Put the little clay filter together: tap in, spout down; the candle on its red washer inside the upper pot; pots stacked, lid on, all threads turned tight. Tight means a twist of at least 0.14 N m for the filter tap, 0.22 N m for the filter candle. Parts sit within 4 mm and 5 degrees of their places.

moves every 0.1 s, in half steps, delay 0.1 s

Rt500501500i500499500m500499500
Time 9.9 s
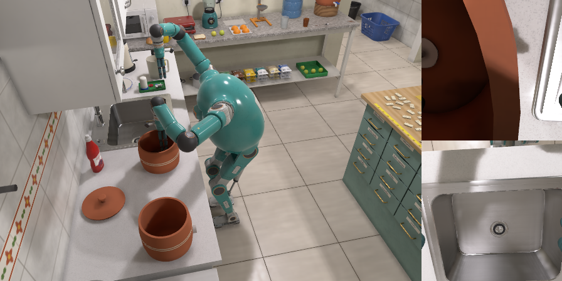C539 R421716681500600500518500402126t500425646i512574647m488574647e443686746 L426772589500600500481500598126t500575645i512426647m488426647e467726527

R505496518502488502500t500509500i500491500m500491500 L500488500
R514488547506472502500t500512500i500488500m500488500e527496529 L500468500
R521482573510456504500t500511500i500489500m500489500e540496544 L500452502
R526482589512442505500t500508499i500490499m500490499e538508554 L500442500
R524486589514438503500t500507500i500489500m500489500e545508554 L500438500
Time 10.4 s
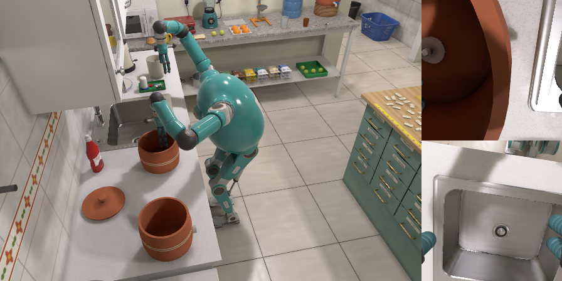C539 R424713693496600505543506410107t500437646i512561647m488561647e448686753 L426765589500600500481500598126t500575645i512426647m488426647e466724527

R518492583512440501500t500506500i500489500m500489500e564498549 L500440500
R514496577510438500500t500506500i500488500m500488500e572498545 L500442500
R510502575510436500500t500507500i500489500m500489500e566506543 L500440500e501464512
R507508572510436498500t500508500i500489500m500489500e556516541 L502442498498500506500e512460507
R503512568510434498500t500508500i500488500m500488500e544522540 L508446492497500520500
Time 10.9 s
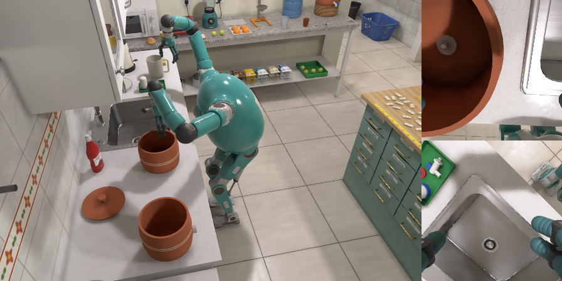C539 R428712715490599511586514450080t500447646i512544647m488544647e464687767 L426747588499600500481500598126t500575645i512426647m488426647e466716530

R497518564508434498500t500509500i500489500m500489500e534530540 L521454483495500530500
R493524560506434496500t500509500i500495500m500495500e524536539 L535460474494500534500
R487532555506434496500t500509500i500496500m500496500e514542539 L546466466494500532500
R482536551506434496500t500510500e506546536 L550466460493500524500
R478540547504436496500t500506499i500493499m500493499e500548534 L544470464495500512500
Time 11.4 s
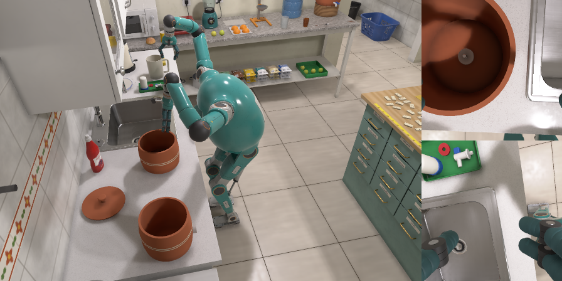C539 R426719732486599509599512512056t500460646i512534647m488534647e472697778 L434735582472596495481500598126t500575645i512426647m488426647e481710525

R476540543504440496500t500502500i500499500m500499500e503544528 L531478473500502502500
R472542539504444496500t500507499i500495499m500495499e523520515 L521484481502502496500
R466550538502440494500t500502500i500502500m500502500e544498504 L511492488
R460554542502436494500e544488498
R454560544502434494500e516500501 L500500500
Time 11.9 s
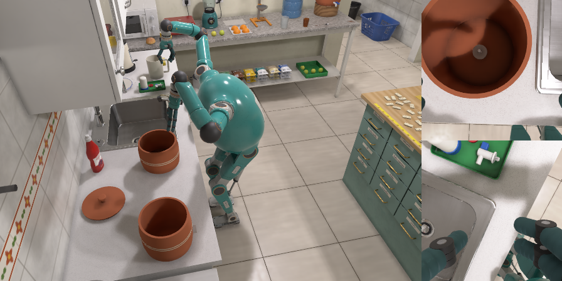C539 R418732743488599504576507565045t500468645i512530646m488530646e477705784 L441730576470595495482500598126t500575645i512426647m488426647e493710523

R446562543502434492500e490514506
R440562543500434492500e468520506
R436564547500434490500
R432562551503436488500
R431562553503438486500
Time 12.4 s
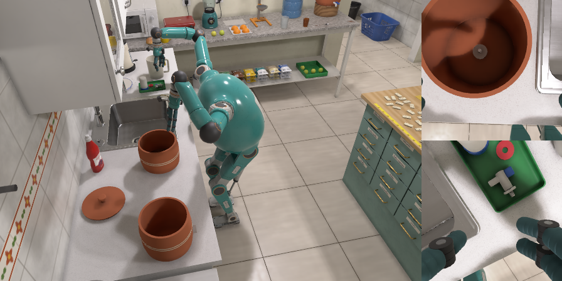C539 R402749756496600499524502597048t500467645i512532646m488532646e472709786 L441730576470595495482500598126t500575645i512426647m488426647e493711523

R444562543503450488500
R461560530502466492500
R481556515502484496500
R498550506
R502530500
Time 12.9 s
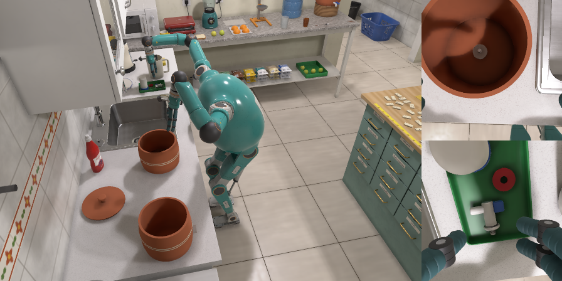C539 R391766764506600501491500600048t500467645i512532646m488532646e459716786 L441730576470595495482500598126t500575645i512426647m488426647e493711523

R502510498500500502500
hold
R500498500
R502502500500498500500
R508520502500492500500
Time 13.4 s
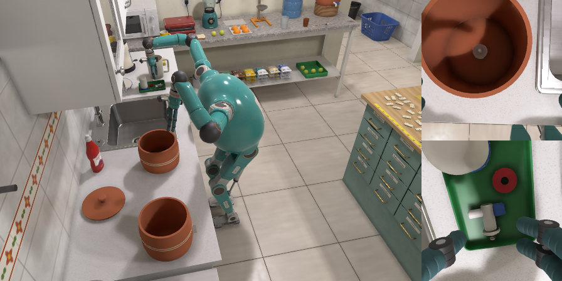C539 R392768764505600501491500600048t500467645i512532646m488532646e460716786 L441730576470595495482500598126t500575645i512426647m488426647e493711523

R516540505500486500500
R516546505500486500500
R512546503500490500500
R506542500500494500500
R504540500
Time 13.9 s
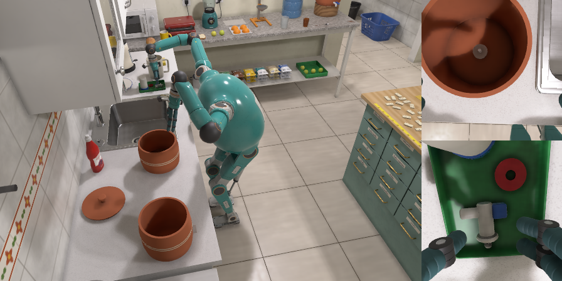C539 R395779765505600501481500598048t500467645i512532646m488532646e463714786 L441730576470595495482500598126t500575645i512426647m488426647e493711523

R502538500
R502534500
R502520500
R500506500
hold
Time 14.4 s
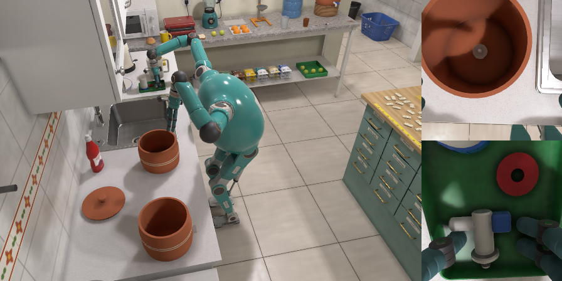C539 R396787765505600501480500598048t500467645i512532646m488532646e463714786 L441730576470595495482500598126t500575645i512426647m488426647e493711523

hold
hold
Rt500505500i500495500m500495500
hold
Rt500505500
Rt500505500i500495500m500495500
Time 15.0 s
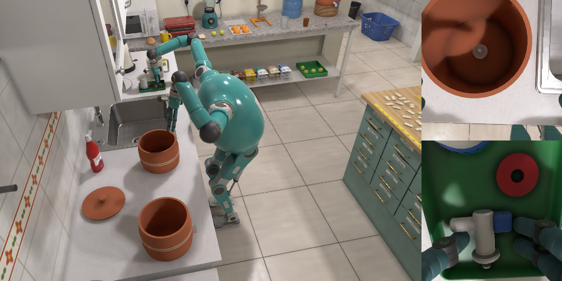C539 R395787765505600501480500598040t500471645i512528646m488528646e463714786 L441730576470595495482500598126t500575645i512426647m488426647e493711523

Rt500505500i500496500m500496500
Rt500505500i500496500m500496500
Rt500502500i500501500m500496500
Rt500499500m500496500
Rm500496500
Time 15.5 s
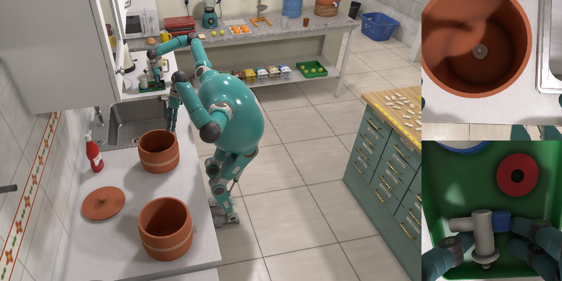C539 R395787765505600501480500598032t500475646i512526647m488522646e463714786 L441730576470595495482500598126t500575645i512426647m488426647e493711523

Rm500496500
Rm500496500
Rm500496500
Rm500496500
Rm500496500
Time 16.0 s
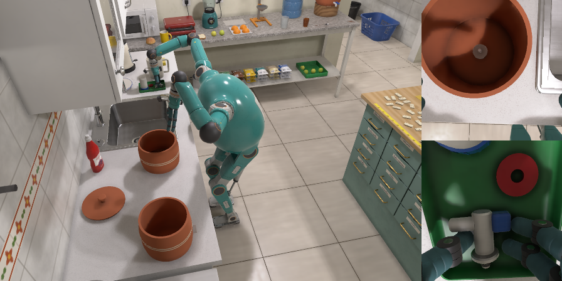C539 R395787765505600501480500598031t500474646i512526647m488517646e463714786 L441730576470595495482500598126t500575645i512426647m488426647e493711523

Rm500496500
Rm500496500
Rm500496500
Rm500495500
Rm500495500
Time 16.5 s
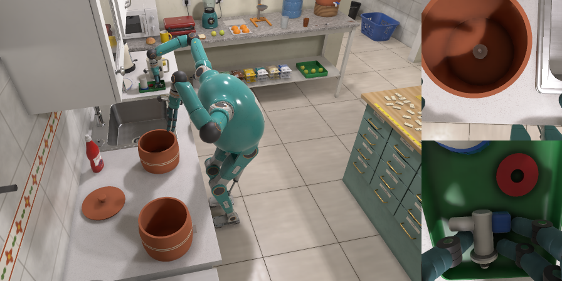C539 R395787765505600501480500598028t500474646i512526647m488511647e463714786 L441730576470595495482500598126t500575645i512426647m488426647e493711523

Rm500495500
Rm500495500
Rt500504499i500498500m500499499
Rt500508498i500495499m500497498
hold
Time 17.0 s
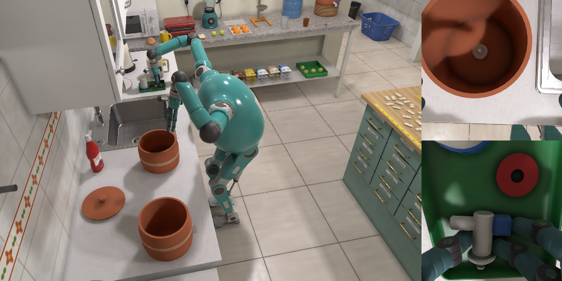C539 R395787765505600501480500598025t500474645i512526647m488507647e463714786 L441730576470595495482500598126t500575645i512426647m488426647e493711523

Rt500508498i500494499m500496498
Rt500508497i500493498m500495497
Rt500508498m500495498
Rt500508498i500492498m500494498
hold
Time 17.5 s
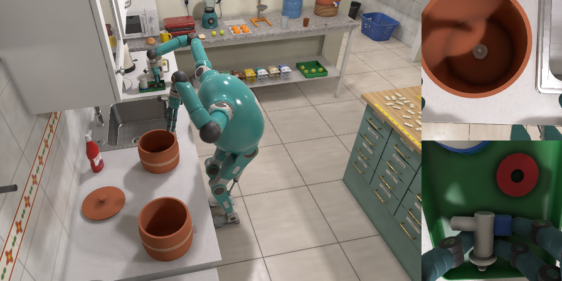C539 R395787765505600501480500598023t500476645i512526646m488507646e463714786 L441730576470595495482500598126t500575645i512426647m488426647e493711523

R500490500
R500470500
R502452498500500502500
R504444492498500504500
R509436476498500506500
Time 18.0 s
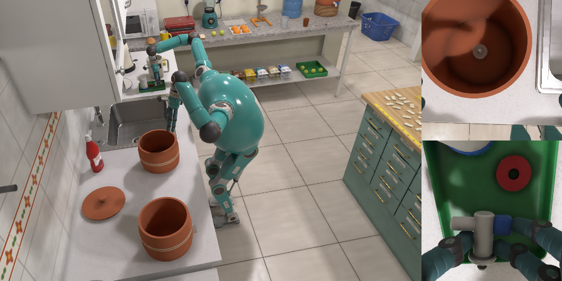C539 R396779765504600501480500598023t500476645i512525646m488507646e464713786 L441730576471595495482500598126t500575645i512426647m488426647e493711523

R516428457498500510500e524488501
R523426441499500514500
R527430431499502516500
R528438425499502518500
R528440423499500520500t500510497i500492498
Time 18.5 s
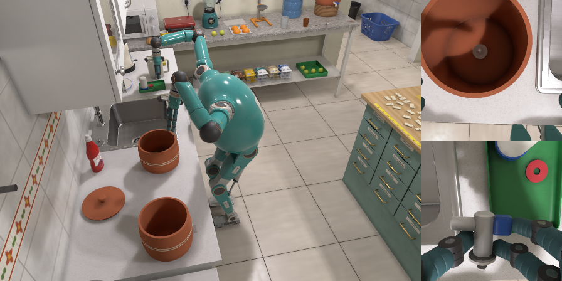C539 R401760750491600500481498598023t500476645i512525646m488506646e471709786 L441730576471595495482500598126t500575645i512426647m488426647e493710523

R530442423499500520500t500511497i500491498
R530444421499500520500t500509497i500492498
R530446419497500520500t500510497i500490498m500494497
R530446419495500516500t500512496m500492496
R528448421494500510500i500489497
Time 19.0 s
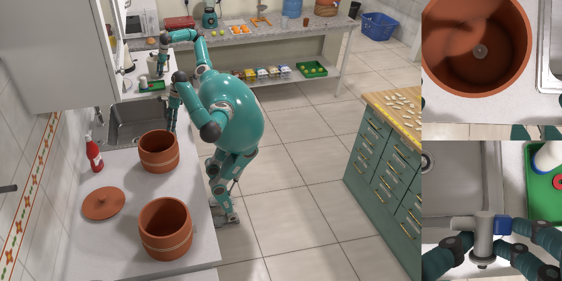C539 R409744728471596499482495598023t500476645i512525646m488507646e471709786 L441730576471595495482500598126t500575645i512426647m488426647e493710523

R523450427494500502500e353554473
R521454433494500496500m500493497e360532451
R519458441e400498447
R514470459498500496500t500511497i500490498m500494498e446484461
R509488480t500508497i500492498m500496498e481488483
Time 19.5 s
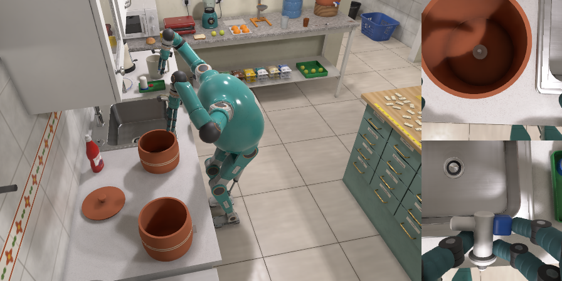C539 R415731710470595495482499598022t500476645i512525646m488506646e440716777 L440730576470595495482500598126t500575645i512426647m488426647e493711523

hold
hold
R498500500
R500494500 L502496498
R502480500500500502500e496490496 L504480500e486496501
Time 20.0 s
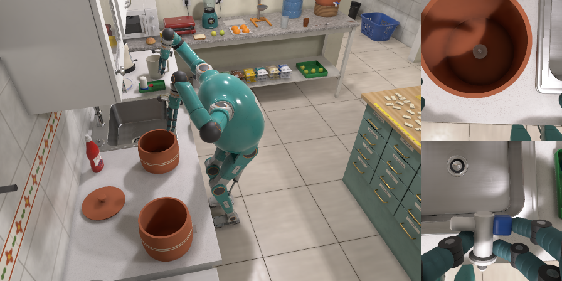C539 R416730709471596495482500598023t500476645i512525646m488507646e437715775 L441730576471595495482500598126t500575645i512426647m488426647e493710523

R506462500500500504500e500472496 L504460502498500502500e478484501
R506448500e508458496 L504448502498500504500e484470503
R504448500500500502500e510456496 L504448500e488470505
R502462500e508466498 L504460500e490476506
R500470500e510472500 L500468500e498476504
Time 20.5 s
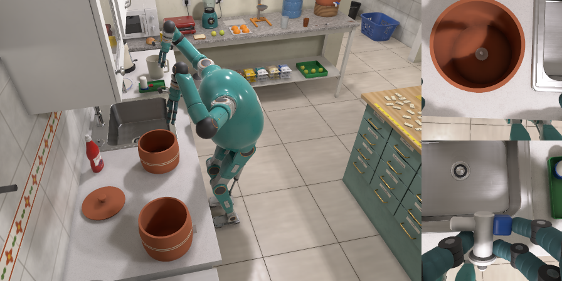C539 R417718709469595494482500598023t500476645i512525646m488507646e438707773 L442718576469595494482500598126t500575645i512426647m488426647e489705524

R498474500e510474498 L498474500e500478504
R496476500500500498500e510476498 L496478500e498484508
R492490500500500496500e514482501 L492490500500500498500e504486506
R490506498e512492503 L490504498500500496500e506492504
R494508498500500498500t500509498 L494508498
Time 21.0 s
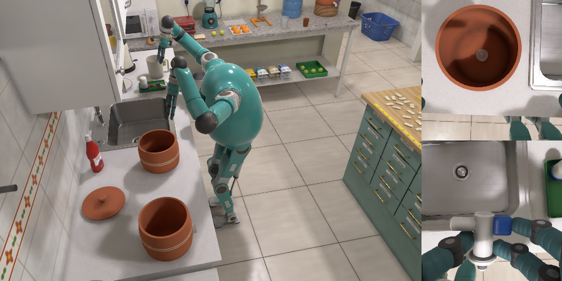C539 R416713709470595494482500598023t500476645i512525646m488507646e441700773 L441712576470595495482500598126t500575645i512426647m488426647e489700525

R498508500m500496499
hold
hold
B500501502
B499504507
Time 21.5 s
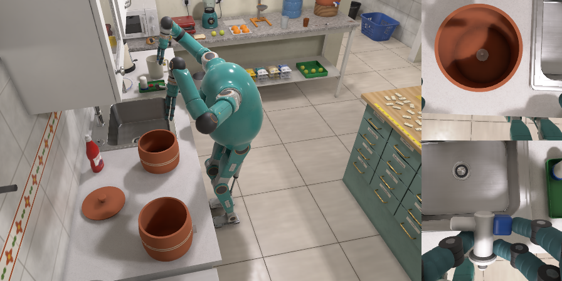C539 R416714709471596494482500598023t500476645i512525646m488507646e441700773 L441714576471595495482500598126t500575645i512426647m488426647e489700525

B498510515
B497516523
B496521530
B495525537
B493528543
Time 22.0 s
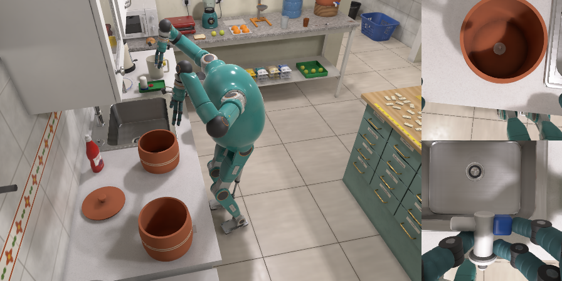C539 R415714693472596492474500597023t500476645i512525646m488507646e436700762 L451714563471595492474500596126t500575645i512426647m488426647e501700518

B492531548
B492533551
B492534553
B492535553
B492535553
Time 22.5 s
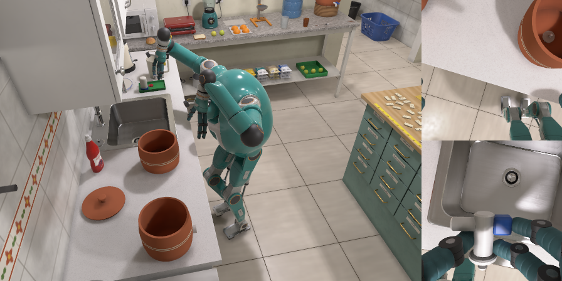C539 R418714657474596487456500590023t500476645i512525646m488507646e426700730 L478714536473595487456500590126t500575645i512426647m488426647e535700502

B493534551
B493531548
B493528544
B494525539
B496521532
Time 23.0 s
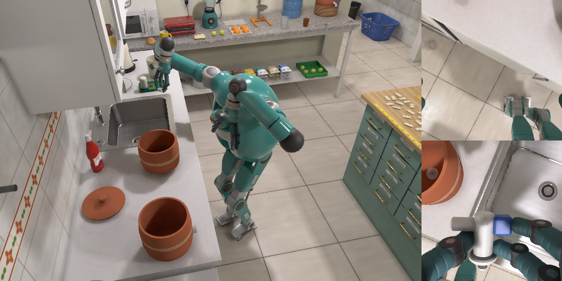C539 R428714624477596482440500580023t500476645i512525646m488507646e422700696 L510714516476595482440500580126t500575645i512426647m488426647e573700493

B497516525
B498511517
B499506509
B500503505
B503506510
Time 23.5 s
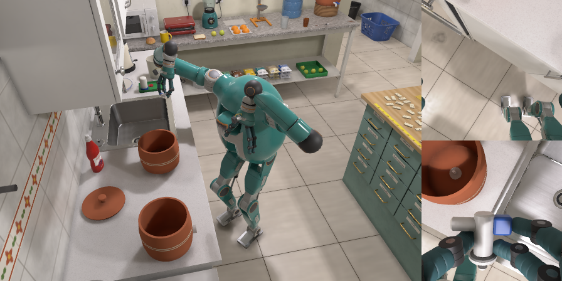C539 R434714612478596481434500575023t500476645i512525646m488507646e423700681 L523714510477595481434500575126t500575645i512426647m488426647e590700491

B507512521
B510518533
B513524543
B515529551
B517532557
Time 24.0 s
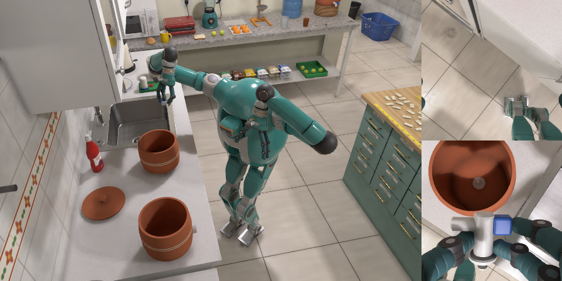C539 R437714589480596478426500567023t500476645i512525646m488507646e419700661 L537714499480595478426500567126t500575645i512426647m488426647e604700488

B517534561
B518535563
B518535563
B517534560
B516531556
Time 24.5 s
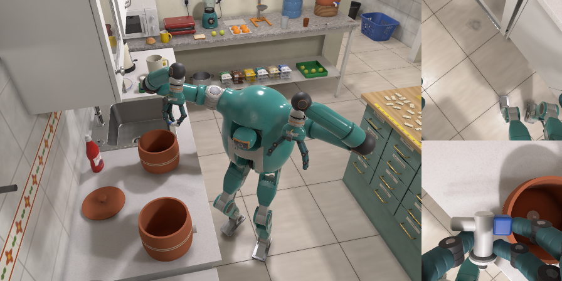C539 R453714545486596474412500548023t500476645i512525646m488507646e419700611 L572714480486595474412500548126t500575645i512426647m488426647e638700486

B514527549
B512523541
B509517531
B506511521
B503505509
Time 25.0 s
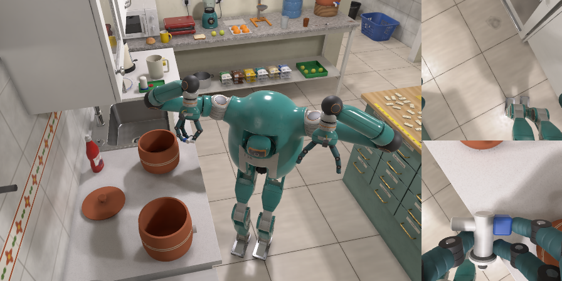C539 R470714517490596472406500533023t500476645i512525646m488507646e426700574 L598714473490595472406500533126t500575645i512426647m488426647e665700490

hold
hold
hold
hold
hold
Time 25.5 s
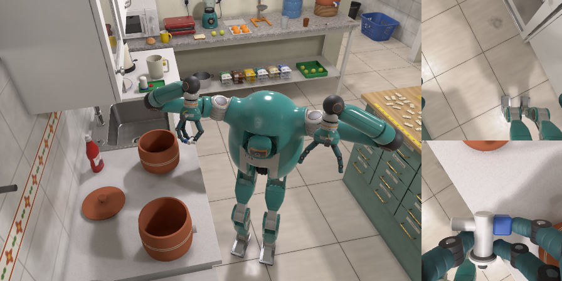C539 R471714517491596472405500533023t500476645i512525646m488507646e427700571 L598714473490595472405500533126t500575645i512426647m488426647e667700490

hold
hold
hold
B503502506
B508506518
B514511533
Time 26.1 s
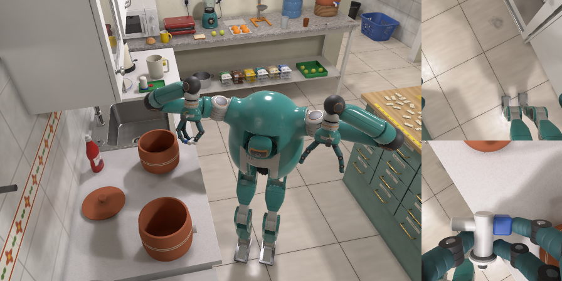C539 R472714515491595472405500531023t500476645i512525646m488507646e427700569 L600713473491595471405500531126t500575645i512426647m488426647e667700490

B520516546
B525521557
B528524564
B530525569
B531526571
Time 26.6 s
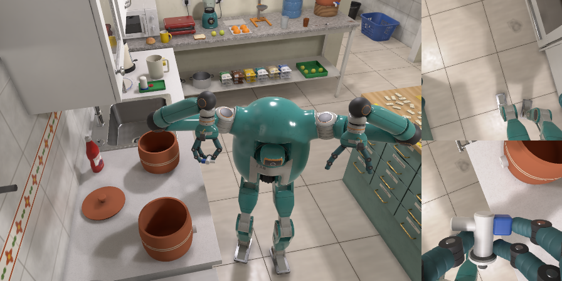C539 R493714482497596471401500511023t500476645i512525646m488507646e436700531 L627714467497595470401500511126t500575645i512426647m488426647e687700498

B530525570
B527523565
B524520557
B520517546
B514512533
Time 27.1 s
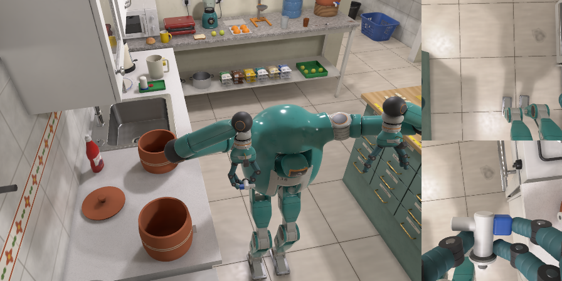C539 R526714450504596471401500487023t500476645i512525646m488507646e460700482 L660714468504595470401500487126t500575645i512426647m488426647e711700513

B508506519
hold
hold
hold
hold
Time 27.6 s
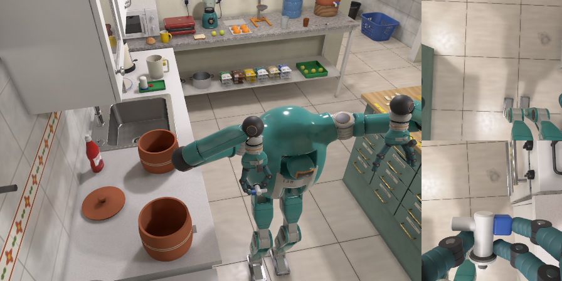C539 R533714445506596471402500482023t500476645i512525646m488507646e469700470 L666714470505595471402500482126t500575645i512426647m488426647e717700518

hold
hold
hold
hold
hold
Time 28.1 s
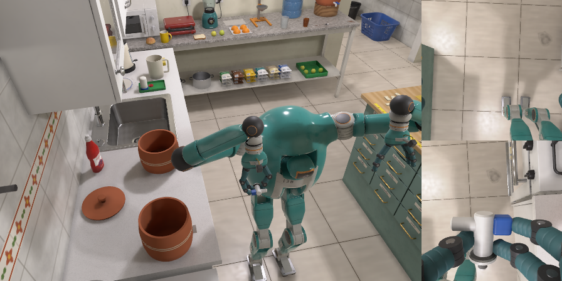C539 R533714445506596471402500482023t500476645i512525646m488507646e469700471 L666714470505595471402500482126t500575645i512426647m488426647e717700518

hold
R490514502498488504500e481498523 L472514499498500510500t500493500i500507500m500507500e500500502
R478528503494474508500e461496552 L440526495497502520500t500488500i500512500m500512500e500502496
R468538504492464510500e450492576 L418534494495502526500t500489500i500512500m500512500e497512482
R464542504491460512500e452492586 L408540494495504530500t500491500i500511500m500511500e497524474
R464544502491458514500 L404544493494504532500t500493500i500511500m500511500e495528470
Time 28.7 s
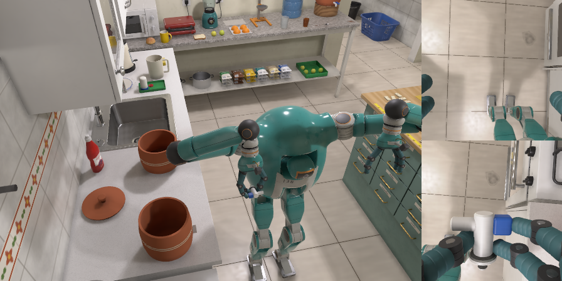C539 R529719445506595468406494466023t500476645i512525646m488507646e462699480 L654719469493595468402487483110t500565646i512437647m488437647e716701516

R466544502493458514500t500508498i500491497m500496499 L404546493494504534500t500494500i500511500m500511500e493530470
R466544502497458514500 L402546493496504534500t500494500i500511500m500511500
R466544504501458516500t500509497i500490497m500495498 L402544493496504534500t500494500i500511500m500511500
R464544502503458516500t500509498i500491498m500497499 L402544491496504534500t500493500i500511500m500511500
R464544502503458514500 L402544491496504534500t500492500i500511500m500511500
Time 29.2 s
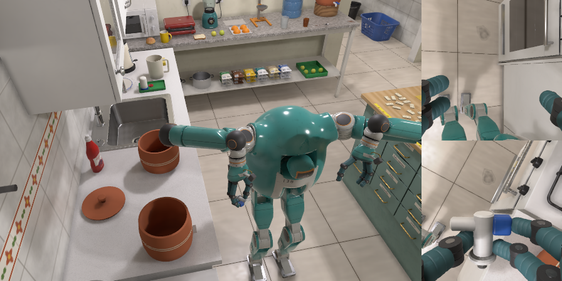C539 R519732446506594467429481433023t500476645i512525646m488507647e454695503 L627731466464586464410458487085t500555646i512453647m488453647e714710506

R466544502505458512500 L404544493496504532500t500491500i500512500m500512500
R466544502508456510500 L404542493496504532500t500491500i500512500m500512500
R466544500510456510500 L402544491496506534500t500491500i500512500m500512500
R466544500512458511500 L402544491496506534500t500491500i500506500m500506500
R468544500512458509500t500508497m500496498 L402542491498506534500t500489500i500504500m500504500
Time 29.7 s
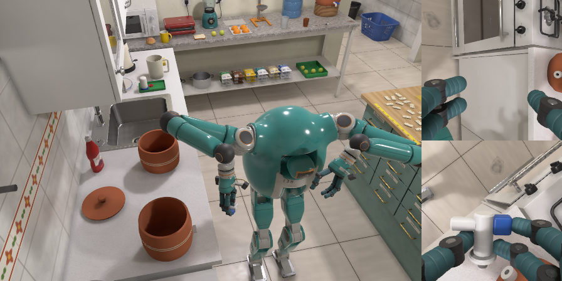C539 R509744447506597476464479409023t500476646i512525646m488507647e454690515 L599743464438570464427432492056t500543646i512469647m488469647e705727491

R470544501512456505500 L402542491498506534500t500488500e443598469
R472544501510456504500 L402542489498506534500t500496499i500505499m500505499e439602481
R476548501508458504500 L400542489498506532500t500487496i500512497m500512497e432606491
R482548501504460504500 L400542487498504532500t500495499i500503499m500503499e428606503
R486548499502466504500 L401542485498504532500t500486497i500507498m500507498e425604512
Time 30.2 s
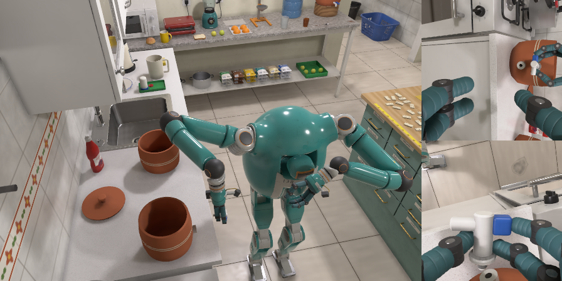C539 R501757447508599489505488401023t500476645i512525646m488507646e453690514 L570754461418547467452412496035t500529645i512477646m488477646e688754484

R494544502502480502500 L401542485498506534500t500502501i500494501m500494501e425594518
R500534500 L401540485498508534500
R500520500 L399536483498508532500
L399534481498506532500t500503501
L401530479501506530500
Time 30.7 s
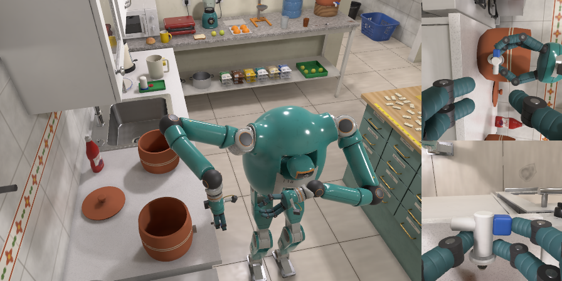C539 R500767447508599491521490403023t500476645i512525646m488507646e453692512 L542764458405518473481402499033t500526645i512475646m488475646e667777487

L409524478501506524500
L425514478499504514500
L443508481500500506500
L468504490
hold
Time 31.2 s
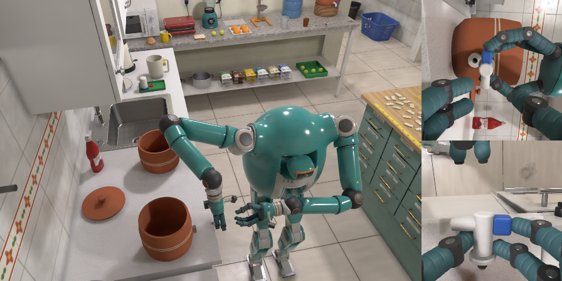C539 R500768447508599491521490403023t500476645i512525646m488507646e453692512 L518768453402500478500400500035t500527645i512475646m488475646e647781486

hold
hold
hold
L500500498
L492504494498508500500
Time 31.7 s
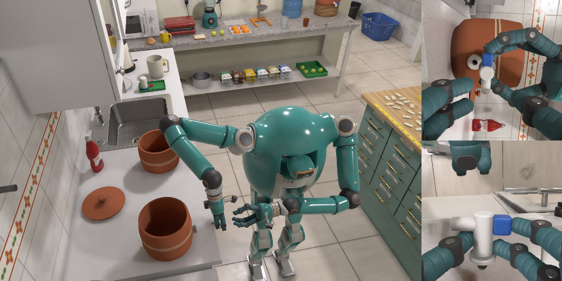C539 R500768447508599491521490403023t500476645i512525646m488507646e453692512 L517768453403500477500400500035t500527645i512475646m488475646e646781486

L483510481496518498500
L478510467496518496500
L469504471498510498500
L461502488
L456500498
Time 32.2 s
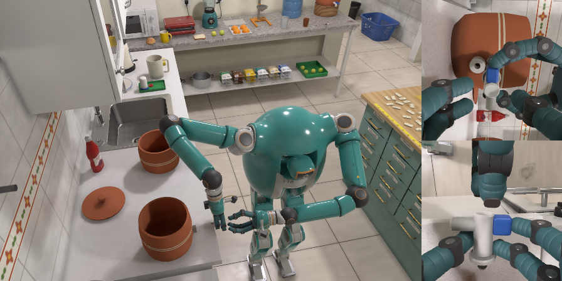C539 R500768447508599491521490403023t500476645i512525646m488507646e453692512 L511770448401500489499400503035t500527645i512475646m488475646e643760471

L462500496
L480500497
hold
hold
L502500500498500500500t500498500i500502500m500502500
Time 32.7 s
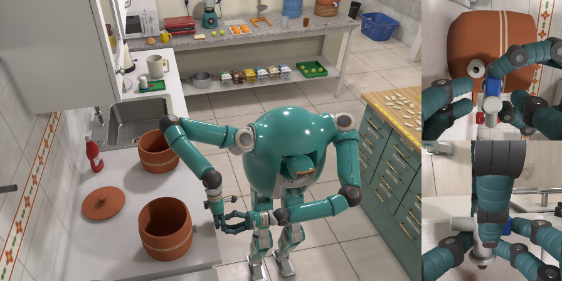C539 R500768447508599491521490403023t500476645i512525646m488507646e453692512 L504770448401501489499400503035t500527645i512475646m488475646e636758471

Lt500496500i500504500m500504500
Lt500496500
L500500500502500500500t500496500i500504500m500504500
Lt500496500i500504500m500504500
Lt500496500i500504500m500504500
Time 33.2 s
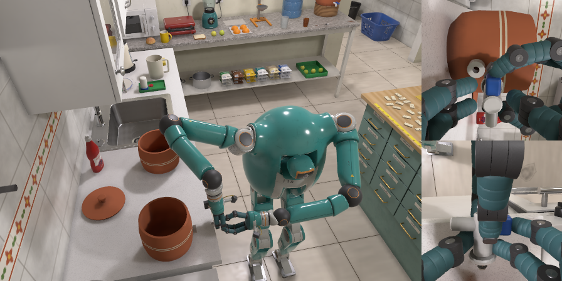C539 R500767447508599491521490403023t500476645i512525646m488507646e453692512 L505770448401500489499400503026t500522645i512479646m488479646e636758471

Lt500496500i500504500m500504500
Lt500496500i500504500m500504500
Lt500496500i500504500m500504500
Lt500496500i500504500m500504500
Lt500501500i500504500m500504500
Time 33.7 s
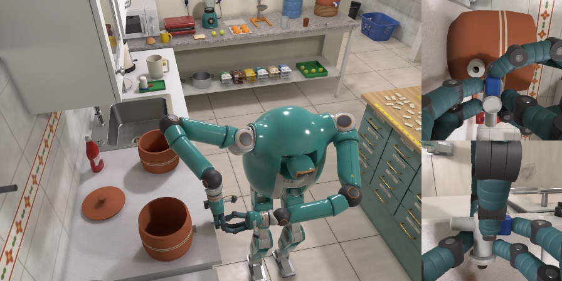C539 R500767447508599491521490403023t500476645i512525646m488507646e453692512 L505770448401500489499400503015t500517645i512485646m488484646e636758471

Rt500507498i500494498m500498499 Li500504500m500499500
Rt500502500i500498500m500499500 Lt500499500i500501500m500499500
R500500500500502500500t500499500i500501500m500501500 Lt500485495i500507497m500508497
Rt500498500i500502500m500502500 Lt500474488i500517492m500519492
R500496500500498500500t500497500i500503500m500504500 Lt500468481i500525487m500526488
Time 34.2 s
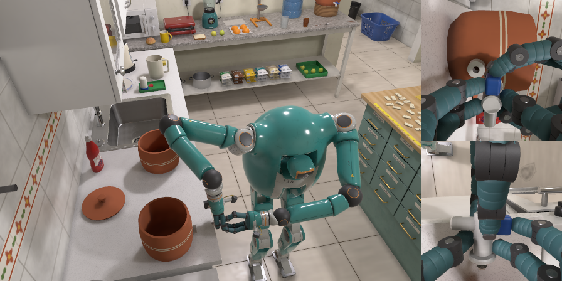C539 R500767447508599491520490403025t500474646i512526646m488507647e453692512 L505770448401500489499400503011t500515645i512487646m488486646e636758471

R498478502t500496500i500504500m500505500 Li500525487m500526487
R496458504t500489500i500511500m500521500 Li500525487m500527487
R494448506t500493500i500508500m500523500
R488448509t500496500i500504500 L498500500496500498500t500472483
R475446513i500498500 L494504504476498497500
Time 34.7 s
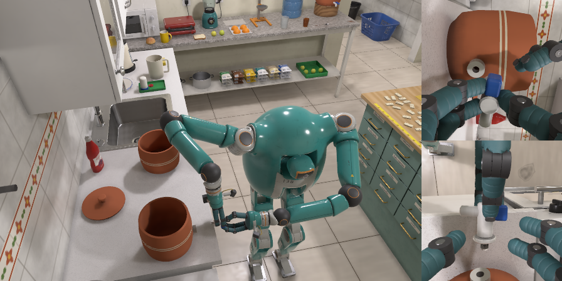C539 R498758448508599491521490403049t500465646i512535646m488527647e453690515 L505770448401501489499400503008t500512644i512488646m488486646e636758471

R465444516i500498500 L488508509452498496500
R457446518 L481512517428496493500
R453450520 L475514519410494490500
R457456518 L473516519400494489500
R465464514e501502528 L473516519400494487500
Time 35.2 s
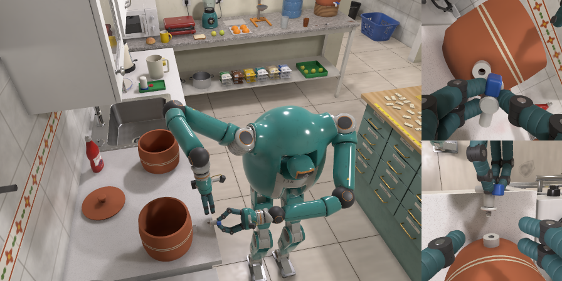C539 R488743453508599491521490403051t500465646i512534646m488533647e456685527 L500773451401501485490421560008t500512644i512489646m488486646e632766476

R480482507e497506514 L475518517403494485500
R494494502e498502504 L475516517407494486500
R500500500 L479512513424494488500e476532533
L486510509444496491500m500528486e483526527
L492506506466498494500
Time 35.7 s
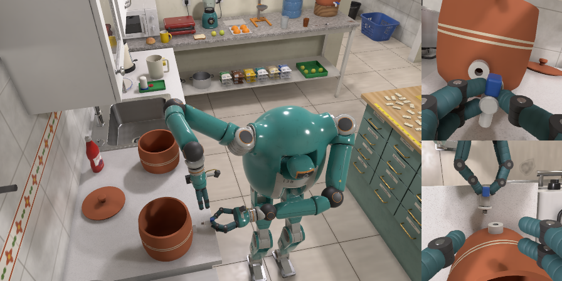C539 R484740454508599491521490403051t500465646i512534646m488533647e456685531 L494777455402500480480489597008t500512644i512489646m488486646e625775484

L498500502
L500500500498500500500
hold
hold
L496496492506496498500
L495492480514494499500
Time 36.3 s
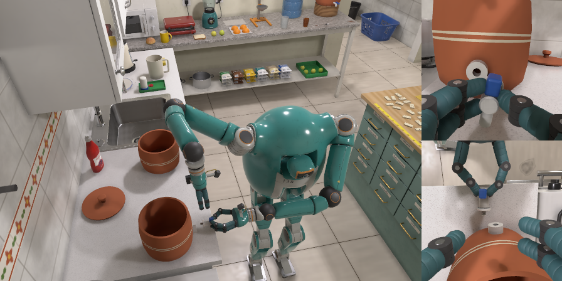C539 R484740454508599491521490403051t500465646i512534646m488533647e456685531 L493778455402500480480500598008t500513644i512489645m488486646e624777486

L493492476516492499500
L491494478514492499500
L489496483510494498500
L486498489
L486500495502498500500
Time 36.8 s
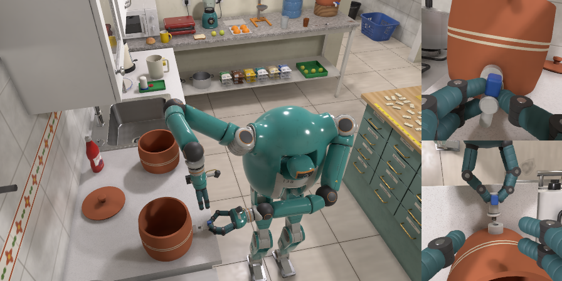C539 R484740454508599491521490403051t500465646i512534646m488533647e456685531 L491776450404504474474488596008t500513644i512489645m488486646e619777488

L486500497
L486500495
L488498497
L494500498
L496500498
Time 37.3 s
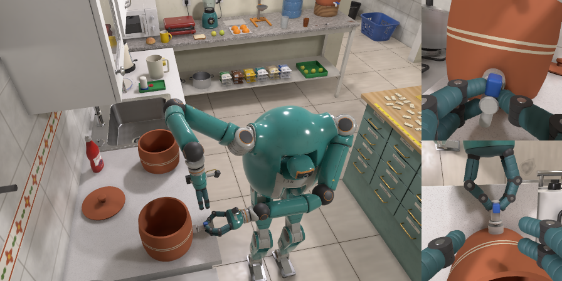C539 R484740454508599491521490403051t500465646i512534646m488533647e456685531 L487776449404504473473487595008t500512644i512489645m488486646e616775488

hold
hold
R498472500498502500500t500504499i500498500m500498500 L498502502460500494500t500472484m500529485
R502446498496506500500t500514497i500490498m500490498 L500502504421500486500e499510512
R516450497492526500500t500505499i500496499m500496499 L500504504409498484500
R534466496486548499500t500514497i500488498m500488498 L500504504407498484500
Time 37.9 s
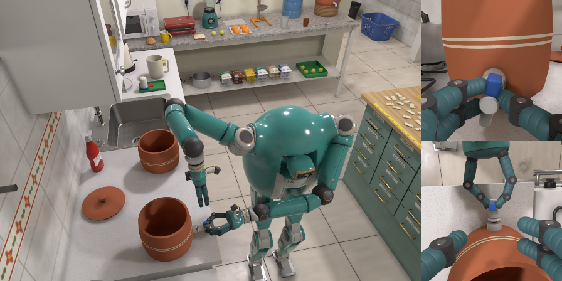C539 R484734454508599490519488403044t500470645i512531646m488531646e456685531 L487776449404502473473517595008t500512644i512489645m488486646e615776489

R548482494482558495500t500494501i500503501m500503501 L500504502407500484500
R557492491482560491500 L500504500409500484500
R563498489487560487500t500491502 L502504500409498484500e502492490
R567502487493560482500 L502504500409498484500
R571504485495560478500 L502504498397498483500
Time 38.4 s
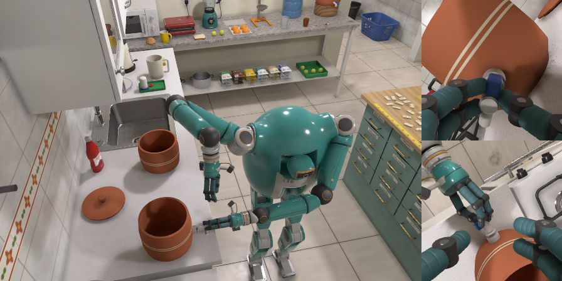C539 R498729452503596473467475409042t500470645i512529646m488529646e458681532 L487777450403495474482584550008t500512644i512489645m488486646e615776489

R573506485493560478500 L502504498409500484500
R573506487495560478500 L502502498446500489500
R571506487497558478500 L502500500482500497500
R561506487501550480500
R549504488505540484500e531462473
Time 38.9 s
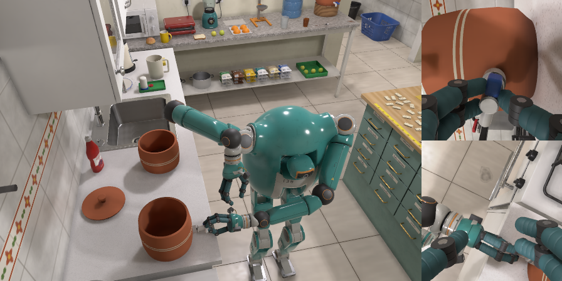C539 R517730448505594466420483443044t500469645i512530646m488530646e459680518 L487778450403492479494599489008t500513644i512489645m488486646e615773486

R545502490507534486500
R548502492507536486500e555444489
R551504488509540486500e551456476
R538504492506530490500e535474476
R518502497
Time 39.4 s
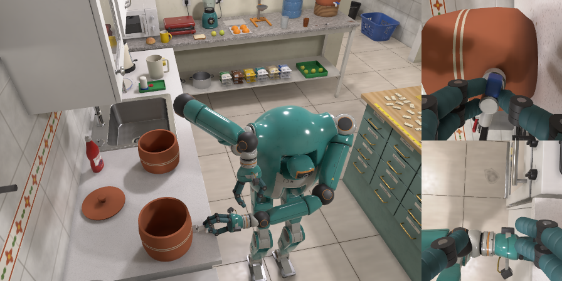C539 R531731445505595470403497476044t500469645i512530646m488530646e472667511 L487778450403492479494599489008t500513644i512489645m488486646e615773486

R504500500500502498500
hold
Lt500474486i500522489m500528485
L504498498t500487494i500511495m500514494
L506496496t500501500i500500501m500500501
L512494497502500498500t500501500i500498500m500498500
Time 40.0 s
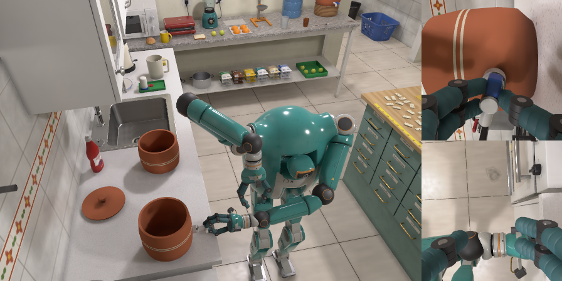C539 R533732445505595471402500482044t500469645i512530646m488530646e474666510 L487778450403492479494599489009t500513644i512489646m488486646e615773486

L520496499502502494500t500502500i500497500m500497500
L528498503502502492500t500501499i500496499m500496499
R500500500 L534498506505502488500t500507499i500490500m500491500
L526500505530504495500t500514500i500485501m500487500
L510500502568504507500i500487501
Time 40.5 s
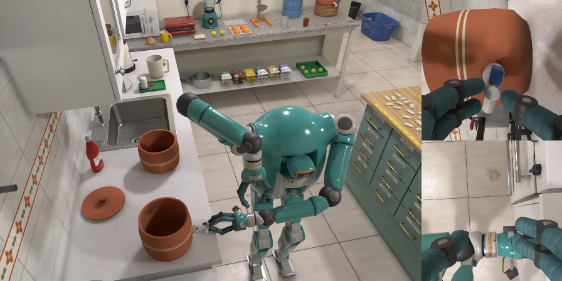C539 R533732445505595471402500481044t500469645i512530646m488530646e474666510 L493777450402498480500600491018t500518644i512484645m488481646e623772482

L500502500593502514500t500508501i500491501
L498500498601500517500
L498500498601500519500
L498498500599500519500i500499500
L500500498599500517500
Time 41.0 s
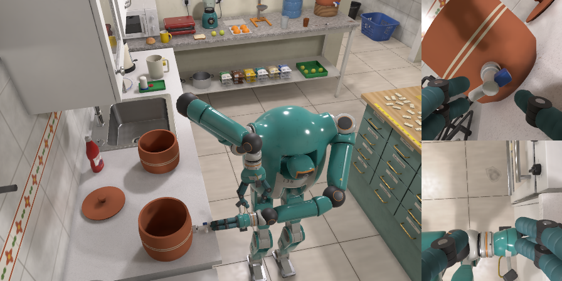C539 R533732445505595471402500481044t500469645i512530646m488530646e473666510 L494777450402500481487573567043t500531645i512471647m488471646e624770480

L500500498601500517500
L500500498599500519500
L500500500599500519500
L500500498601500517500
L500500498601500517500
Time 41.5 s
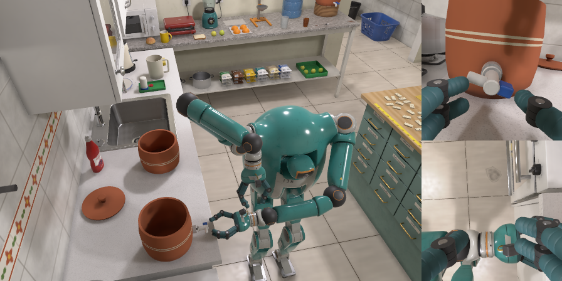C539 R533732445505595471402500482044t500469645i512530646m488530646e473666510 L494777450402500481481484597043t500531645i512470647m488470646e624768479

L500500498599500519500e499474484
L500502498599500519500
L500500496601502519500
R500500500 L500502498601502519500
L500500498601500519500
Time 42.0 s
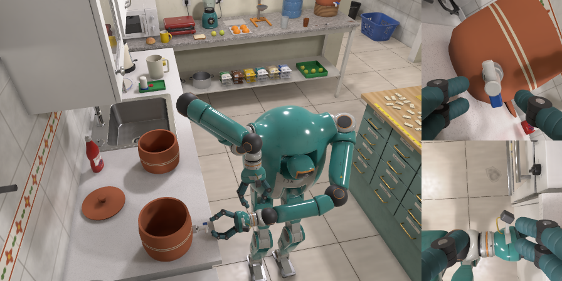C539 R533732445505595471402500482044t500469645i512530646m488530646e473666510 L494777450402500481492409541043t500531645i512470647m488470646e624763476

L500502498601500519500
L498502498601502519500
L498500498601502517500
L500500500601500517500
L500502500601500519500
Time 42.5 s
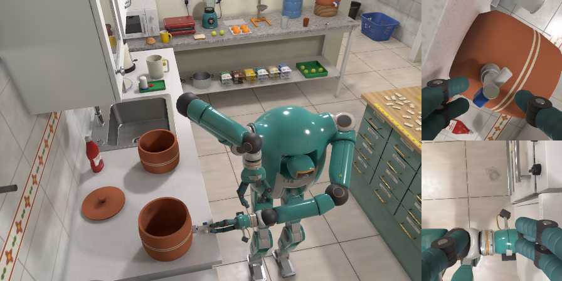C539 R533732445505595471402500482044t500469645i512530646m488530646e473666510 L494777449402500481510415449043t500531645i512470647m488470646e623760474

L500502498601500519500
L500500498601502519500
L500502500601502519500
L500502498601500519500
L498500500601500519500
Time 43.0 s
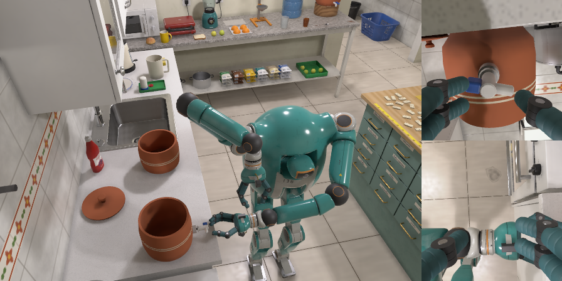C539 R533732445505595471402500482044t500469645i512530646m488530646e473666510 L494778449402500481518496402043t500531645i512470647m488470646e623759474

L498502500601500519500
L500502500601502519500
L500502500601502519500
L500502500601500517500
L500500500601500517500
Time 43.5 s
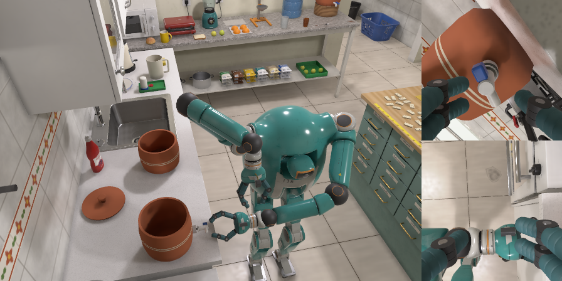C539 R533732445505595471402500482044t500469645i512530646m488530646e473666510 L494778449402500481511581442043t500531645i512470647m488470646e623758474

L500500500573500513500
L500500500534500508500
hold
hold
L496500500494500498500t500499500i500501500
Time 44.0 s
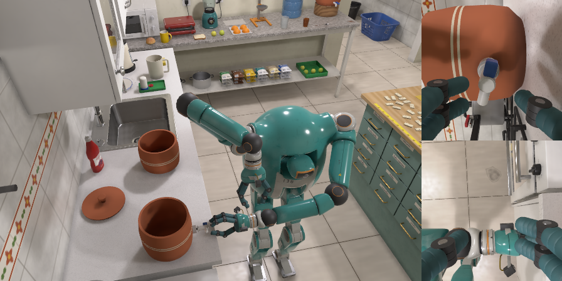C539 R533732445505595471402500482044t500469645i512530646m488530646e473666510 L494778449402500481501600492043t500531645i512470647m488470646e623759474

L484494501468500492500t500495500i500505500m500504500
L472490503444500489500
L470492501458500494500t500495500i500505500m500504500
L476498497t500495500i500505500m500504500
L486500497t500495500i500505500m500504500
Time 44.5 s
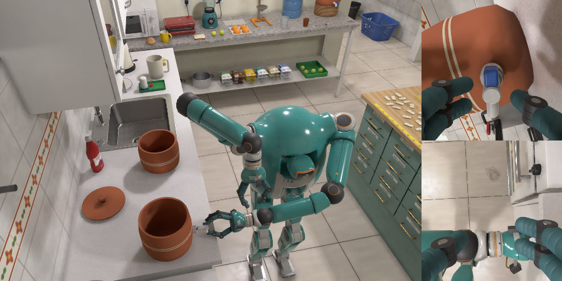C539 R533732445505595471402500482044t500469645i512530646m488530646e473666510 L489777449402500481507593465035t500526645i512475647m488474646e618757475

L494500498t500495500i500505500m500504500
Lt500495500i500505500m500504500
Lt500495500i500505500m500504500
Lt500495500i500505500m500504500
L500500500492500498500t500495500i500505500m500504500
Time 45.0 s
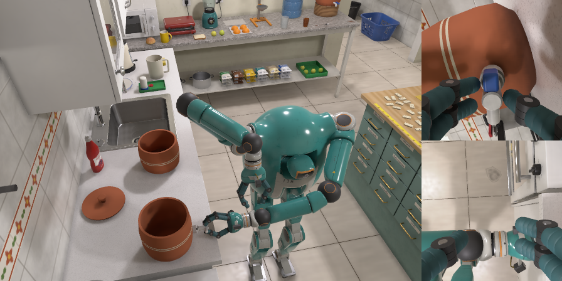C539 R533732445505595471402500482044t500469645i512530646m488530646e473666510 L487777449402500481507593464021t500519645i512482647m488479646e615756475

L500500500456500492500t500501500i500505500m500504500
L500498500419500486500t500501500i500501500m500504501
L500498498401500481500m500504500
L500500498397498481500m500505500
L500502500397498481500m500506500
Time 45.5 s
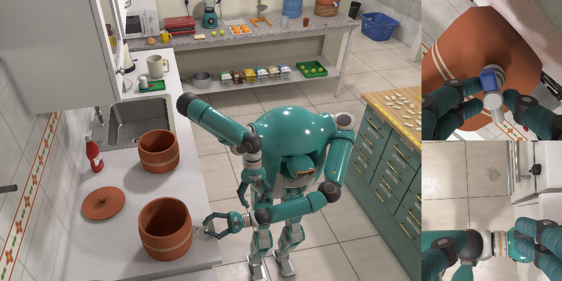C539 R533732445505595471402500481044t500469645i512530646m488530646e473666510 L487776449402500481515562423017t500519646i512484648m488485647e615757476

L498500500397500481500
L498500500395500481500m500505500
L500498498395498481500m500506500
L500498498397498481500t500499500i500503499m500503500e503528512
L500498498399500483500t500486494i500513495m500510495
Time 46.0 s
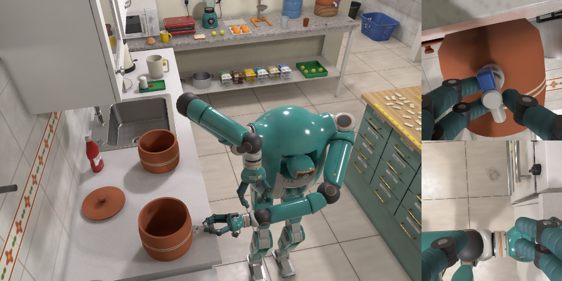C539 R533732445505595471402500482044t500469645i512530646m488530646e473666510 L487776449402500481518467407014t500518646i512482648m488491647e616761478

L500498500397500483500t500474487i500522490m500518489
L500498500397500483500t500467481i500530486m500525485
L500498502397500483500t500470482i500529486
L500496502397498483500
L502496502397498483500
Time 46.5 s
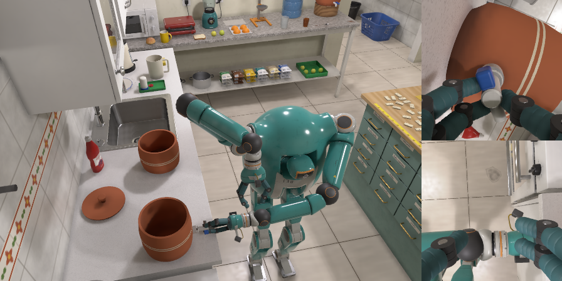C539 R533732445505595471402500482044t500469645i512530646m488530646e473666510 L486777449402501482504403477009t500514644i512484647m488493646e616765480

L502494502397500483500t500471483
L502494502397500485500e500496498
L502494502397500485500
L502492504391500483500
L502492504395500483500e502498498
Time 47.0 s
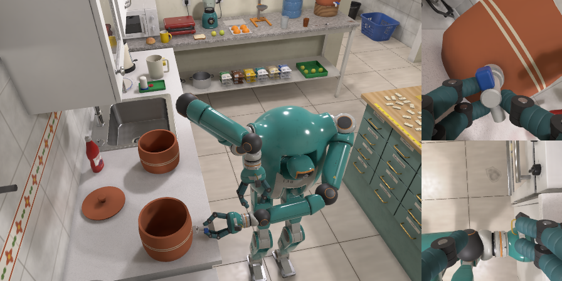C539 R533732445505595471402500482044t500469645i512530646m488530646e473666510 L487778448402501481486427567008t500514644i512484647m488493646e616766481

L502490504397500485500
L502492504393502485500
L502492504395502483500e500496496
L502492502397500483500e500496496
L500492504397500485500e500498498
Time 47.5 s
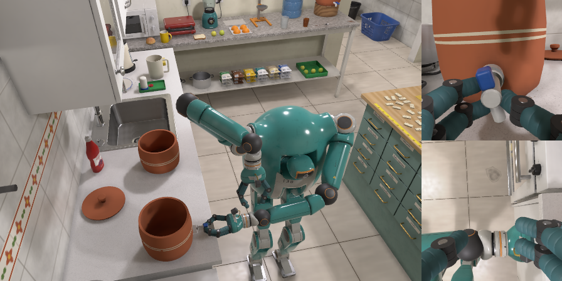C539 R533732445505595471402500481044t500469645i512530646m488530646e473666510 L487778448402501481481519596008t500514644i512484647m488493646e616767481

L500492504397500485500e500498498
L500492502397500483500
L502494502397500483500
L502496502397500483500
L500496502405500483500
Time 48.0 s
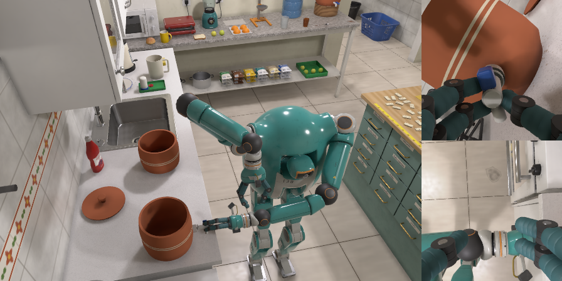C539 R533732445505595471402500482044t500469645i512530646m488530646e473666510 L487777448402500481493593536008t500515644i512485647m488494646e616767481

L500498502442500489500
L500500502480500497500t500472485i500526488m500522488
Lt500478489i500522490m500518490
Li500521491m500517491
Lt500483492i500517493m500514493
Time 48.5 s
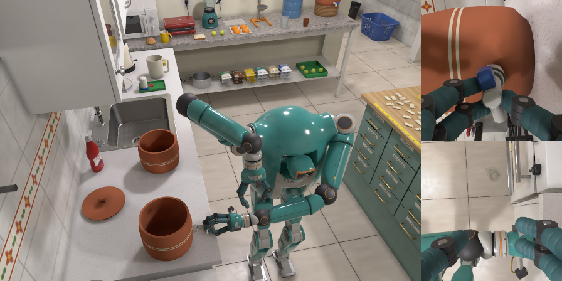C539 R533732445505595471402500481044t500469645i512530646m488530646e473666510 L487777448402500481502600491009t500515644i512485647m488493646e616768482

L502500502t500494498i500506498m500505498
L506500502t500501500i500499500m500499500
L514500505t500501500i500498500m500498500
L522500505t500502500i500497500m500497500
L530502505t500503500i500496500m500496500
L532502506508500500500t500513500i500489500m500482500
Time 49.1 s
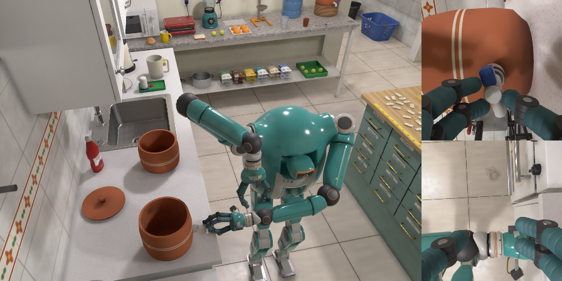C539 R533732445505595471402500482044t500469645i512530646m488530646e473666510 L490777449402500481502600491015t500519645i512482647m488491646e619769481

L520500503544500506500t500514500i500489499m500480500
L506500500581502514500t500509500
L498500500597502517500
L498500498601500517500i500498500
L500498498601500517500
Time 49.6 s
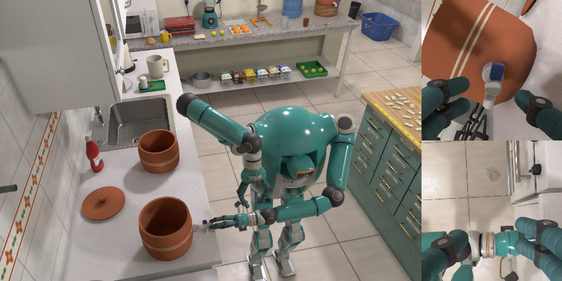C539 R533732445505595471402500482044t500469645i512530646m488530646e473666510 L493777450402500481491586550043t500531645i512471646m488471646e624770480

L500498500599500519500
L500500500599500519500
L500500498599500517500
L500498498599500517500
L500500500601500519500
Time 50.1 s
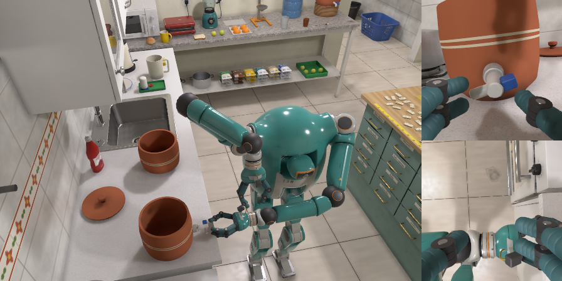C539 R533732445505595471402500482044t500469645i512530646m488530646e473666510 L493777450402500481481506598044t500531645i512470646m488470646e624769480

L500500498601500519500e501482488
L500500498599500517500
L500500498599500517500e501478486
L500500500601500519500e499476484
L500498498599500519500e498486492
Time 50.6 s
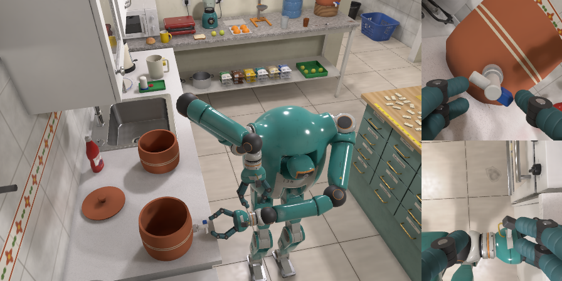C539 R533732445505595471402500482044t500469645i512530646m488530646e473666510 L493776450402500481488420559044t500531645i512470646m488470646e624766478

L500500500601502519500e498494496
L500500498601502519500
L500500498601500519500
L500500498601500519500e500496498
L500500500601502519500
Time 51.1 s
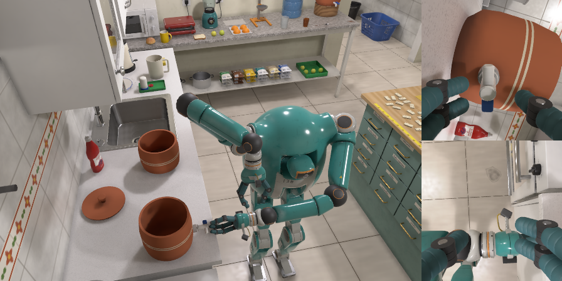C539 R533732445505595471402500482044t500469645i512530646m488530646e473666510 L493776450402500481506406468044t500531645i512470646m488470646e624764476

L500500498601500519500
L500502500601500519500e498500500
L498502502601502519500
L500500498601502519500
L500500500601500519500
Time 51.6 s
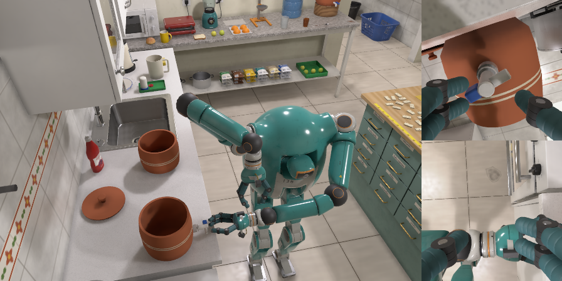C539 R533732445505595471402500482044t500469645i512530646m488530646e473666510 L493776450402500481518475405044t500531645i512470646m488470646e623762475

L500502500601500517500
L500502502601502519500e498496498
L500500500601502519500
L500500500601500519500
L500502502601500519500
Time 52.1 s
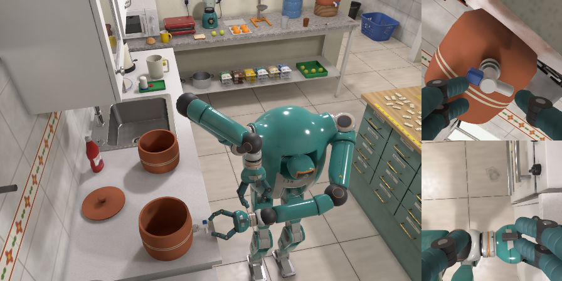C539 R533732445505595471402500482044t500469645i512530646m488530646e473666510 L493777450402500481514566426044t500531645i512470646m488470646e623762475

L498500502601502519500
L498498500593502516500
L500500500558500511500
L500500502520500503500
L500500500504500500500
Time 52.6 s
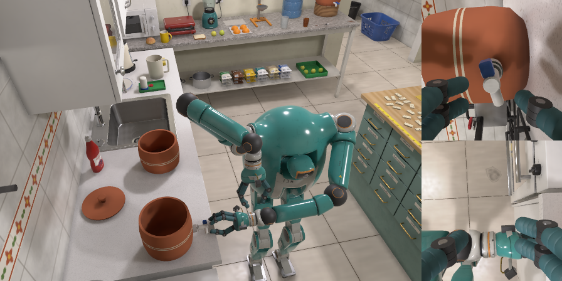C539 R533732445505595471402500482044t500469645i512530646m488530646e473666510 L493777450402500481502600491044t500531645i512470646m488470646e623762476

hold
L500500500
hold
hold
L486500503t500496500i500504500m500504500
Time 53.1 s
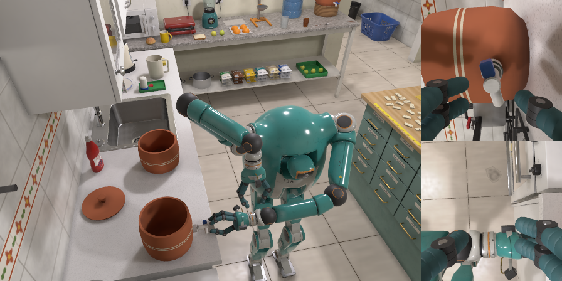C539 R533732445505595471402500482044t500469645i512530646m488530646e473666510 L493777450402500481502600491044t500531645i512470646m488470646e623763476

L472500505i500505500m500505500
L470500503t500496500
L478500497t500496500i500505500m500505500
L486500495t500496500i500505500m500505500
L492500498t500496500
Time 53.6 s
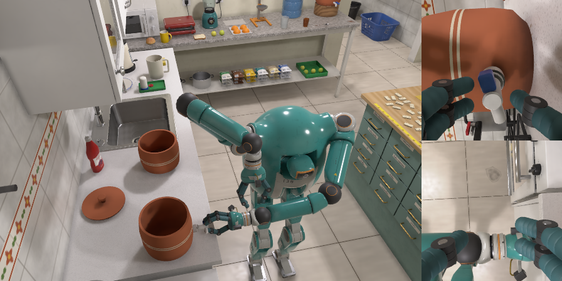C539 R533732445505595471402500482044t500469645i512530646m488530646e473666510 L487777450402500481502600491033t500526645i512476646m488476646e617760476

Lt500496500i500505500m500505500
Lt500496500i500505500m500505500
Lt500496500
L500500500492500500500t500496500i500505500m500505500
L500500498456500492500t500496500i500499500m500505500
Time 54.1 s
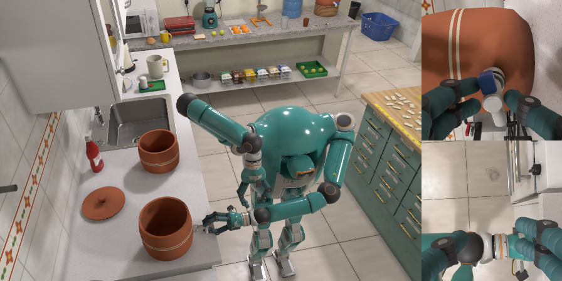C539 R533732445505595471402500482044t500469645i512530646m488530646e473666510 L486777450402500481502600491020t500520645i512482647m488483646e616759477

L500500498419500484500t500498500i500499500
L500500498403500483500t500501500m500505500
L500500500399500483500i500501500m500505500
L500500502399500481500m500505500e503526514
L500498500401498481500m500505500
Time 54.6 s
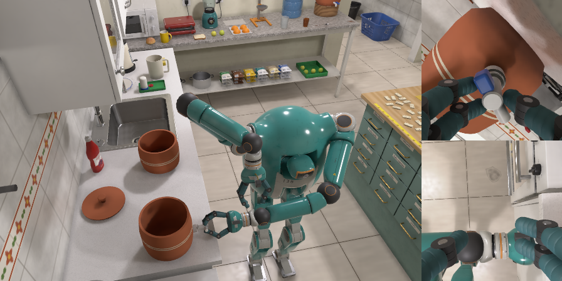C539 R533732445505595471402500482044t500469645i512530646m488530646e473666510 L486776450402500482515562423018t500519645i512479647m488489647e616760477

L500498500399498483500m500505500
L500500500399500483500m500503500
L498500498399500483500t500487495i500512496m500508496
L498498500399500483500t500475488i500522491m500517490
L500498500399498481500t500468482i500529487m500524486
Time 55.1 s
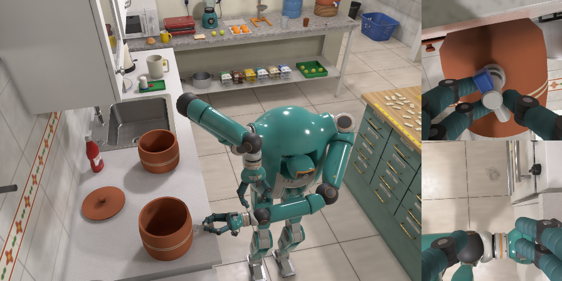C539 R533732445505595471402500482044t500469645i512530646m488530646e473666510 L486776450402500482517469407012t500517644i512481647m488494646e616765480

L502498500399498483500i500526488m500523486
L502498500399498483500m500524486
L502498498401498483500t500472484
L502498500401500483500e502498496
L502496500399500483500
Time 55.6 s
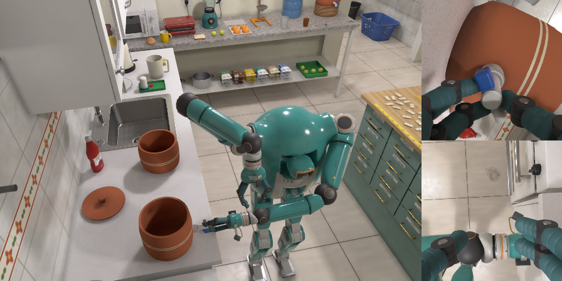C539 R533732445505595471402500481044t500469645i512530646m488530646e473666510 L486777450402501481505404473009t500514644i512483646m488494646e616768482

L502496500397500483500
L502494502399500485500e502500500
L502494502399500485500
L502492502399500485500e502498500
L502492504399500485500e502498498
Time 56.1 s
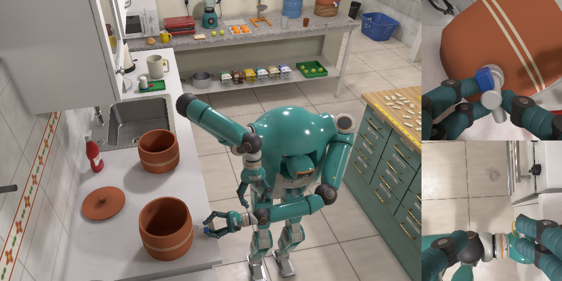C539 R533732445505595471402500482044t500469645i512530646m488530646e473666510 L486777449402501481486424564009t500514643i512483646m488494646e616768482

L502492504399500485500e502498498
L502494504399500485500e502500500
L502494504399500485500
L502494504399500483500
L502492504399500483500e502496494
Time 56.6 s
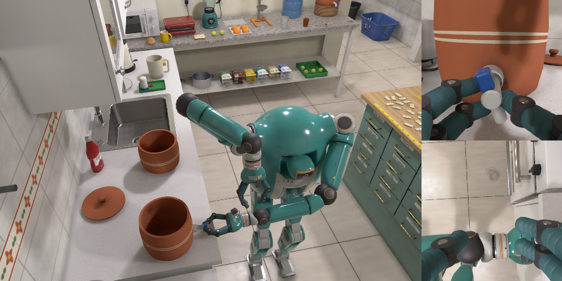C539 R533732445505595471402500482044t500469645i512530646m488530646e473666510 L486778450402501480480512597009t500514644i512483646m488494646e616768482

L502492504399502483500
L502494502389502483500
L502494500393500483500
L502494502399500483500
L502496502399500483500
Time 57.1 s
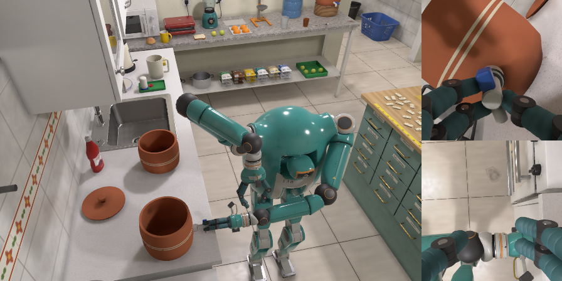C539 R533732445505595471402500482044t500469645i512530646m488530646e473666510 L486777449402500480491589544009t500515644i512484646m488494646e616768482

L502498502405500483500
L502498502442502489500
L502500502480502497500
hold
hold
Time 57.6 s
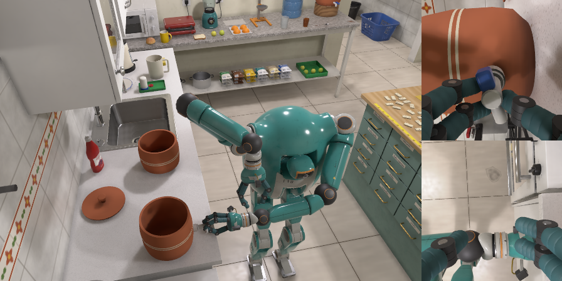C539 R533732445505595471402500481044t500469645i512530646m488530646e473666510 L486777449402500481502600490009t500515644i512484646m488494646e616768482

L502500504502500500500t500478489i500519492m500519490
L506500504t500492497i500507498m500507497
L514500505t500501500i500499500m500499500
L524500507t500502500i500498500m500498500
L534502506t500502499i500496500m500497500
L534502506510500500500t500503499i500495500m500495500
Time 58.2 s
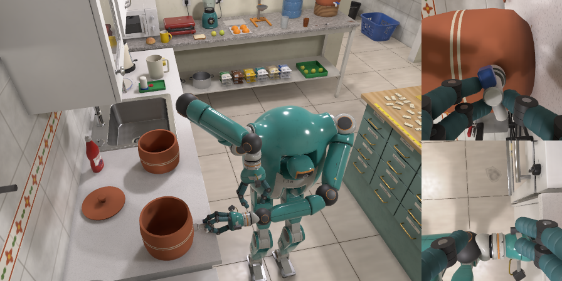C539 R533732445505595471402500482044t500469645i512530646m488530646e473666510 L489777450402500481502600490013t500518645i512483646m488493646e618770482

L518502503544500508500t500513500i500488500m500480500
L504502502581500514500t500512501m500480500
L500500500599500517500i500493500
L500498500601502519500m500491501
L500500500599502519500t500501501i500499500
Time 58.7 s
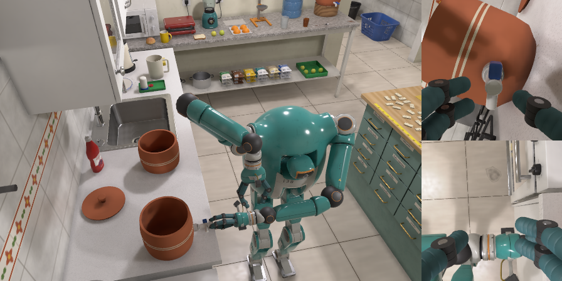C539 R533732445505595471402500482044t500469645i512530646m488530646e473666510 L493777451402500480492591541040t500530645i512471646m488474646e623772482

L500500498599500517500
L500500498599500517500
L500498500599500519500
L500498500599500519500
L498498500599500519500
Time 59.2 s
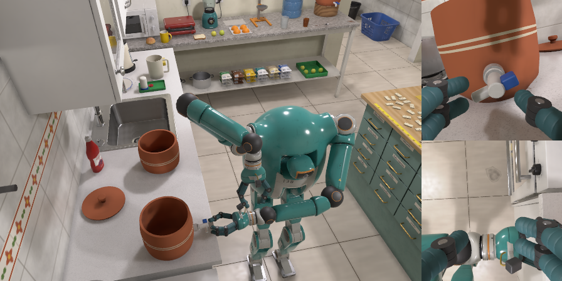C539 R533732445505595471402500482044t500469645i512530646m488530646e473666510 L493777451402500481481515597043t500531646i512470646m488470647e623772482

L500498500597502517500e501484488
L500502498597502517500e503480484
L500502496597500517500e500496496
L500502498599498517500
L500498498599500519500e500504504
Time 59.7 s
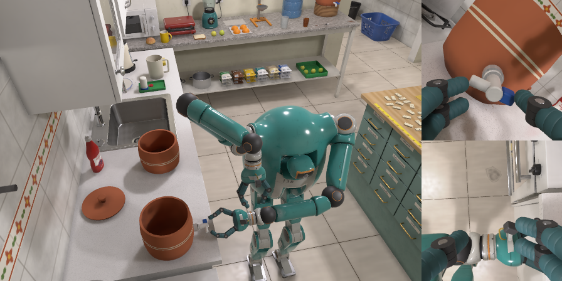C539 R533732445505596471402500481044t500469645i512530646m488530646e473666510 L493777451402500481487427568043t500531646i512470646m488470647e623771481

L500500498599500519500e500512510
L500502500601500519500
L500500498599500517500
L500502498599500517500
L500502498599498519500
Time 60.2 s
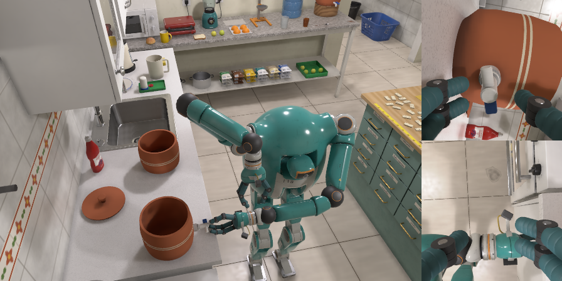C539 R533732445505595471402500482044t500469645i512530646m488530646e473666510 L493776451402500481504402478043t500531646i512470646m488470647e623771481

L500502500601498519500
L500502500599500519500
L500502500599500519500
L500502500599500519500
L500502500599500519500
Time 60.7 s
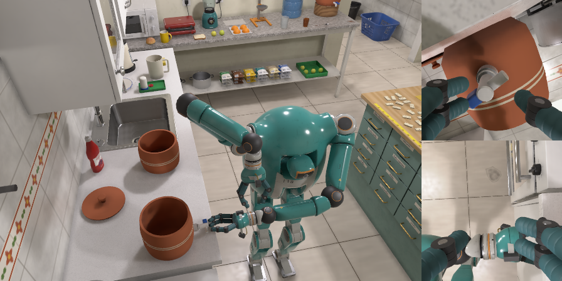C539 R533732445505595471402500482044t500469645i512530646m488530646e473666510 L493776451402500481518464408043t500531646i512470646m488470647e623771481

L500504500599500519500
L498502502601500519500
L498502502601500517500
L500502502599500517500
L500502502599498519500
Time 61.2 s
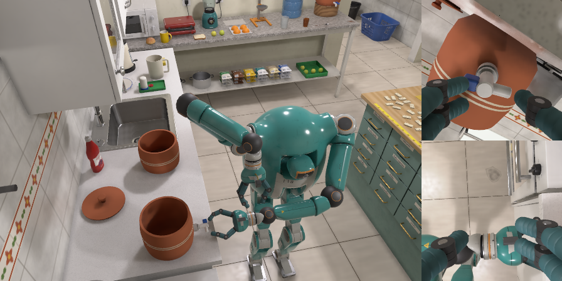C539 R533732445505595471402500482044t500469645i512530646m488530646e473666510 L493777451402500482515558420043t500531646i512470646m488470647e623771481

L500502502599498519500
L500500504595500517500
L500500502562500511500
hold
L500500500502500500500
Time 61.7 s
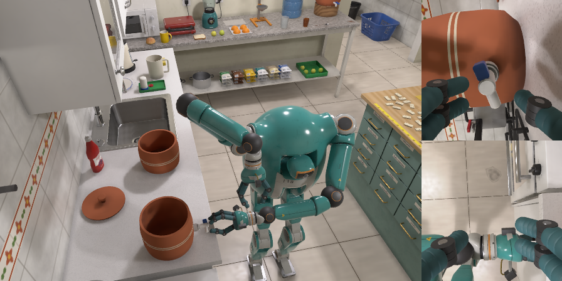C539 R533732445505595471402500482044t500469645i512530646m488530646e473666510 L493777452402500481502599490043t500531646i512470646m488470647e623772482

hold
L498500500502500500500t500496500i500503500m500504500
L488496501524500505500t500495500i500505500m500506500
L478490505546500508500t500495500
L474492503536500506500t500495500i500505500m500506500
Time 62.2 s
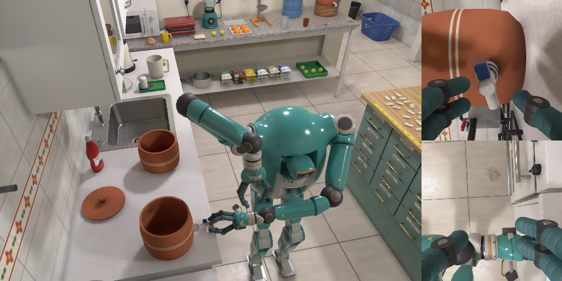C539 R533732445505595471402500482044t500469645i512530646m488530646e473666510 L492776452402500481500600499038t500528646i512472646m488473647e622771482

L476498497514498503500t500495500i500504500m500506500
L484500497t500495500i500504500m500506500
L494500498500500500500t500495500i500504500m500506500
Lt500495500i500504500m500506500
Lt500495500i500504500m500506500
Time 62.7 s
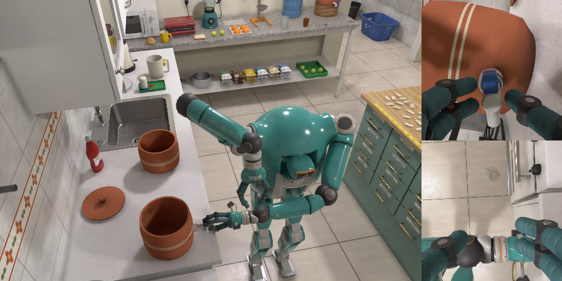C539 R533732445505595471402500482044t500469645i512530646m488530646e473666510 L487775452402500481497599516024t500521646i512479646m488481647e617769482

Lt500495500i500504500m500506500
L498500500496500500500t500500499i500504501m500506500
L498500498462500492500t500501499i500504500m500506499
L500498498423500486500i500505500m500501499
L500500498405502483500t500494498i500504498m500504498
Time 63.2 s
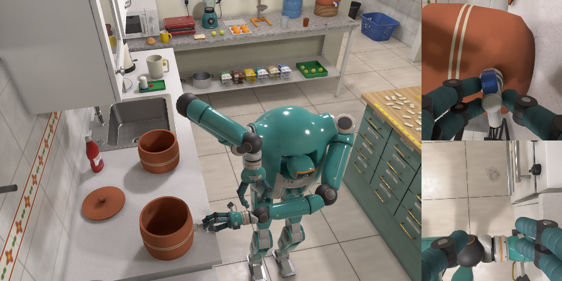C539 R533732445505595471402500482044t500469645i512530646m488530646e473666510 L486775451402500481500600504015t500518645i512483647m488489647e616769482

L500500498401502481500t500481492i500514494m500512495
L500500496401500481500t500470485i500523489m500521490
L500498496401500483500t500476488i500520491m500517492
L502498496401500483500t500475487i500522490m500519491
L502496496403500481500t500473485i500524488m500521489
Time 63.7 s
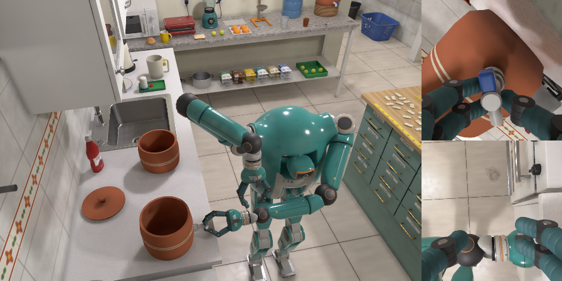C539 R533732445505595471402500482044t500469645i512530646m488530646e473666510 L486776451402500481515561422010t500515644i512484646m488491646e616770483

L502496498403500481500t500470482i500527486m500524487
L502496498401500483500i500527487
L500496500401500483500
L500494500403500481500
L502494500403500481500
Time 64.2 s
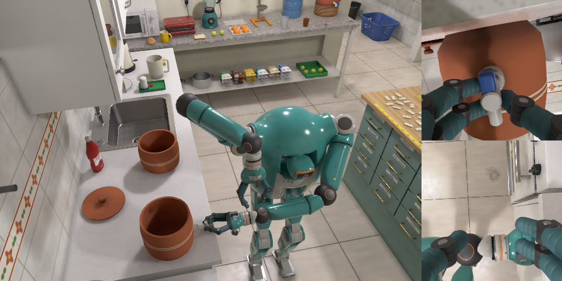C539 R533732445505595471402500482044t500469645i512530646m488530646e473666510 L486776451402500481518469407009t500514644i512485646m488491646e616770483

L500494502401502483500
L500492502401502483500
L502492504401500483500
L502494504401500483500
L502494504403500483500
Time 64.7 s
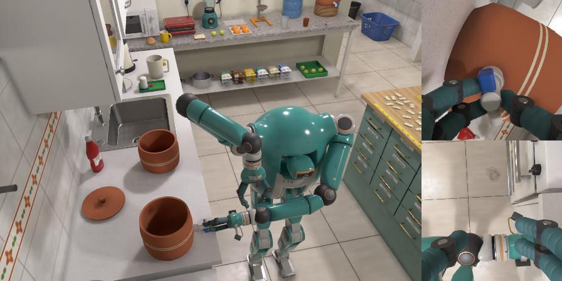C539 R533732445505595471402500482044t500469645i512530646m488530646e473666510 L486776451402501481504404472009t500514644i512484646m488491646e616770483

L502494502401500483500
L502494504401500483500
L502494504403500483500e493526526
L502492504401502483500
L502496502401502483500
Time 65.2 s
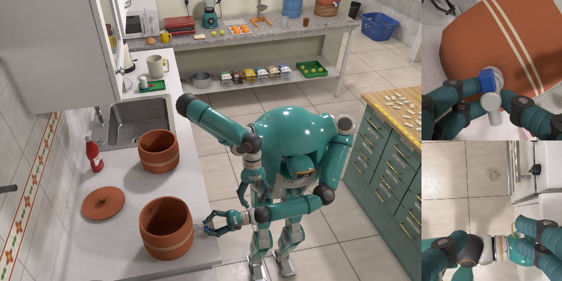C539 R533732445505595471402500482044t500469645i512530646m488530646e473666510 L486776451402501481487422561009t500514644i512484646m488491646e615774487

L502496502403500485500
L502496504417500486500
L502494504432500489500
L502496502448502492500
L502498502460502492500
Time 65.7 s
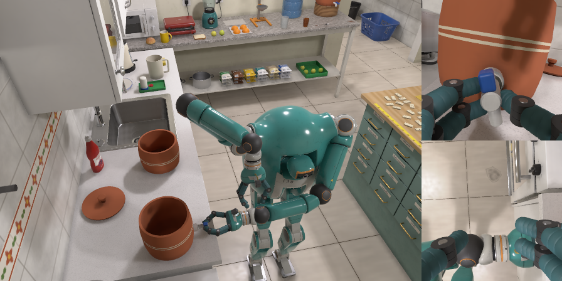C539 R533732445505595471402500482044t500469645i512530646m488530646e473666510 L486776451402500481481494598009t500514644i512484646m488491646e614777490

L502496502468500494500
L502496502476500497500
L502496502486500497500
hold
Lt500471483i500528486m500523488
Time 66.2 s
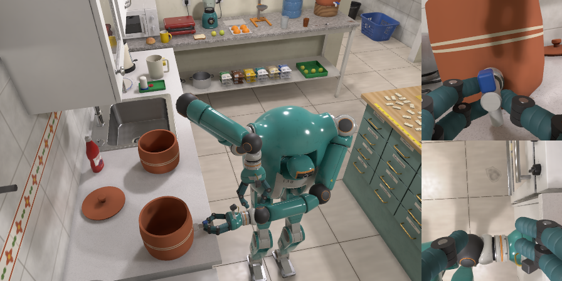C539 R533732445505595471402500482044t500469645i512530646m488530646e473666510 L486776451402500481481520596009t500514644i512484646m488492646e614777491

L502498500
hold
hold
L502496502492500500500
L502496502486500497500
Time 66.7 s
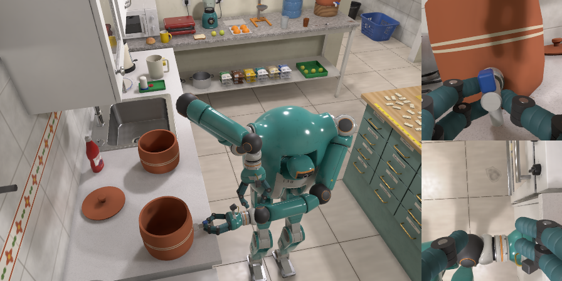C539 R533732445505595471402500482044t500469645i512530646m488530646e473666510 L486776451402501481481520596009t500515644i512484646m488492646e614777490

L502498500486502497500
L502498500486502497500
L502498500488500499500
L502496500490500500500
hold
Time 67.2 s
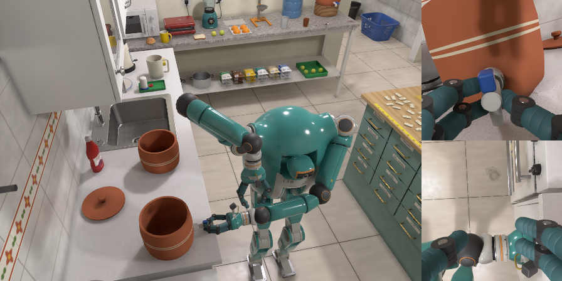C539 R533732445505595471402500482044t500469645i512530646m488530646e473666510 L486776451402500481482531593009t500515644i512484646m488492646e613778491

L502496502494500498500
hold
Li500528485m500521489
hold
hold
L502498500496500500500t500484493i500515494m500511495
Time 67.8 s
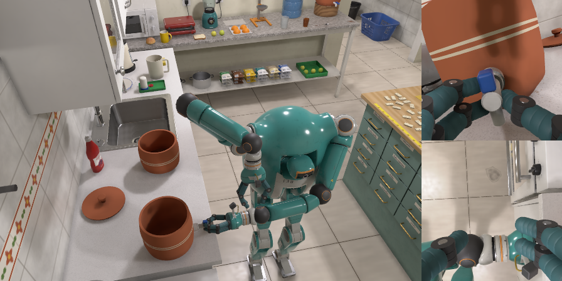C539 R533732445505595471402500482044t500469645i512530646m488530646e473666510 L486776451402501481482534592009t500515644i512484646m488492646e614777490

Lt500499500i500500501m500501500
Lt500501500i500499500m500498500
L504496502t500502500i500497500m500497500
L524496507500502500500t500502499i500496499m500496499
L547498512t500505500i500493500m500489500
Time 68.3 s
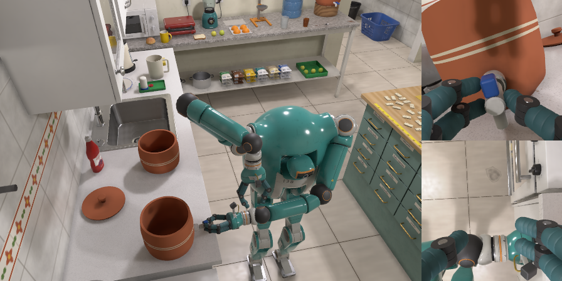C539 R533732445505595471402500482044t500469645i512530646m488530646e473666510 L487776451402500481482535592017t500520645i512482647m488489646e614777490

L561502513502500500500t500506500m500487500
L565500515504500500500i500497500m500489500
L573494517510498494500t500501500m500495500
L583490516519496487500
L595486515525492483500
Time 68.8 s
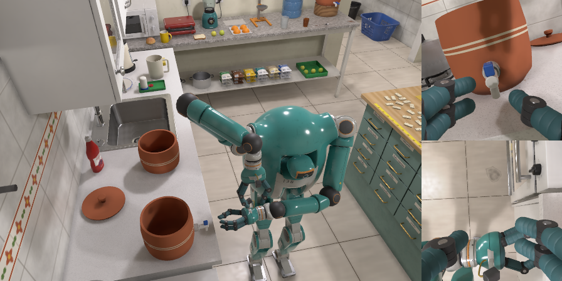C539 R533732445505595471402500481044t500469645i512530646m488530646e473666510 L506775455402505480482529594031t500525645i512477646m488477646e628788496

L601480515531490481500
L604478513533486480500
L602476511533486480500
L600474511533484480500
L600472513531484479500e524498493
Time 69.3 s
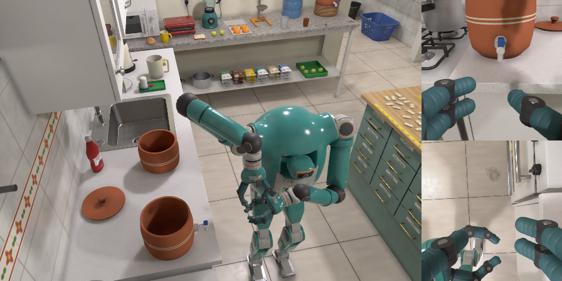C539 R533732445505595471402500481044t500469645i512530646m488530646e473666510 L534770458408529473473505596030t500524645i512477646m488477646e639797507

L600470511531482481500e521492485
L598470511531480481500e519486473
L598468511529480481500e518480465
L598468511527480481500
L598470509527478481500e547454438
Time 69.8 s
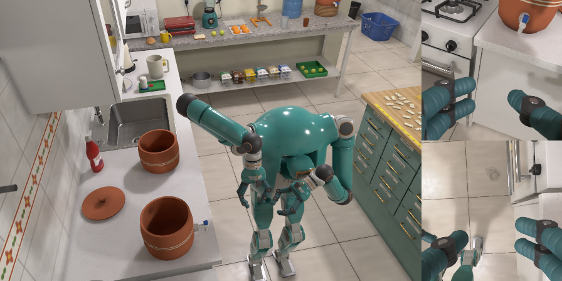C539 R533732445505595471402500481044t500469645i512530646m488530646e473666510 L563762461421552467453484587030t500524645i512477646m488477646e645794502

L600470509527476481500e578434426
L600468509527474481500e591418428
L598468509525474481500e599406439
L598470509525474481500e606396453
L600470509525472481500e610390469
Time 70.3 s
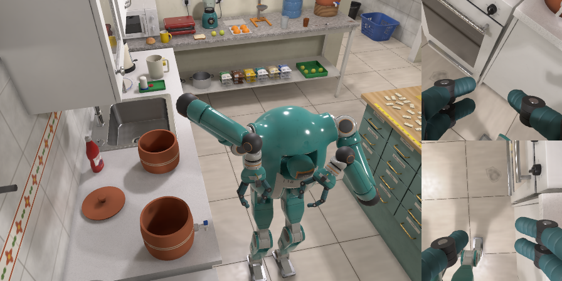C539 R533732445505595471402500481044t500469645i512530646m488530646e473666510 L592754463440572464430474567030t500524645i512477646m488477646e666777486

L600468509523470483500e611386489
L600468507521468483500e610384511
L600468507519466483500e607380531
L598468507517466483500e602380551
L600470509517466483500e593384570
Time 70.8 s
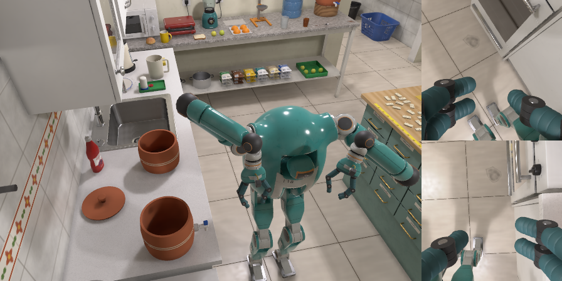C539 R533732445505595471402500481044t500469645i512530646m488530646e473666510 L620745465464586465410477537030t500524645i512477646m488477646e696746486

L600470507515466483500e580386584
L600470507513466483500e568392595
L600470507511464484500e549402598
L600468507509464482500e534424588
L596470507507464482500e520436577
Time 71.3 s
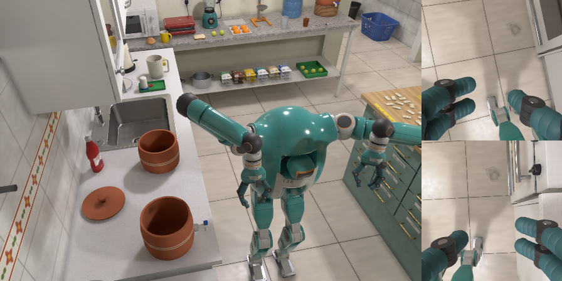C539 R533732445505595471402500481044t500469645i512530646m488530646e473666510 L649737468489594468401489503030t500524645i512477646m488477646e717716510

L582474504505470486500e513454563
L564482503503478488500
L534488502500488492500
L510496500
hold
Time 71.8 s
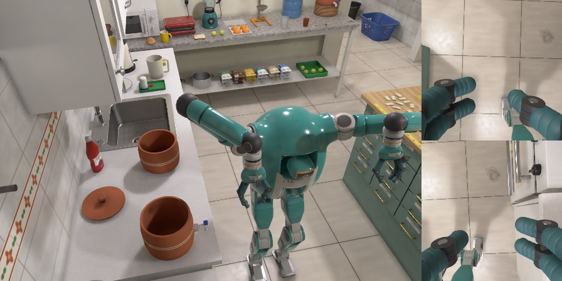C539 R533732445505595471402500482044t500469645i512530646m488530646e473667510 L666732469505595470402500482030t500524645i512477646m488477646e720705525

hold
B499499499
B498497496
B496494491
B493491485
B491488480
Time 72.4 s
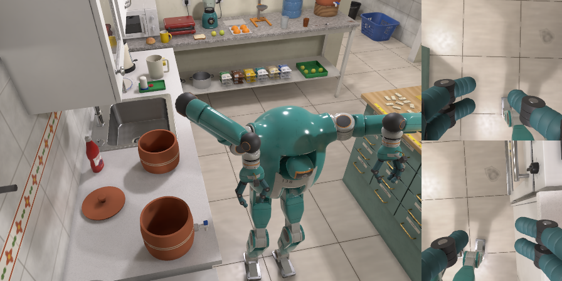C539 R530732446505595471401500483044t500469645i512530646m488530646e471667512 L664732469505595470401500483030t500524645i512477646m488477646e718705523

B489485476
B486482472
B484479468
B482477464
B480475460
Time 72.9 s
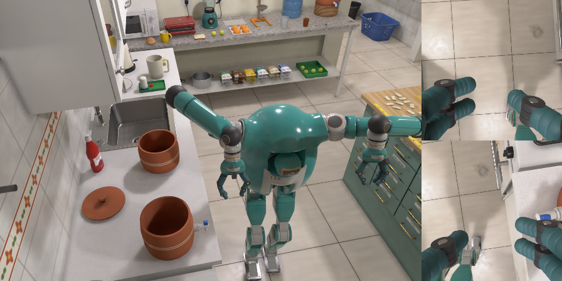C539 R511732457502595470400500493044t500469645i512530646m488530646e459667528 L646732466502595470400500493030t500524645i512477646m488477646e706705515

B479473456
B477471453
B475469450
B474468448
B473467445
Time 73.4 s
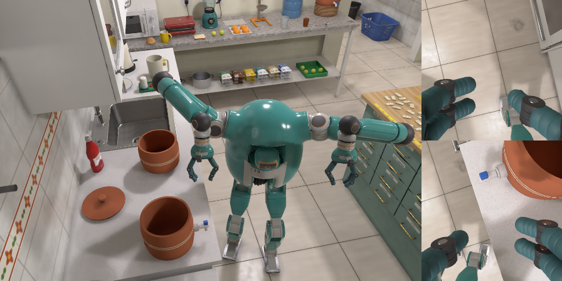C539 R481732480497595470400500510044t500469645i512530646m488530646e442667560 L615732467497595470401500511030t500524645i512477646m488477646e683705504

B472465443
B471464442
B471464441
B470463440
B470463440
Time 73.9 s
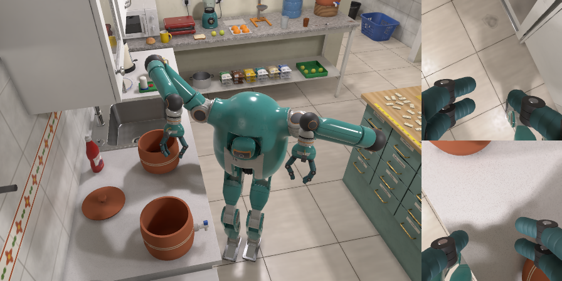C539 R449732518491595472405500532044t500469645i512530646m488530646e428667604 L577732475491595472405500532030t500524645i512477646m488477646e651705497

B470463440
B470464441
B471464441
B472465442
B473466444
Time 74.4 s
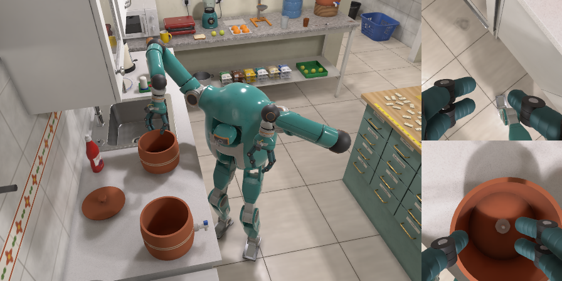C539 R425732563484595475415500552044t500469645i512530646m488530646e425667652 L539732492484595475415500553030t500524645i512477646m488477646e617705496

B473467447
B474468449
B476470452
B478472455
B480474458
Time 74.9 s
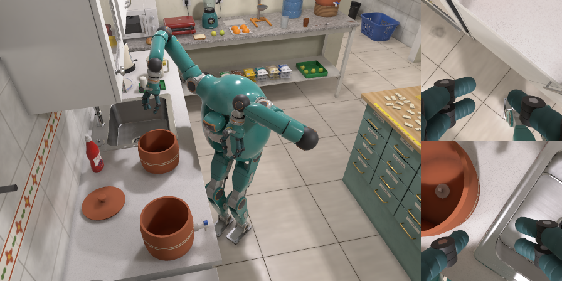C539 R413732608479595478427500569044t500469645i512530646m488530646e431667694 L511732514479595478428500569030t500524645i512477646m488477646e587705502

B482476462
B484479466
B485481470
B487484474
B490487479
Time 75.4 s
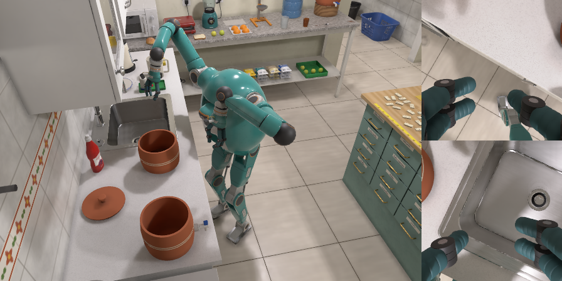C539 R410732639477595482438500578044t500469645i512530646m488530646e440667722 L494732533477595481438500579030t500524645i512477646m488477646e568705510

B493490484
B495492488
B497495493
hold
hold
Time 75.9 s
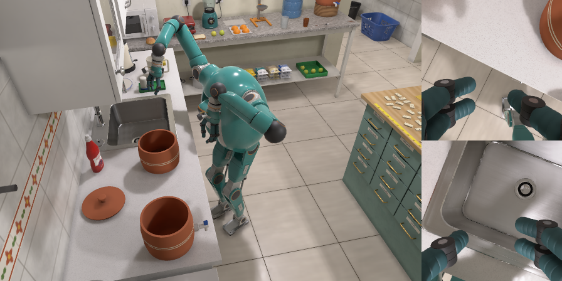C539 R410732652476595483442500582044t500469645i512530646m488530646e445667733 L487732541475595483443500582030t500524645i512477646m488477646e560705514

hold
hold
hold
hold
Rt500496501i500504501m500504501
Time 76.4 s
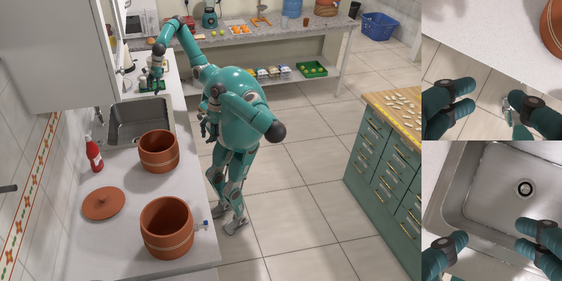C539 R410732651475595483442500582044t500469645i512530646m488530646e445667733 L487732541475595483443500582030t500524645i512477646m488477646e560705514

Rt500484504i500516504m500516504
Rt500469503i500531503m500527503
Rt500464499i500533500m500536499
Rt500474497i500529496m500527497
Rt500485497m500519496
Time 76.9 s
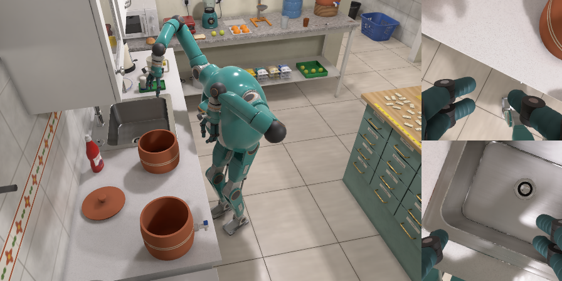C539 R410732651475595483442500582098t500441649i512557650m488555650e445667733 L487732541475595483443500582030t500524645i512477646m488477646e560705514

Rt500492498m500509498
Rt500496499
Ri500501500
Rt500502500i500498500m500498500
R495502520498510498500t500510500i500489500m500489500e489524524
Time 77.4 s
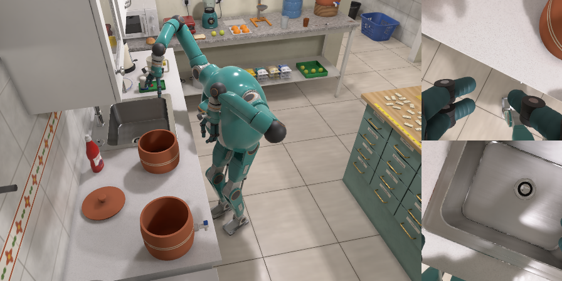C539 R410732651475595483442500582126t500425646i512574646m488574647e445667733 L487732541475595483443500582030t500524645i512477646m488477646e560705514

R488506547496524494500t500512500i500488500m500488500e480550549
R483510557494528492500t500511500i500489500m500489500e479560555
R486508551496524494500t500508500i500489500m500489500e482558547
R490506546498522494500t500506500i500488500m500489500e484554539
R490506542498522494500t500505500i500488500m500489500e496540532
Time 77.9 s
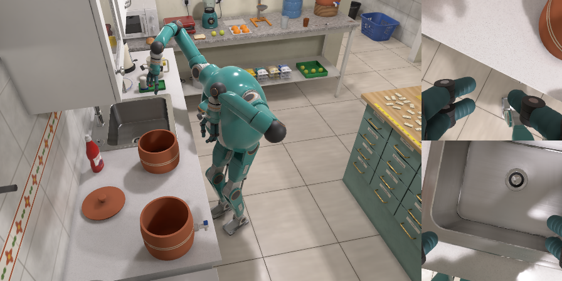C539 R407733662477596484458505591103t500439646i512559647m488559647e440679744 L487732541475595483443500582030t500524645i512477646m488477646e560705514

R488508543498522494500t500506499i500488499m500489499e531502525
R485510561496530492500t500507499i500488494m500489496e577464520
R482510581494540492500t500508499i500488489m500488491e593462520
R478514593494548490500t500508500i500487486m500486485e579482520
R473516599495550488500t500509496i500496493e559504523
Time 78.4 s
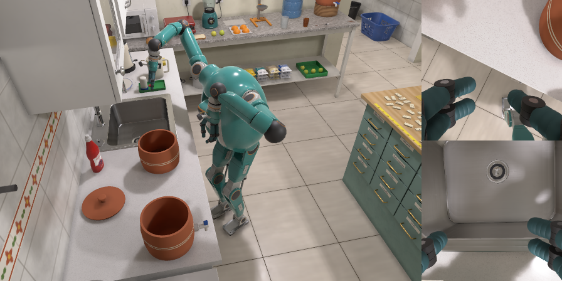C539 R403736678480597486485511598074t500449645i512539641m488541643e452679751 L488732541475595483443500582030t500524645i512477646m488477646e560705514

R473518601497550488500t500509493i500497494m500497493e545512522
R473516601496552490500t500510489i500498497m500499497e537512518
R475516601496552490500t500511488i500500499m500501500e529508513
R475518599497552488500t500513496i500495499m500494498e520512511
R473518599498552490500t500499500i500499499m500499500e514506507
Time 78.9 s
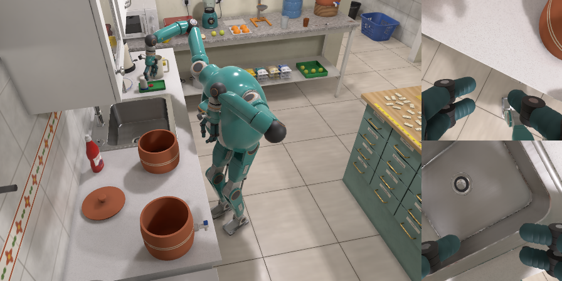C539 R396740706485598489534515593050t500464635i512531631m488531631e465681756 L488732541475595483443500582030t500524645i512477646m488477646e560705514

R473520599500552490500t500499497i500499499e508496498
R473518599500552490500t500500497i500499499m500499500e504492496
R475522599498552490500t500508497i500493498m500493498
R473524597500554492500t500500499i500501500m500501500
R473528597500556492500t500499499
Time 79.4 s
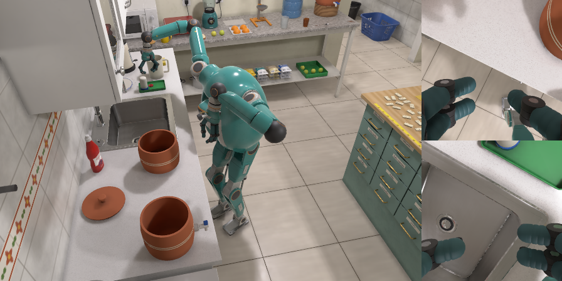C539 R389746733491599493576512564041t500470631i512528630m488528630e467681757 L487732541475595483443500582030t500524645i512477646m488477646e560705514

R473534595502558492500i500504501
R474540593502560492500
R476552583502560492500
R479564573502560492500
R481574553504554494500
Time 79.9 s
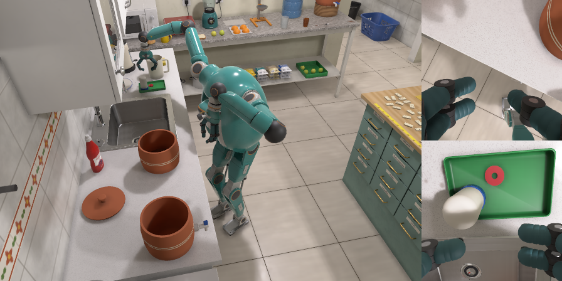C539 R382756759497600497599504513044t500469630i512530630m488530631e457682755 L487732541475595483443500582030t500524645i512477646m488477646e560705514

R488578533504544496500
R495572516502528498500
R498560506502512498500
R500538500
hold
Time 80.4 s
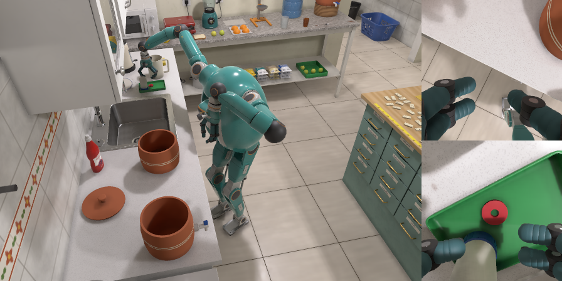C539 R380776768500600500598499478044t500469630i512530630m488530631e447688754 L487732541475595483443500582030t500524645i512477646m488477646e560705514

hold
R500498500
hold
R500508500500498500500
R504528502502492500500
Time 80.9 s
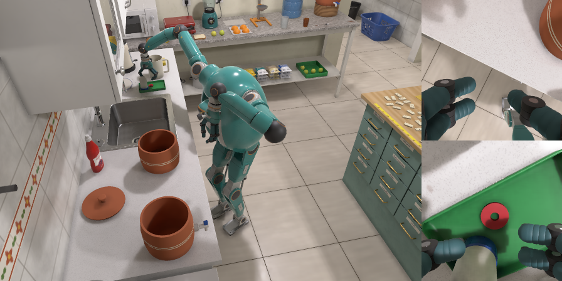C539 R380778768500600500598500479044t500469630i512530630m488530631e446688754 L487732541475595483443500582030t500524645i512477646m488477646e560705514

R506544504504488500500
R506544504504490500500
R504538504504494500500
R502528502
R502520502
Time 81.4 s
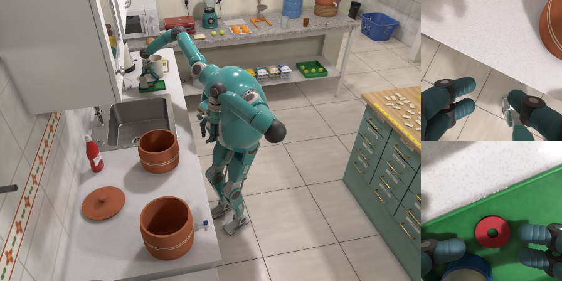C539 R381788769500600503599500486044t500469630i512530630m488530631e444690754 L487732541475595483443500582030t500524645i512477646m488477646e560705514

R500520500
R500518500
hold
R500502502
hold
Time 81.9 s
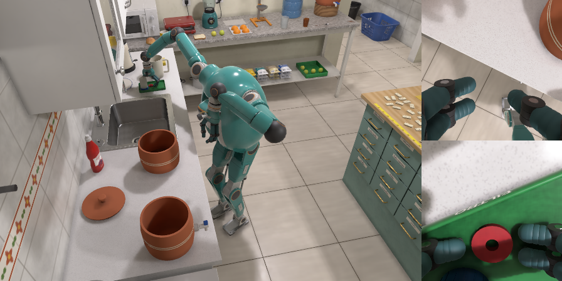C539 R381792769500600503599500486044t500469630i512530630m488530630e442692754 L488732541475595483443500582030t500524645i512477646m488477646e560705514

hold
R500504500
R500506500
hold
Rm500501502
Ri500501501
hold
Rt500506500i500496500m500497501
Ri500495500m500496501
Rm500496501
R498506500t500503500i500495500m500496501
Ri500495500m500496501
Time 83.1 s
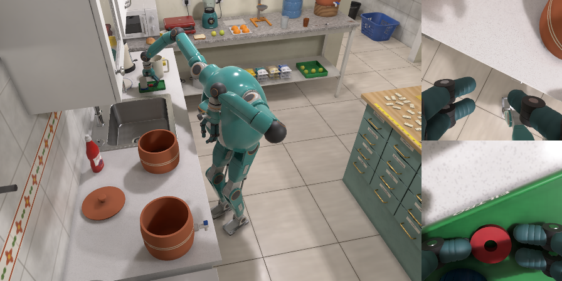C539 R381792769500600503599500486035t500474629i512526630m488527630e442692754 L488732541475595483443500582030t500524645i512477646m488477646e560705514

Rt500502500m500496501
Rt500502500i500495500m500496501
Rt500503500i500496500m500496501
Rt500501500i500496500m500496501
Rt500499500i500500501m500501501
Rt500501499i500499499m500499500
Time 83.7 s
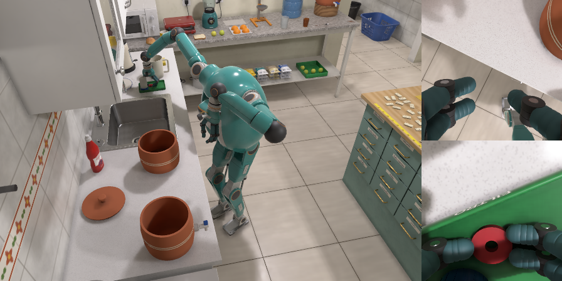C539 R381792769500600503599500486028t500475629i512520630m488522630e442692754 L488732541475595483443500582030t500524645i512477646m488477646e560705514

Rt500502499i500498499
Rt500503499
Rt500503499m500498500
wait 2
R500496500i500497500
R500490500
R500482500
R500476500t500503500m500497500
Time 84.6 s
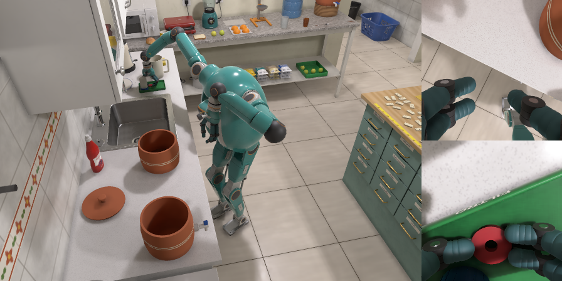C539 R381791769500600503599500486026t500477629i512519630m488521630e442692754 L487732541475595483443500582030t500524645i512477646m488477646e560705514

R500462498i500498499
R500446498500498500500t500504499
R500432496i500497499m500497499e528482503
R503426488500498500500
R507420470500492500500
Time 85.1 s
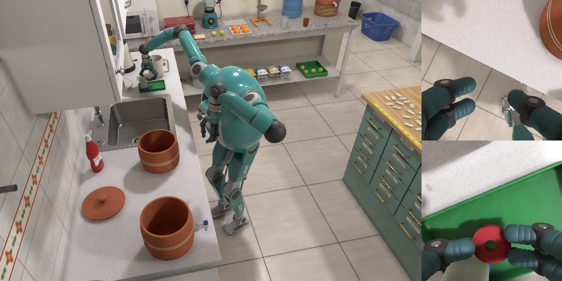C539 R381777768500600503599501487026t500477630i512518630m488521630e447687754 L487732541475595483443500582030t500524645i512477646m488477646e560705514

R512416451500486500500
R517424429500484500500
R520440413498484498500
R523456403498486498500e524484497
R523466397500486500500e518490499
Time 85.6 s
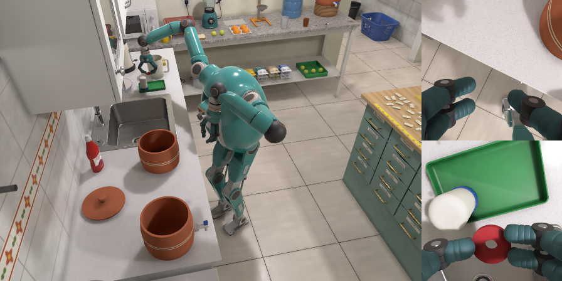C539 R385757750500600503600500500026t500477630i512518631m488521630e457679753 L488732541475595483443500582030t500524645i512477646m488477646e560705514

R523474395500486500500
R523482395498486498500
R525486393498486496500
R523490391498486496500
R523492391498486496500
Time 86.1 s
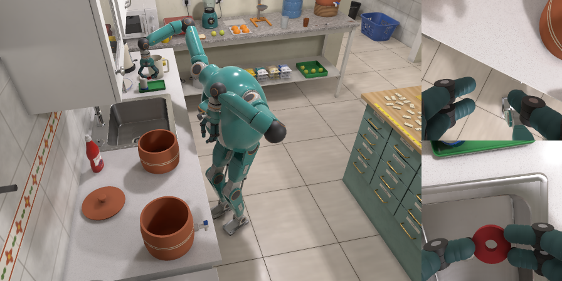C539 R392751721500600504599500514026t500477630i512518631m488521630e458677752 L488732541475595483443500582030t500524645i512477646m488477646e560705514

R523494393498488498500
R525496393500488498500e438534497
R525496393500488496500e418554496
R521498393500488496500
R521500397500488496500
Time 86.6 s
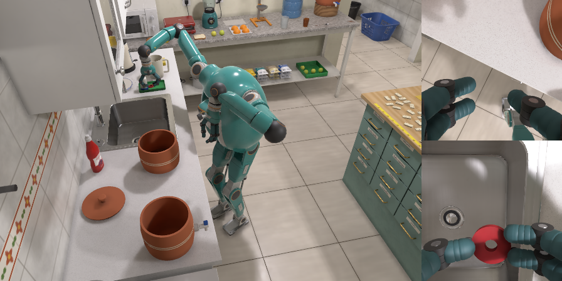C539 R399749691502600504597497525026t500477630i512518631m488521630e443685750 L488732541475595483443500582030t500524645i512477646m488477646e560705514

R523500395500488498500e370622448
R523498391502488498500e376608414 Le498500500
R523498389502488498500e397568393
R523502389502488498500e423528388
R525502391502486498500e443496389
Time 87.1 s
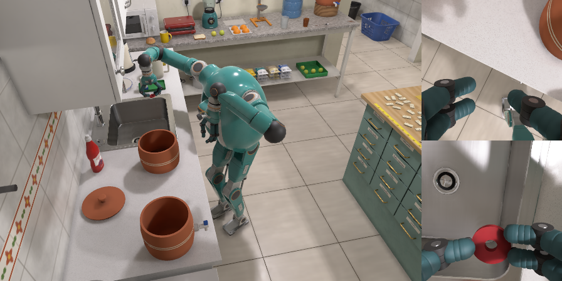C539 R405749661503600506593495536026t500477630i512518631m488521630e410712732 L487732541475595483443500582030t500524645i512477646m488477646e560706514

R525500391502486498500e459478392
R525500391502488498500e471468393
R525500391502488498500e481462393
R525504391502488498500e491460393
R523500391500488500500e497472392
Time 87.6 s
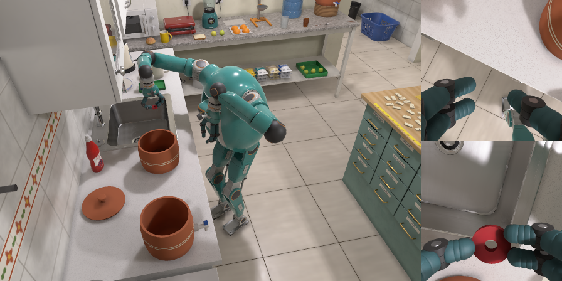C539 R412749631504599510588492547026t500477630i512518631m488521630e400706701 L487732541476595483443500582030t500524645i512477646m488477646e560706514

R523498393498488502500e503488392
R523502393498488502500
R523500393496488504500
R525502393496488504500
R525502393494488504500
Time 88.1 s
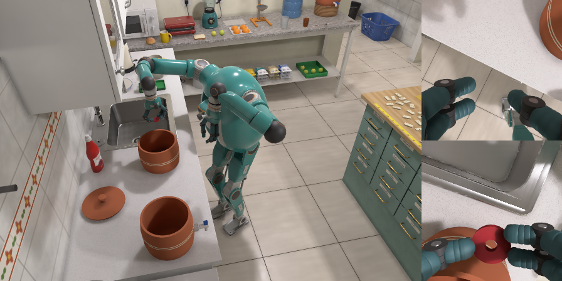C539 R419749601501600510582494557026t500477630i512518631m488521630e401702670 L487732541475595483443500582030t500524645i512477646m488477646e560706514

R525500393494488504500
R523500393494488504500
R523500395494488504500
R520502409494490502500
R515502429496492502500
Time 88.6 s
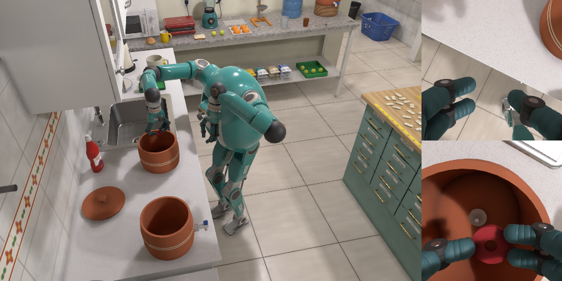C539 R426750571497600506575498566026t500477630i512518631m488521630e413702643 L487732541475595483443500582030t500524645i512477646m488477646e560706514

R508500460
hold
hold
R500500500498500500500
R500502500
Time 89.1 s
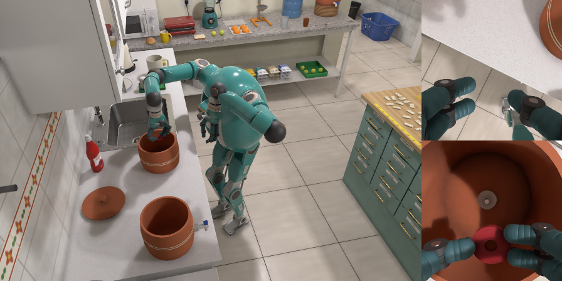C539 R427750564496600504573500568026t500477630i512518631m488521630e420702635 L487732541475595483443500582030t500524645i512477646m488477646e560706514

R490512500498500500500
R480526501
R484544501
R492558500
R498566496
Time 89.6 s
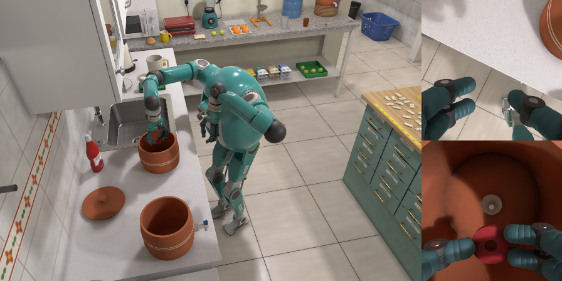C539 R425757564497600503573500568026t500477630i512518631m488521630e418706636 L487732541475595483443500582030t500524645i512477646m488477646e560706514

R502568496
R504562498
R502554498
R500534498
hold
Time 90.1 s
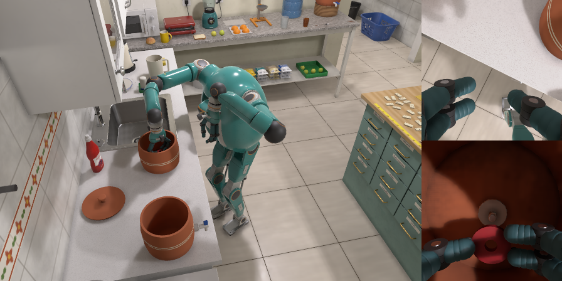C539 R425774563497600503573500568026t500477630i512518631m488521630e417715636 L487732541475595483443500582030t500524645i512477646m488477646e560706514

R500500500
hold
R500500502
R496510506
R494522510
R493528512
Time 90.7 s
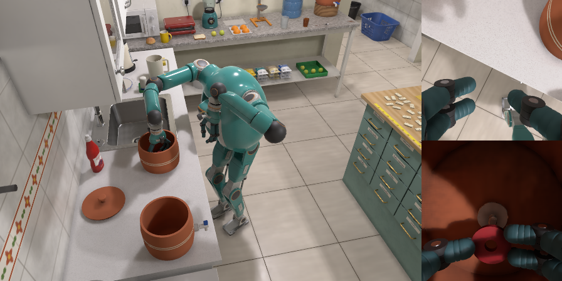C539 R424776564496600503573501568026t500477630i512518631m488521630e416716636 L488732541475595483443500582030t500524645i512477646m488477646e560706514

R494528510
R496524506
R498520502
R500520500
R500520500
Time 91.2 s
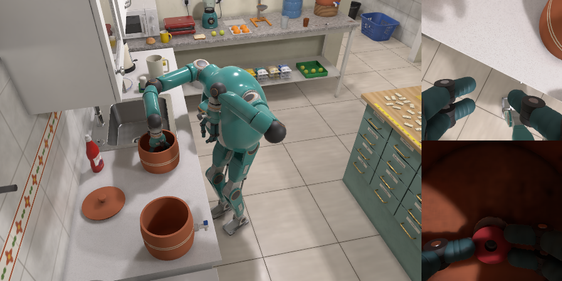C539 R423783566496600503573501568026t500477630i512518631m488521630e414720638 L487732541475595483443500582030t500524645i512477646m488477646e560706514

R500520500
R500518500
R500512500
hold
hold
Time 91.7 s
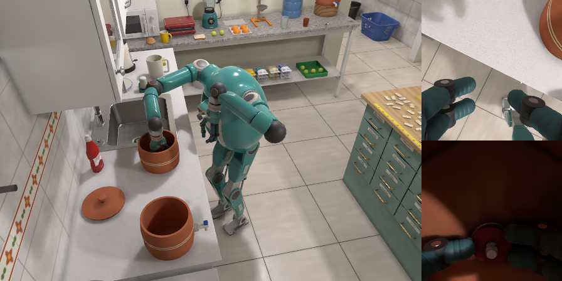C539 R423787566496600503573501568026t500477630i512518631m488521630e415722638 L487732541475595483443500582030t500524645i512477646m488477646e560706514

hold
R500502500500502500500t500503499i500498500
Rt500501500i500499500m500499500
Rt500499500i500501500m500501500
R500500500t500498500i500502500m500502500
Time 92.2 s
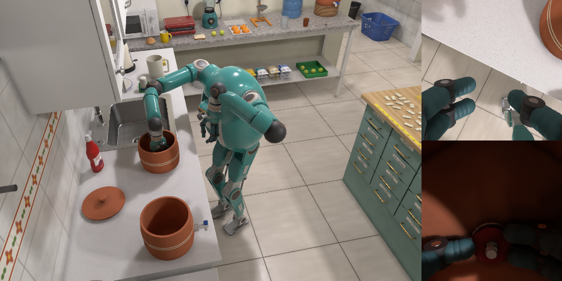C539 R423787566496600503574501568025t500477630i512518631m488521630e415722638 L487732541475595483443500582030t500524645i512477646m488477646e560706514

R500488500t500496500i500504500m500504500
R500474500500498500500t500495500i500505500m500505500
R500462500t500493500i500510499m500507500
R500456500i500509500
R500440500t500497500
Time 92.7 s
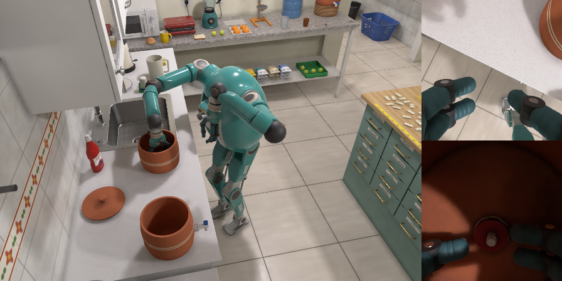C539 R423781566496600503573501568039t500471630i512525630m488527630e414720638 L487732541475595483443500582030t500524645i512477646m488477646e560706514

R500426500i500503500
R500418500
R500416500
R500416500
R500420500
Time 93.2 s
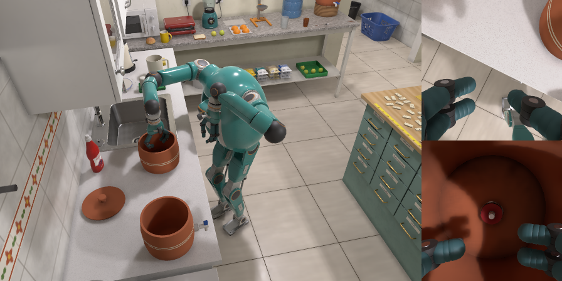C539 R423760566496600503573501568044t500469630i512530631m488530630e416709638 L487732541475595483443500582030t500524645i512477646m488477646e560706514

R500430500
R500446500
R500472500
R500492500
hold
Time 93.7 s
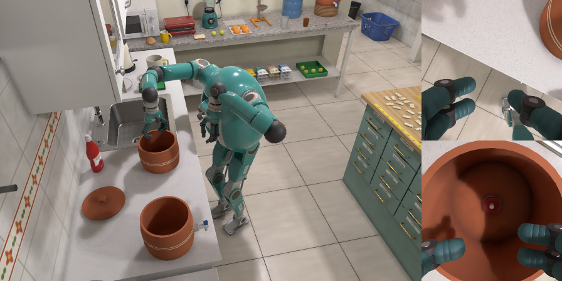C539 R423745566496600503573501568044t500469630i512530631m488530630e419700638 L487732541475595483443500582030t500524645i512477646m488477646e560706514

hold
Rt500499502i500502502m500502502
Rt500490510i500511510m500511510
Rt500474516i500527516m500527516
Rt500466514i500533514m500533514
Rt500470507i500528507m500528507
Rt500480501
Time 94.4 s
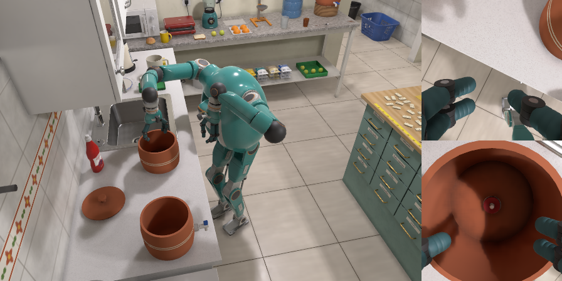C539 R423745566496600503573501568092t500446645i512555646m488554646e419700637 L487732541475595483443500582030t500524645i512477646m488477646e560706514

Ri500510499m500510499
Rt500496499
hold
R497496518498498500500t500507499i500491500m500491500
R492492548498490500500t500511499i500488500m500488500
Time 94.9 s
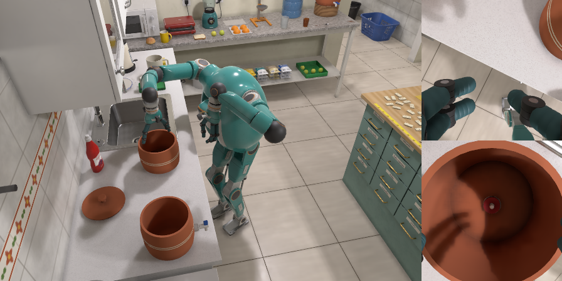C539 R423745566496600503573501568126t500426646i512574647m488573647e419700637 L487732541475595483443500582030t500524645i512477646m488477646e560706514

R486486577498484500500t500511500i500489500m500489500
R483484597498480502500t500509499i500490499m500489499
R483484607496478502500t500507500i500489500m500489500
R483484611498478502500t500506500i500489500m500489500
R483484611498478502500t500506500i500488500m500488500
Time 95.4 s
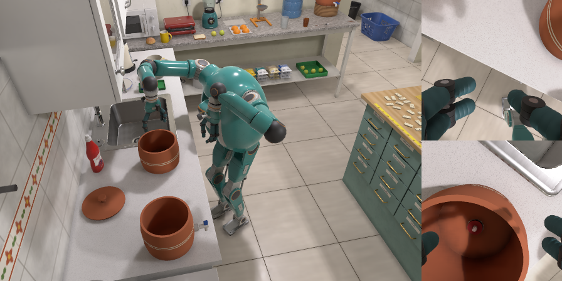C539 R420742587495600499562504578098t500440646i512556647m488555647e406699659 L487732541475595483443500582030t500524645i512477646m488477646e560706514

R483486609498478502500t500507500i500488500m500489500
R483488611500478502500t500508500i500495500m500495500
R483488611502478502500t500509500i500495500m500496500
R483490609502478504500t500509500
R481490607504478502500t500498500
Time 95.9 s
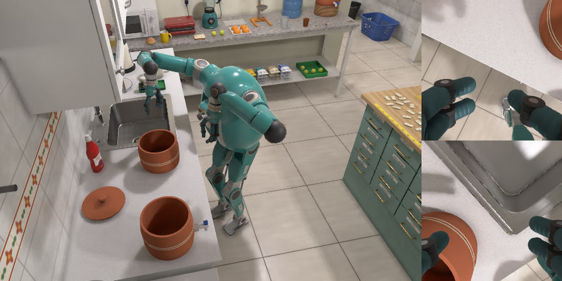C539 R414738618492600496544507589076t500451646i512544647m488543647e400699690 L487732541475595483443500582030t500524645i512477646m488477646e560706514

R481490607504478500500t500501500i500494500m500494500
R481490607504478500500t500503500i500499500m500499500
R481492609504478502500e547492612
R479492609504478502500t500504500e559488609
R479492609506478500500
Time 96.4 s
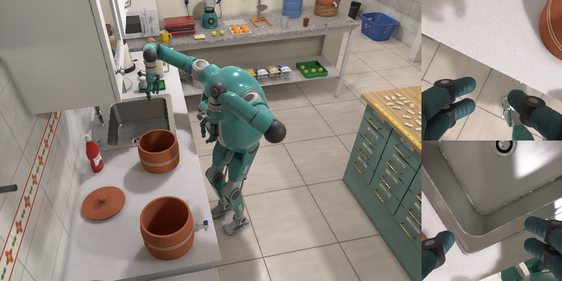C539 R409736648491600496524506597067t500456646i512540647m488540647e408699722 L487732541475595483443500582030t500524645i512477646m488477646e560706514

R477490609506478500500
R475492607504478500500
R475492607504478500500
R473494607504476500500
R469494607506476500500
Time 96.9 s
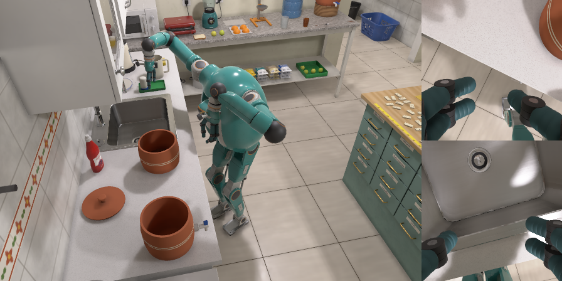C539 R402733678491600498503502600066t500458646i512540647m488541647e430695748 L487732541475595483443500582030t500524645i512477646m488477646e560706514

R467496605506476500500
R465496604504476500500e561496529
R461498604504476500500e549502522
R461500604506476500500e537500516
R459502604506476500500e528500509
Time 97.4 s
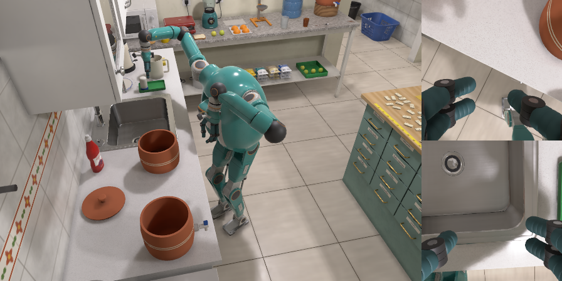C539 R393732708492600500481499598066t500458646i512540647m488541647e450693758 L488732541475595483443500582030t500524645i512477646m488477646e560706514

R457502602504474498500e518500507
R457510600504472496500e502502502
R455514602502472496500e494504500
R455524598502470494500
R456536594502468494500
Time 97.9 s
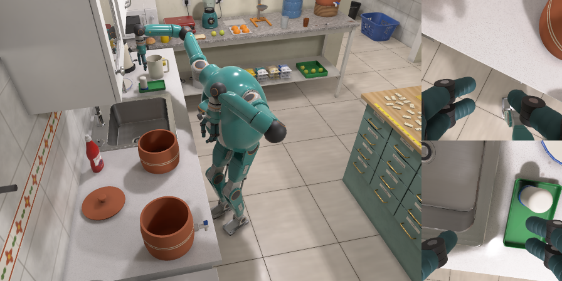C539 R381734737495600501457497590066t500458646i512540647m488541647e453693760 L488732541475595483443500582030t500524645i512477646m488477646e560705514

R462552580500470496500
R471568561498472496500
R480570537500478498500
R491564516
R498546504
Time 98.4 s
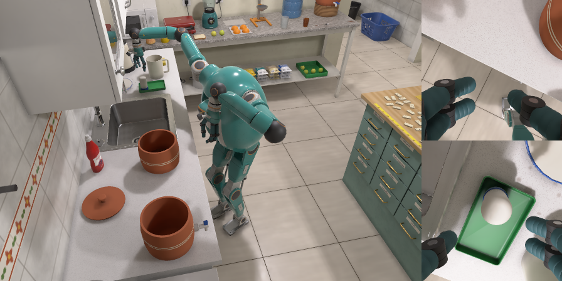C539 R372749756500600499435501576066t500458646i512540647m488541647e447695758 L487732541475595483443500582030t500524645i512477646m488477646e560706514

R500520500500500500500
hold
hold
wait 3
R500498498
hold
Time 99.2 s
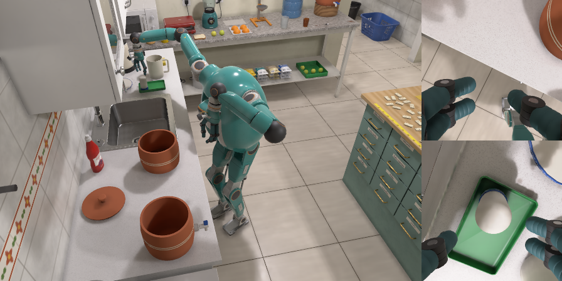C539 R372755757500600500435500576066t500458646i512540647m488541647e447695758 L487732541475595483443500582030t500524645i512477646m488477646e560706514

hold
hold
R496526500500498500500t500502500i500498500m500498500
R494548500t500506500i500496500m500496500
R494552500t500502500i500499500m500499500
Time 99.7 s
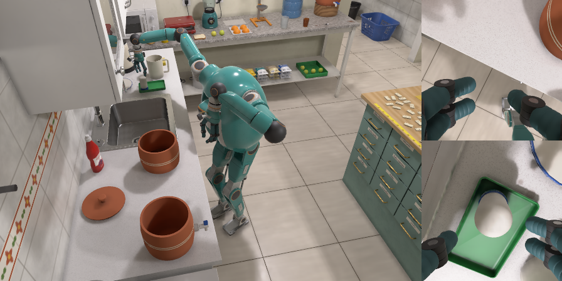C539 R371759756500600500434500575064t500458646i512540647m488540647e446695758 L488732541475595483443500582030t500524645i512477646m488477646e560706514

R498546502
R500544502
R500544500
R500544498e496510502
R500540500
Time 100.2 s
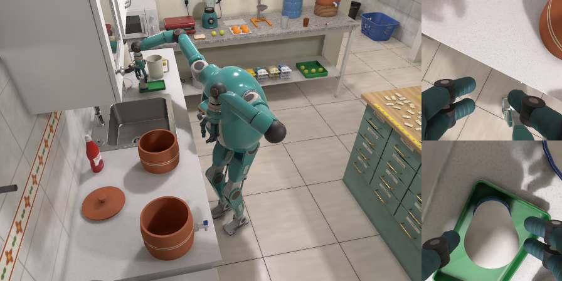C539 R371772756500600500434501575062t500460646i512539647m488539647e444696757 L488732541475595483443500582030t500524645i512477646m488477646e560706514

R498522500
hold
hold
Rt500504500i500496500m500496500
R500500500500502500500t500512500i500488500m500488500
Rt500512500i500488500m500488500
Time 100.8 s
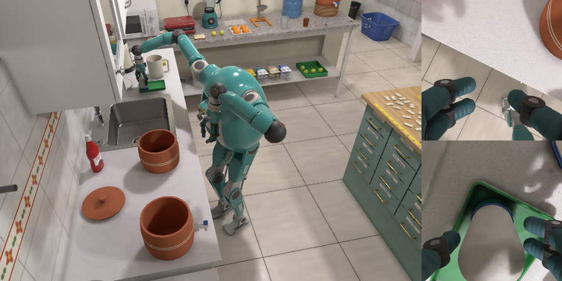C539 R371776756500600500434500575059t500462646i512537647m488538647e443697757 L487732541475595483443500582030t500524645i512477646m488477646e560705514

R500500500500498502500t500512500i500488500m500488500
Rt500503499i500498499m500498499
R500496500t500516495i500490497m500489497
R500476500t500528488i500480493m500479493
R502450498500498500500t500535484i500474491m500473491
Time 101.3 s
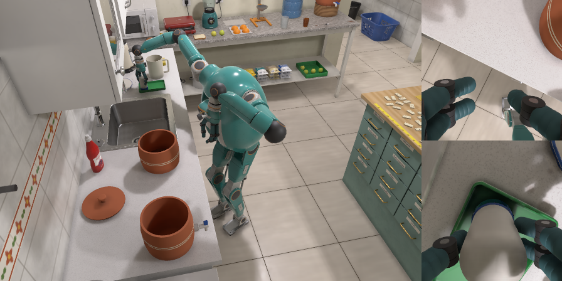C539 R371775756500600500434500575042t500471646i512529646m488530647e443697757 L487732541475595483443500582030t500524645i512477646m488477646e560705514

R509432486500490500500t500533485
R513424469500480500500t500533485i500472490m500471490
R522424449502472498500
R529430431500468498500
R534440420500466500500e518500507
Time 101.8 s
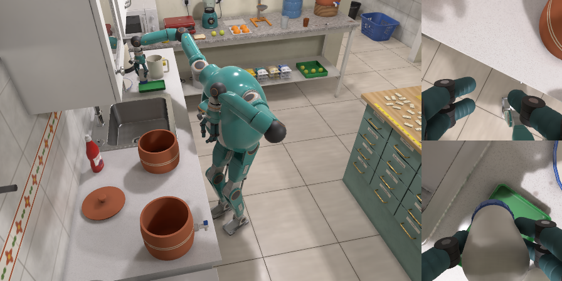C539 R375756748500600500422500563040t500472645i512529646m488530646e448695759 L487732541475595483443500582030t500524645i512477646m488477646e560705514

R536448414500466500500e510504504
R538456410500468500500e502502502
R538464406500470500500
R539468404498472500500
R539472402498472500500
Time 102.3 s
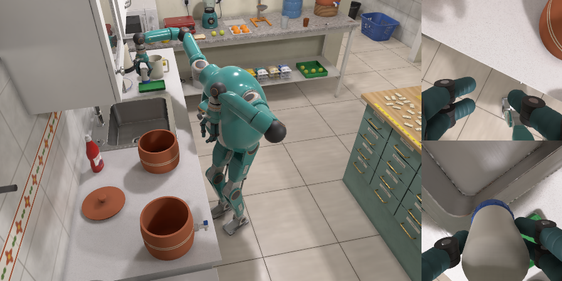C539 R385743723499600501407498536040t500472645i512529646m488530646e451695760 L488732541475595483443500582030t500524645i512477646m488477646e560705514

R537472402500472502500
R537474402500472502500
R537478402500474502500
R535480400498474502500
R533480399498472502500
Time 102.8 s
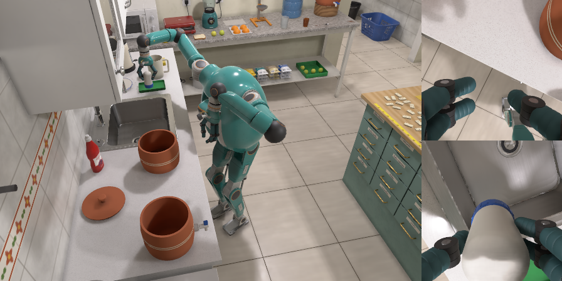C539 R396737696496600500401496510040t500472645i512529646m488530646e442695756 L487732541475595483443500582030t500524645i512477646m488477646e560705514

R531480399498472504500
R529480397498474504500
R527482397498474502500
R527482397498474502500e429498425
R527484397498474504500e436490417
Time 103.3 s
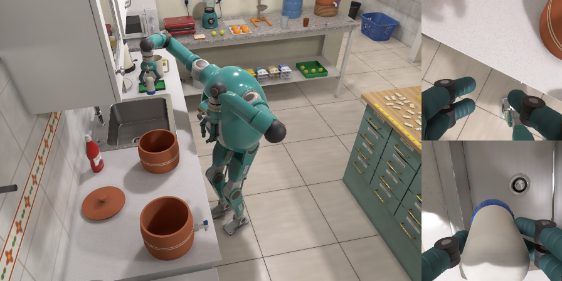C539 R404731667493600497401493484040t500472645i512529646m488530646e423696741 L487732541475595483443500582030t500524645i512477646m488477646e560705514

R525484397498474504500e442488407
R525484397498474502500
R523486397498474502500
R523484397496472504500
R523486397496472502500
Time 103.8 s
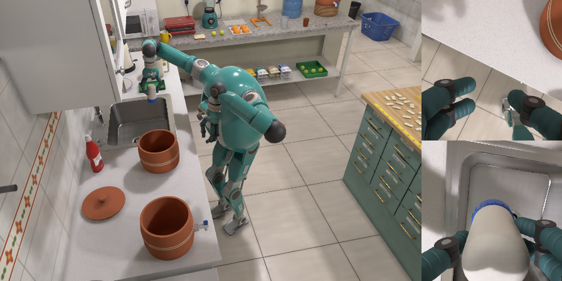C539 R411727638491599494409490460040t500472645i512529646m488530646e407693715 L487732541475595483443500582030t500524645i512477646m488477646e560706514

R521488397498472502500e483490397
R521490395500472502500e491490395
R521492395500472500500e501488398
R519494395500472498500e513478404
R519496395500470498500e519480403
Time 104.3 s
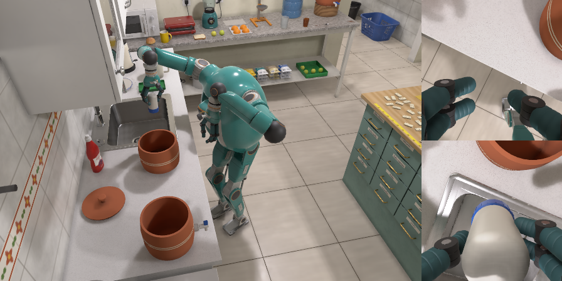C539 R417724609493599492423489437040t500472645i512529646m488530646e403691686 L487732541475595483443500582030t500524645i512477646m488477646e560705514

R517500393502468498500e523494395
R515504393504466498500
R513512394506464498500
R507526398508462498500
R500544410508460498500
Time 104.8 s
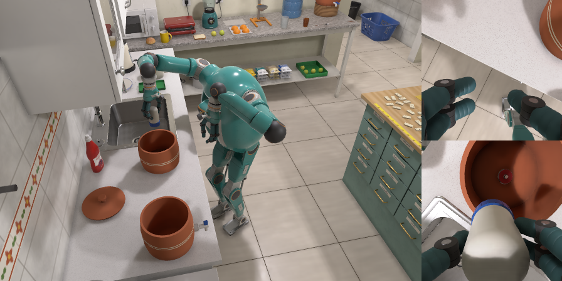C539 R422727580498600496447495415040t500472645i512529646m488530646e411690656 L487732541475595483443500582030t500524645i512477646m488477646e560705514

R495562430506462498500
R490572459502476498500
R489574485500490500500
R488572501500496500500
R490570506
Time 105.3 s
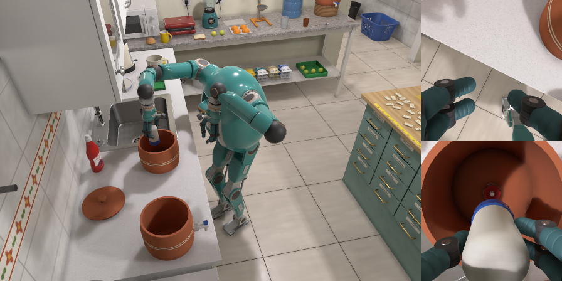C539 R420745567500600500468500405040t500472645i512529646m488530646e417699640 L487732541475595483443500582030t500524645i512477646m488477646e560705514

R490566504
R492556502
R494530502
R498508502
hold
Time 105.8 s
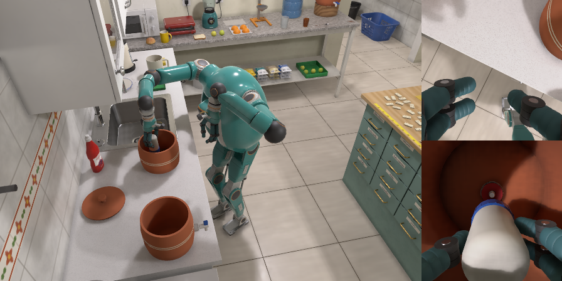C539 R418758568500600500468500405040t500472645i512529646m488530646e413708642 L487732541475595483443500582030t500524645i512477646m488477646e560706514

hold
R512512497
R524524493498500500500
R528528491498500502500
R524526493
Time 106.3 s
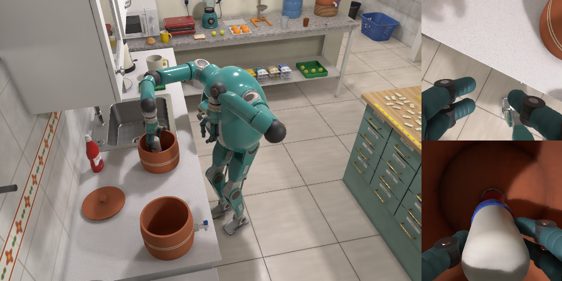C539 R421762567500600499468499405040t500472645i512529646m488530646e413709642 L487732541475595483443500582030t500524645i512477646m488477646e560706514

R516522495498500500500t500532486m500470489
R506516498
R502514500
R500516500
R500516500
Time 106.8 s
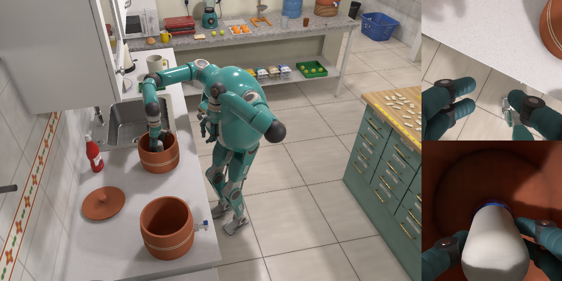C539 R424767566499600498468498405040t500472645i512529646m488530646e413712641 L487732541475595483443500582030t500524645i512477646m488477646e560705514

R500514500
R500508500
hold
hold
R502502500502544498500
R502502498504588496500
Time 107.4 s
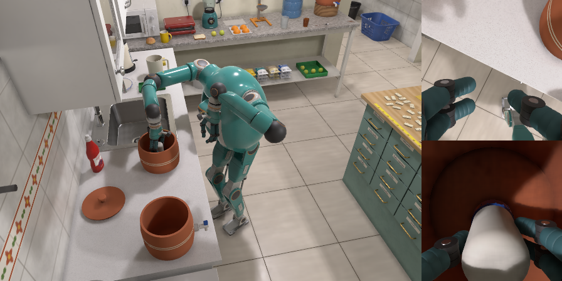C539 R424769566499600498468498405040t500472645i512529646m488530646e413713641 L488732541475595483443500582030t500524645i512477646m488477646e560705514

R502502498504602498500
R502502498502604500500
R502502498500604500500e502488498
R502502498500604498500
R502502498502604498500
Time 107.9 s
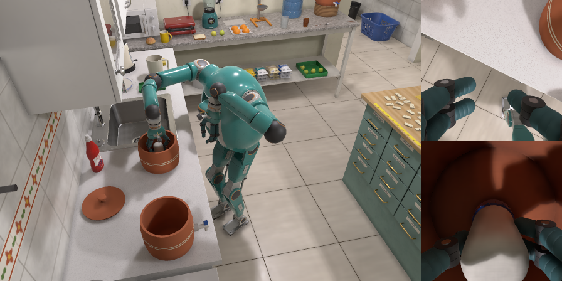C539 R424770565499600500406499467040t500472645i512529646m488530646e414712639 L487732541475595483443500582030t500524645i512477646m488477646e560706514

R502502498502604498500
R502502500500602498500
R502502500500602498500
R502502500500604498500
R502502500500604500500
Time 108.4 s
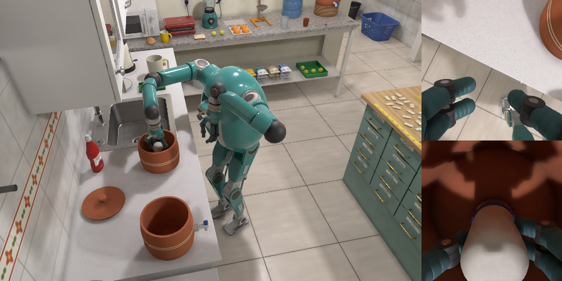C539 R424770565500600500420500560040t500472645i512529646m488530646e415710639 L487732541475595483443500582030t500524645i512477646m488477646e560706514

R502502500500604500500
R502502500500604498500
R502502500500604498500
R502502500500604500500
R502502500500604500500
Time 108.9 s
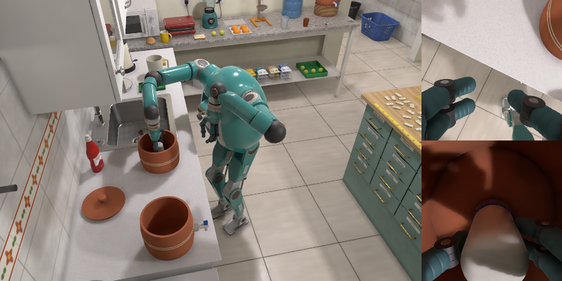C539 R423770565500600501506499600040t500472645i512529646m488530646e415708639 L487732541475595483443500582030t500524645i512477646m488477646e560706514

R502502500498602500500
R502502500500602500500
R502502500500604500500
R502502500500604500500
R502502500500602500500
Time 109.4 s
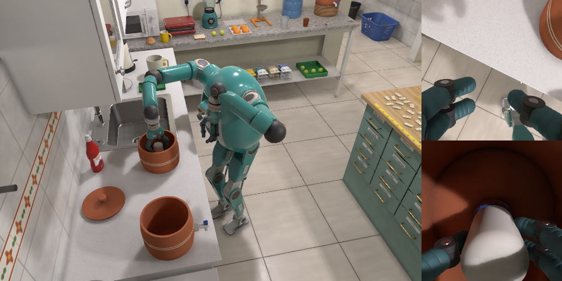C539 R423770565500600501586500550040t500472645i512529646m488530646e416706639 L487732541475595483443500582030t500524645i512477646m488477646e560706514

R502502500500604500500
R502502500500604500500e504482500
R502502500500604500500
R502502500500602500500
R502502500500602500500
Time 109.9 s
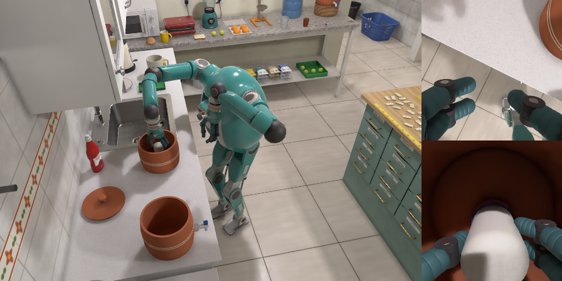C539 R423770566500600500590500456040t500472645i512528646m488529646e416702640 L487732541475595483443500582030t500524645i512477646m488477646e560706514

R502502500502596500500
R502502500502560500500
R500502500500522500500
hold
hold
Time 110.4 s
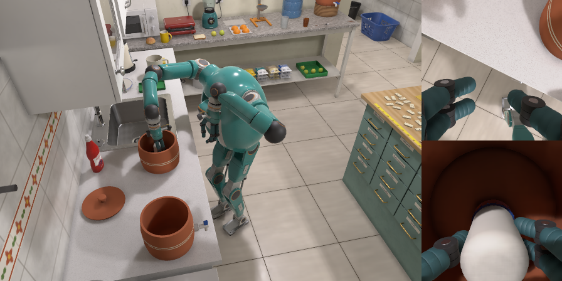C539 R424770566500600500544500410040t500472645i512528646m488529646e417699640 L487732541475595483443500582030t500524645i512477646m488477646e560706514

Rt500525491i500479494m500477493
R500502500502502500500t500509498i500493499m500492499
R500502500500500500500t500499500i500501500m500501500
R500502500500490500500t500498500i500502500m500502500
R500502500500456500500t500498500i500503500m500503500
R498500500500418500500t500497500i500504500m500504500
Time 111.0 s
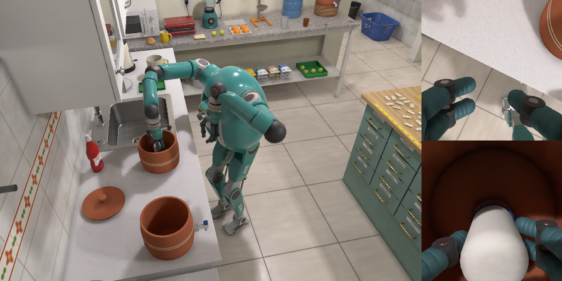C539 R424770566500600500546500411044t500470645i512530646m488531646e417699640 L488732541475595483443500582030t500524645i512477646m488477646e560706514

R498498498500400500500t500493500i500506500m500506500
R498498498500398500500t500493500m500504500
R498500498500398500500t500495500
R498500498498398500500
R498500498498398500500
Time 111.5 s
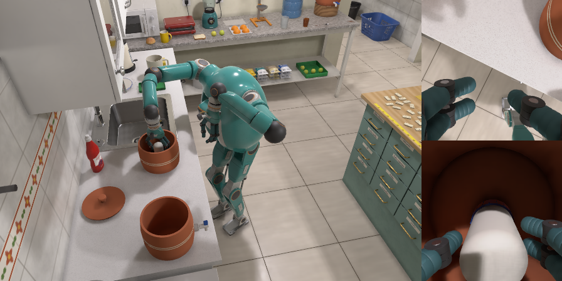C539 R424770565501600501598500479057t500462645i512536646m488537646e416703639 L488732541475595483443500582030t500524645i512477646m488477646e560706514

R500500498500398500500
R500502498500398502500
R502500496498398500500
R502500498500398500500
R502502498500398500500
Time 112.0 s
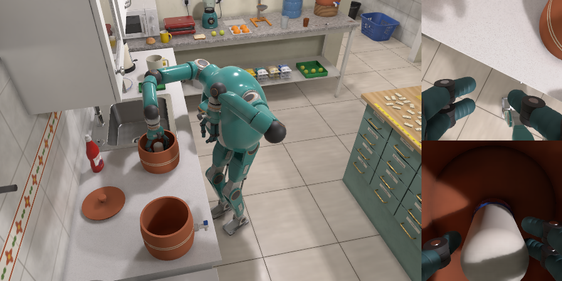C539 R423770565500600500572500569058t500462645i512537646m488537646e415706639 L488732541475595483443500582030t500524645i512477646m488477646e560706514

R502502498500398500500
R502500498500398500500
R502500500498398500500
R502500500498398500500
R500500500500398500500
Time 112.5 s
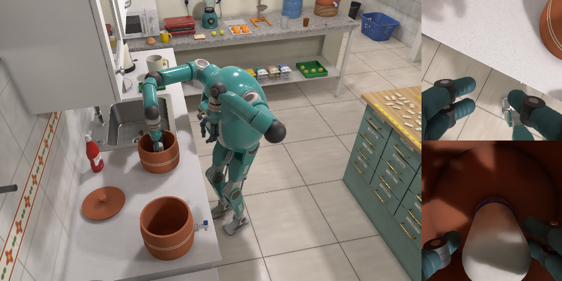C539 R424770564500600500483500599058t500462645i512537646m488537646e415709639 L488732541475595483443500582030t500524645i512477646m488477646e560706514

R502500500500398500500
R502500500500398500500
R502500502500398500500
R502502502500398500500
R502500502500398500500
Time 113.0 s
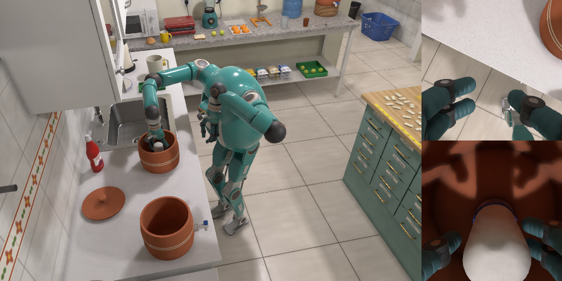C539 R425770565500600500409500541058t500462645i512537646m488537646e415711639 L487732541475595483443500582030t500524645i512477646m488477646e560706514

R502500502500398500500
R500500502498406500500
R498500502500442498500
R500500500500480500500
hold
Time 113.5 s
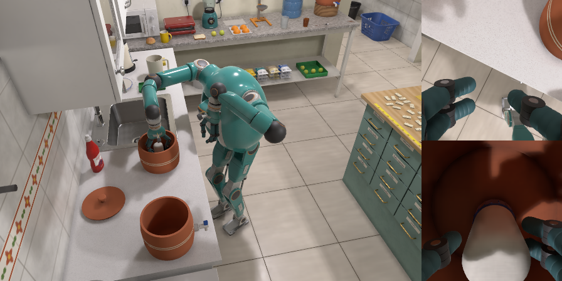C539 R425770565500600500408500461058t500462645i512537646m488537646e414713639 L487732541475595483443500582030t500524645i512477646m488477646e560706514

R500500500
Rt500504500i500496500m500496500
Rt500512500i500488500m500488500
R500500500500502500500
Rt500511500i500488500m500497500
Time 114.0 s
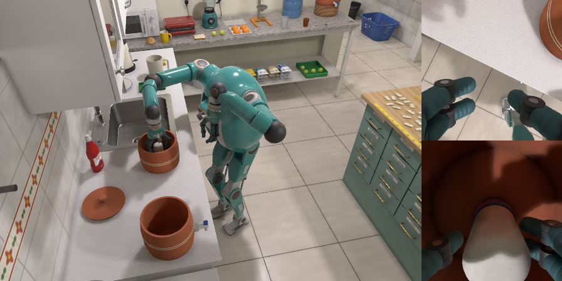C539 R425770565500600500409500459051t500466645i512533646m488533646e414713639 L487732541475595483443500582030t500524645i512477646m488477646e560706514

R502500500500506498500t500504499i500496499m500496499
R502502500500542498500t500517494i500486496m500485496e502492498
R502504500502582500500t500529488i500476492m500474492
R502502498502598500500t500532486i500473491m500472491
R500502498500602500500t500533485i500471490m500470490
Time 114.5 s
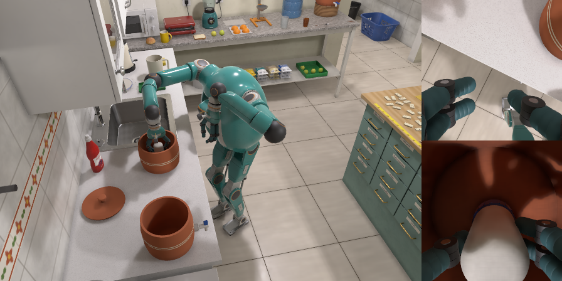C539 R424770565500600500400500490041t500472645i512530646m488531646e415711639 L487732541475595483443500582030t500524645i512477646m488477646e560706514

R500500500500602500500
R500500500500602500500t500532486
R500500500500602500500
R500500500500602498500
R500500500500604498500
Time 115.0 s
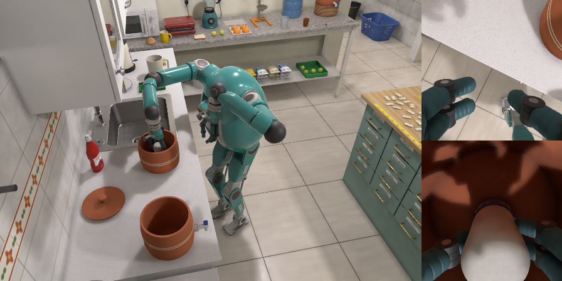C539 R424770564500600500436500577040t500473645i512529646m488530646e415710639 L487732541475595483443500582030t500524645i512477646m488477646e560706514

R500500500500602500500
R502500500500602500500
R502500500500602500500
R502500500500602500500
R502500500500602500500
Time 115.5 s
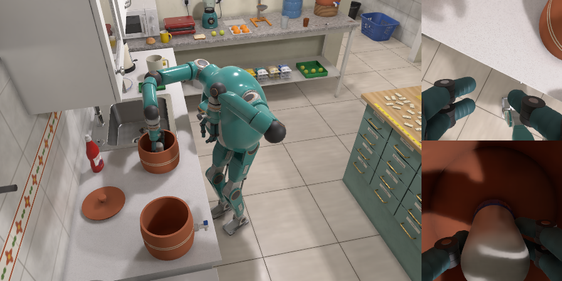C539 R423770565500600500528500596040t500473645i512529646m488530646e415708639 L487732541475595483443500582030t500524645i512477646m488477646e560706514

R502500500500602500500
R502500500500602500500
R502500500500602498500
R502500500500602500500
R504500500500602500500
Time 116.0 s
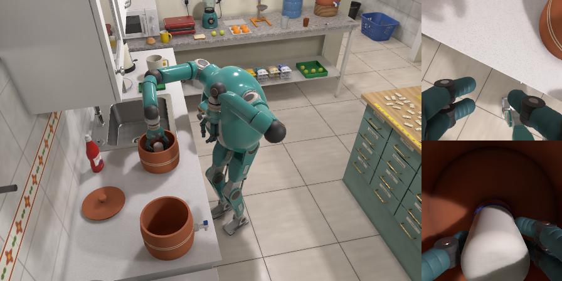C539 R423770565500600500595500531040t500472645i512529646m488530646e415706639 L487732541475595483443500582030t500524645i512477646m488477646e560706514

R504500500500602500500
R502500500500602500500e506482500
R504500500500602500500
R504500500500602500500
R502500498500596500500
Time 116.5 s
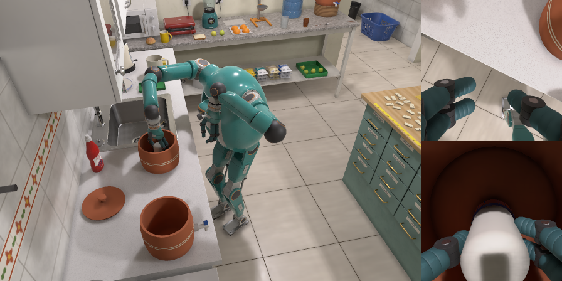C539 R424770566500600500579500439040t500472645i512529646m488530646e417702640 L487732541475595483443500582030t500524645i512477646m488477646e560705514

R502500498500558500500
R502500500500520500500
hold
R500500498
hold
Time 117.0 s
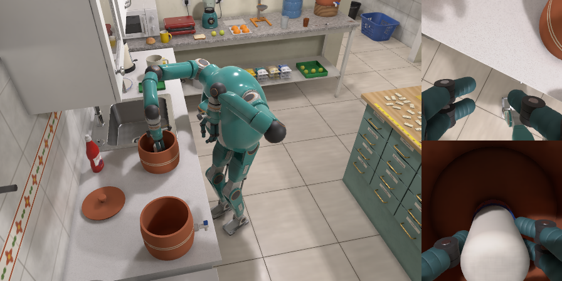C539 R424770566500600500544500410040t500472645i512529646m488530646e417700639 L487732541475595483443500582030t500524645i512477646m488477646e560706514

hold
R500500500500502500500t500525491i500478494m500478494
Rt500509498i500492499m500492499
Rt500499500i500501500m500501500
R500500500500492500500t500498500i500502500m500502500
R500500500500454500500t500497500i500503500m500503500
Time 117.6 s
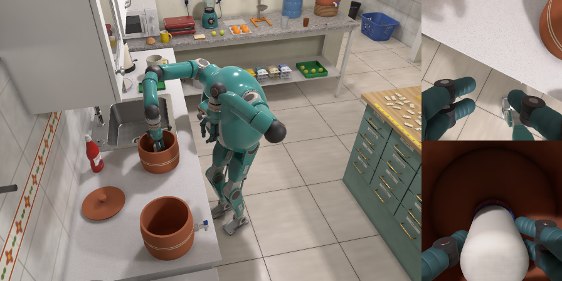C539 R424770566500600500544500410044t500470645i512530647m488531647e417700639 L487732541475595483443500582030t500524645i512477646m488477646e560705514

R498500498500416500500t500497500i500504500m500504500
R496500498500402500500t500493500i500506500m500506500
R498500498500400500500m500504500
R498500500500398500500i500503500
R498500498498398500500
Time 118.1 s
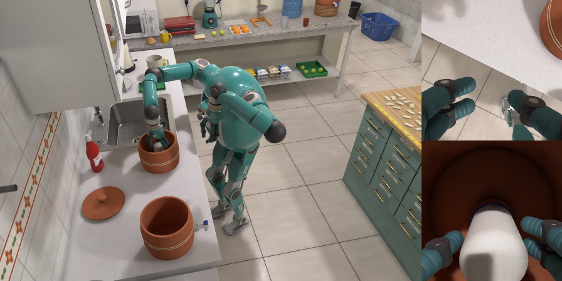C539 R424770565500600500595500470056t500463645i512536647m488537647e416703639 L487732541475595483443500582030t500524645i512477646m488477646e560706514

R500500498500398500500
R500500498500398500500
R500500496500398500500
R500502498500398500500
R502502498500398500500
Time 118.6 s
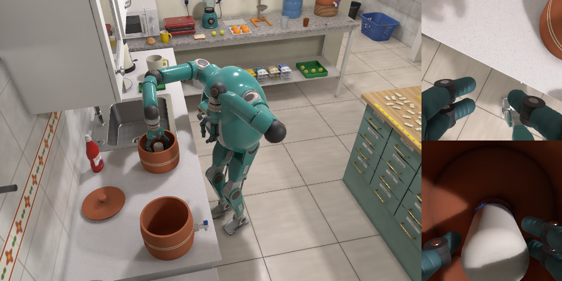C539 R423770565500600501578500562058t500462645i512536647m488537647e416706639 L487732541475595483443500582030t500524645i512477646m488477646e560705514

R502500498498398500500
R502500498498398500500
R502500500500398500500
R502500500500398500500
R502500498500398500500
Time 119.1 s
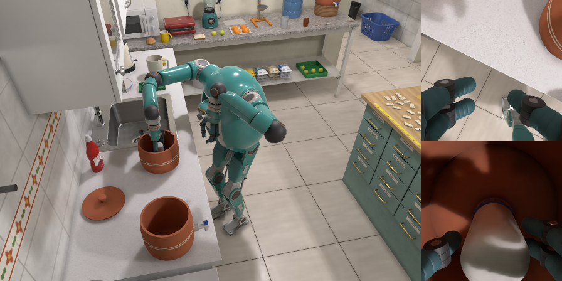C539 R424770565500600500493500600058t500462645i512536647m488537647e415709639 L487732541475595483443500582030t500524645i512477646m488477646e560705514

R502500500500398500500
R502500502498398500500
R502500502498398500500
R502500500500398500500
R502500500500398500500
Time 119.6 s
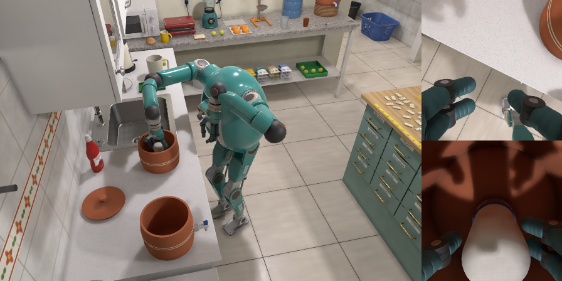C539 R424770565500600500413500550058t500462645i512536647m488537647e415711639 L487732541475595483443500582030t500524645i512477646m488477646e560705514

R502500502500398500500
R500500504500398500500
R500500502500406500500
R500500502500442500500
R500500500500480500500
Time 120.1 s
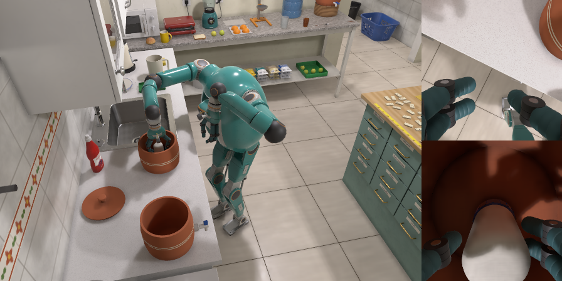C539 R425770565500600500407500463058t500462645i512536647m488537647e414713639 L487732541475595483443500582030t500524645i512477646m488477646e560705514

hold
hold
Rt500504501i500496500m500496500
R500500500500502500500t500512501i500488500m500488500
Ri500488500m500488500
R500500500500506500500t500512500i500488500m500488500
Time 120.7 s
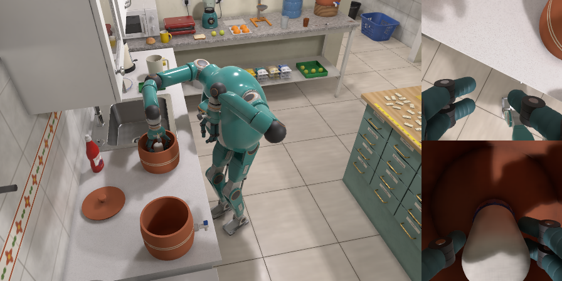C539 R424770565500600500408500460046t500469646i512531647m488532647e414713639 L487732541475595483443500582030t500524645i512477646m488477646e560705514

R502502500500542500500t500507497i500494498m500494498
R502504498500582500500t500521492i500484495m500484495
R502504498500598498500t500532485i500475491m500474491e502490498
R502502498500602498500t500532485i500474491m500473491
R500500498500602500500t500534485i500471490m500470490
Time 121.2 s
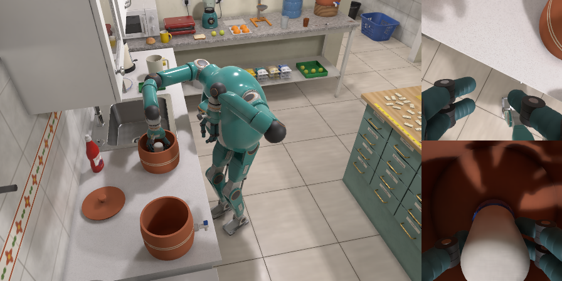C539 R424770565500600500402500519040t500472645i512529647m488530646e415712639 L487732541475595483443500582030t500524645i512477646m488477646e560706514

R500500498500602500500t500533485
R500500500500602500500
R500500500500602498500
R500500500500602498500
R500500500500602500500
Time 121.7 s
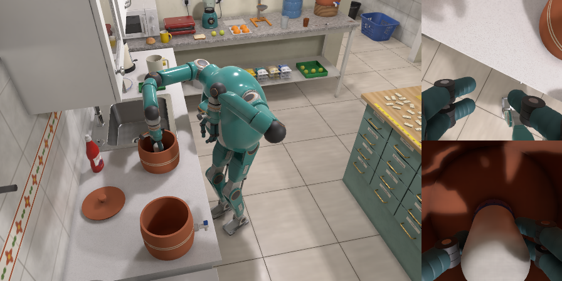C539 R424770564500600500461500592040t500473645i512529647m488530646e415710639 L487732541475595483443500582030t500524645i512477646m488477646e560706514

R500500500500602500500
R500500500500602500500
R502500500500602500500
R502500502500602500500
R502500502500602500500
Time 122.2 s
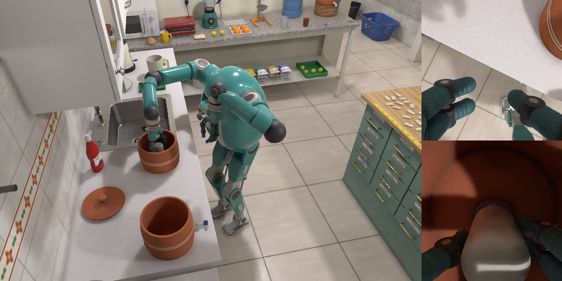C539 R423771565500600501554500584040t500472645i512529647m488530646e416708639 L487732541475595483443500582030t500524645i512477646m488477646e560706514

R502500500500602500500
R502500500500602500500
R502500500500602500500
R504500500500602500500
R504500500500602500500
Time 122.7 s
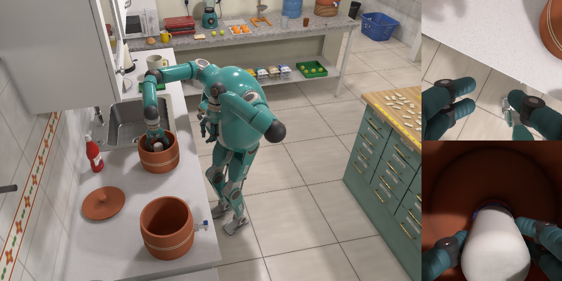C539 R423771565500600501600500503040t500472645i512529647m488530646e416705639 L487732541475595483443500582030t500524645i512477646m488477646e560706514

R504500500500602500500
R504500500500602500500
R504500500500602500500
R504500498500596500500
R502500498500560500500
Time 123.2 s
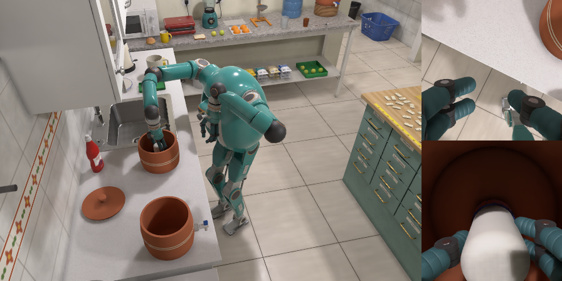C539 R424771566500600500559500419040t500472645i512529647m488530646e416702640 L487732541475595483443500582030t500524645i512477646m488477646e560705514

hold
hold
hold
R500500498500500500500t500518494i500485496m500485496
R500500498500502500500t500499500i500499500m500499500
Rt500499500i500501500m500501500
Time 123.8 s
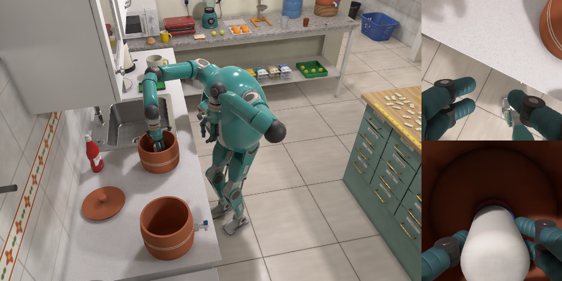C539 R424771566500600500544500410041t500472645i512529647m488530647e417701640 L487732541475595483443500582030t500524645i512477646m488477646e560706514

R500500500500490500500t500498500i500503500m500503500
R500500500500454500500t500498500i500504500m500504500
R498498500500418500500t500494500i500507500m500507500
R498498498500402500500t500492500m500505500
R498500498500398500500t500494500i500504500m500503500
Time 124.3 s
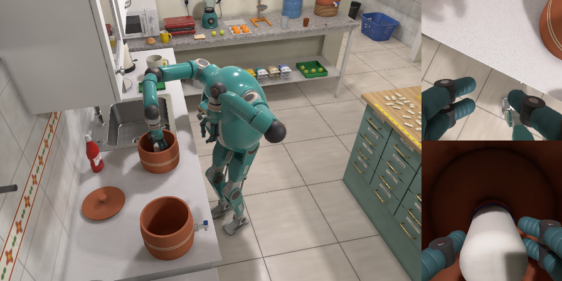C539 R424770566501600500577500436052t500466645i512534647m488536647e416703640 L487732541475595483443500582030t500524645i512477646m488477646e560706514

R498500498500398500500t500497500
R498500500498398500500
R498500498498396500500
R500500498500396500500
R500502498500398502500
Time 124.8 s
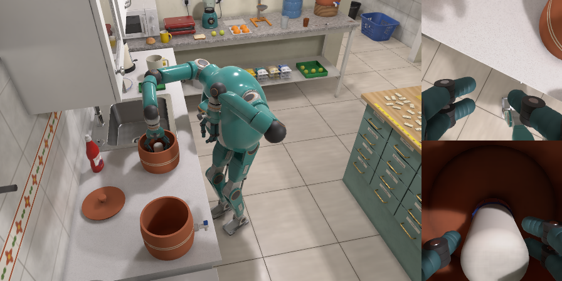C539 R423770565501600500596499528058t500462645i512537647m488537647e415706639 L487732541475595483443500582030t500524645i512477646m488477646e560705514

R502502498498398500500e500502498
R502500498500398500500
R500498498500398500500
R502500498498398500500
R502500498498398500500
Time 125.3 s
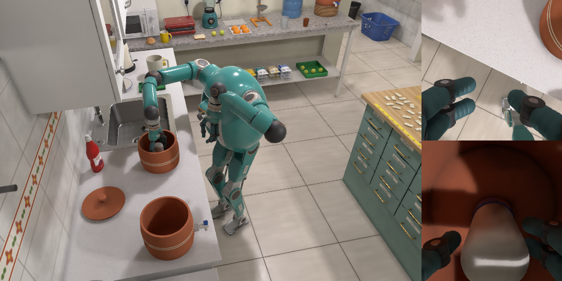C539 R424770565500600500531500595058t500462645i512537647m488537647e416708639 L488732541475595483443500582030t500524645i512477646m488477646e560705514

R502500500500398500500
R502502500500398500500
R502500500500398500500
R502500500500398500500
R502500500498398500500
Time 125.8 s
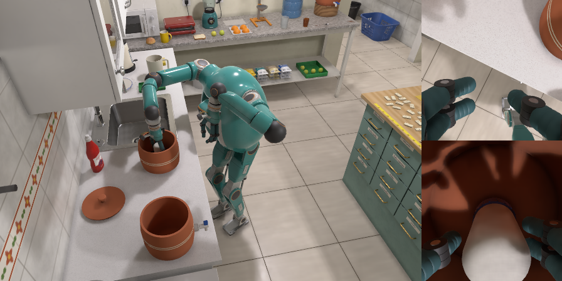C539 R424770564500600501439500579058t500462645i512537647m488537647e415710639 L487732541475595483443500582030t500524645i512477646m488477646e560705514

R502500502498398500500
R502500502500398500500
R502500502500398500500
R500500502500398500500
R500500502500398500500
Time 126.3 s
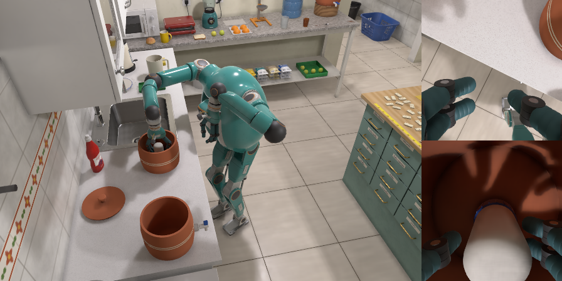C539 R425770565500600500400500494058t500462645i512537647m488537647e415712639 L487732541475595483443500582030t500524645i512477646m488477646e560705514

R500500502500396500500
R500500502500404500500
R500500502500442500500
R500500500500480500500
hold
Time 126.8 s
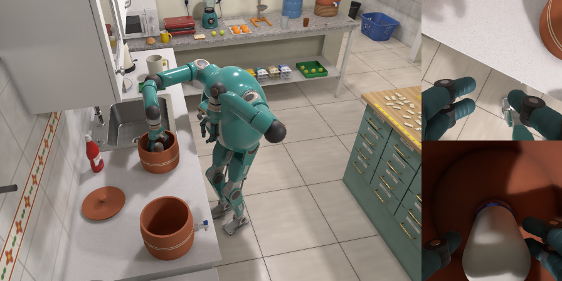C539 R425770565500600501431500427058t500462645i512537647m488537647e414713639 L487732541475595483443500582030t500524645i512477646m488477646e560705514

hold
Rt500504500i500496500m500496500
R500500500500502500500t500512500i500488500m500488500
Ri500488500m500488500
R500500500500506500500t500512500i500488500m500488500
R502502500500540500500t500504499i500496499m500495499
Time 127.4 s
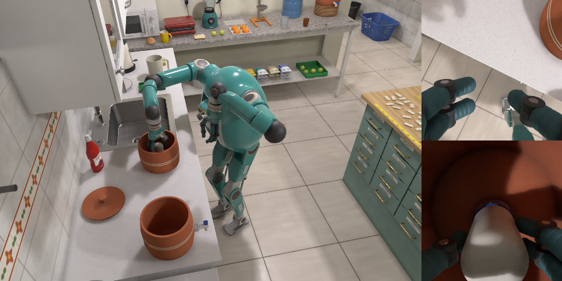C539 R424770565500600500431500428043t500470645i512530647m488531647e414713639 L487732541475595483443500582030t500524645i512477646m488477646e560705514

R502502500500580500500t500517494i500486495m500485495
R502504500500598498500t500530487i500476491m500475491
R502502500500602498500t500532485i500473490m500472490
R502502500500602500500t500533485i500471490m500470490
R502502500502602500500
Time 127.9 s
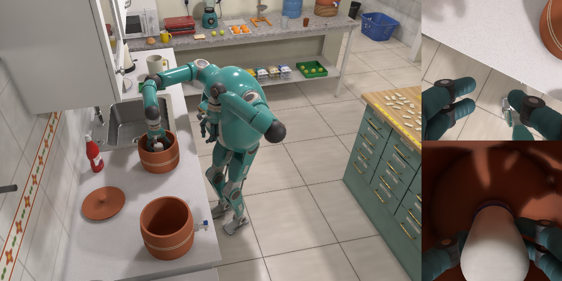C539 R424771565500600500400500497040t500472645i512529646m488530646e414713639 L487732541475595483443500582030t500524645i512477646m488477646e560706514

R500500500502602498500
R500500500500602498500
R502500500500602500500e502486500
R502500500500602500500
R502500500500602498500
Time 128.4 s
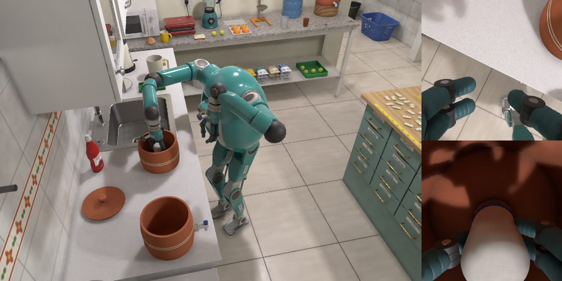C539 R424771564500600500440500580040t500473645i512529646m488530646e415711639 L487732541475595483443500582030t500524645i512477646m488477646e560706514

R502500500500602498500
R502500500500602500500
R502500500500602500500
R502502500500602500500
R502504500500602498500
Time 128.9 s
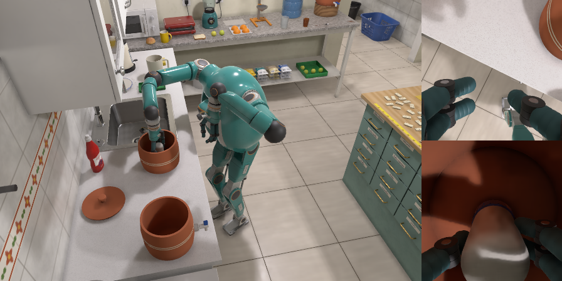C539 R423771565500600500532500595040t500473645i512529646m488530646e415709639 L487732541475595483443500582030t500524645i512477646m488477646e560705514

R502504500500602498500
R502506500500602500500
R504506500500600500500
R504508500500602500500
R504508500502602500500
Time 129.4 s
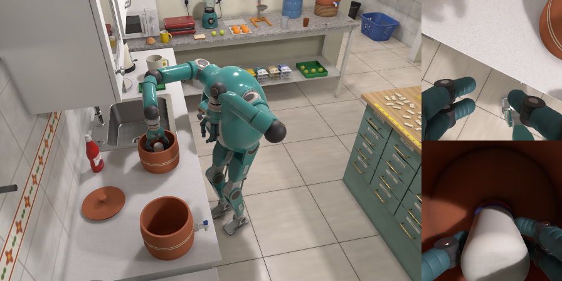C539 R423771565500600500596500529040t500472644i512529646m488530646e415707640 L488732541475595483443500582030t500524645i512477646m488477646e560705514

R502510498500598500500
R502510498500584500500
R502510498500568498500
R502510498500554498500
R502510498500542500500
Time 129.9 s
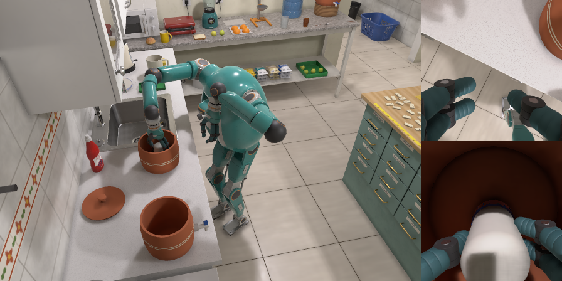C539 R423771566500600500589500454040t500472644i512529646m488530646e416704640 L488732541475595483443500582030t500524645i512477646m488477646e560706514

R502510498500534500500
R500510498502526500500
hold
R500510498500506500500
hold
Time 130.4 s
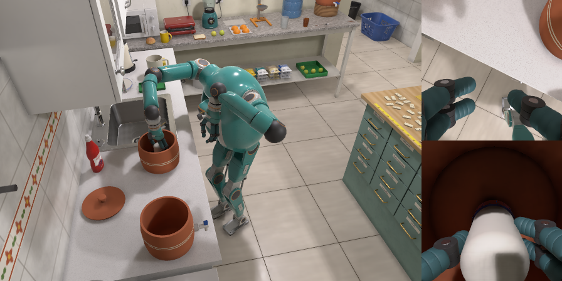C539 R424771566500600500577500436040t500472644i512528646m488530646e416703639 L488732541475595483443500582030t500524645i512477646m488477646e560706514

hold
R500510498500506500500t500517495i500485497m500485497
Rt500499500i500499500m500499500
Rt500499500i500501500m500501500
R500504498502502500500t500498500i500503500m500503500
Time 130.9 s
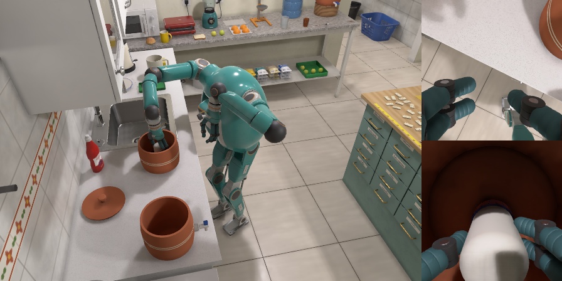C539 R424771566500600500576500435043t500470645i512529646m488530647e416703640 L488732541475595483443500582030t500524645i512477646m488477646e560706514

R500476500t500498500i500504500m500504500
R500442500t500493500i500508500m500508500
R500420500t500492500m500505500
R500416502500496500500t500494501
R500420508498482502500m500501500
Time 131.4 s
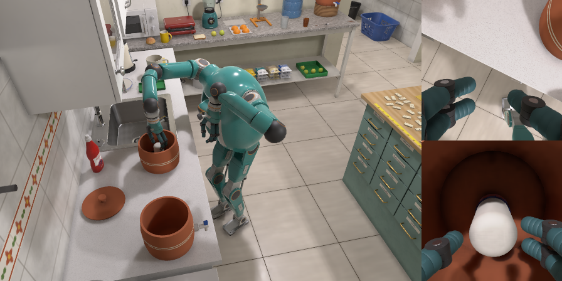C539 R424758566500600500576500435057t500462645i512537646m488537647e417698640 L488732541475595483443500582030t500524645i512477646m488477646e560705514

R497430516494466504500
R497446530492450508500
R496460544491440512500
R494470552493436516500
R491478558493436516500
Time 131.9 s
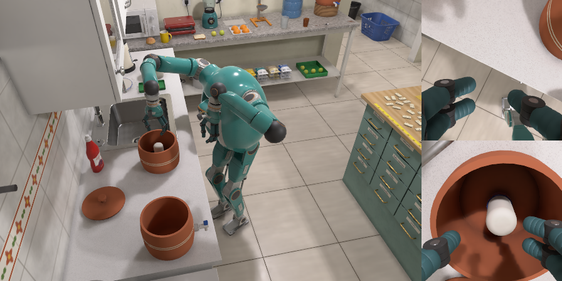C539 R423742573493599492596504472060t500461646i512538646m488538647e415689650 L487732541475595483443500582030t500524645i512477646m488477646e560705514

R491482564497436516500e474484577
R491486568499436516500
R491486570503436518500
R491490574505436518500
R491490574507436516500
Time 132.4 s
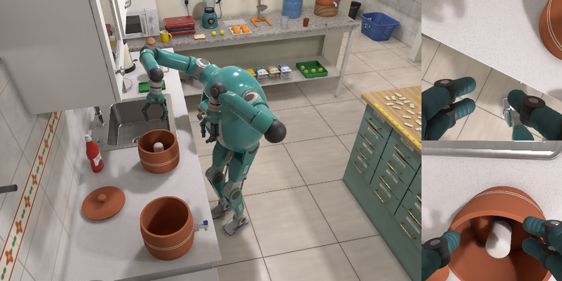C539 R420737591484597484592520532060t500461646i512538646m488538647e408685670 L487732541475595483443500582030t500524645i512477646m488477646e560705514

R490492576509436516500
R490492576511436519500
R490492576513438519500
R488492576513438519500e504500578
R488492576513436519500e510500581
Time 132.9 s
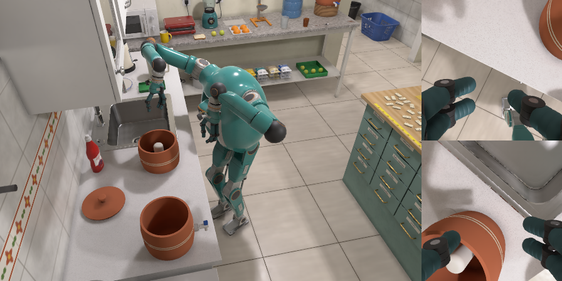C539 R417735613478596481552528580060t500461646i512538646m488538647e405686692 L487732541475595483443500582030t500524645i512477646m488477646e560705514

R490492576515436519500
R490492578515438519500
R488494576517438515500
R488494576521438513500
R488492576522436511500
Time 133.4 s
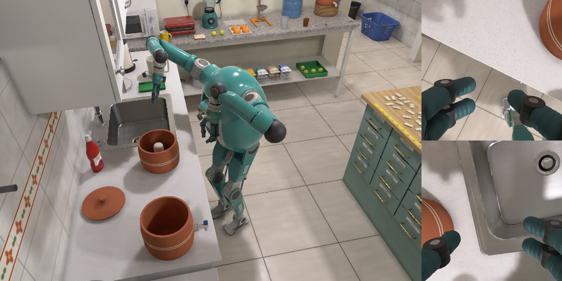C539 R413732634474594480493519598060t500461646i512538646m488538647e409688715 L488732541475595483443500582030t500524645i512477646m488477646e560705514

R488492576522438509500
R491494570520444507500
R491496558516452507500
R494496532508472504500
R500498508504490500500
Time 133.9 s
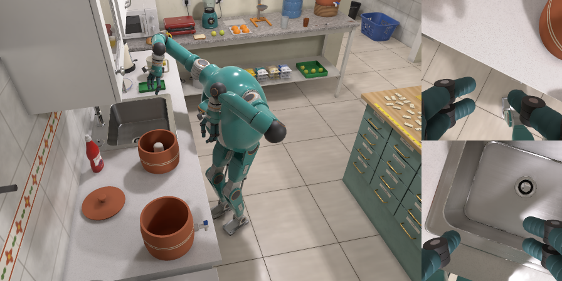C539 R411731652475595483445500583060t500461646i512538646m488538647e418692734 L487732541475595483443500582030t500524645i512477646m488477646e560706514

R500500498
R500500498500500500500
R500500500
hold
B501502500
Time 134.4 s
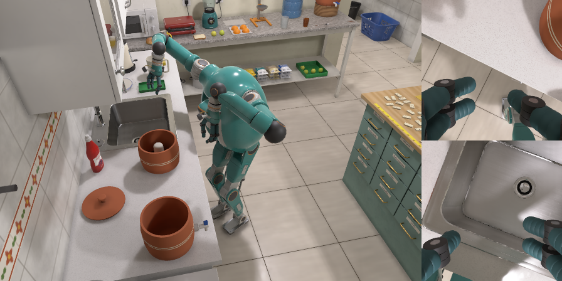C539 R411730652476596483443500582060t500461646i512538646m488538647e419692735 L487732541475595483443500582030t500524645i512477646m488477646e560706514

B501504500
B502507499
B503510498
B505513498
B505516498
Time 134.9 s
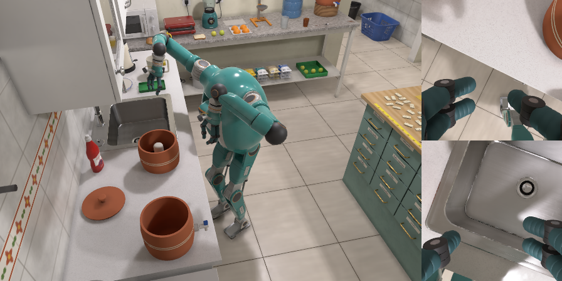C539 R412730649476596483443500582060t500461646i512538646m488538647e420692732 L488732538475595483443500582030t500524645i512477646m488477646e561706511

B506518498
B507521497
B508523497
B508525496
B509527496
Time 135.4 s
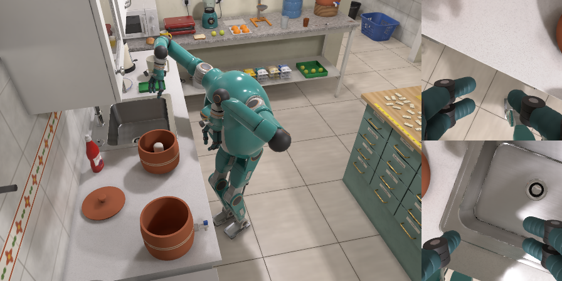C539 R415730639476596484444500583060t500461646i512538646m488538647e424692722 L490732526475595483444500583030t500524645i512477646m488477646e563705500

R500500500 B510530496
B510531496
B511533496
B512534495
B512536495
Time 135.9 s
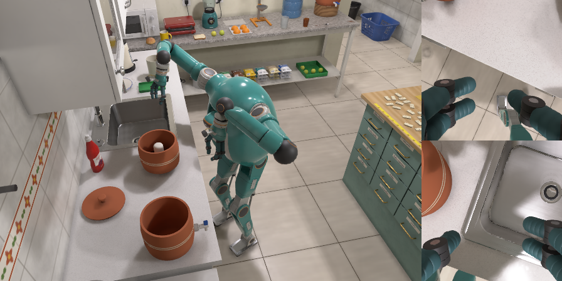C539 R420731623475596484445500584060t500461646i512538646m488538647e430692707 L494732509475595483445500584030t500524645i512477646m488477646e565706482

B512537495
B512537495
B513538495
B513539495
B513539494
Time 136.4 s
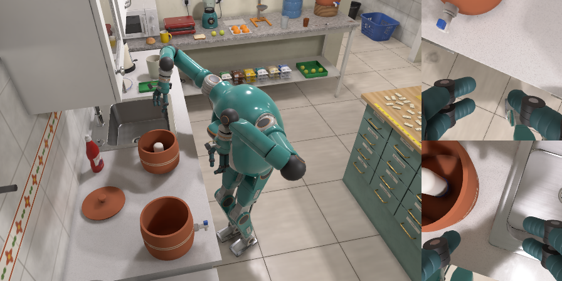C539 R426731604475596484447500585060t500461646i512538646m488538647e437692688 L497732489474595484447500585030t500524645i512477646m488477646e568706461

B513538494
B513538495
B512538495
B512538495
B512537495
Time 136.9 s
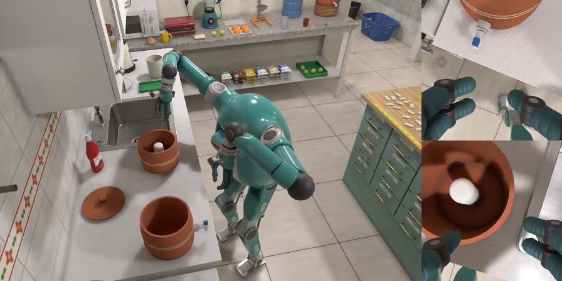C539 R432731584475596485449500586060t500461646i512538646m488538647e444692668 L500732468474595485449500586030t500524645i512477646m488477646e571706438

B512535495
B512534495
B511533495
B510531496
B510529496
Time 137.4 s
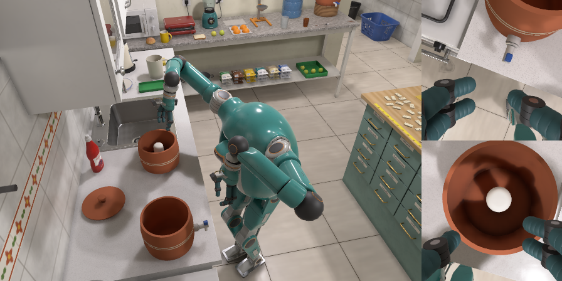C539 R436731566474596486451500587060t500461646i512538646m488538647e451692649 L502732448474595485451500587030t500524645i512477646m488477646e572706417

B509527496
B508525496
B507523497
B507521498
B506518498
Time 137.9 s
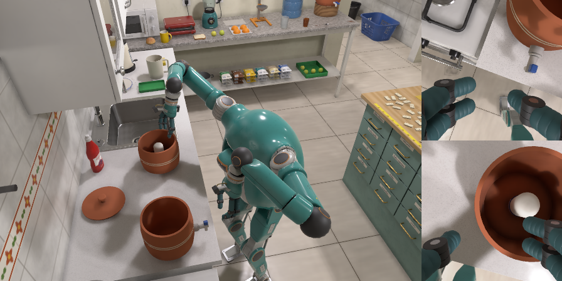C539 R439731553474596486452500588060t500461646i512538646m488538647e455692636 L504732434474595485452500588030t500524645i512477646m488477646e574706402

B505515498
B504512498
B503510498
B502507499
B502504500
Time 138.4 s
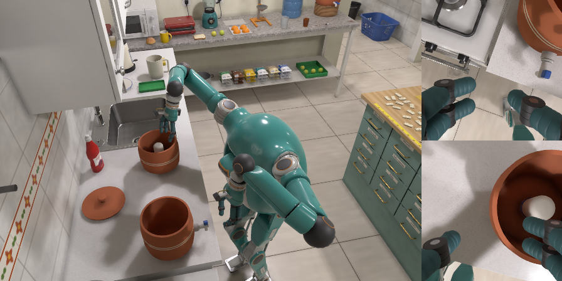C539 R441731547474596486452500588060t500461646i512538646m488538647e458692628 L505732427474595486452500588030t500524645i512477646m488477646e574706393

hold
hold
hold
hold
hold
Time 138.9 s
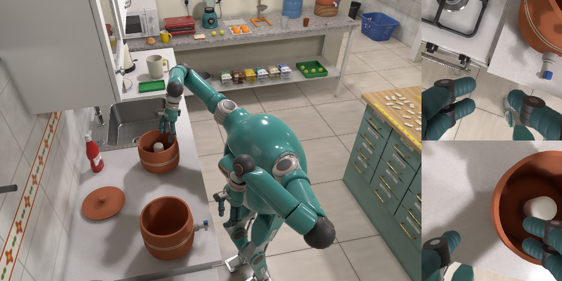C539 R441731546474596486452500588060t500461646i512538646m488538647e458692627 L505732427474595486452500588030t500524645i512477646m488477646e574706392

hold
hold
hold
R493502516498502504500t500506500i500494500m500494500 L483498527498502502500e464496498
R484502533496506510500t500512500i500488500m500488500 L465496554498504506500t500494498i500505499m500504499e430488503
R476504551495510516500t500512500i500488500m500488500 L450494576498504508500t500499500i500501500m500501500e412478508
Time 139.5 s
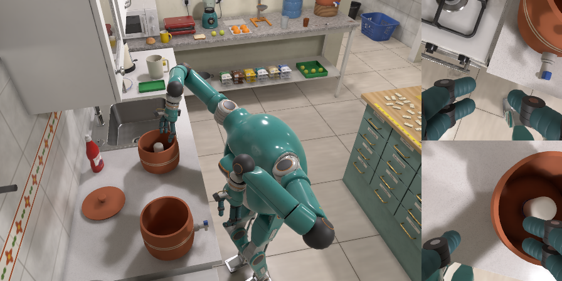C539 R440731547473595486453500588058t500462646i512537646m488537647e459692628 L503732429473595485453500588030t500524645i512477646m488477646e571705392

R471506561495512518500t500511500i500489500m500489500 L444496587498506510500t500493498i500506499m500505499e397474517
R469506565497512512500t500509498i500493499m500493499 L442494591497506512500t500502501i500499501m500500501e397466527
R467506567500512506500t500503500i500498500m500497500 L442494591500506510500e402462535
R465506566500512504500t500509497i500494498m500493498 L442492589502506508500m500498501e402470543
R465508564500512502500t500518494i500486496m500486496 L440494589502508508500t500502501e399482551
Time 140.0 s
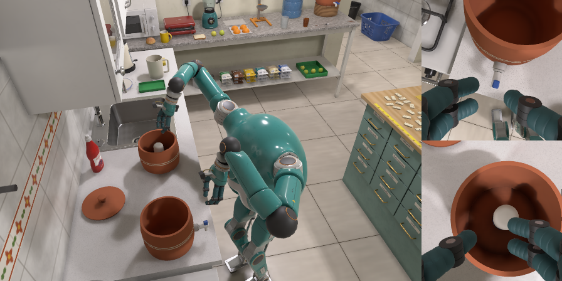C539 R432732563461591486463498593029t500477645i512523646m488523646e475695642 L488730452464592484458499591025t500521645i512479647m488479646e544697398

R467508565500514502500t500503500i500497500m500497500 L440494589502508506500e407482558
R467508565500514502500t500493503i500503502m500504502 L440494591504506502500e425466565
R467514565500514496500 L440494591504506502500e433466569
R469522559501514488500 L440494589502508502500e432480573
R476534541501512486500 L440496589502508500500
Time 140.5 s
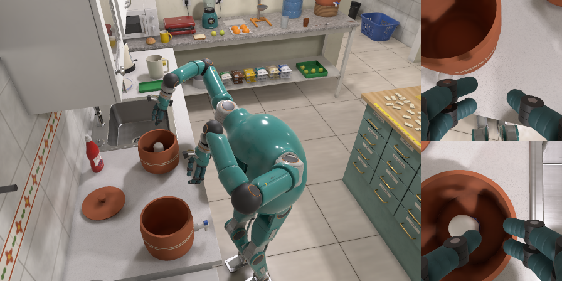C539 R423735582459591491475498597023t500479645i512520646m488520646e487697647 L471728478460591488463496593028t500523646i512478647m488478646e520689415

R487540523498508490500t500499500i500501500 L438492591502506502500
R496540510498504494500 L438496591502506502500
R500532502 L440496591502508504500
R500518500 L440496591502508502500
R500506500 L440498589502506502500
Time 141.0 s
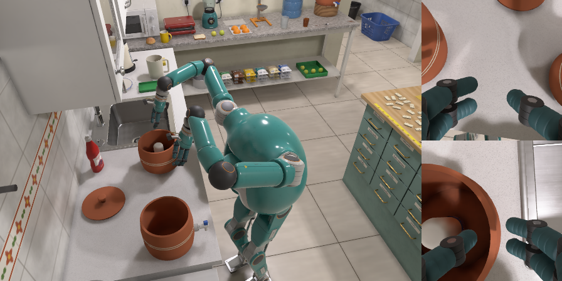C539 R419745588467594493481500598027t500477646i512522647m488521647e488697648 L454727503459591492469495595028t500523646i512478647m488478646e503687438

L440502591502506502500
L438506591500508500500
L438514589498508496500
L440524587496508492500
L448542576496510492500
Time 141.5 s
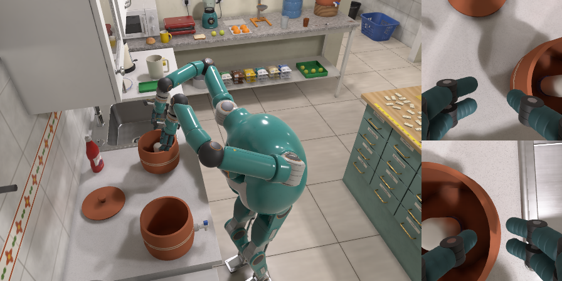C539 R419745588467594493481500598028t500477646i512522647m488521647e488697648 L437729529461592494475496597028t500523646i512478647m488478646e494689466

L459558560496508494500
L474562535498506496500
L489554512
L498532500
L500510500500500500500
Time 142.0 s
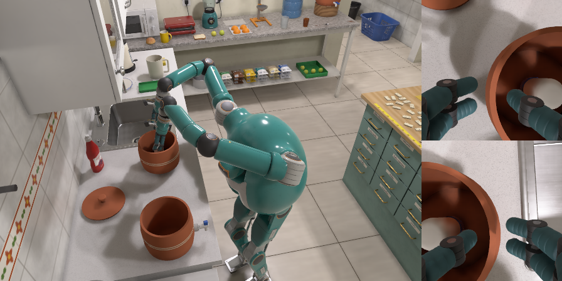C539 R419745588467594493481500598028t500477646i512522647m488521647e488697648 L428744542466594493481500598028t500523646i512478647m488478646e492697485

L500500500
hold
hold
hold
R500518502502500500500 L504518500
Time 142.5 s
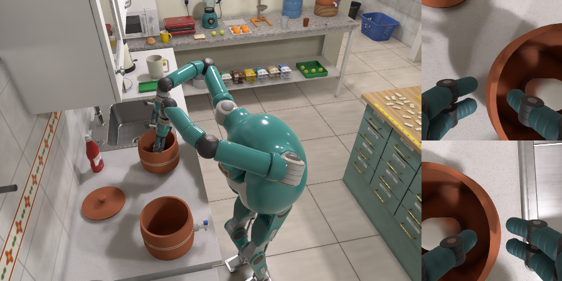C539 R419745588466594493481500598028t500477646i512522647m488521647e488697648 L428745542466594493481500598028t500523646i512478647m488478646e492698485

R502534504 L506534500
R502538504 L504540500
R500536502 L502536500
R500536500 L500536500
R500532500 L500532500
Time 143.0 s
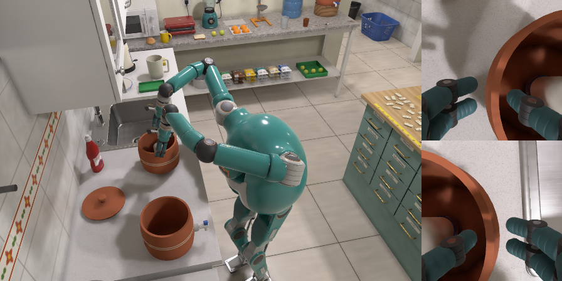C539 R419754588466594494481500598028t500477646i512522647m488521647e489696648 L429754542466594493481500598028t500523646i512478647m488478646e490702483

R500518500 L500520500
hold
R500500500
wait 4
R500500502
hold
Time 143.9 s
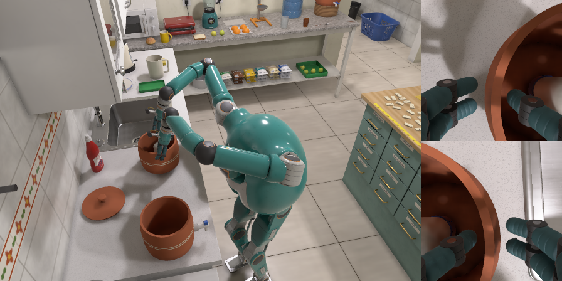C539 R419758589466594494481500598028t500477646i512522647m488521647e489696648 L429757542466594493481500598028t500523646i512478647m488478646e490704483

hold
hold
Rt500506500i500495500m500495500 Lt500495500i500506500m500505500
hold
Rt500506500i500495500m500494500 Lt500495500i500506500m500505500
Rt500506500i500495500m500494500 Lt500495500i500506500m500505500
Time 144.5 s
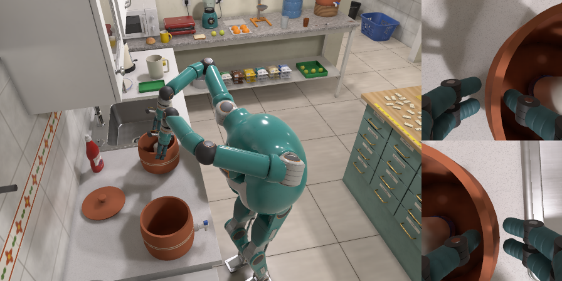C539 R419758589466594494481500598019t500482646i512518647m488518647e489696648 L429757542466594493481500598020t500519646i512483647m488482647e490704483

Rt500506500i500495500m500494500 Lt500495500i500506500m500505500
Rt500506500i500495500m500494500 Lt500495500i500506500m500505500
Rt500506500i500495500m500494500 Lt500495500i500506500m500505500
Rt500506500i500495500m500494500 Lt500495500i500506500m500505500
Rt500501500i500495500m500499500 Lt500495500i500506500m500505500
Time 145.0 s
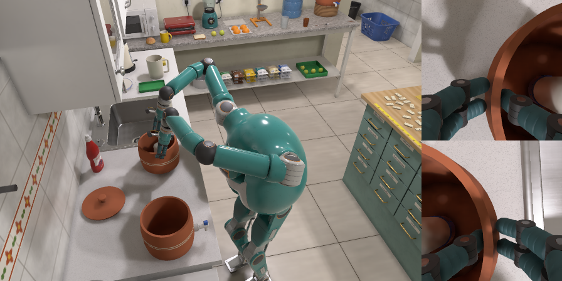C539 R419758589466594494481500598005t500489646i512511647m488511647e489696648 L429757542466594493481500598006t500513646i512491647m488488647e490704483

Ri500495500 Lt500500499i500502500m500505500
Rt500502499i500499500m500497499 Lt500493497i500506497m500505498
Rt500516493i500491496m500487495 Lt500480490i500516492m500514493
Rt500527484i500482490m500478489 Lt500470481i500524486m500522487
Rt500534477i500475485m500471484 Lt500467479i500526485m500524486
R500492498 L500492500t500468479i500526485
R500478498 L500476500
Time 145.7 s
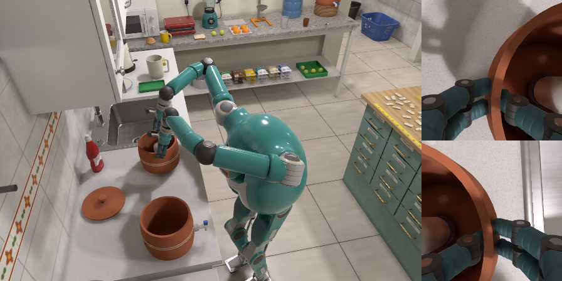C539 R419758589467594494481499598000t500492645i512507646m488509647e489696648 L429758542466594493481500598000t500510645i512494647m488492646e490704483

R502462490e498508502 L502462492
R507452478 L509452478
R512446459 L514446459
R515440443 L515440443
R515442431 L517442431
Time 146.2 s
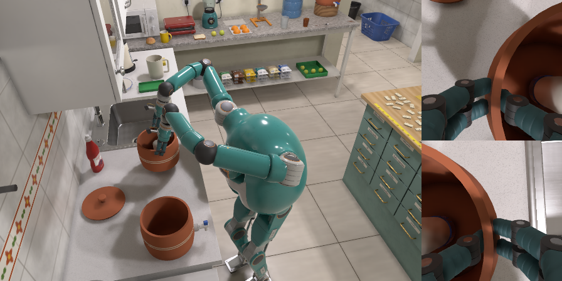C539 R421747583466594494481499598000t500492645i512507646m488509647e486697647 L430747536466594493481500598000t500510645i512494647m488492646e490699478

R515446429 L517446429
R517446429 L517446427
R517446429 L519446429
R517446427 L519446427
R517446427 L517446427
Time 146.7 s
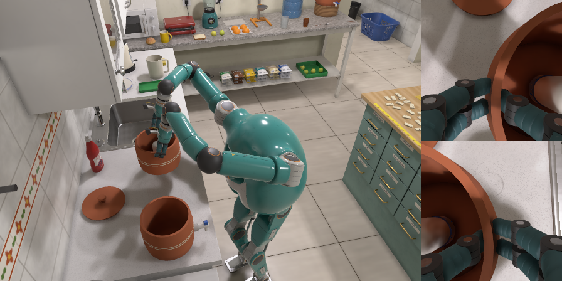C539 R425734563466594494481499598000t500492645i512507646m488509647e469695638 L434733516466594493481500598000t500510645i512494647m488492646e494692459

R515446427e441480437 L517448427
R517448429e447476433 L517448429
R517446429e451474430 L519446429
R517446429e457474428 L519444429
R517446427e464470420 L519446427
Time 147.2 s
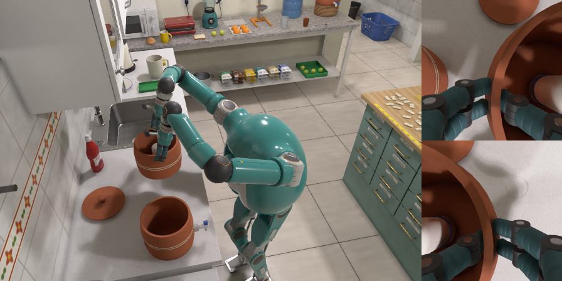C539 R429720543466594494481500598000t500492645i512507646m488509647e452690619 L439720496466594494481500598000t500510645i512494647m488492646e501686443

R517450427500500500500e470470418 L517452427
R518454425e484462425 L518452425
R520460423e495454426 L520458423
R522468419e503452428 L522470421
R520478417e503462428 L522478417
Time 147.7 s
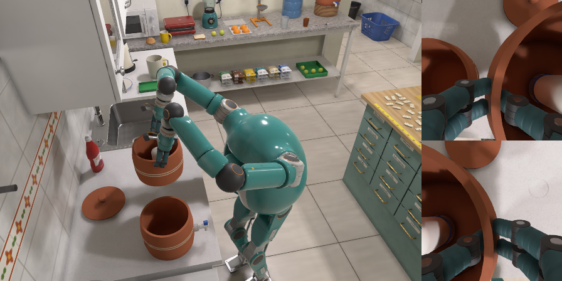C539 R434709521466594494481499598000t500492645i512507646m488509647e446680597 L443709475466594494481500598000t500510645i512494647m488492646e510683429

R520486415e502472420 L520486415
R520492413e502480418 L520492415500498500500
R520494415e504486418 L520494415
R520494415e506492418 L522492415500500500500
R520492415e512492418 L522492417
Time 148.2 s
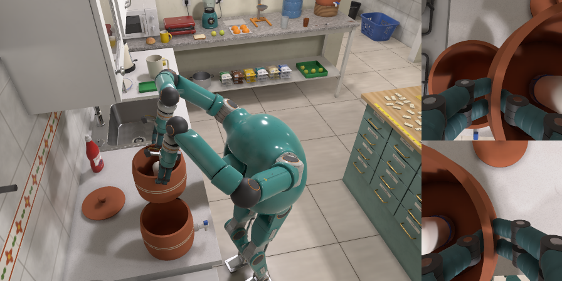C539 R439707497467594494481499598000t500492645i512507646m488509647e446673574 L448707451466594494480500598000t500510645i512494647m488492646e521686416

R522494415e518492419 L522494417
R522494415e522496421 L520494417
R520496417e526498421 L520494419
R517498427e525502431 L517498429
R515500443e523502445 L515500443
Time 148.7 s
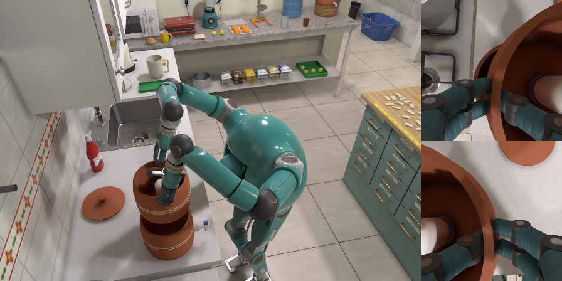C539 R444708474467594494481499598000t500492645i512507646m488509647e452672551 L453707427466594494480500598000t500510645i512494647m488492646e533689406

R512494465e518500467 L510494466
R507494488e509498488 L507494488
Re502498502
hold
R502494502
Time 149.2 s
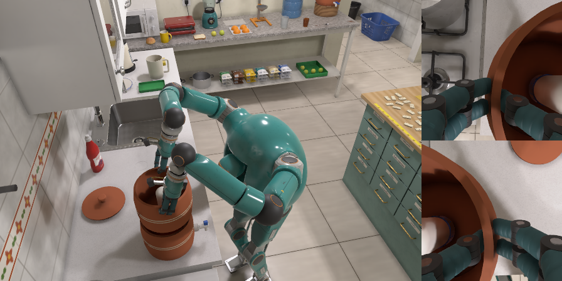C539 R445708467466594494481499598000t500492645i512507646m488509647e455673542 L455708420466594494481500598000t500510645i512494647m488492646e537691403

hold
hold
R504494502 L504492504
hold
hold
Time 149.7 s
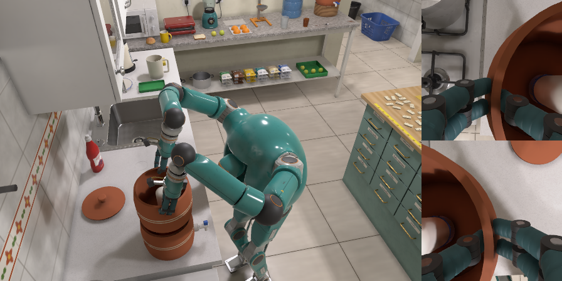C539 R445708467466594494481499598000t500492645i512507646m488509647e455673542 L455708420466594493481500598000t500510645i512494647m488492646e537691403

hold
R498504498 L498504500
R494514498 L494514500
R496516498 L494516500
R500510500 L500510502
R504506502 L504506504
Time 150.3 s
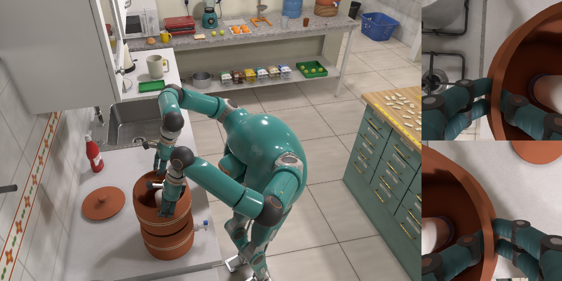C539 R444712466466594494481499598000t500492645i512507646m488509647e454674542 L454711420467594494481500598000t500510645i512494647m488492646e536692403

R504506502 L504508504
R504508500 L504508502
R502508500 L502508502
R502502500 L502502502
hold
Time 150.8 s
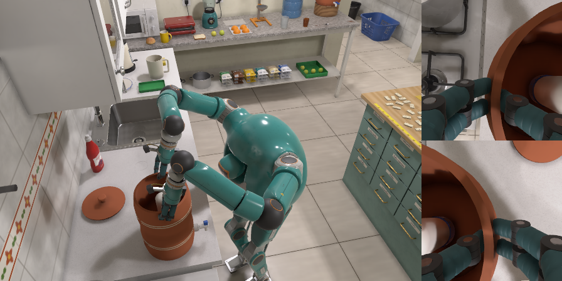C539 R444715466466594494481499598000t500492645i512507646m488509647e452676543 L454715420466594493480500598000t500509645i512494647m488492646e537694402

hold
hold
hold
R500506500t500525485i500481490m500478489 L500504502500502500500t500476486i500520489m500519490
R500506500498502500500t500509496i500493497m500492497 Lt500491496i500507497m500507497
Rt500499500i500501500m500501500 L502504502500502498500t500501500i500499500m500499500
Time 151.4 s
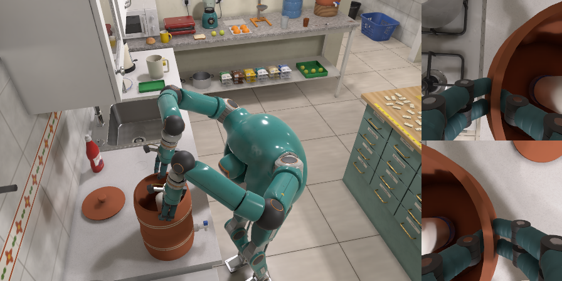C539 R444716466466594494481500598000t500492645i512507646m488509647e452676543 L454715420466594493481500598000t500510645i512493647m488492646e537694401

Rt500498500i500502500m500502500 Lt500502500i500498500m500498500
Rt500497500i500503500m500503500 Lt500504500i500498500m500498500
Rt500497500i500504500m500504500 Lt500504500i500497500m500497500
Rt500488499i500513500m500511499 Lt500512500i500486499m500488500
Rt500488499i500513500m500512499 Li500484498m500486499
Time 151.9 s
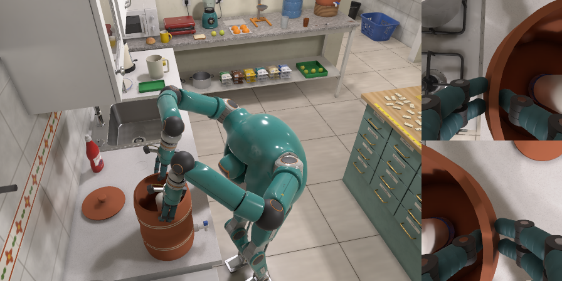C539 R444717466467594494482500598008t500487646i512511646m488514647e452676543 L454716420466594494482500598009t500514645i512488647m488487647e537695401

R502494502t500490500m500508500 Li500488499m500489500
R500494502i500504500 L500500500i500496500m500496500
hold
Lm500501500
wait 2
R506472502t500493500i500507501m500506500 L504480500t500508500i500493500m500493500
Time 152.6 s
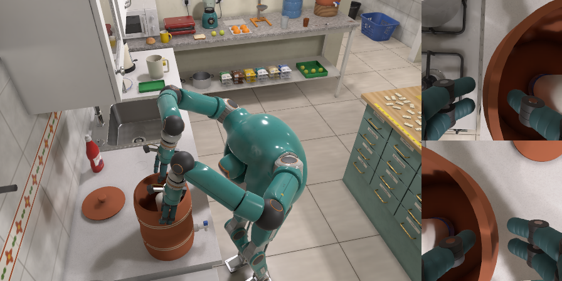C539 R444716467466594494482500598030t500476646i512523646m488523647e452676543 L454716420467594494482500598030t500524645i512476646m488476646e537695401

R510446502t500489500i500511501m500511500 L506462500t500516500i500484500m500485500
R508434504498502502500 L510452502t500518500i500482500m500482500
R497440512496504506500i500506500 L510454502500498502500i500487500m500487500
R465462530491508514500e498478540 L512458501501494512500
R432490545487514519500 L514466501505488520500
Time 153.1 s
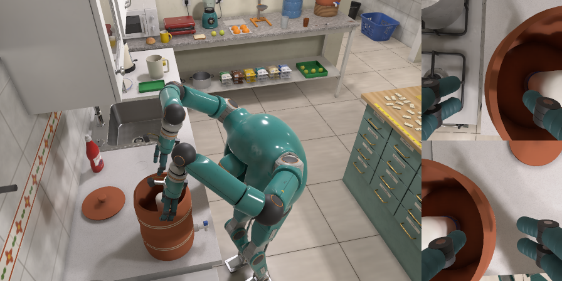C539 R445703468465593493483501599050t500466646i512533647m488533647e456671543 L456707420466594494481500598063t500541645i512460647m488461646e537691403

R416522550491516516500 L520476499509482530500
R414546546495514512500 L524484497512478537500
R416562536500512510500 L528492491516476539500
R422568532502510508500 L530494491518478539500
R427574529500510506500 L534496492522478535500
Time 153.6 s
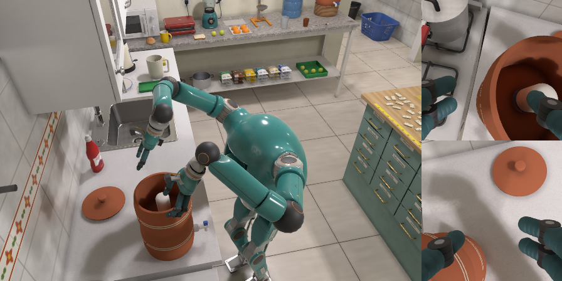C539 R423710480451587492495506600052t500465646i512533647m488534647e447675558 L460700419441581493466484593067t500543645i512458647m488458646e553693397

R427578529500510506500 L536496492527480531500
R427580527500510506500 L539496490531482531500
R429580525502510506500 L539498488533482532500
R431582523504510502500 L539498488533484530500
R431582523506510498500e484538495 L539498490535486530500
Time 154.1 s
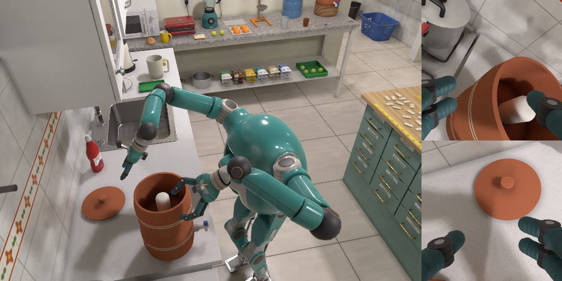C539 R402732487446584498504506600052t500465646i512533647m488534647e440686564 L470699416419559496460449576067t500543645i512458647m488458646e580698395

R431582521506510496500 L537498490537486528500
R433582519506510494500 L537498490539488526500
R437582517506508498500 L537498488543490522500
R445576513502506502500 L535496486543492518500
R457564510500504502500 L531494487537492514500
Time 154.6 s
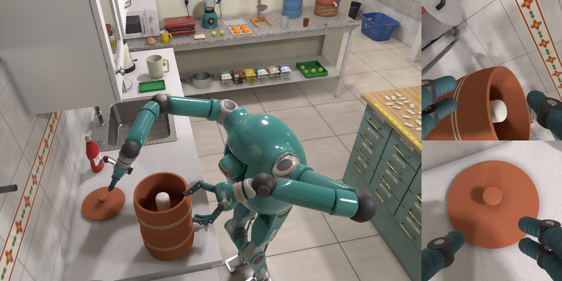C539 R384755493449586507514499599052t500465646i512533647m488534647e435698560 L480698413407537502468418547067t500543645i512458647m488458646e608692407

R468548506 L522496491529494511500
R484526503 L512498495518498507500
R496508500
hold
hold
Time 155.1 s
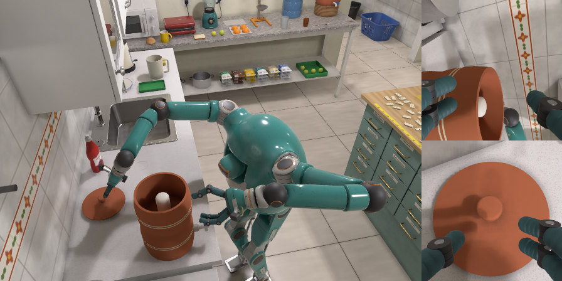C539 R376766495448585508515500599052t500465646i512533647m488534647e434705559 L485697411404528506474407526067t500543645i512458647m488458646e616691413

L500500500
hold
R500500500
R498502498
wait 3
R486518503
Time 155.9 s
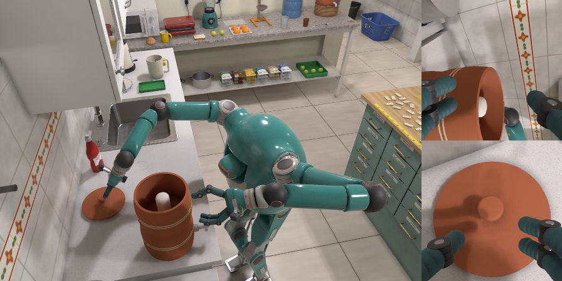C539 R376766494448585508515500599052t500465646i512533647m488534647e434705558 L485697411404528506474407527067t500543645i512458647m488458646e616691413

R472536505
R468544504
R468540502
R474536503
R480532503
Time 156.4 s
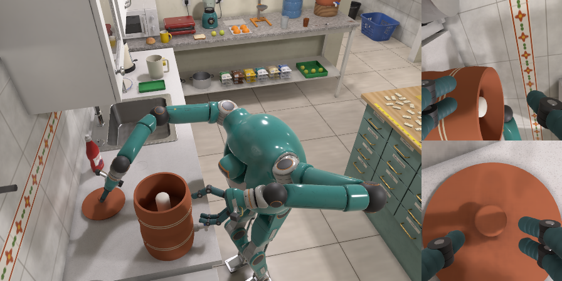C539 R370775495449585508515499599052t500465646i512533647m488534647e434711556 L485697411404528506474407527067t500543645i512458647m488458646e616691413

R482528501
R484526503
R490516502
hold
R500502500
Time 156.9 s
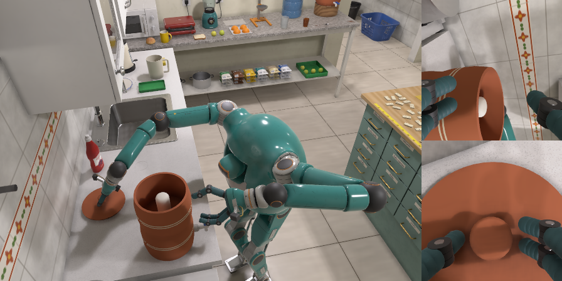C539 R365782496448585508515499599052t500465646i512533647m488534647e434717553 L485697411404528506474407527067t500543645i512458647m488458646e616691413

hold
Rt500504500i500495500m500495500
R500502500498502500500t500512500i500487500m500488500
Rt500512500m500488500
Rt500512500i500487500m500487500
Rt500499499i500494499m500487499
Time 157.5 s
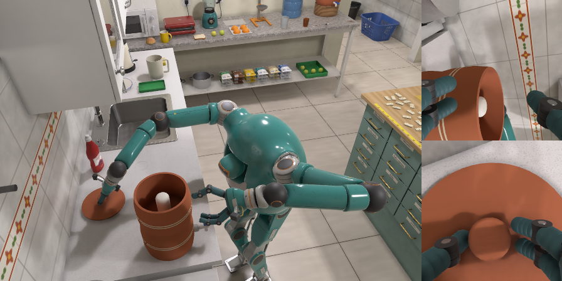C539 R365782496448585508516500599037t500473646i512524647m488529647e434717553 L485697411404528506474407527067t500543645i512458647m488458646e616691413

Rt500503499i500498499m500497500
Rt500516494i500488495m500495497
R500502500500498500500t500530488i500479492m500488495
R500498500t500537482i500472488m500480492
R500478502t500533483m500480492
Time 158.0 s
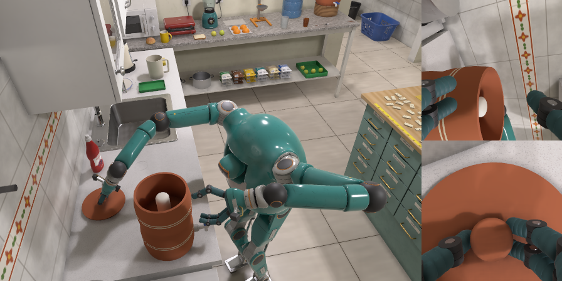C539 R365782496449585508515500599026t500477645i512522647m488518645e434717553 L485697411404528506474407526067t500543645i512458647m488458646e616691413

R500454500t500530485m500482493
R504428496498496502500t500530485i500470487m500481492
R514410493498492500500i500467485m500479490
R525400489500486498500
R531394481498482498500m500479491
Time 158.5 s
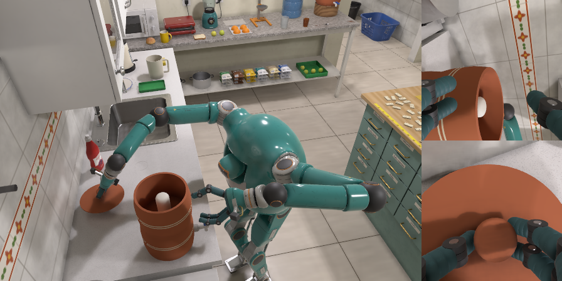C539 R366769495448585507512500599022t500481644i512522647m488517645e434710556 L485697411404528506474407527067t500543645i512458647m488458646e616691413

R537394480498482502500
R543394478496484508500
R549398476494484510500
R551400474494482510500e515446521
R551402472496482506500e520448509
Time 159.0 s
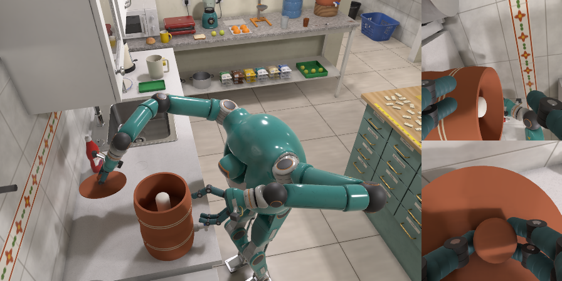C539 R377741489445583495496503600020t500482643i512521647m488516644e436695562 L485697411404528506474407527067t500543645i512458647m488458646e616691413

R553404470498484502500e520454497
R556404467498484500500e523456489
R560410465500482500500
R562406463500482500500
R566414461500482500500
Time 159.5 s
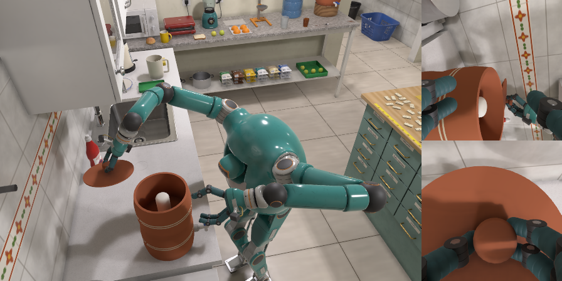C539 R391715481444581484479505598020t500482643i512521647m488516644e442682562 L485697411404528506474407527067t500543645i512458647m488458646e616691413

R572422457500482500500
R576428456500482502500t500526487
R580438450500482502500
R585448446500482500500
R589458444500482500500
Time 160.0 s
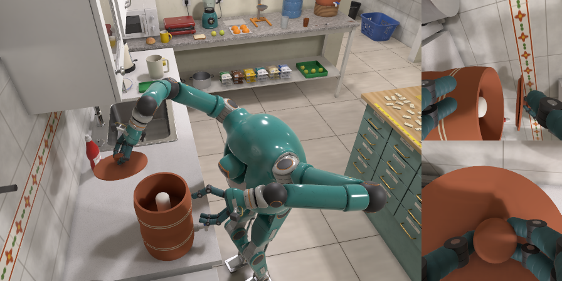C539 R411695468447581475462504593020t500482643i512521647m488516644e450673553 L485697411404528506474407527067t500543645i512458647m488458646e616691413

R589468442500482500500
R591480440502480498500
R591490440506480496500
R587512444508478496500t500526488i500467484
R576532452508478496500
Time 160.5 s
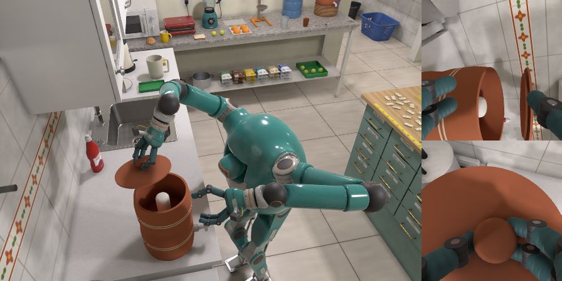C539 R436689452454583468446503584020t500482643i512521647m488516644e460668540 L485697411404528506474407527067t500543645i512458647m488458646e616691413

R550542468506482496500
R523540485502490498500
R506522498
R502504502
R502496502500500500500
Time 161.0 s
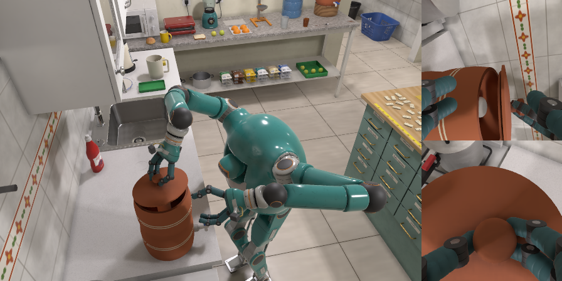C539 R448699444460585466435500576020t500482644i512521647m488516644e461672534 L485697411404528506474407526067t500543645i512458647m488458646e616691413

hold
R500496502
hold
hold
R500494502
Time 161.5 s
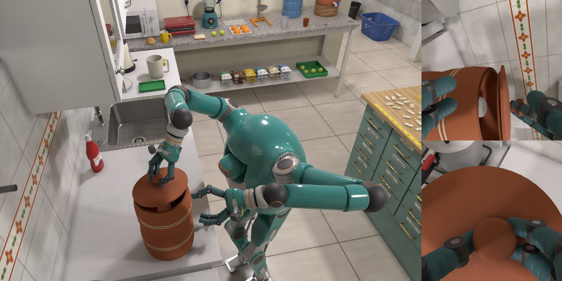C539 R448699444460585466435500576020t500482644i512521647m488516644e461672534 L485697411404528506474407527067t500543645i512458647m488458646e616691413

hold
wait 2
R504498500504500504500
R506500498506500508500
R506500498508500510500t500525488i500467483m500480490
R504500498507500512500
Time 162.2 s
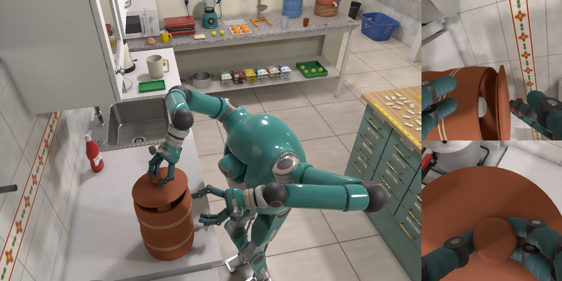C539 R448699444457584468436496576020t500482644i512521647m488516644e462671533 L485697411404528506474407527067t500543645i512458647m488458646e616691413

R504500498505500512500
R506502498506500510500
R506502498508500510500
R504500498508500510500
R504498498504500506500
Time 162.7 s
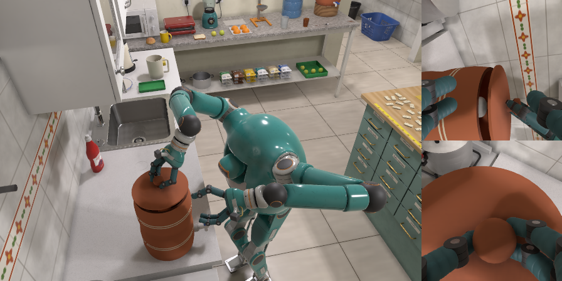C539 R449701443448581474437484576019t500482644i512521647m488515644e466671530 L485697411404528506474407527067t500543645i512458647m488458646e616691413

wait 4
Rt500525489
R504496500
hold
hold
R502496502
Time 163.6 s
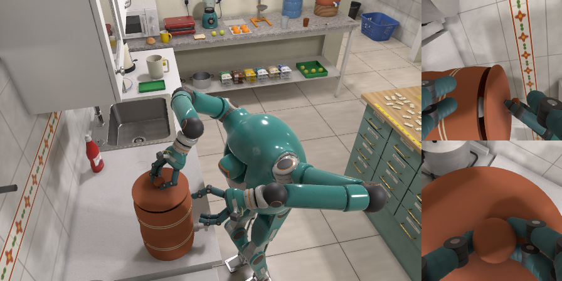C539 R450701442446580475437481575020t500482644i512521647m488515644e467670529 L485697411404528506474407527067t500543645i512458647m488458646e616691413

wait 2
R502500502
R502506502498500500500
R500510500
R500510500
R502510500
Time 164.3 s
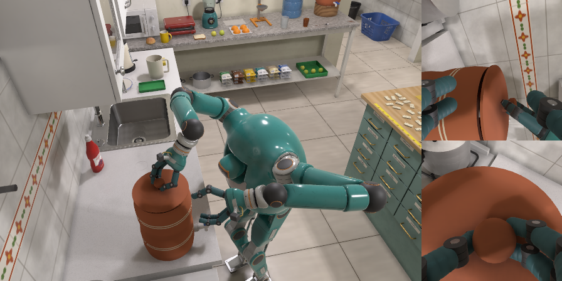C539 R449703442446580474437482576020t500482644i512521647m488515644e466671529 L485697411404528506474407527067t500543645i512458647m488458646e616691413

R502508502
R502502502t500524490i500467482
hold
hold
R502502500500500500500t500513496i500482493m500490496
R502502500500502500500t500501500i500500501m500500501
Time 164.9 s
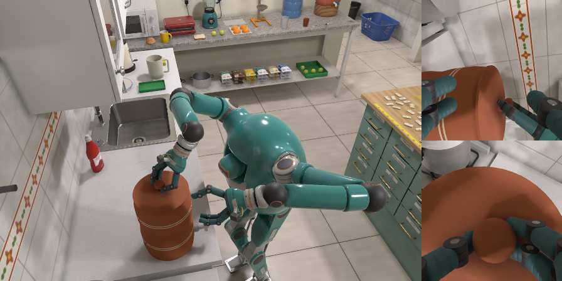C539 R449705442446580474437482576020t500481644i512521647m488515644e465672530 L485697411404528506474407527067t500543645i512458647m488458646e616691413

R502502500500502500500t500498500i500501500m500501500
Rt500497500i500502500m500502500
Rt500496500i500503499m500503499
Rt500490501i500507499m500510500
R500502500t500483502i500512499m500517501
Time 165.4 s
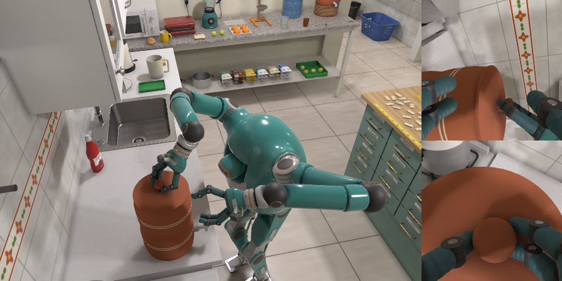C539 R450705442446580474438483576025t500479643i512525647m488519645e465672530 L485697411404528506474407526067t500543645i512458647m488458646e616691413

Rt500480502i500509500m500515502
Rt500481502i500505500m500509502
Rt500484501i500501500m500503501
Rt500488501
R502502500
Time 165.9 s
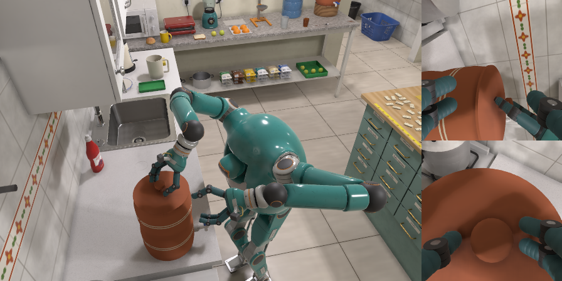C539 R449705443446580473438483577056t500461645i512534647m488534647e465672530 L485697411404528506474407527067t500543645i512458647m488458646e616691413

R508482502t500494501
R516462507t500498501
R524450511t500507500
R533452516t500509500
R549462524t500508500e523468515
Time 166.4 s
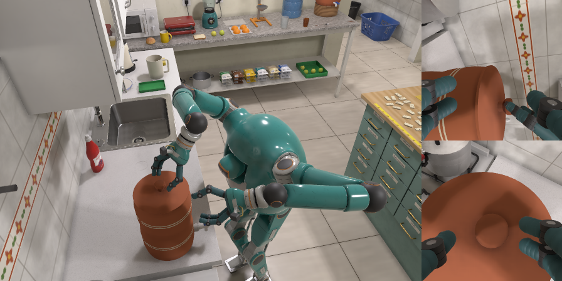C539 R453696444446580474438483576059t500458646i512534647m488534647e468669530 L485697411404528506474407527067t500543645i512458647m488458646e616691413

R565472531t500505500
R572478535
R571482533
R561488529
R545492522
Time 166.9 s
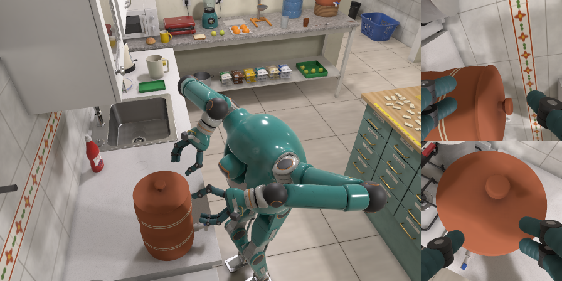C539 R471690453446580474438483576053t500465646i512534647m488534647e473661535 L485697411404528506474407527067t500543645i512458647m488458646e616691413

R522496511
R506498502
hold
hold
hold
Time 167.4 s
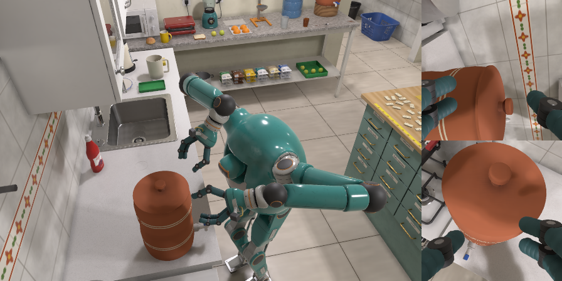C539 R476689455446580474438483576053t500465646i512534647m488534647e475659536 L485697411404528506474407527067t500543645i512458647m488458646e616691413

hold
hold
hold
hold
hold
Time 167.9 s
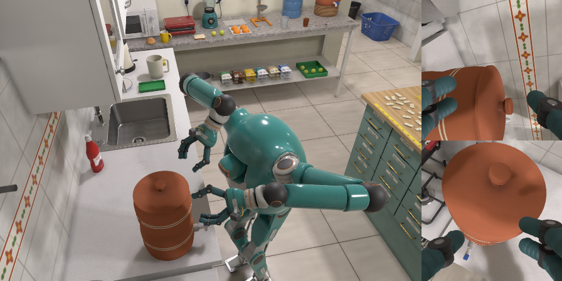C539 R476689455446580474438483576053t500465646i512534647m488534647e475659536 L485697411404528506474407527067t500543645i512458647m488458646e616691413

done
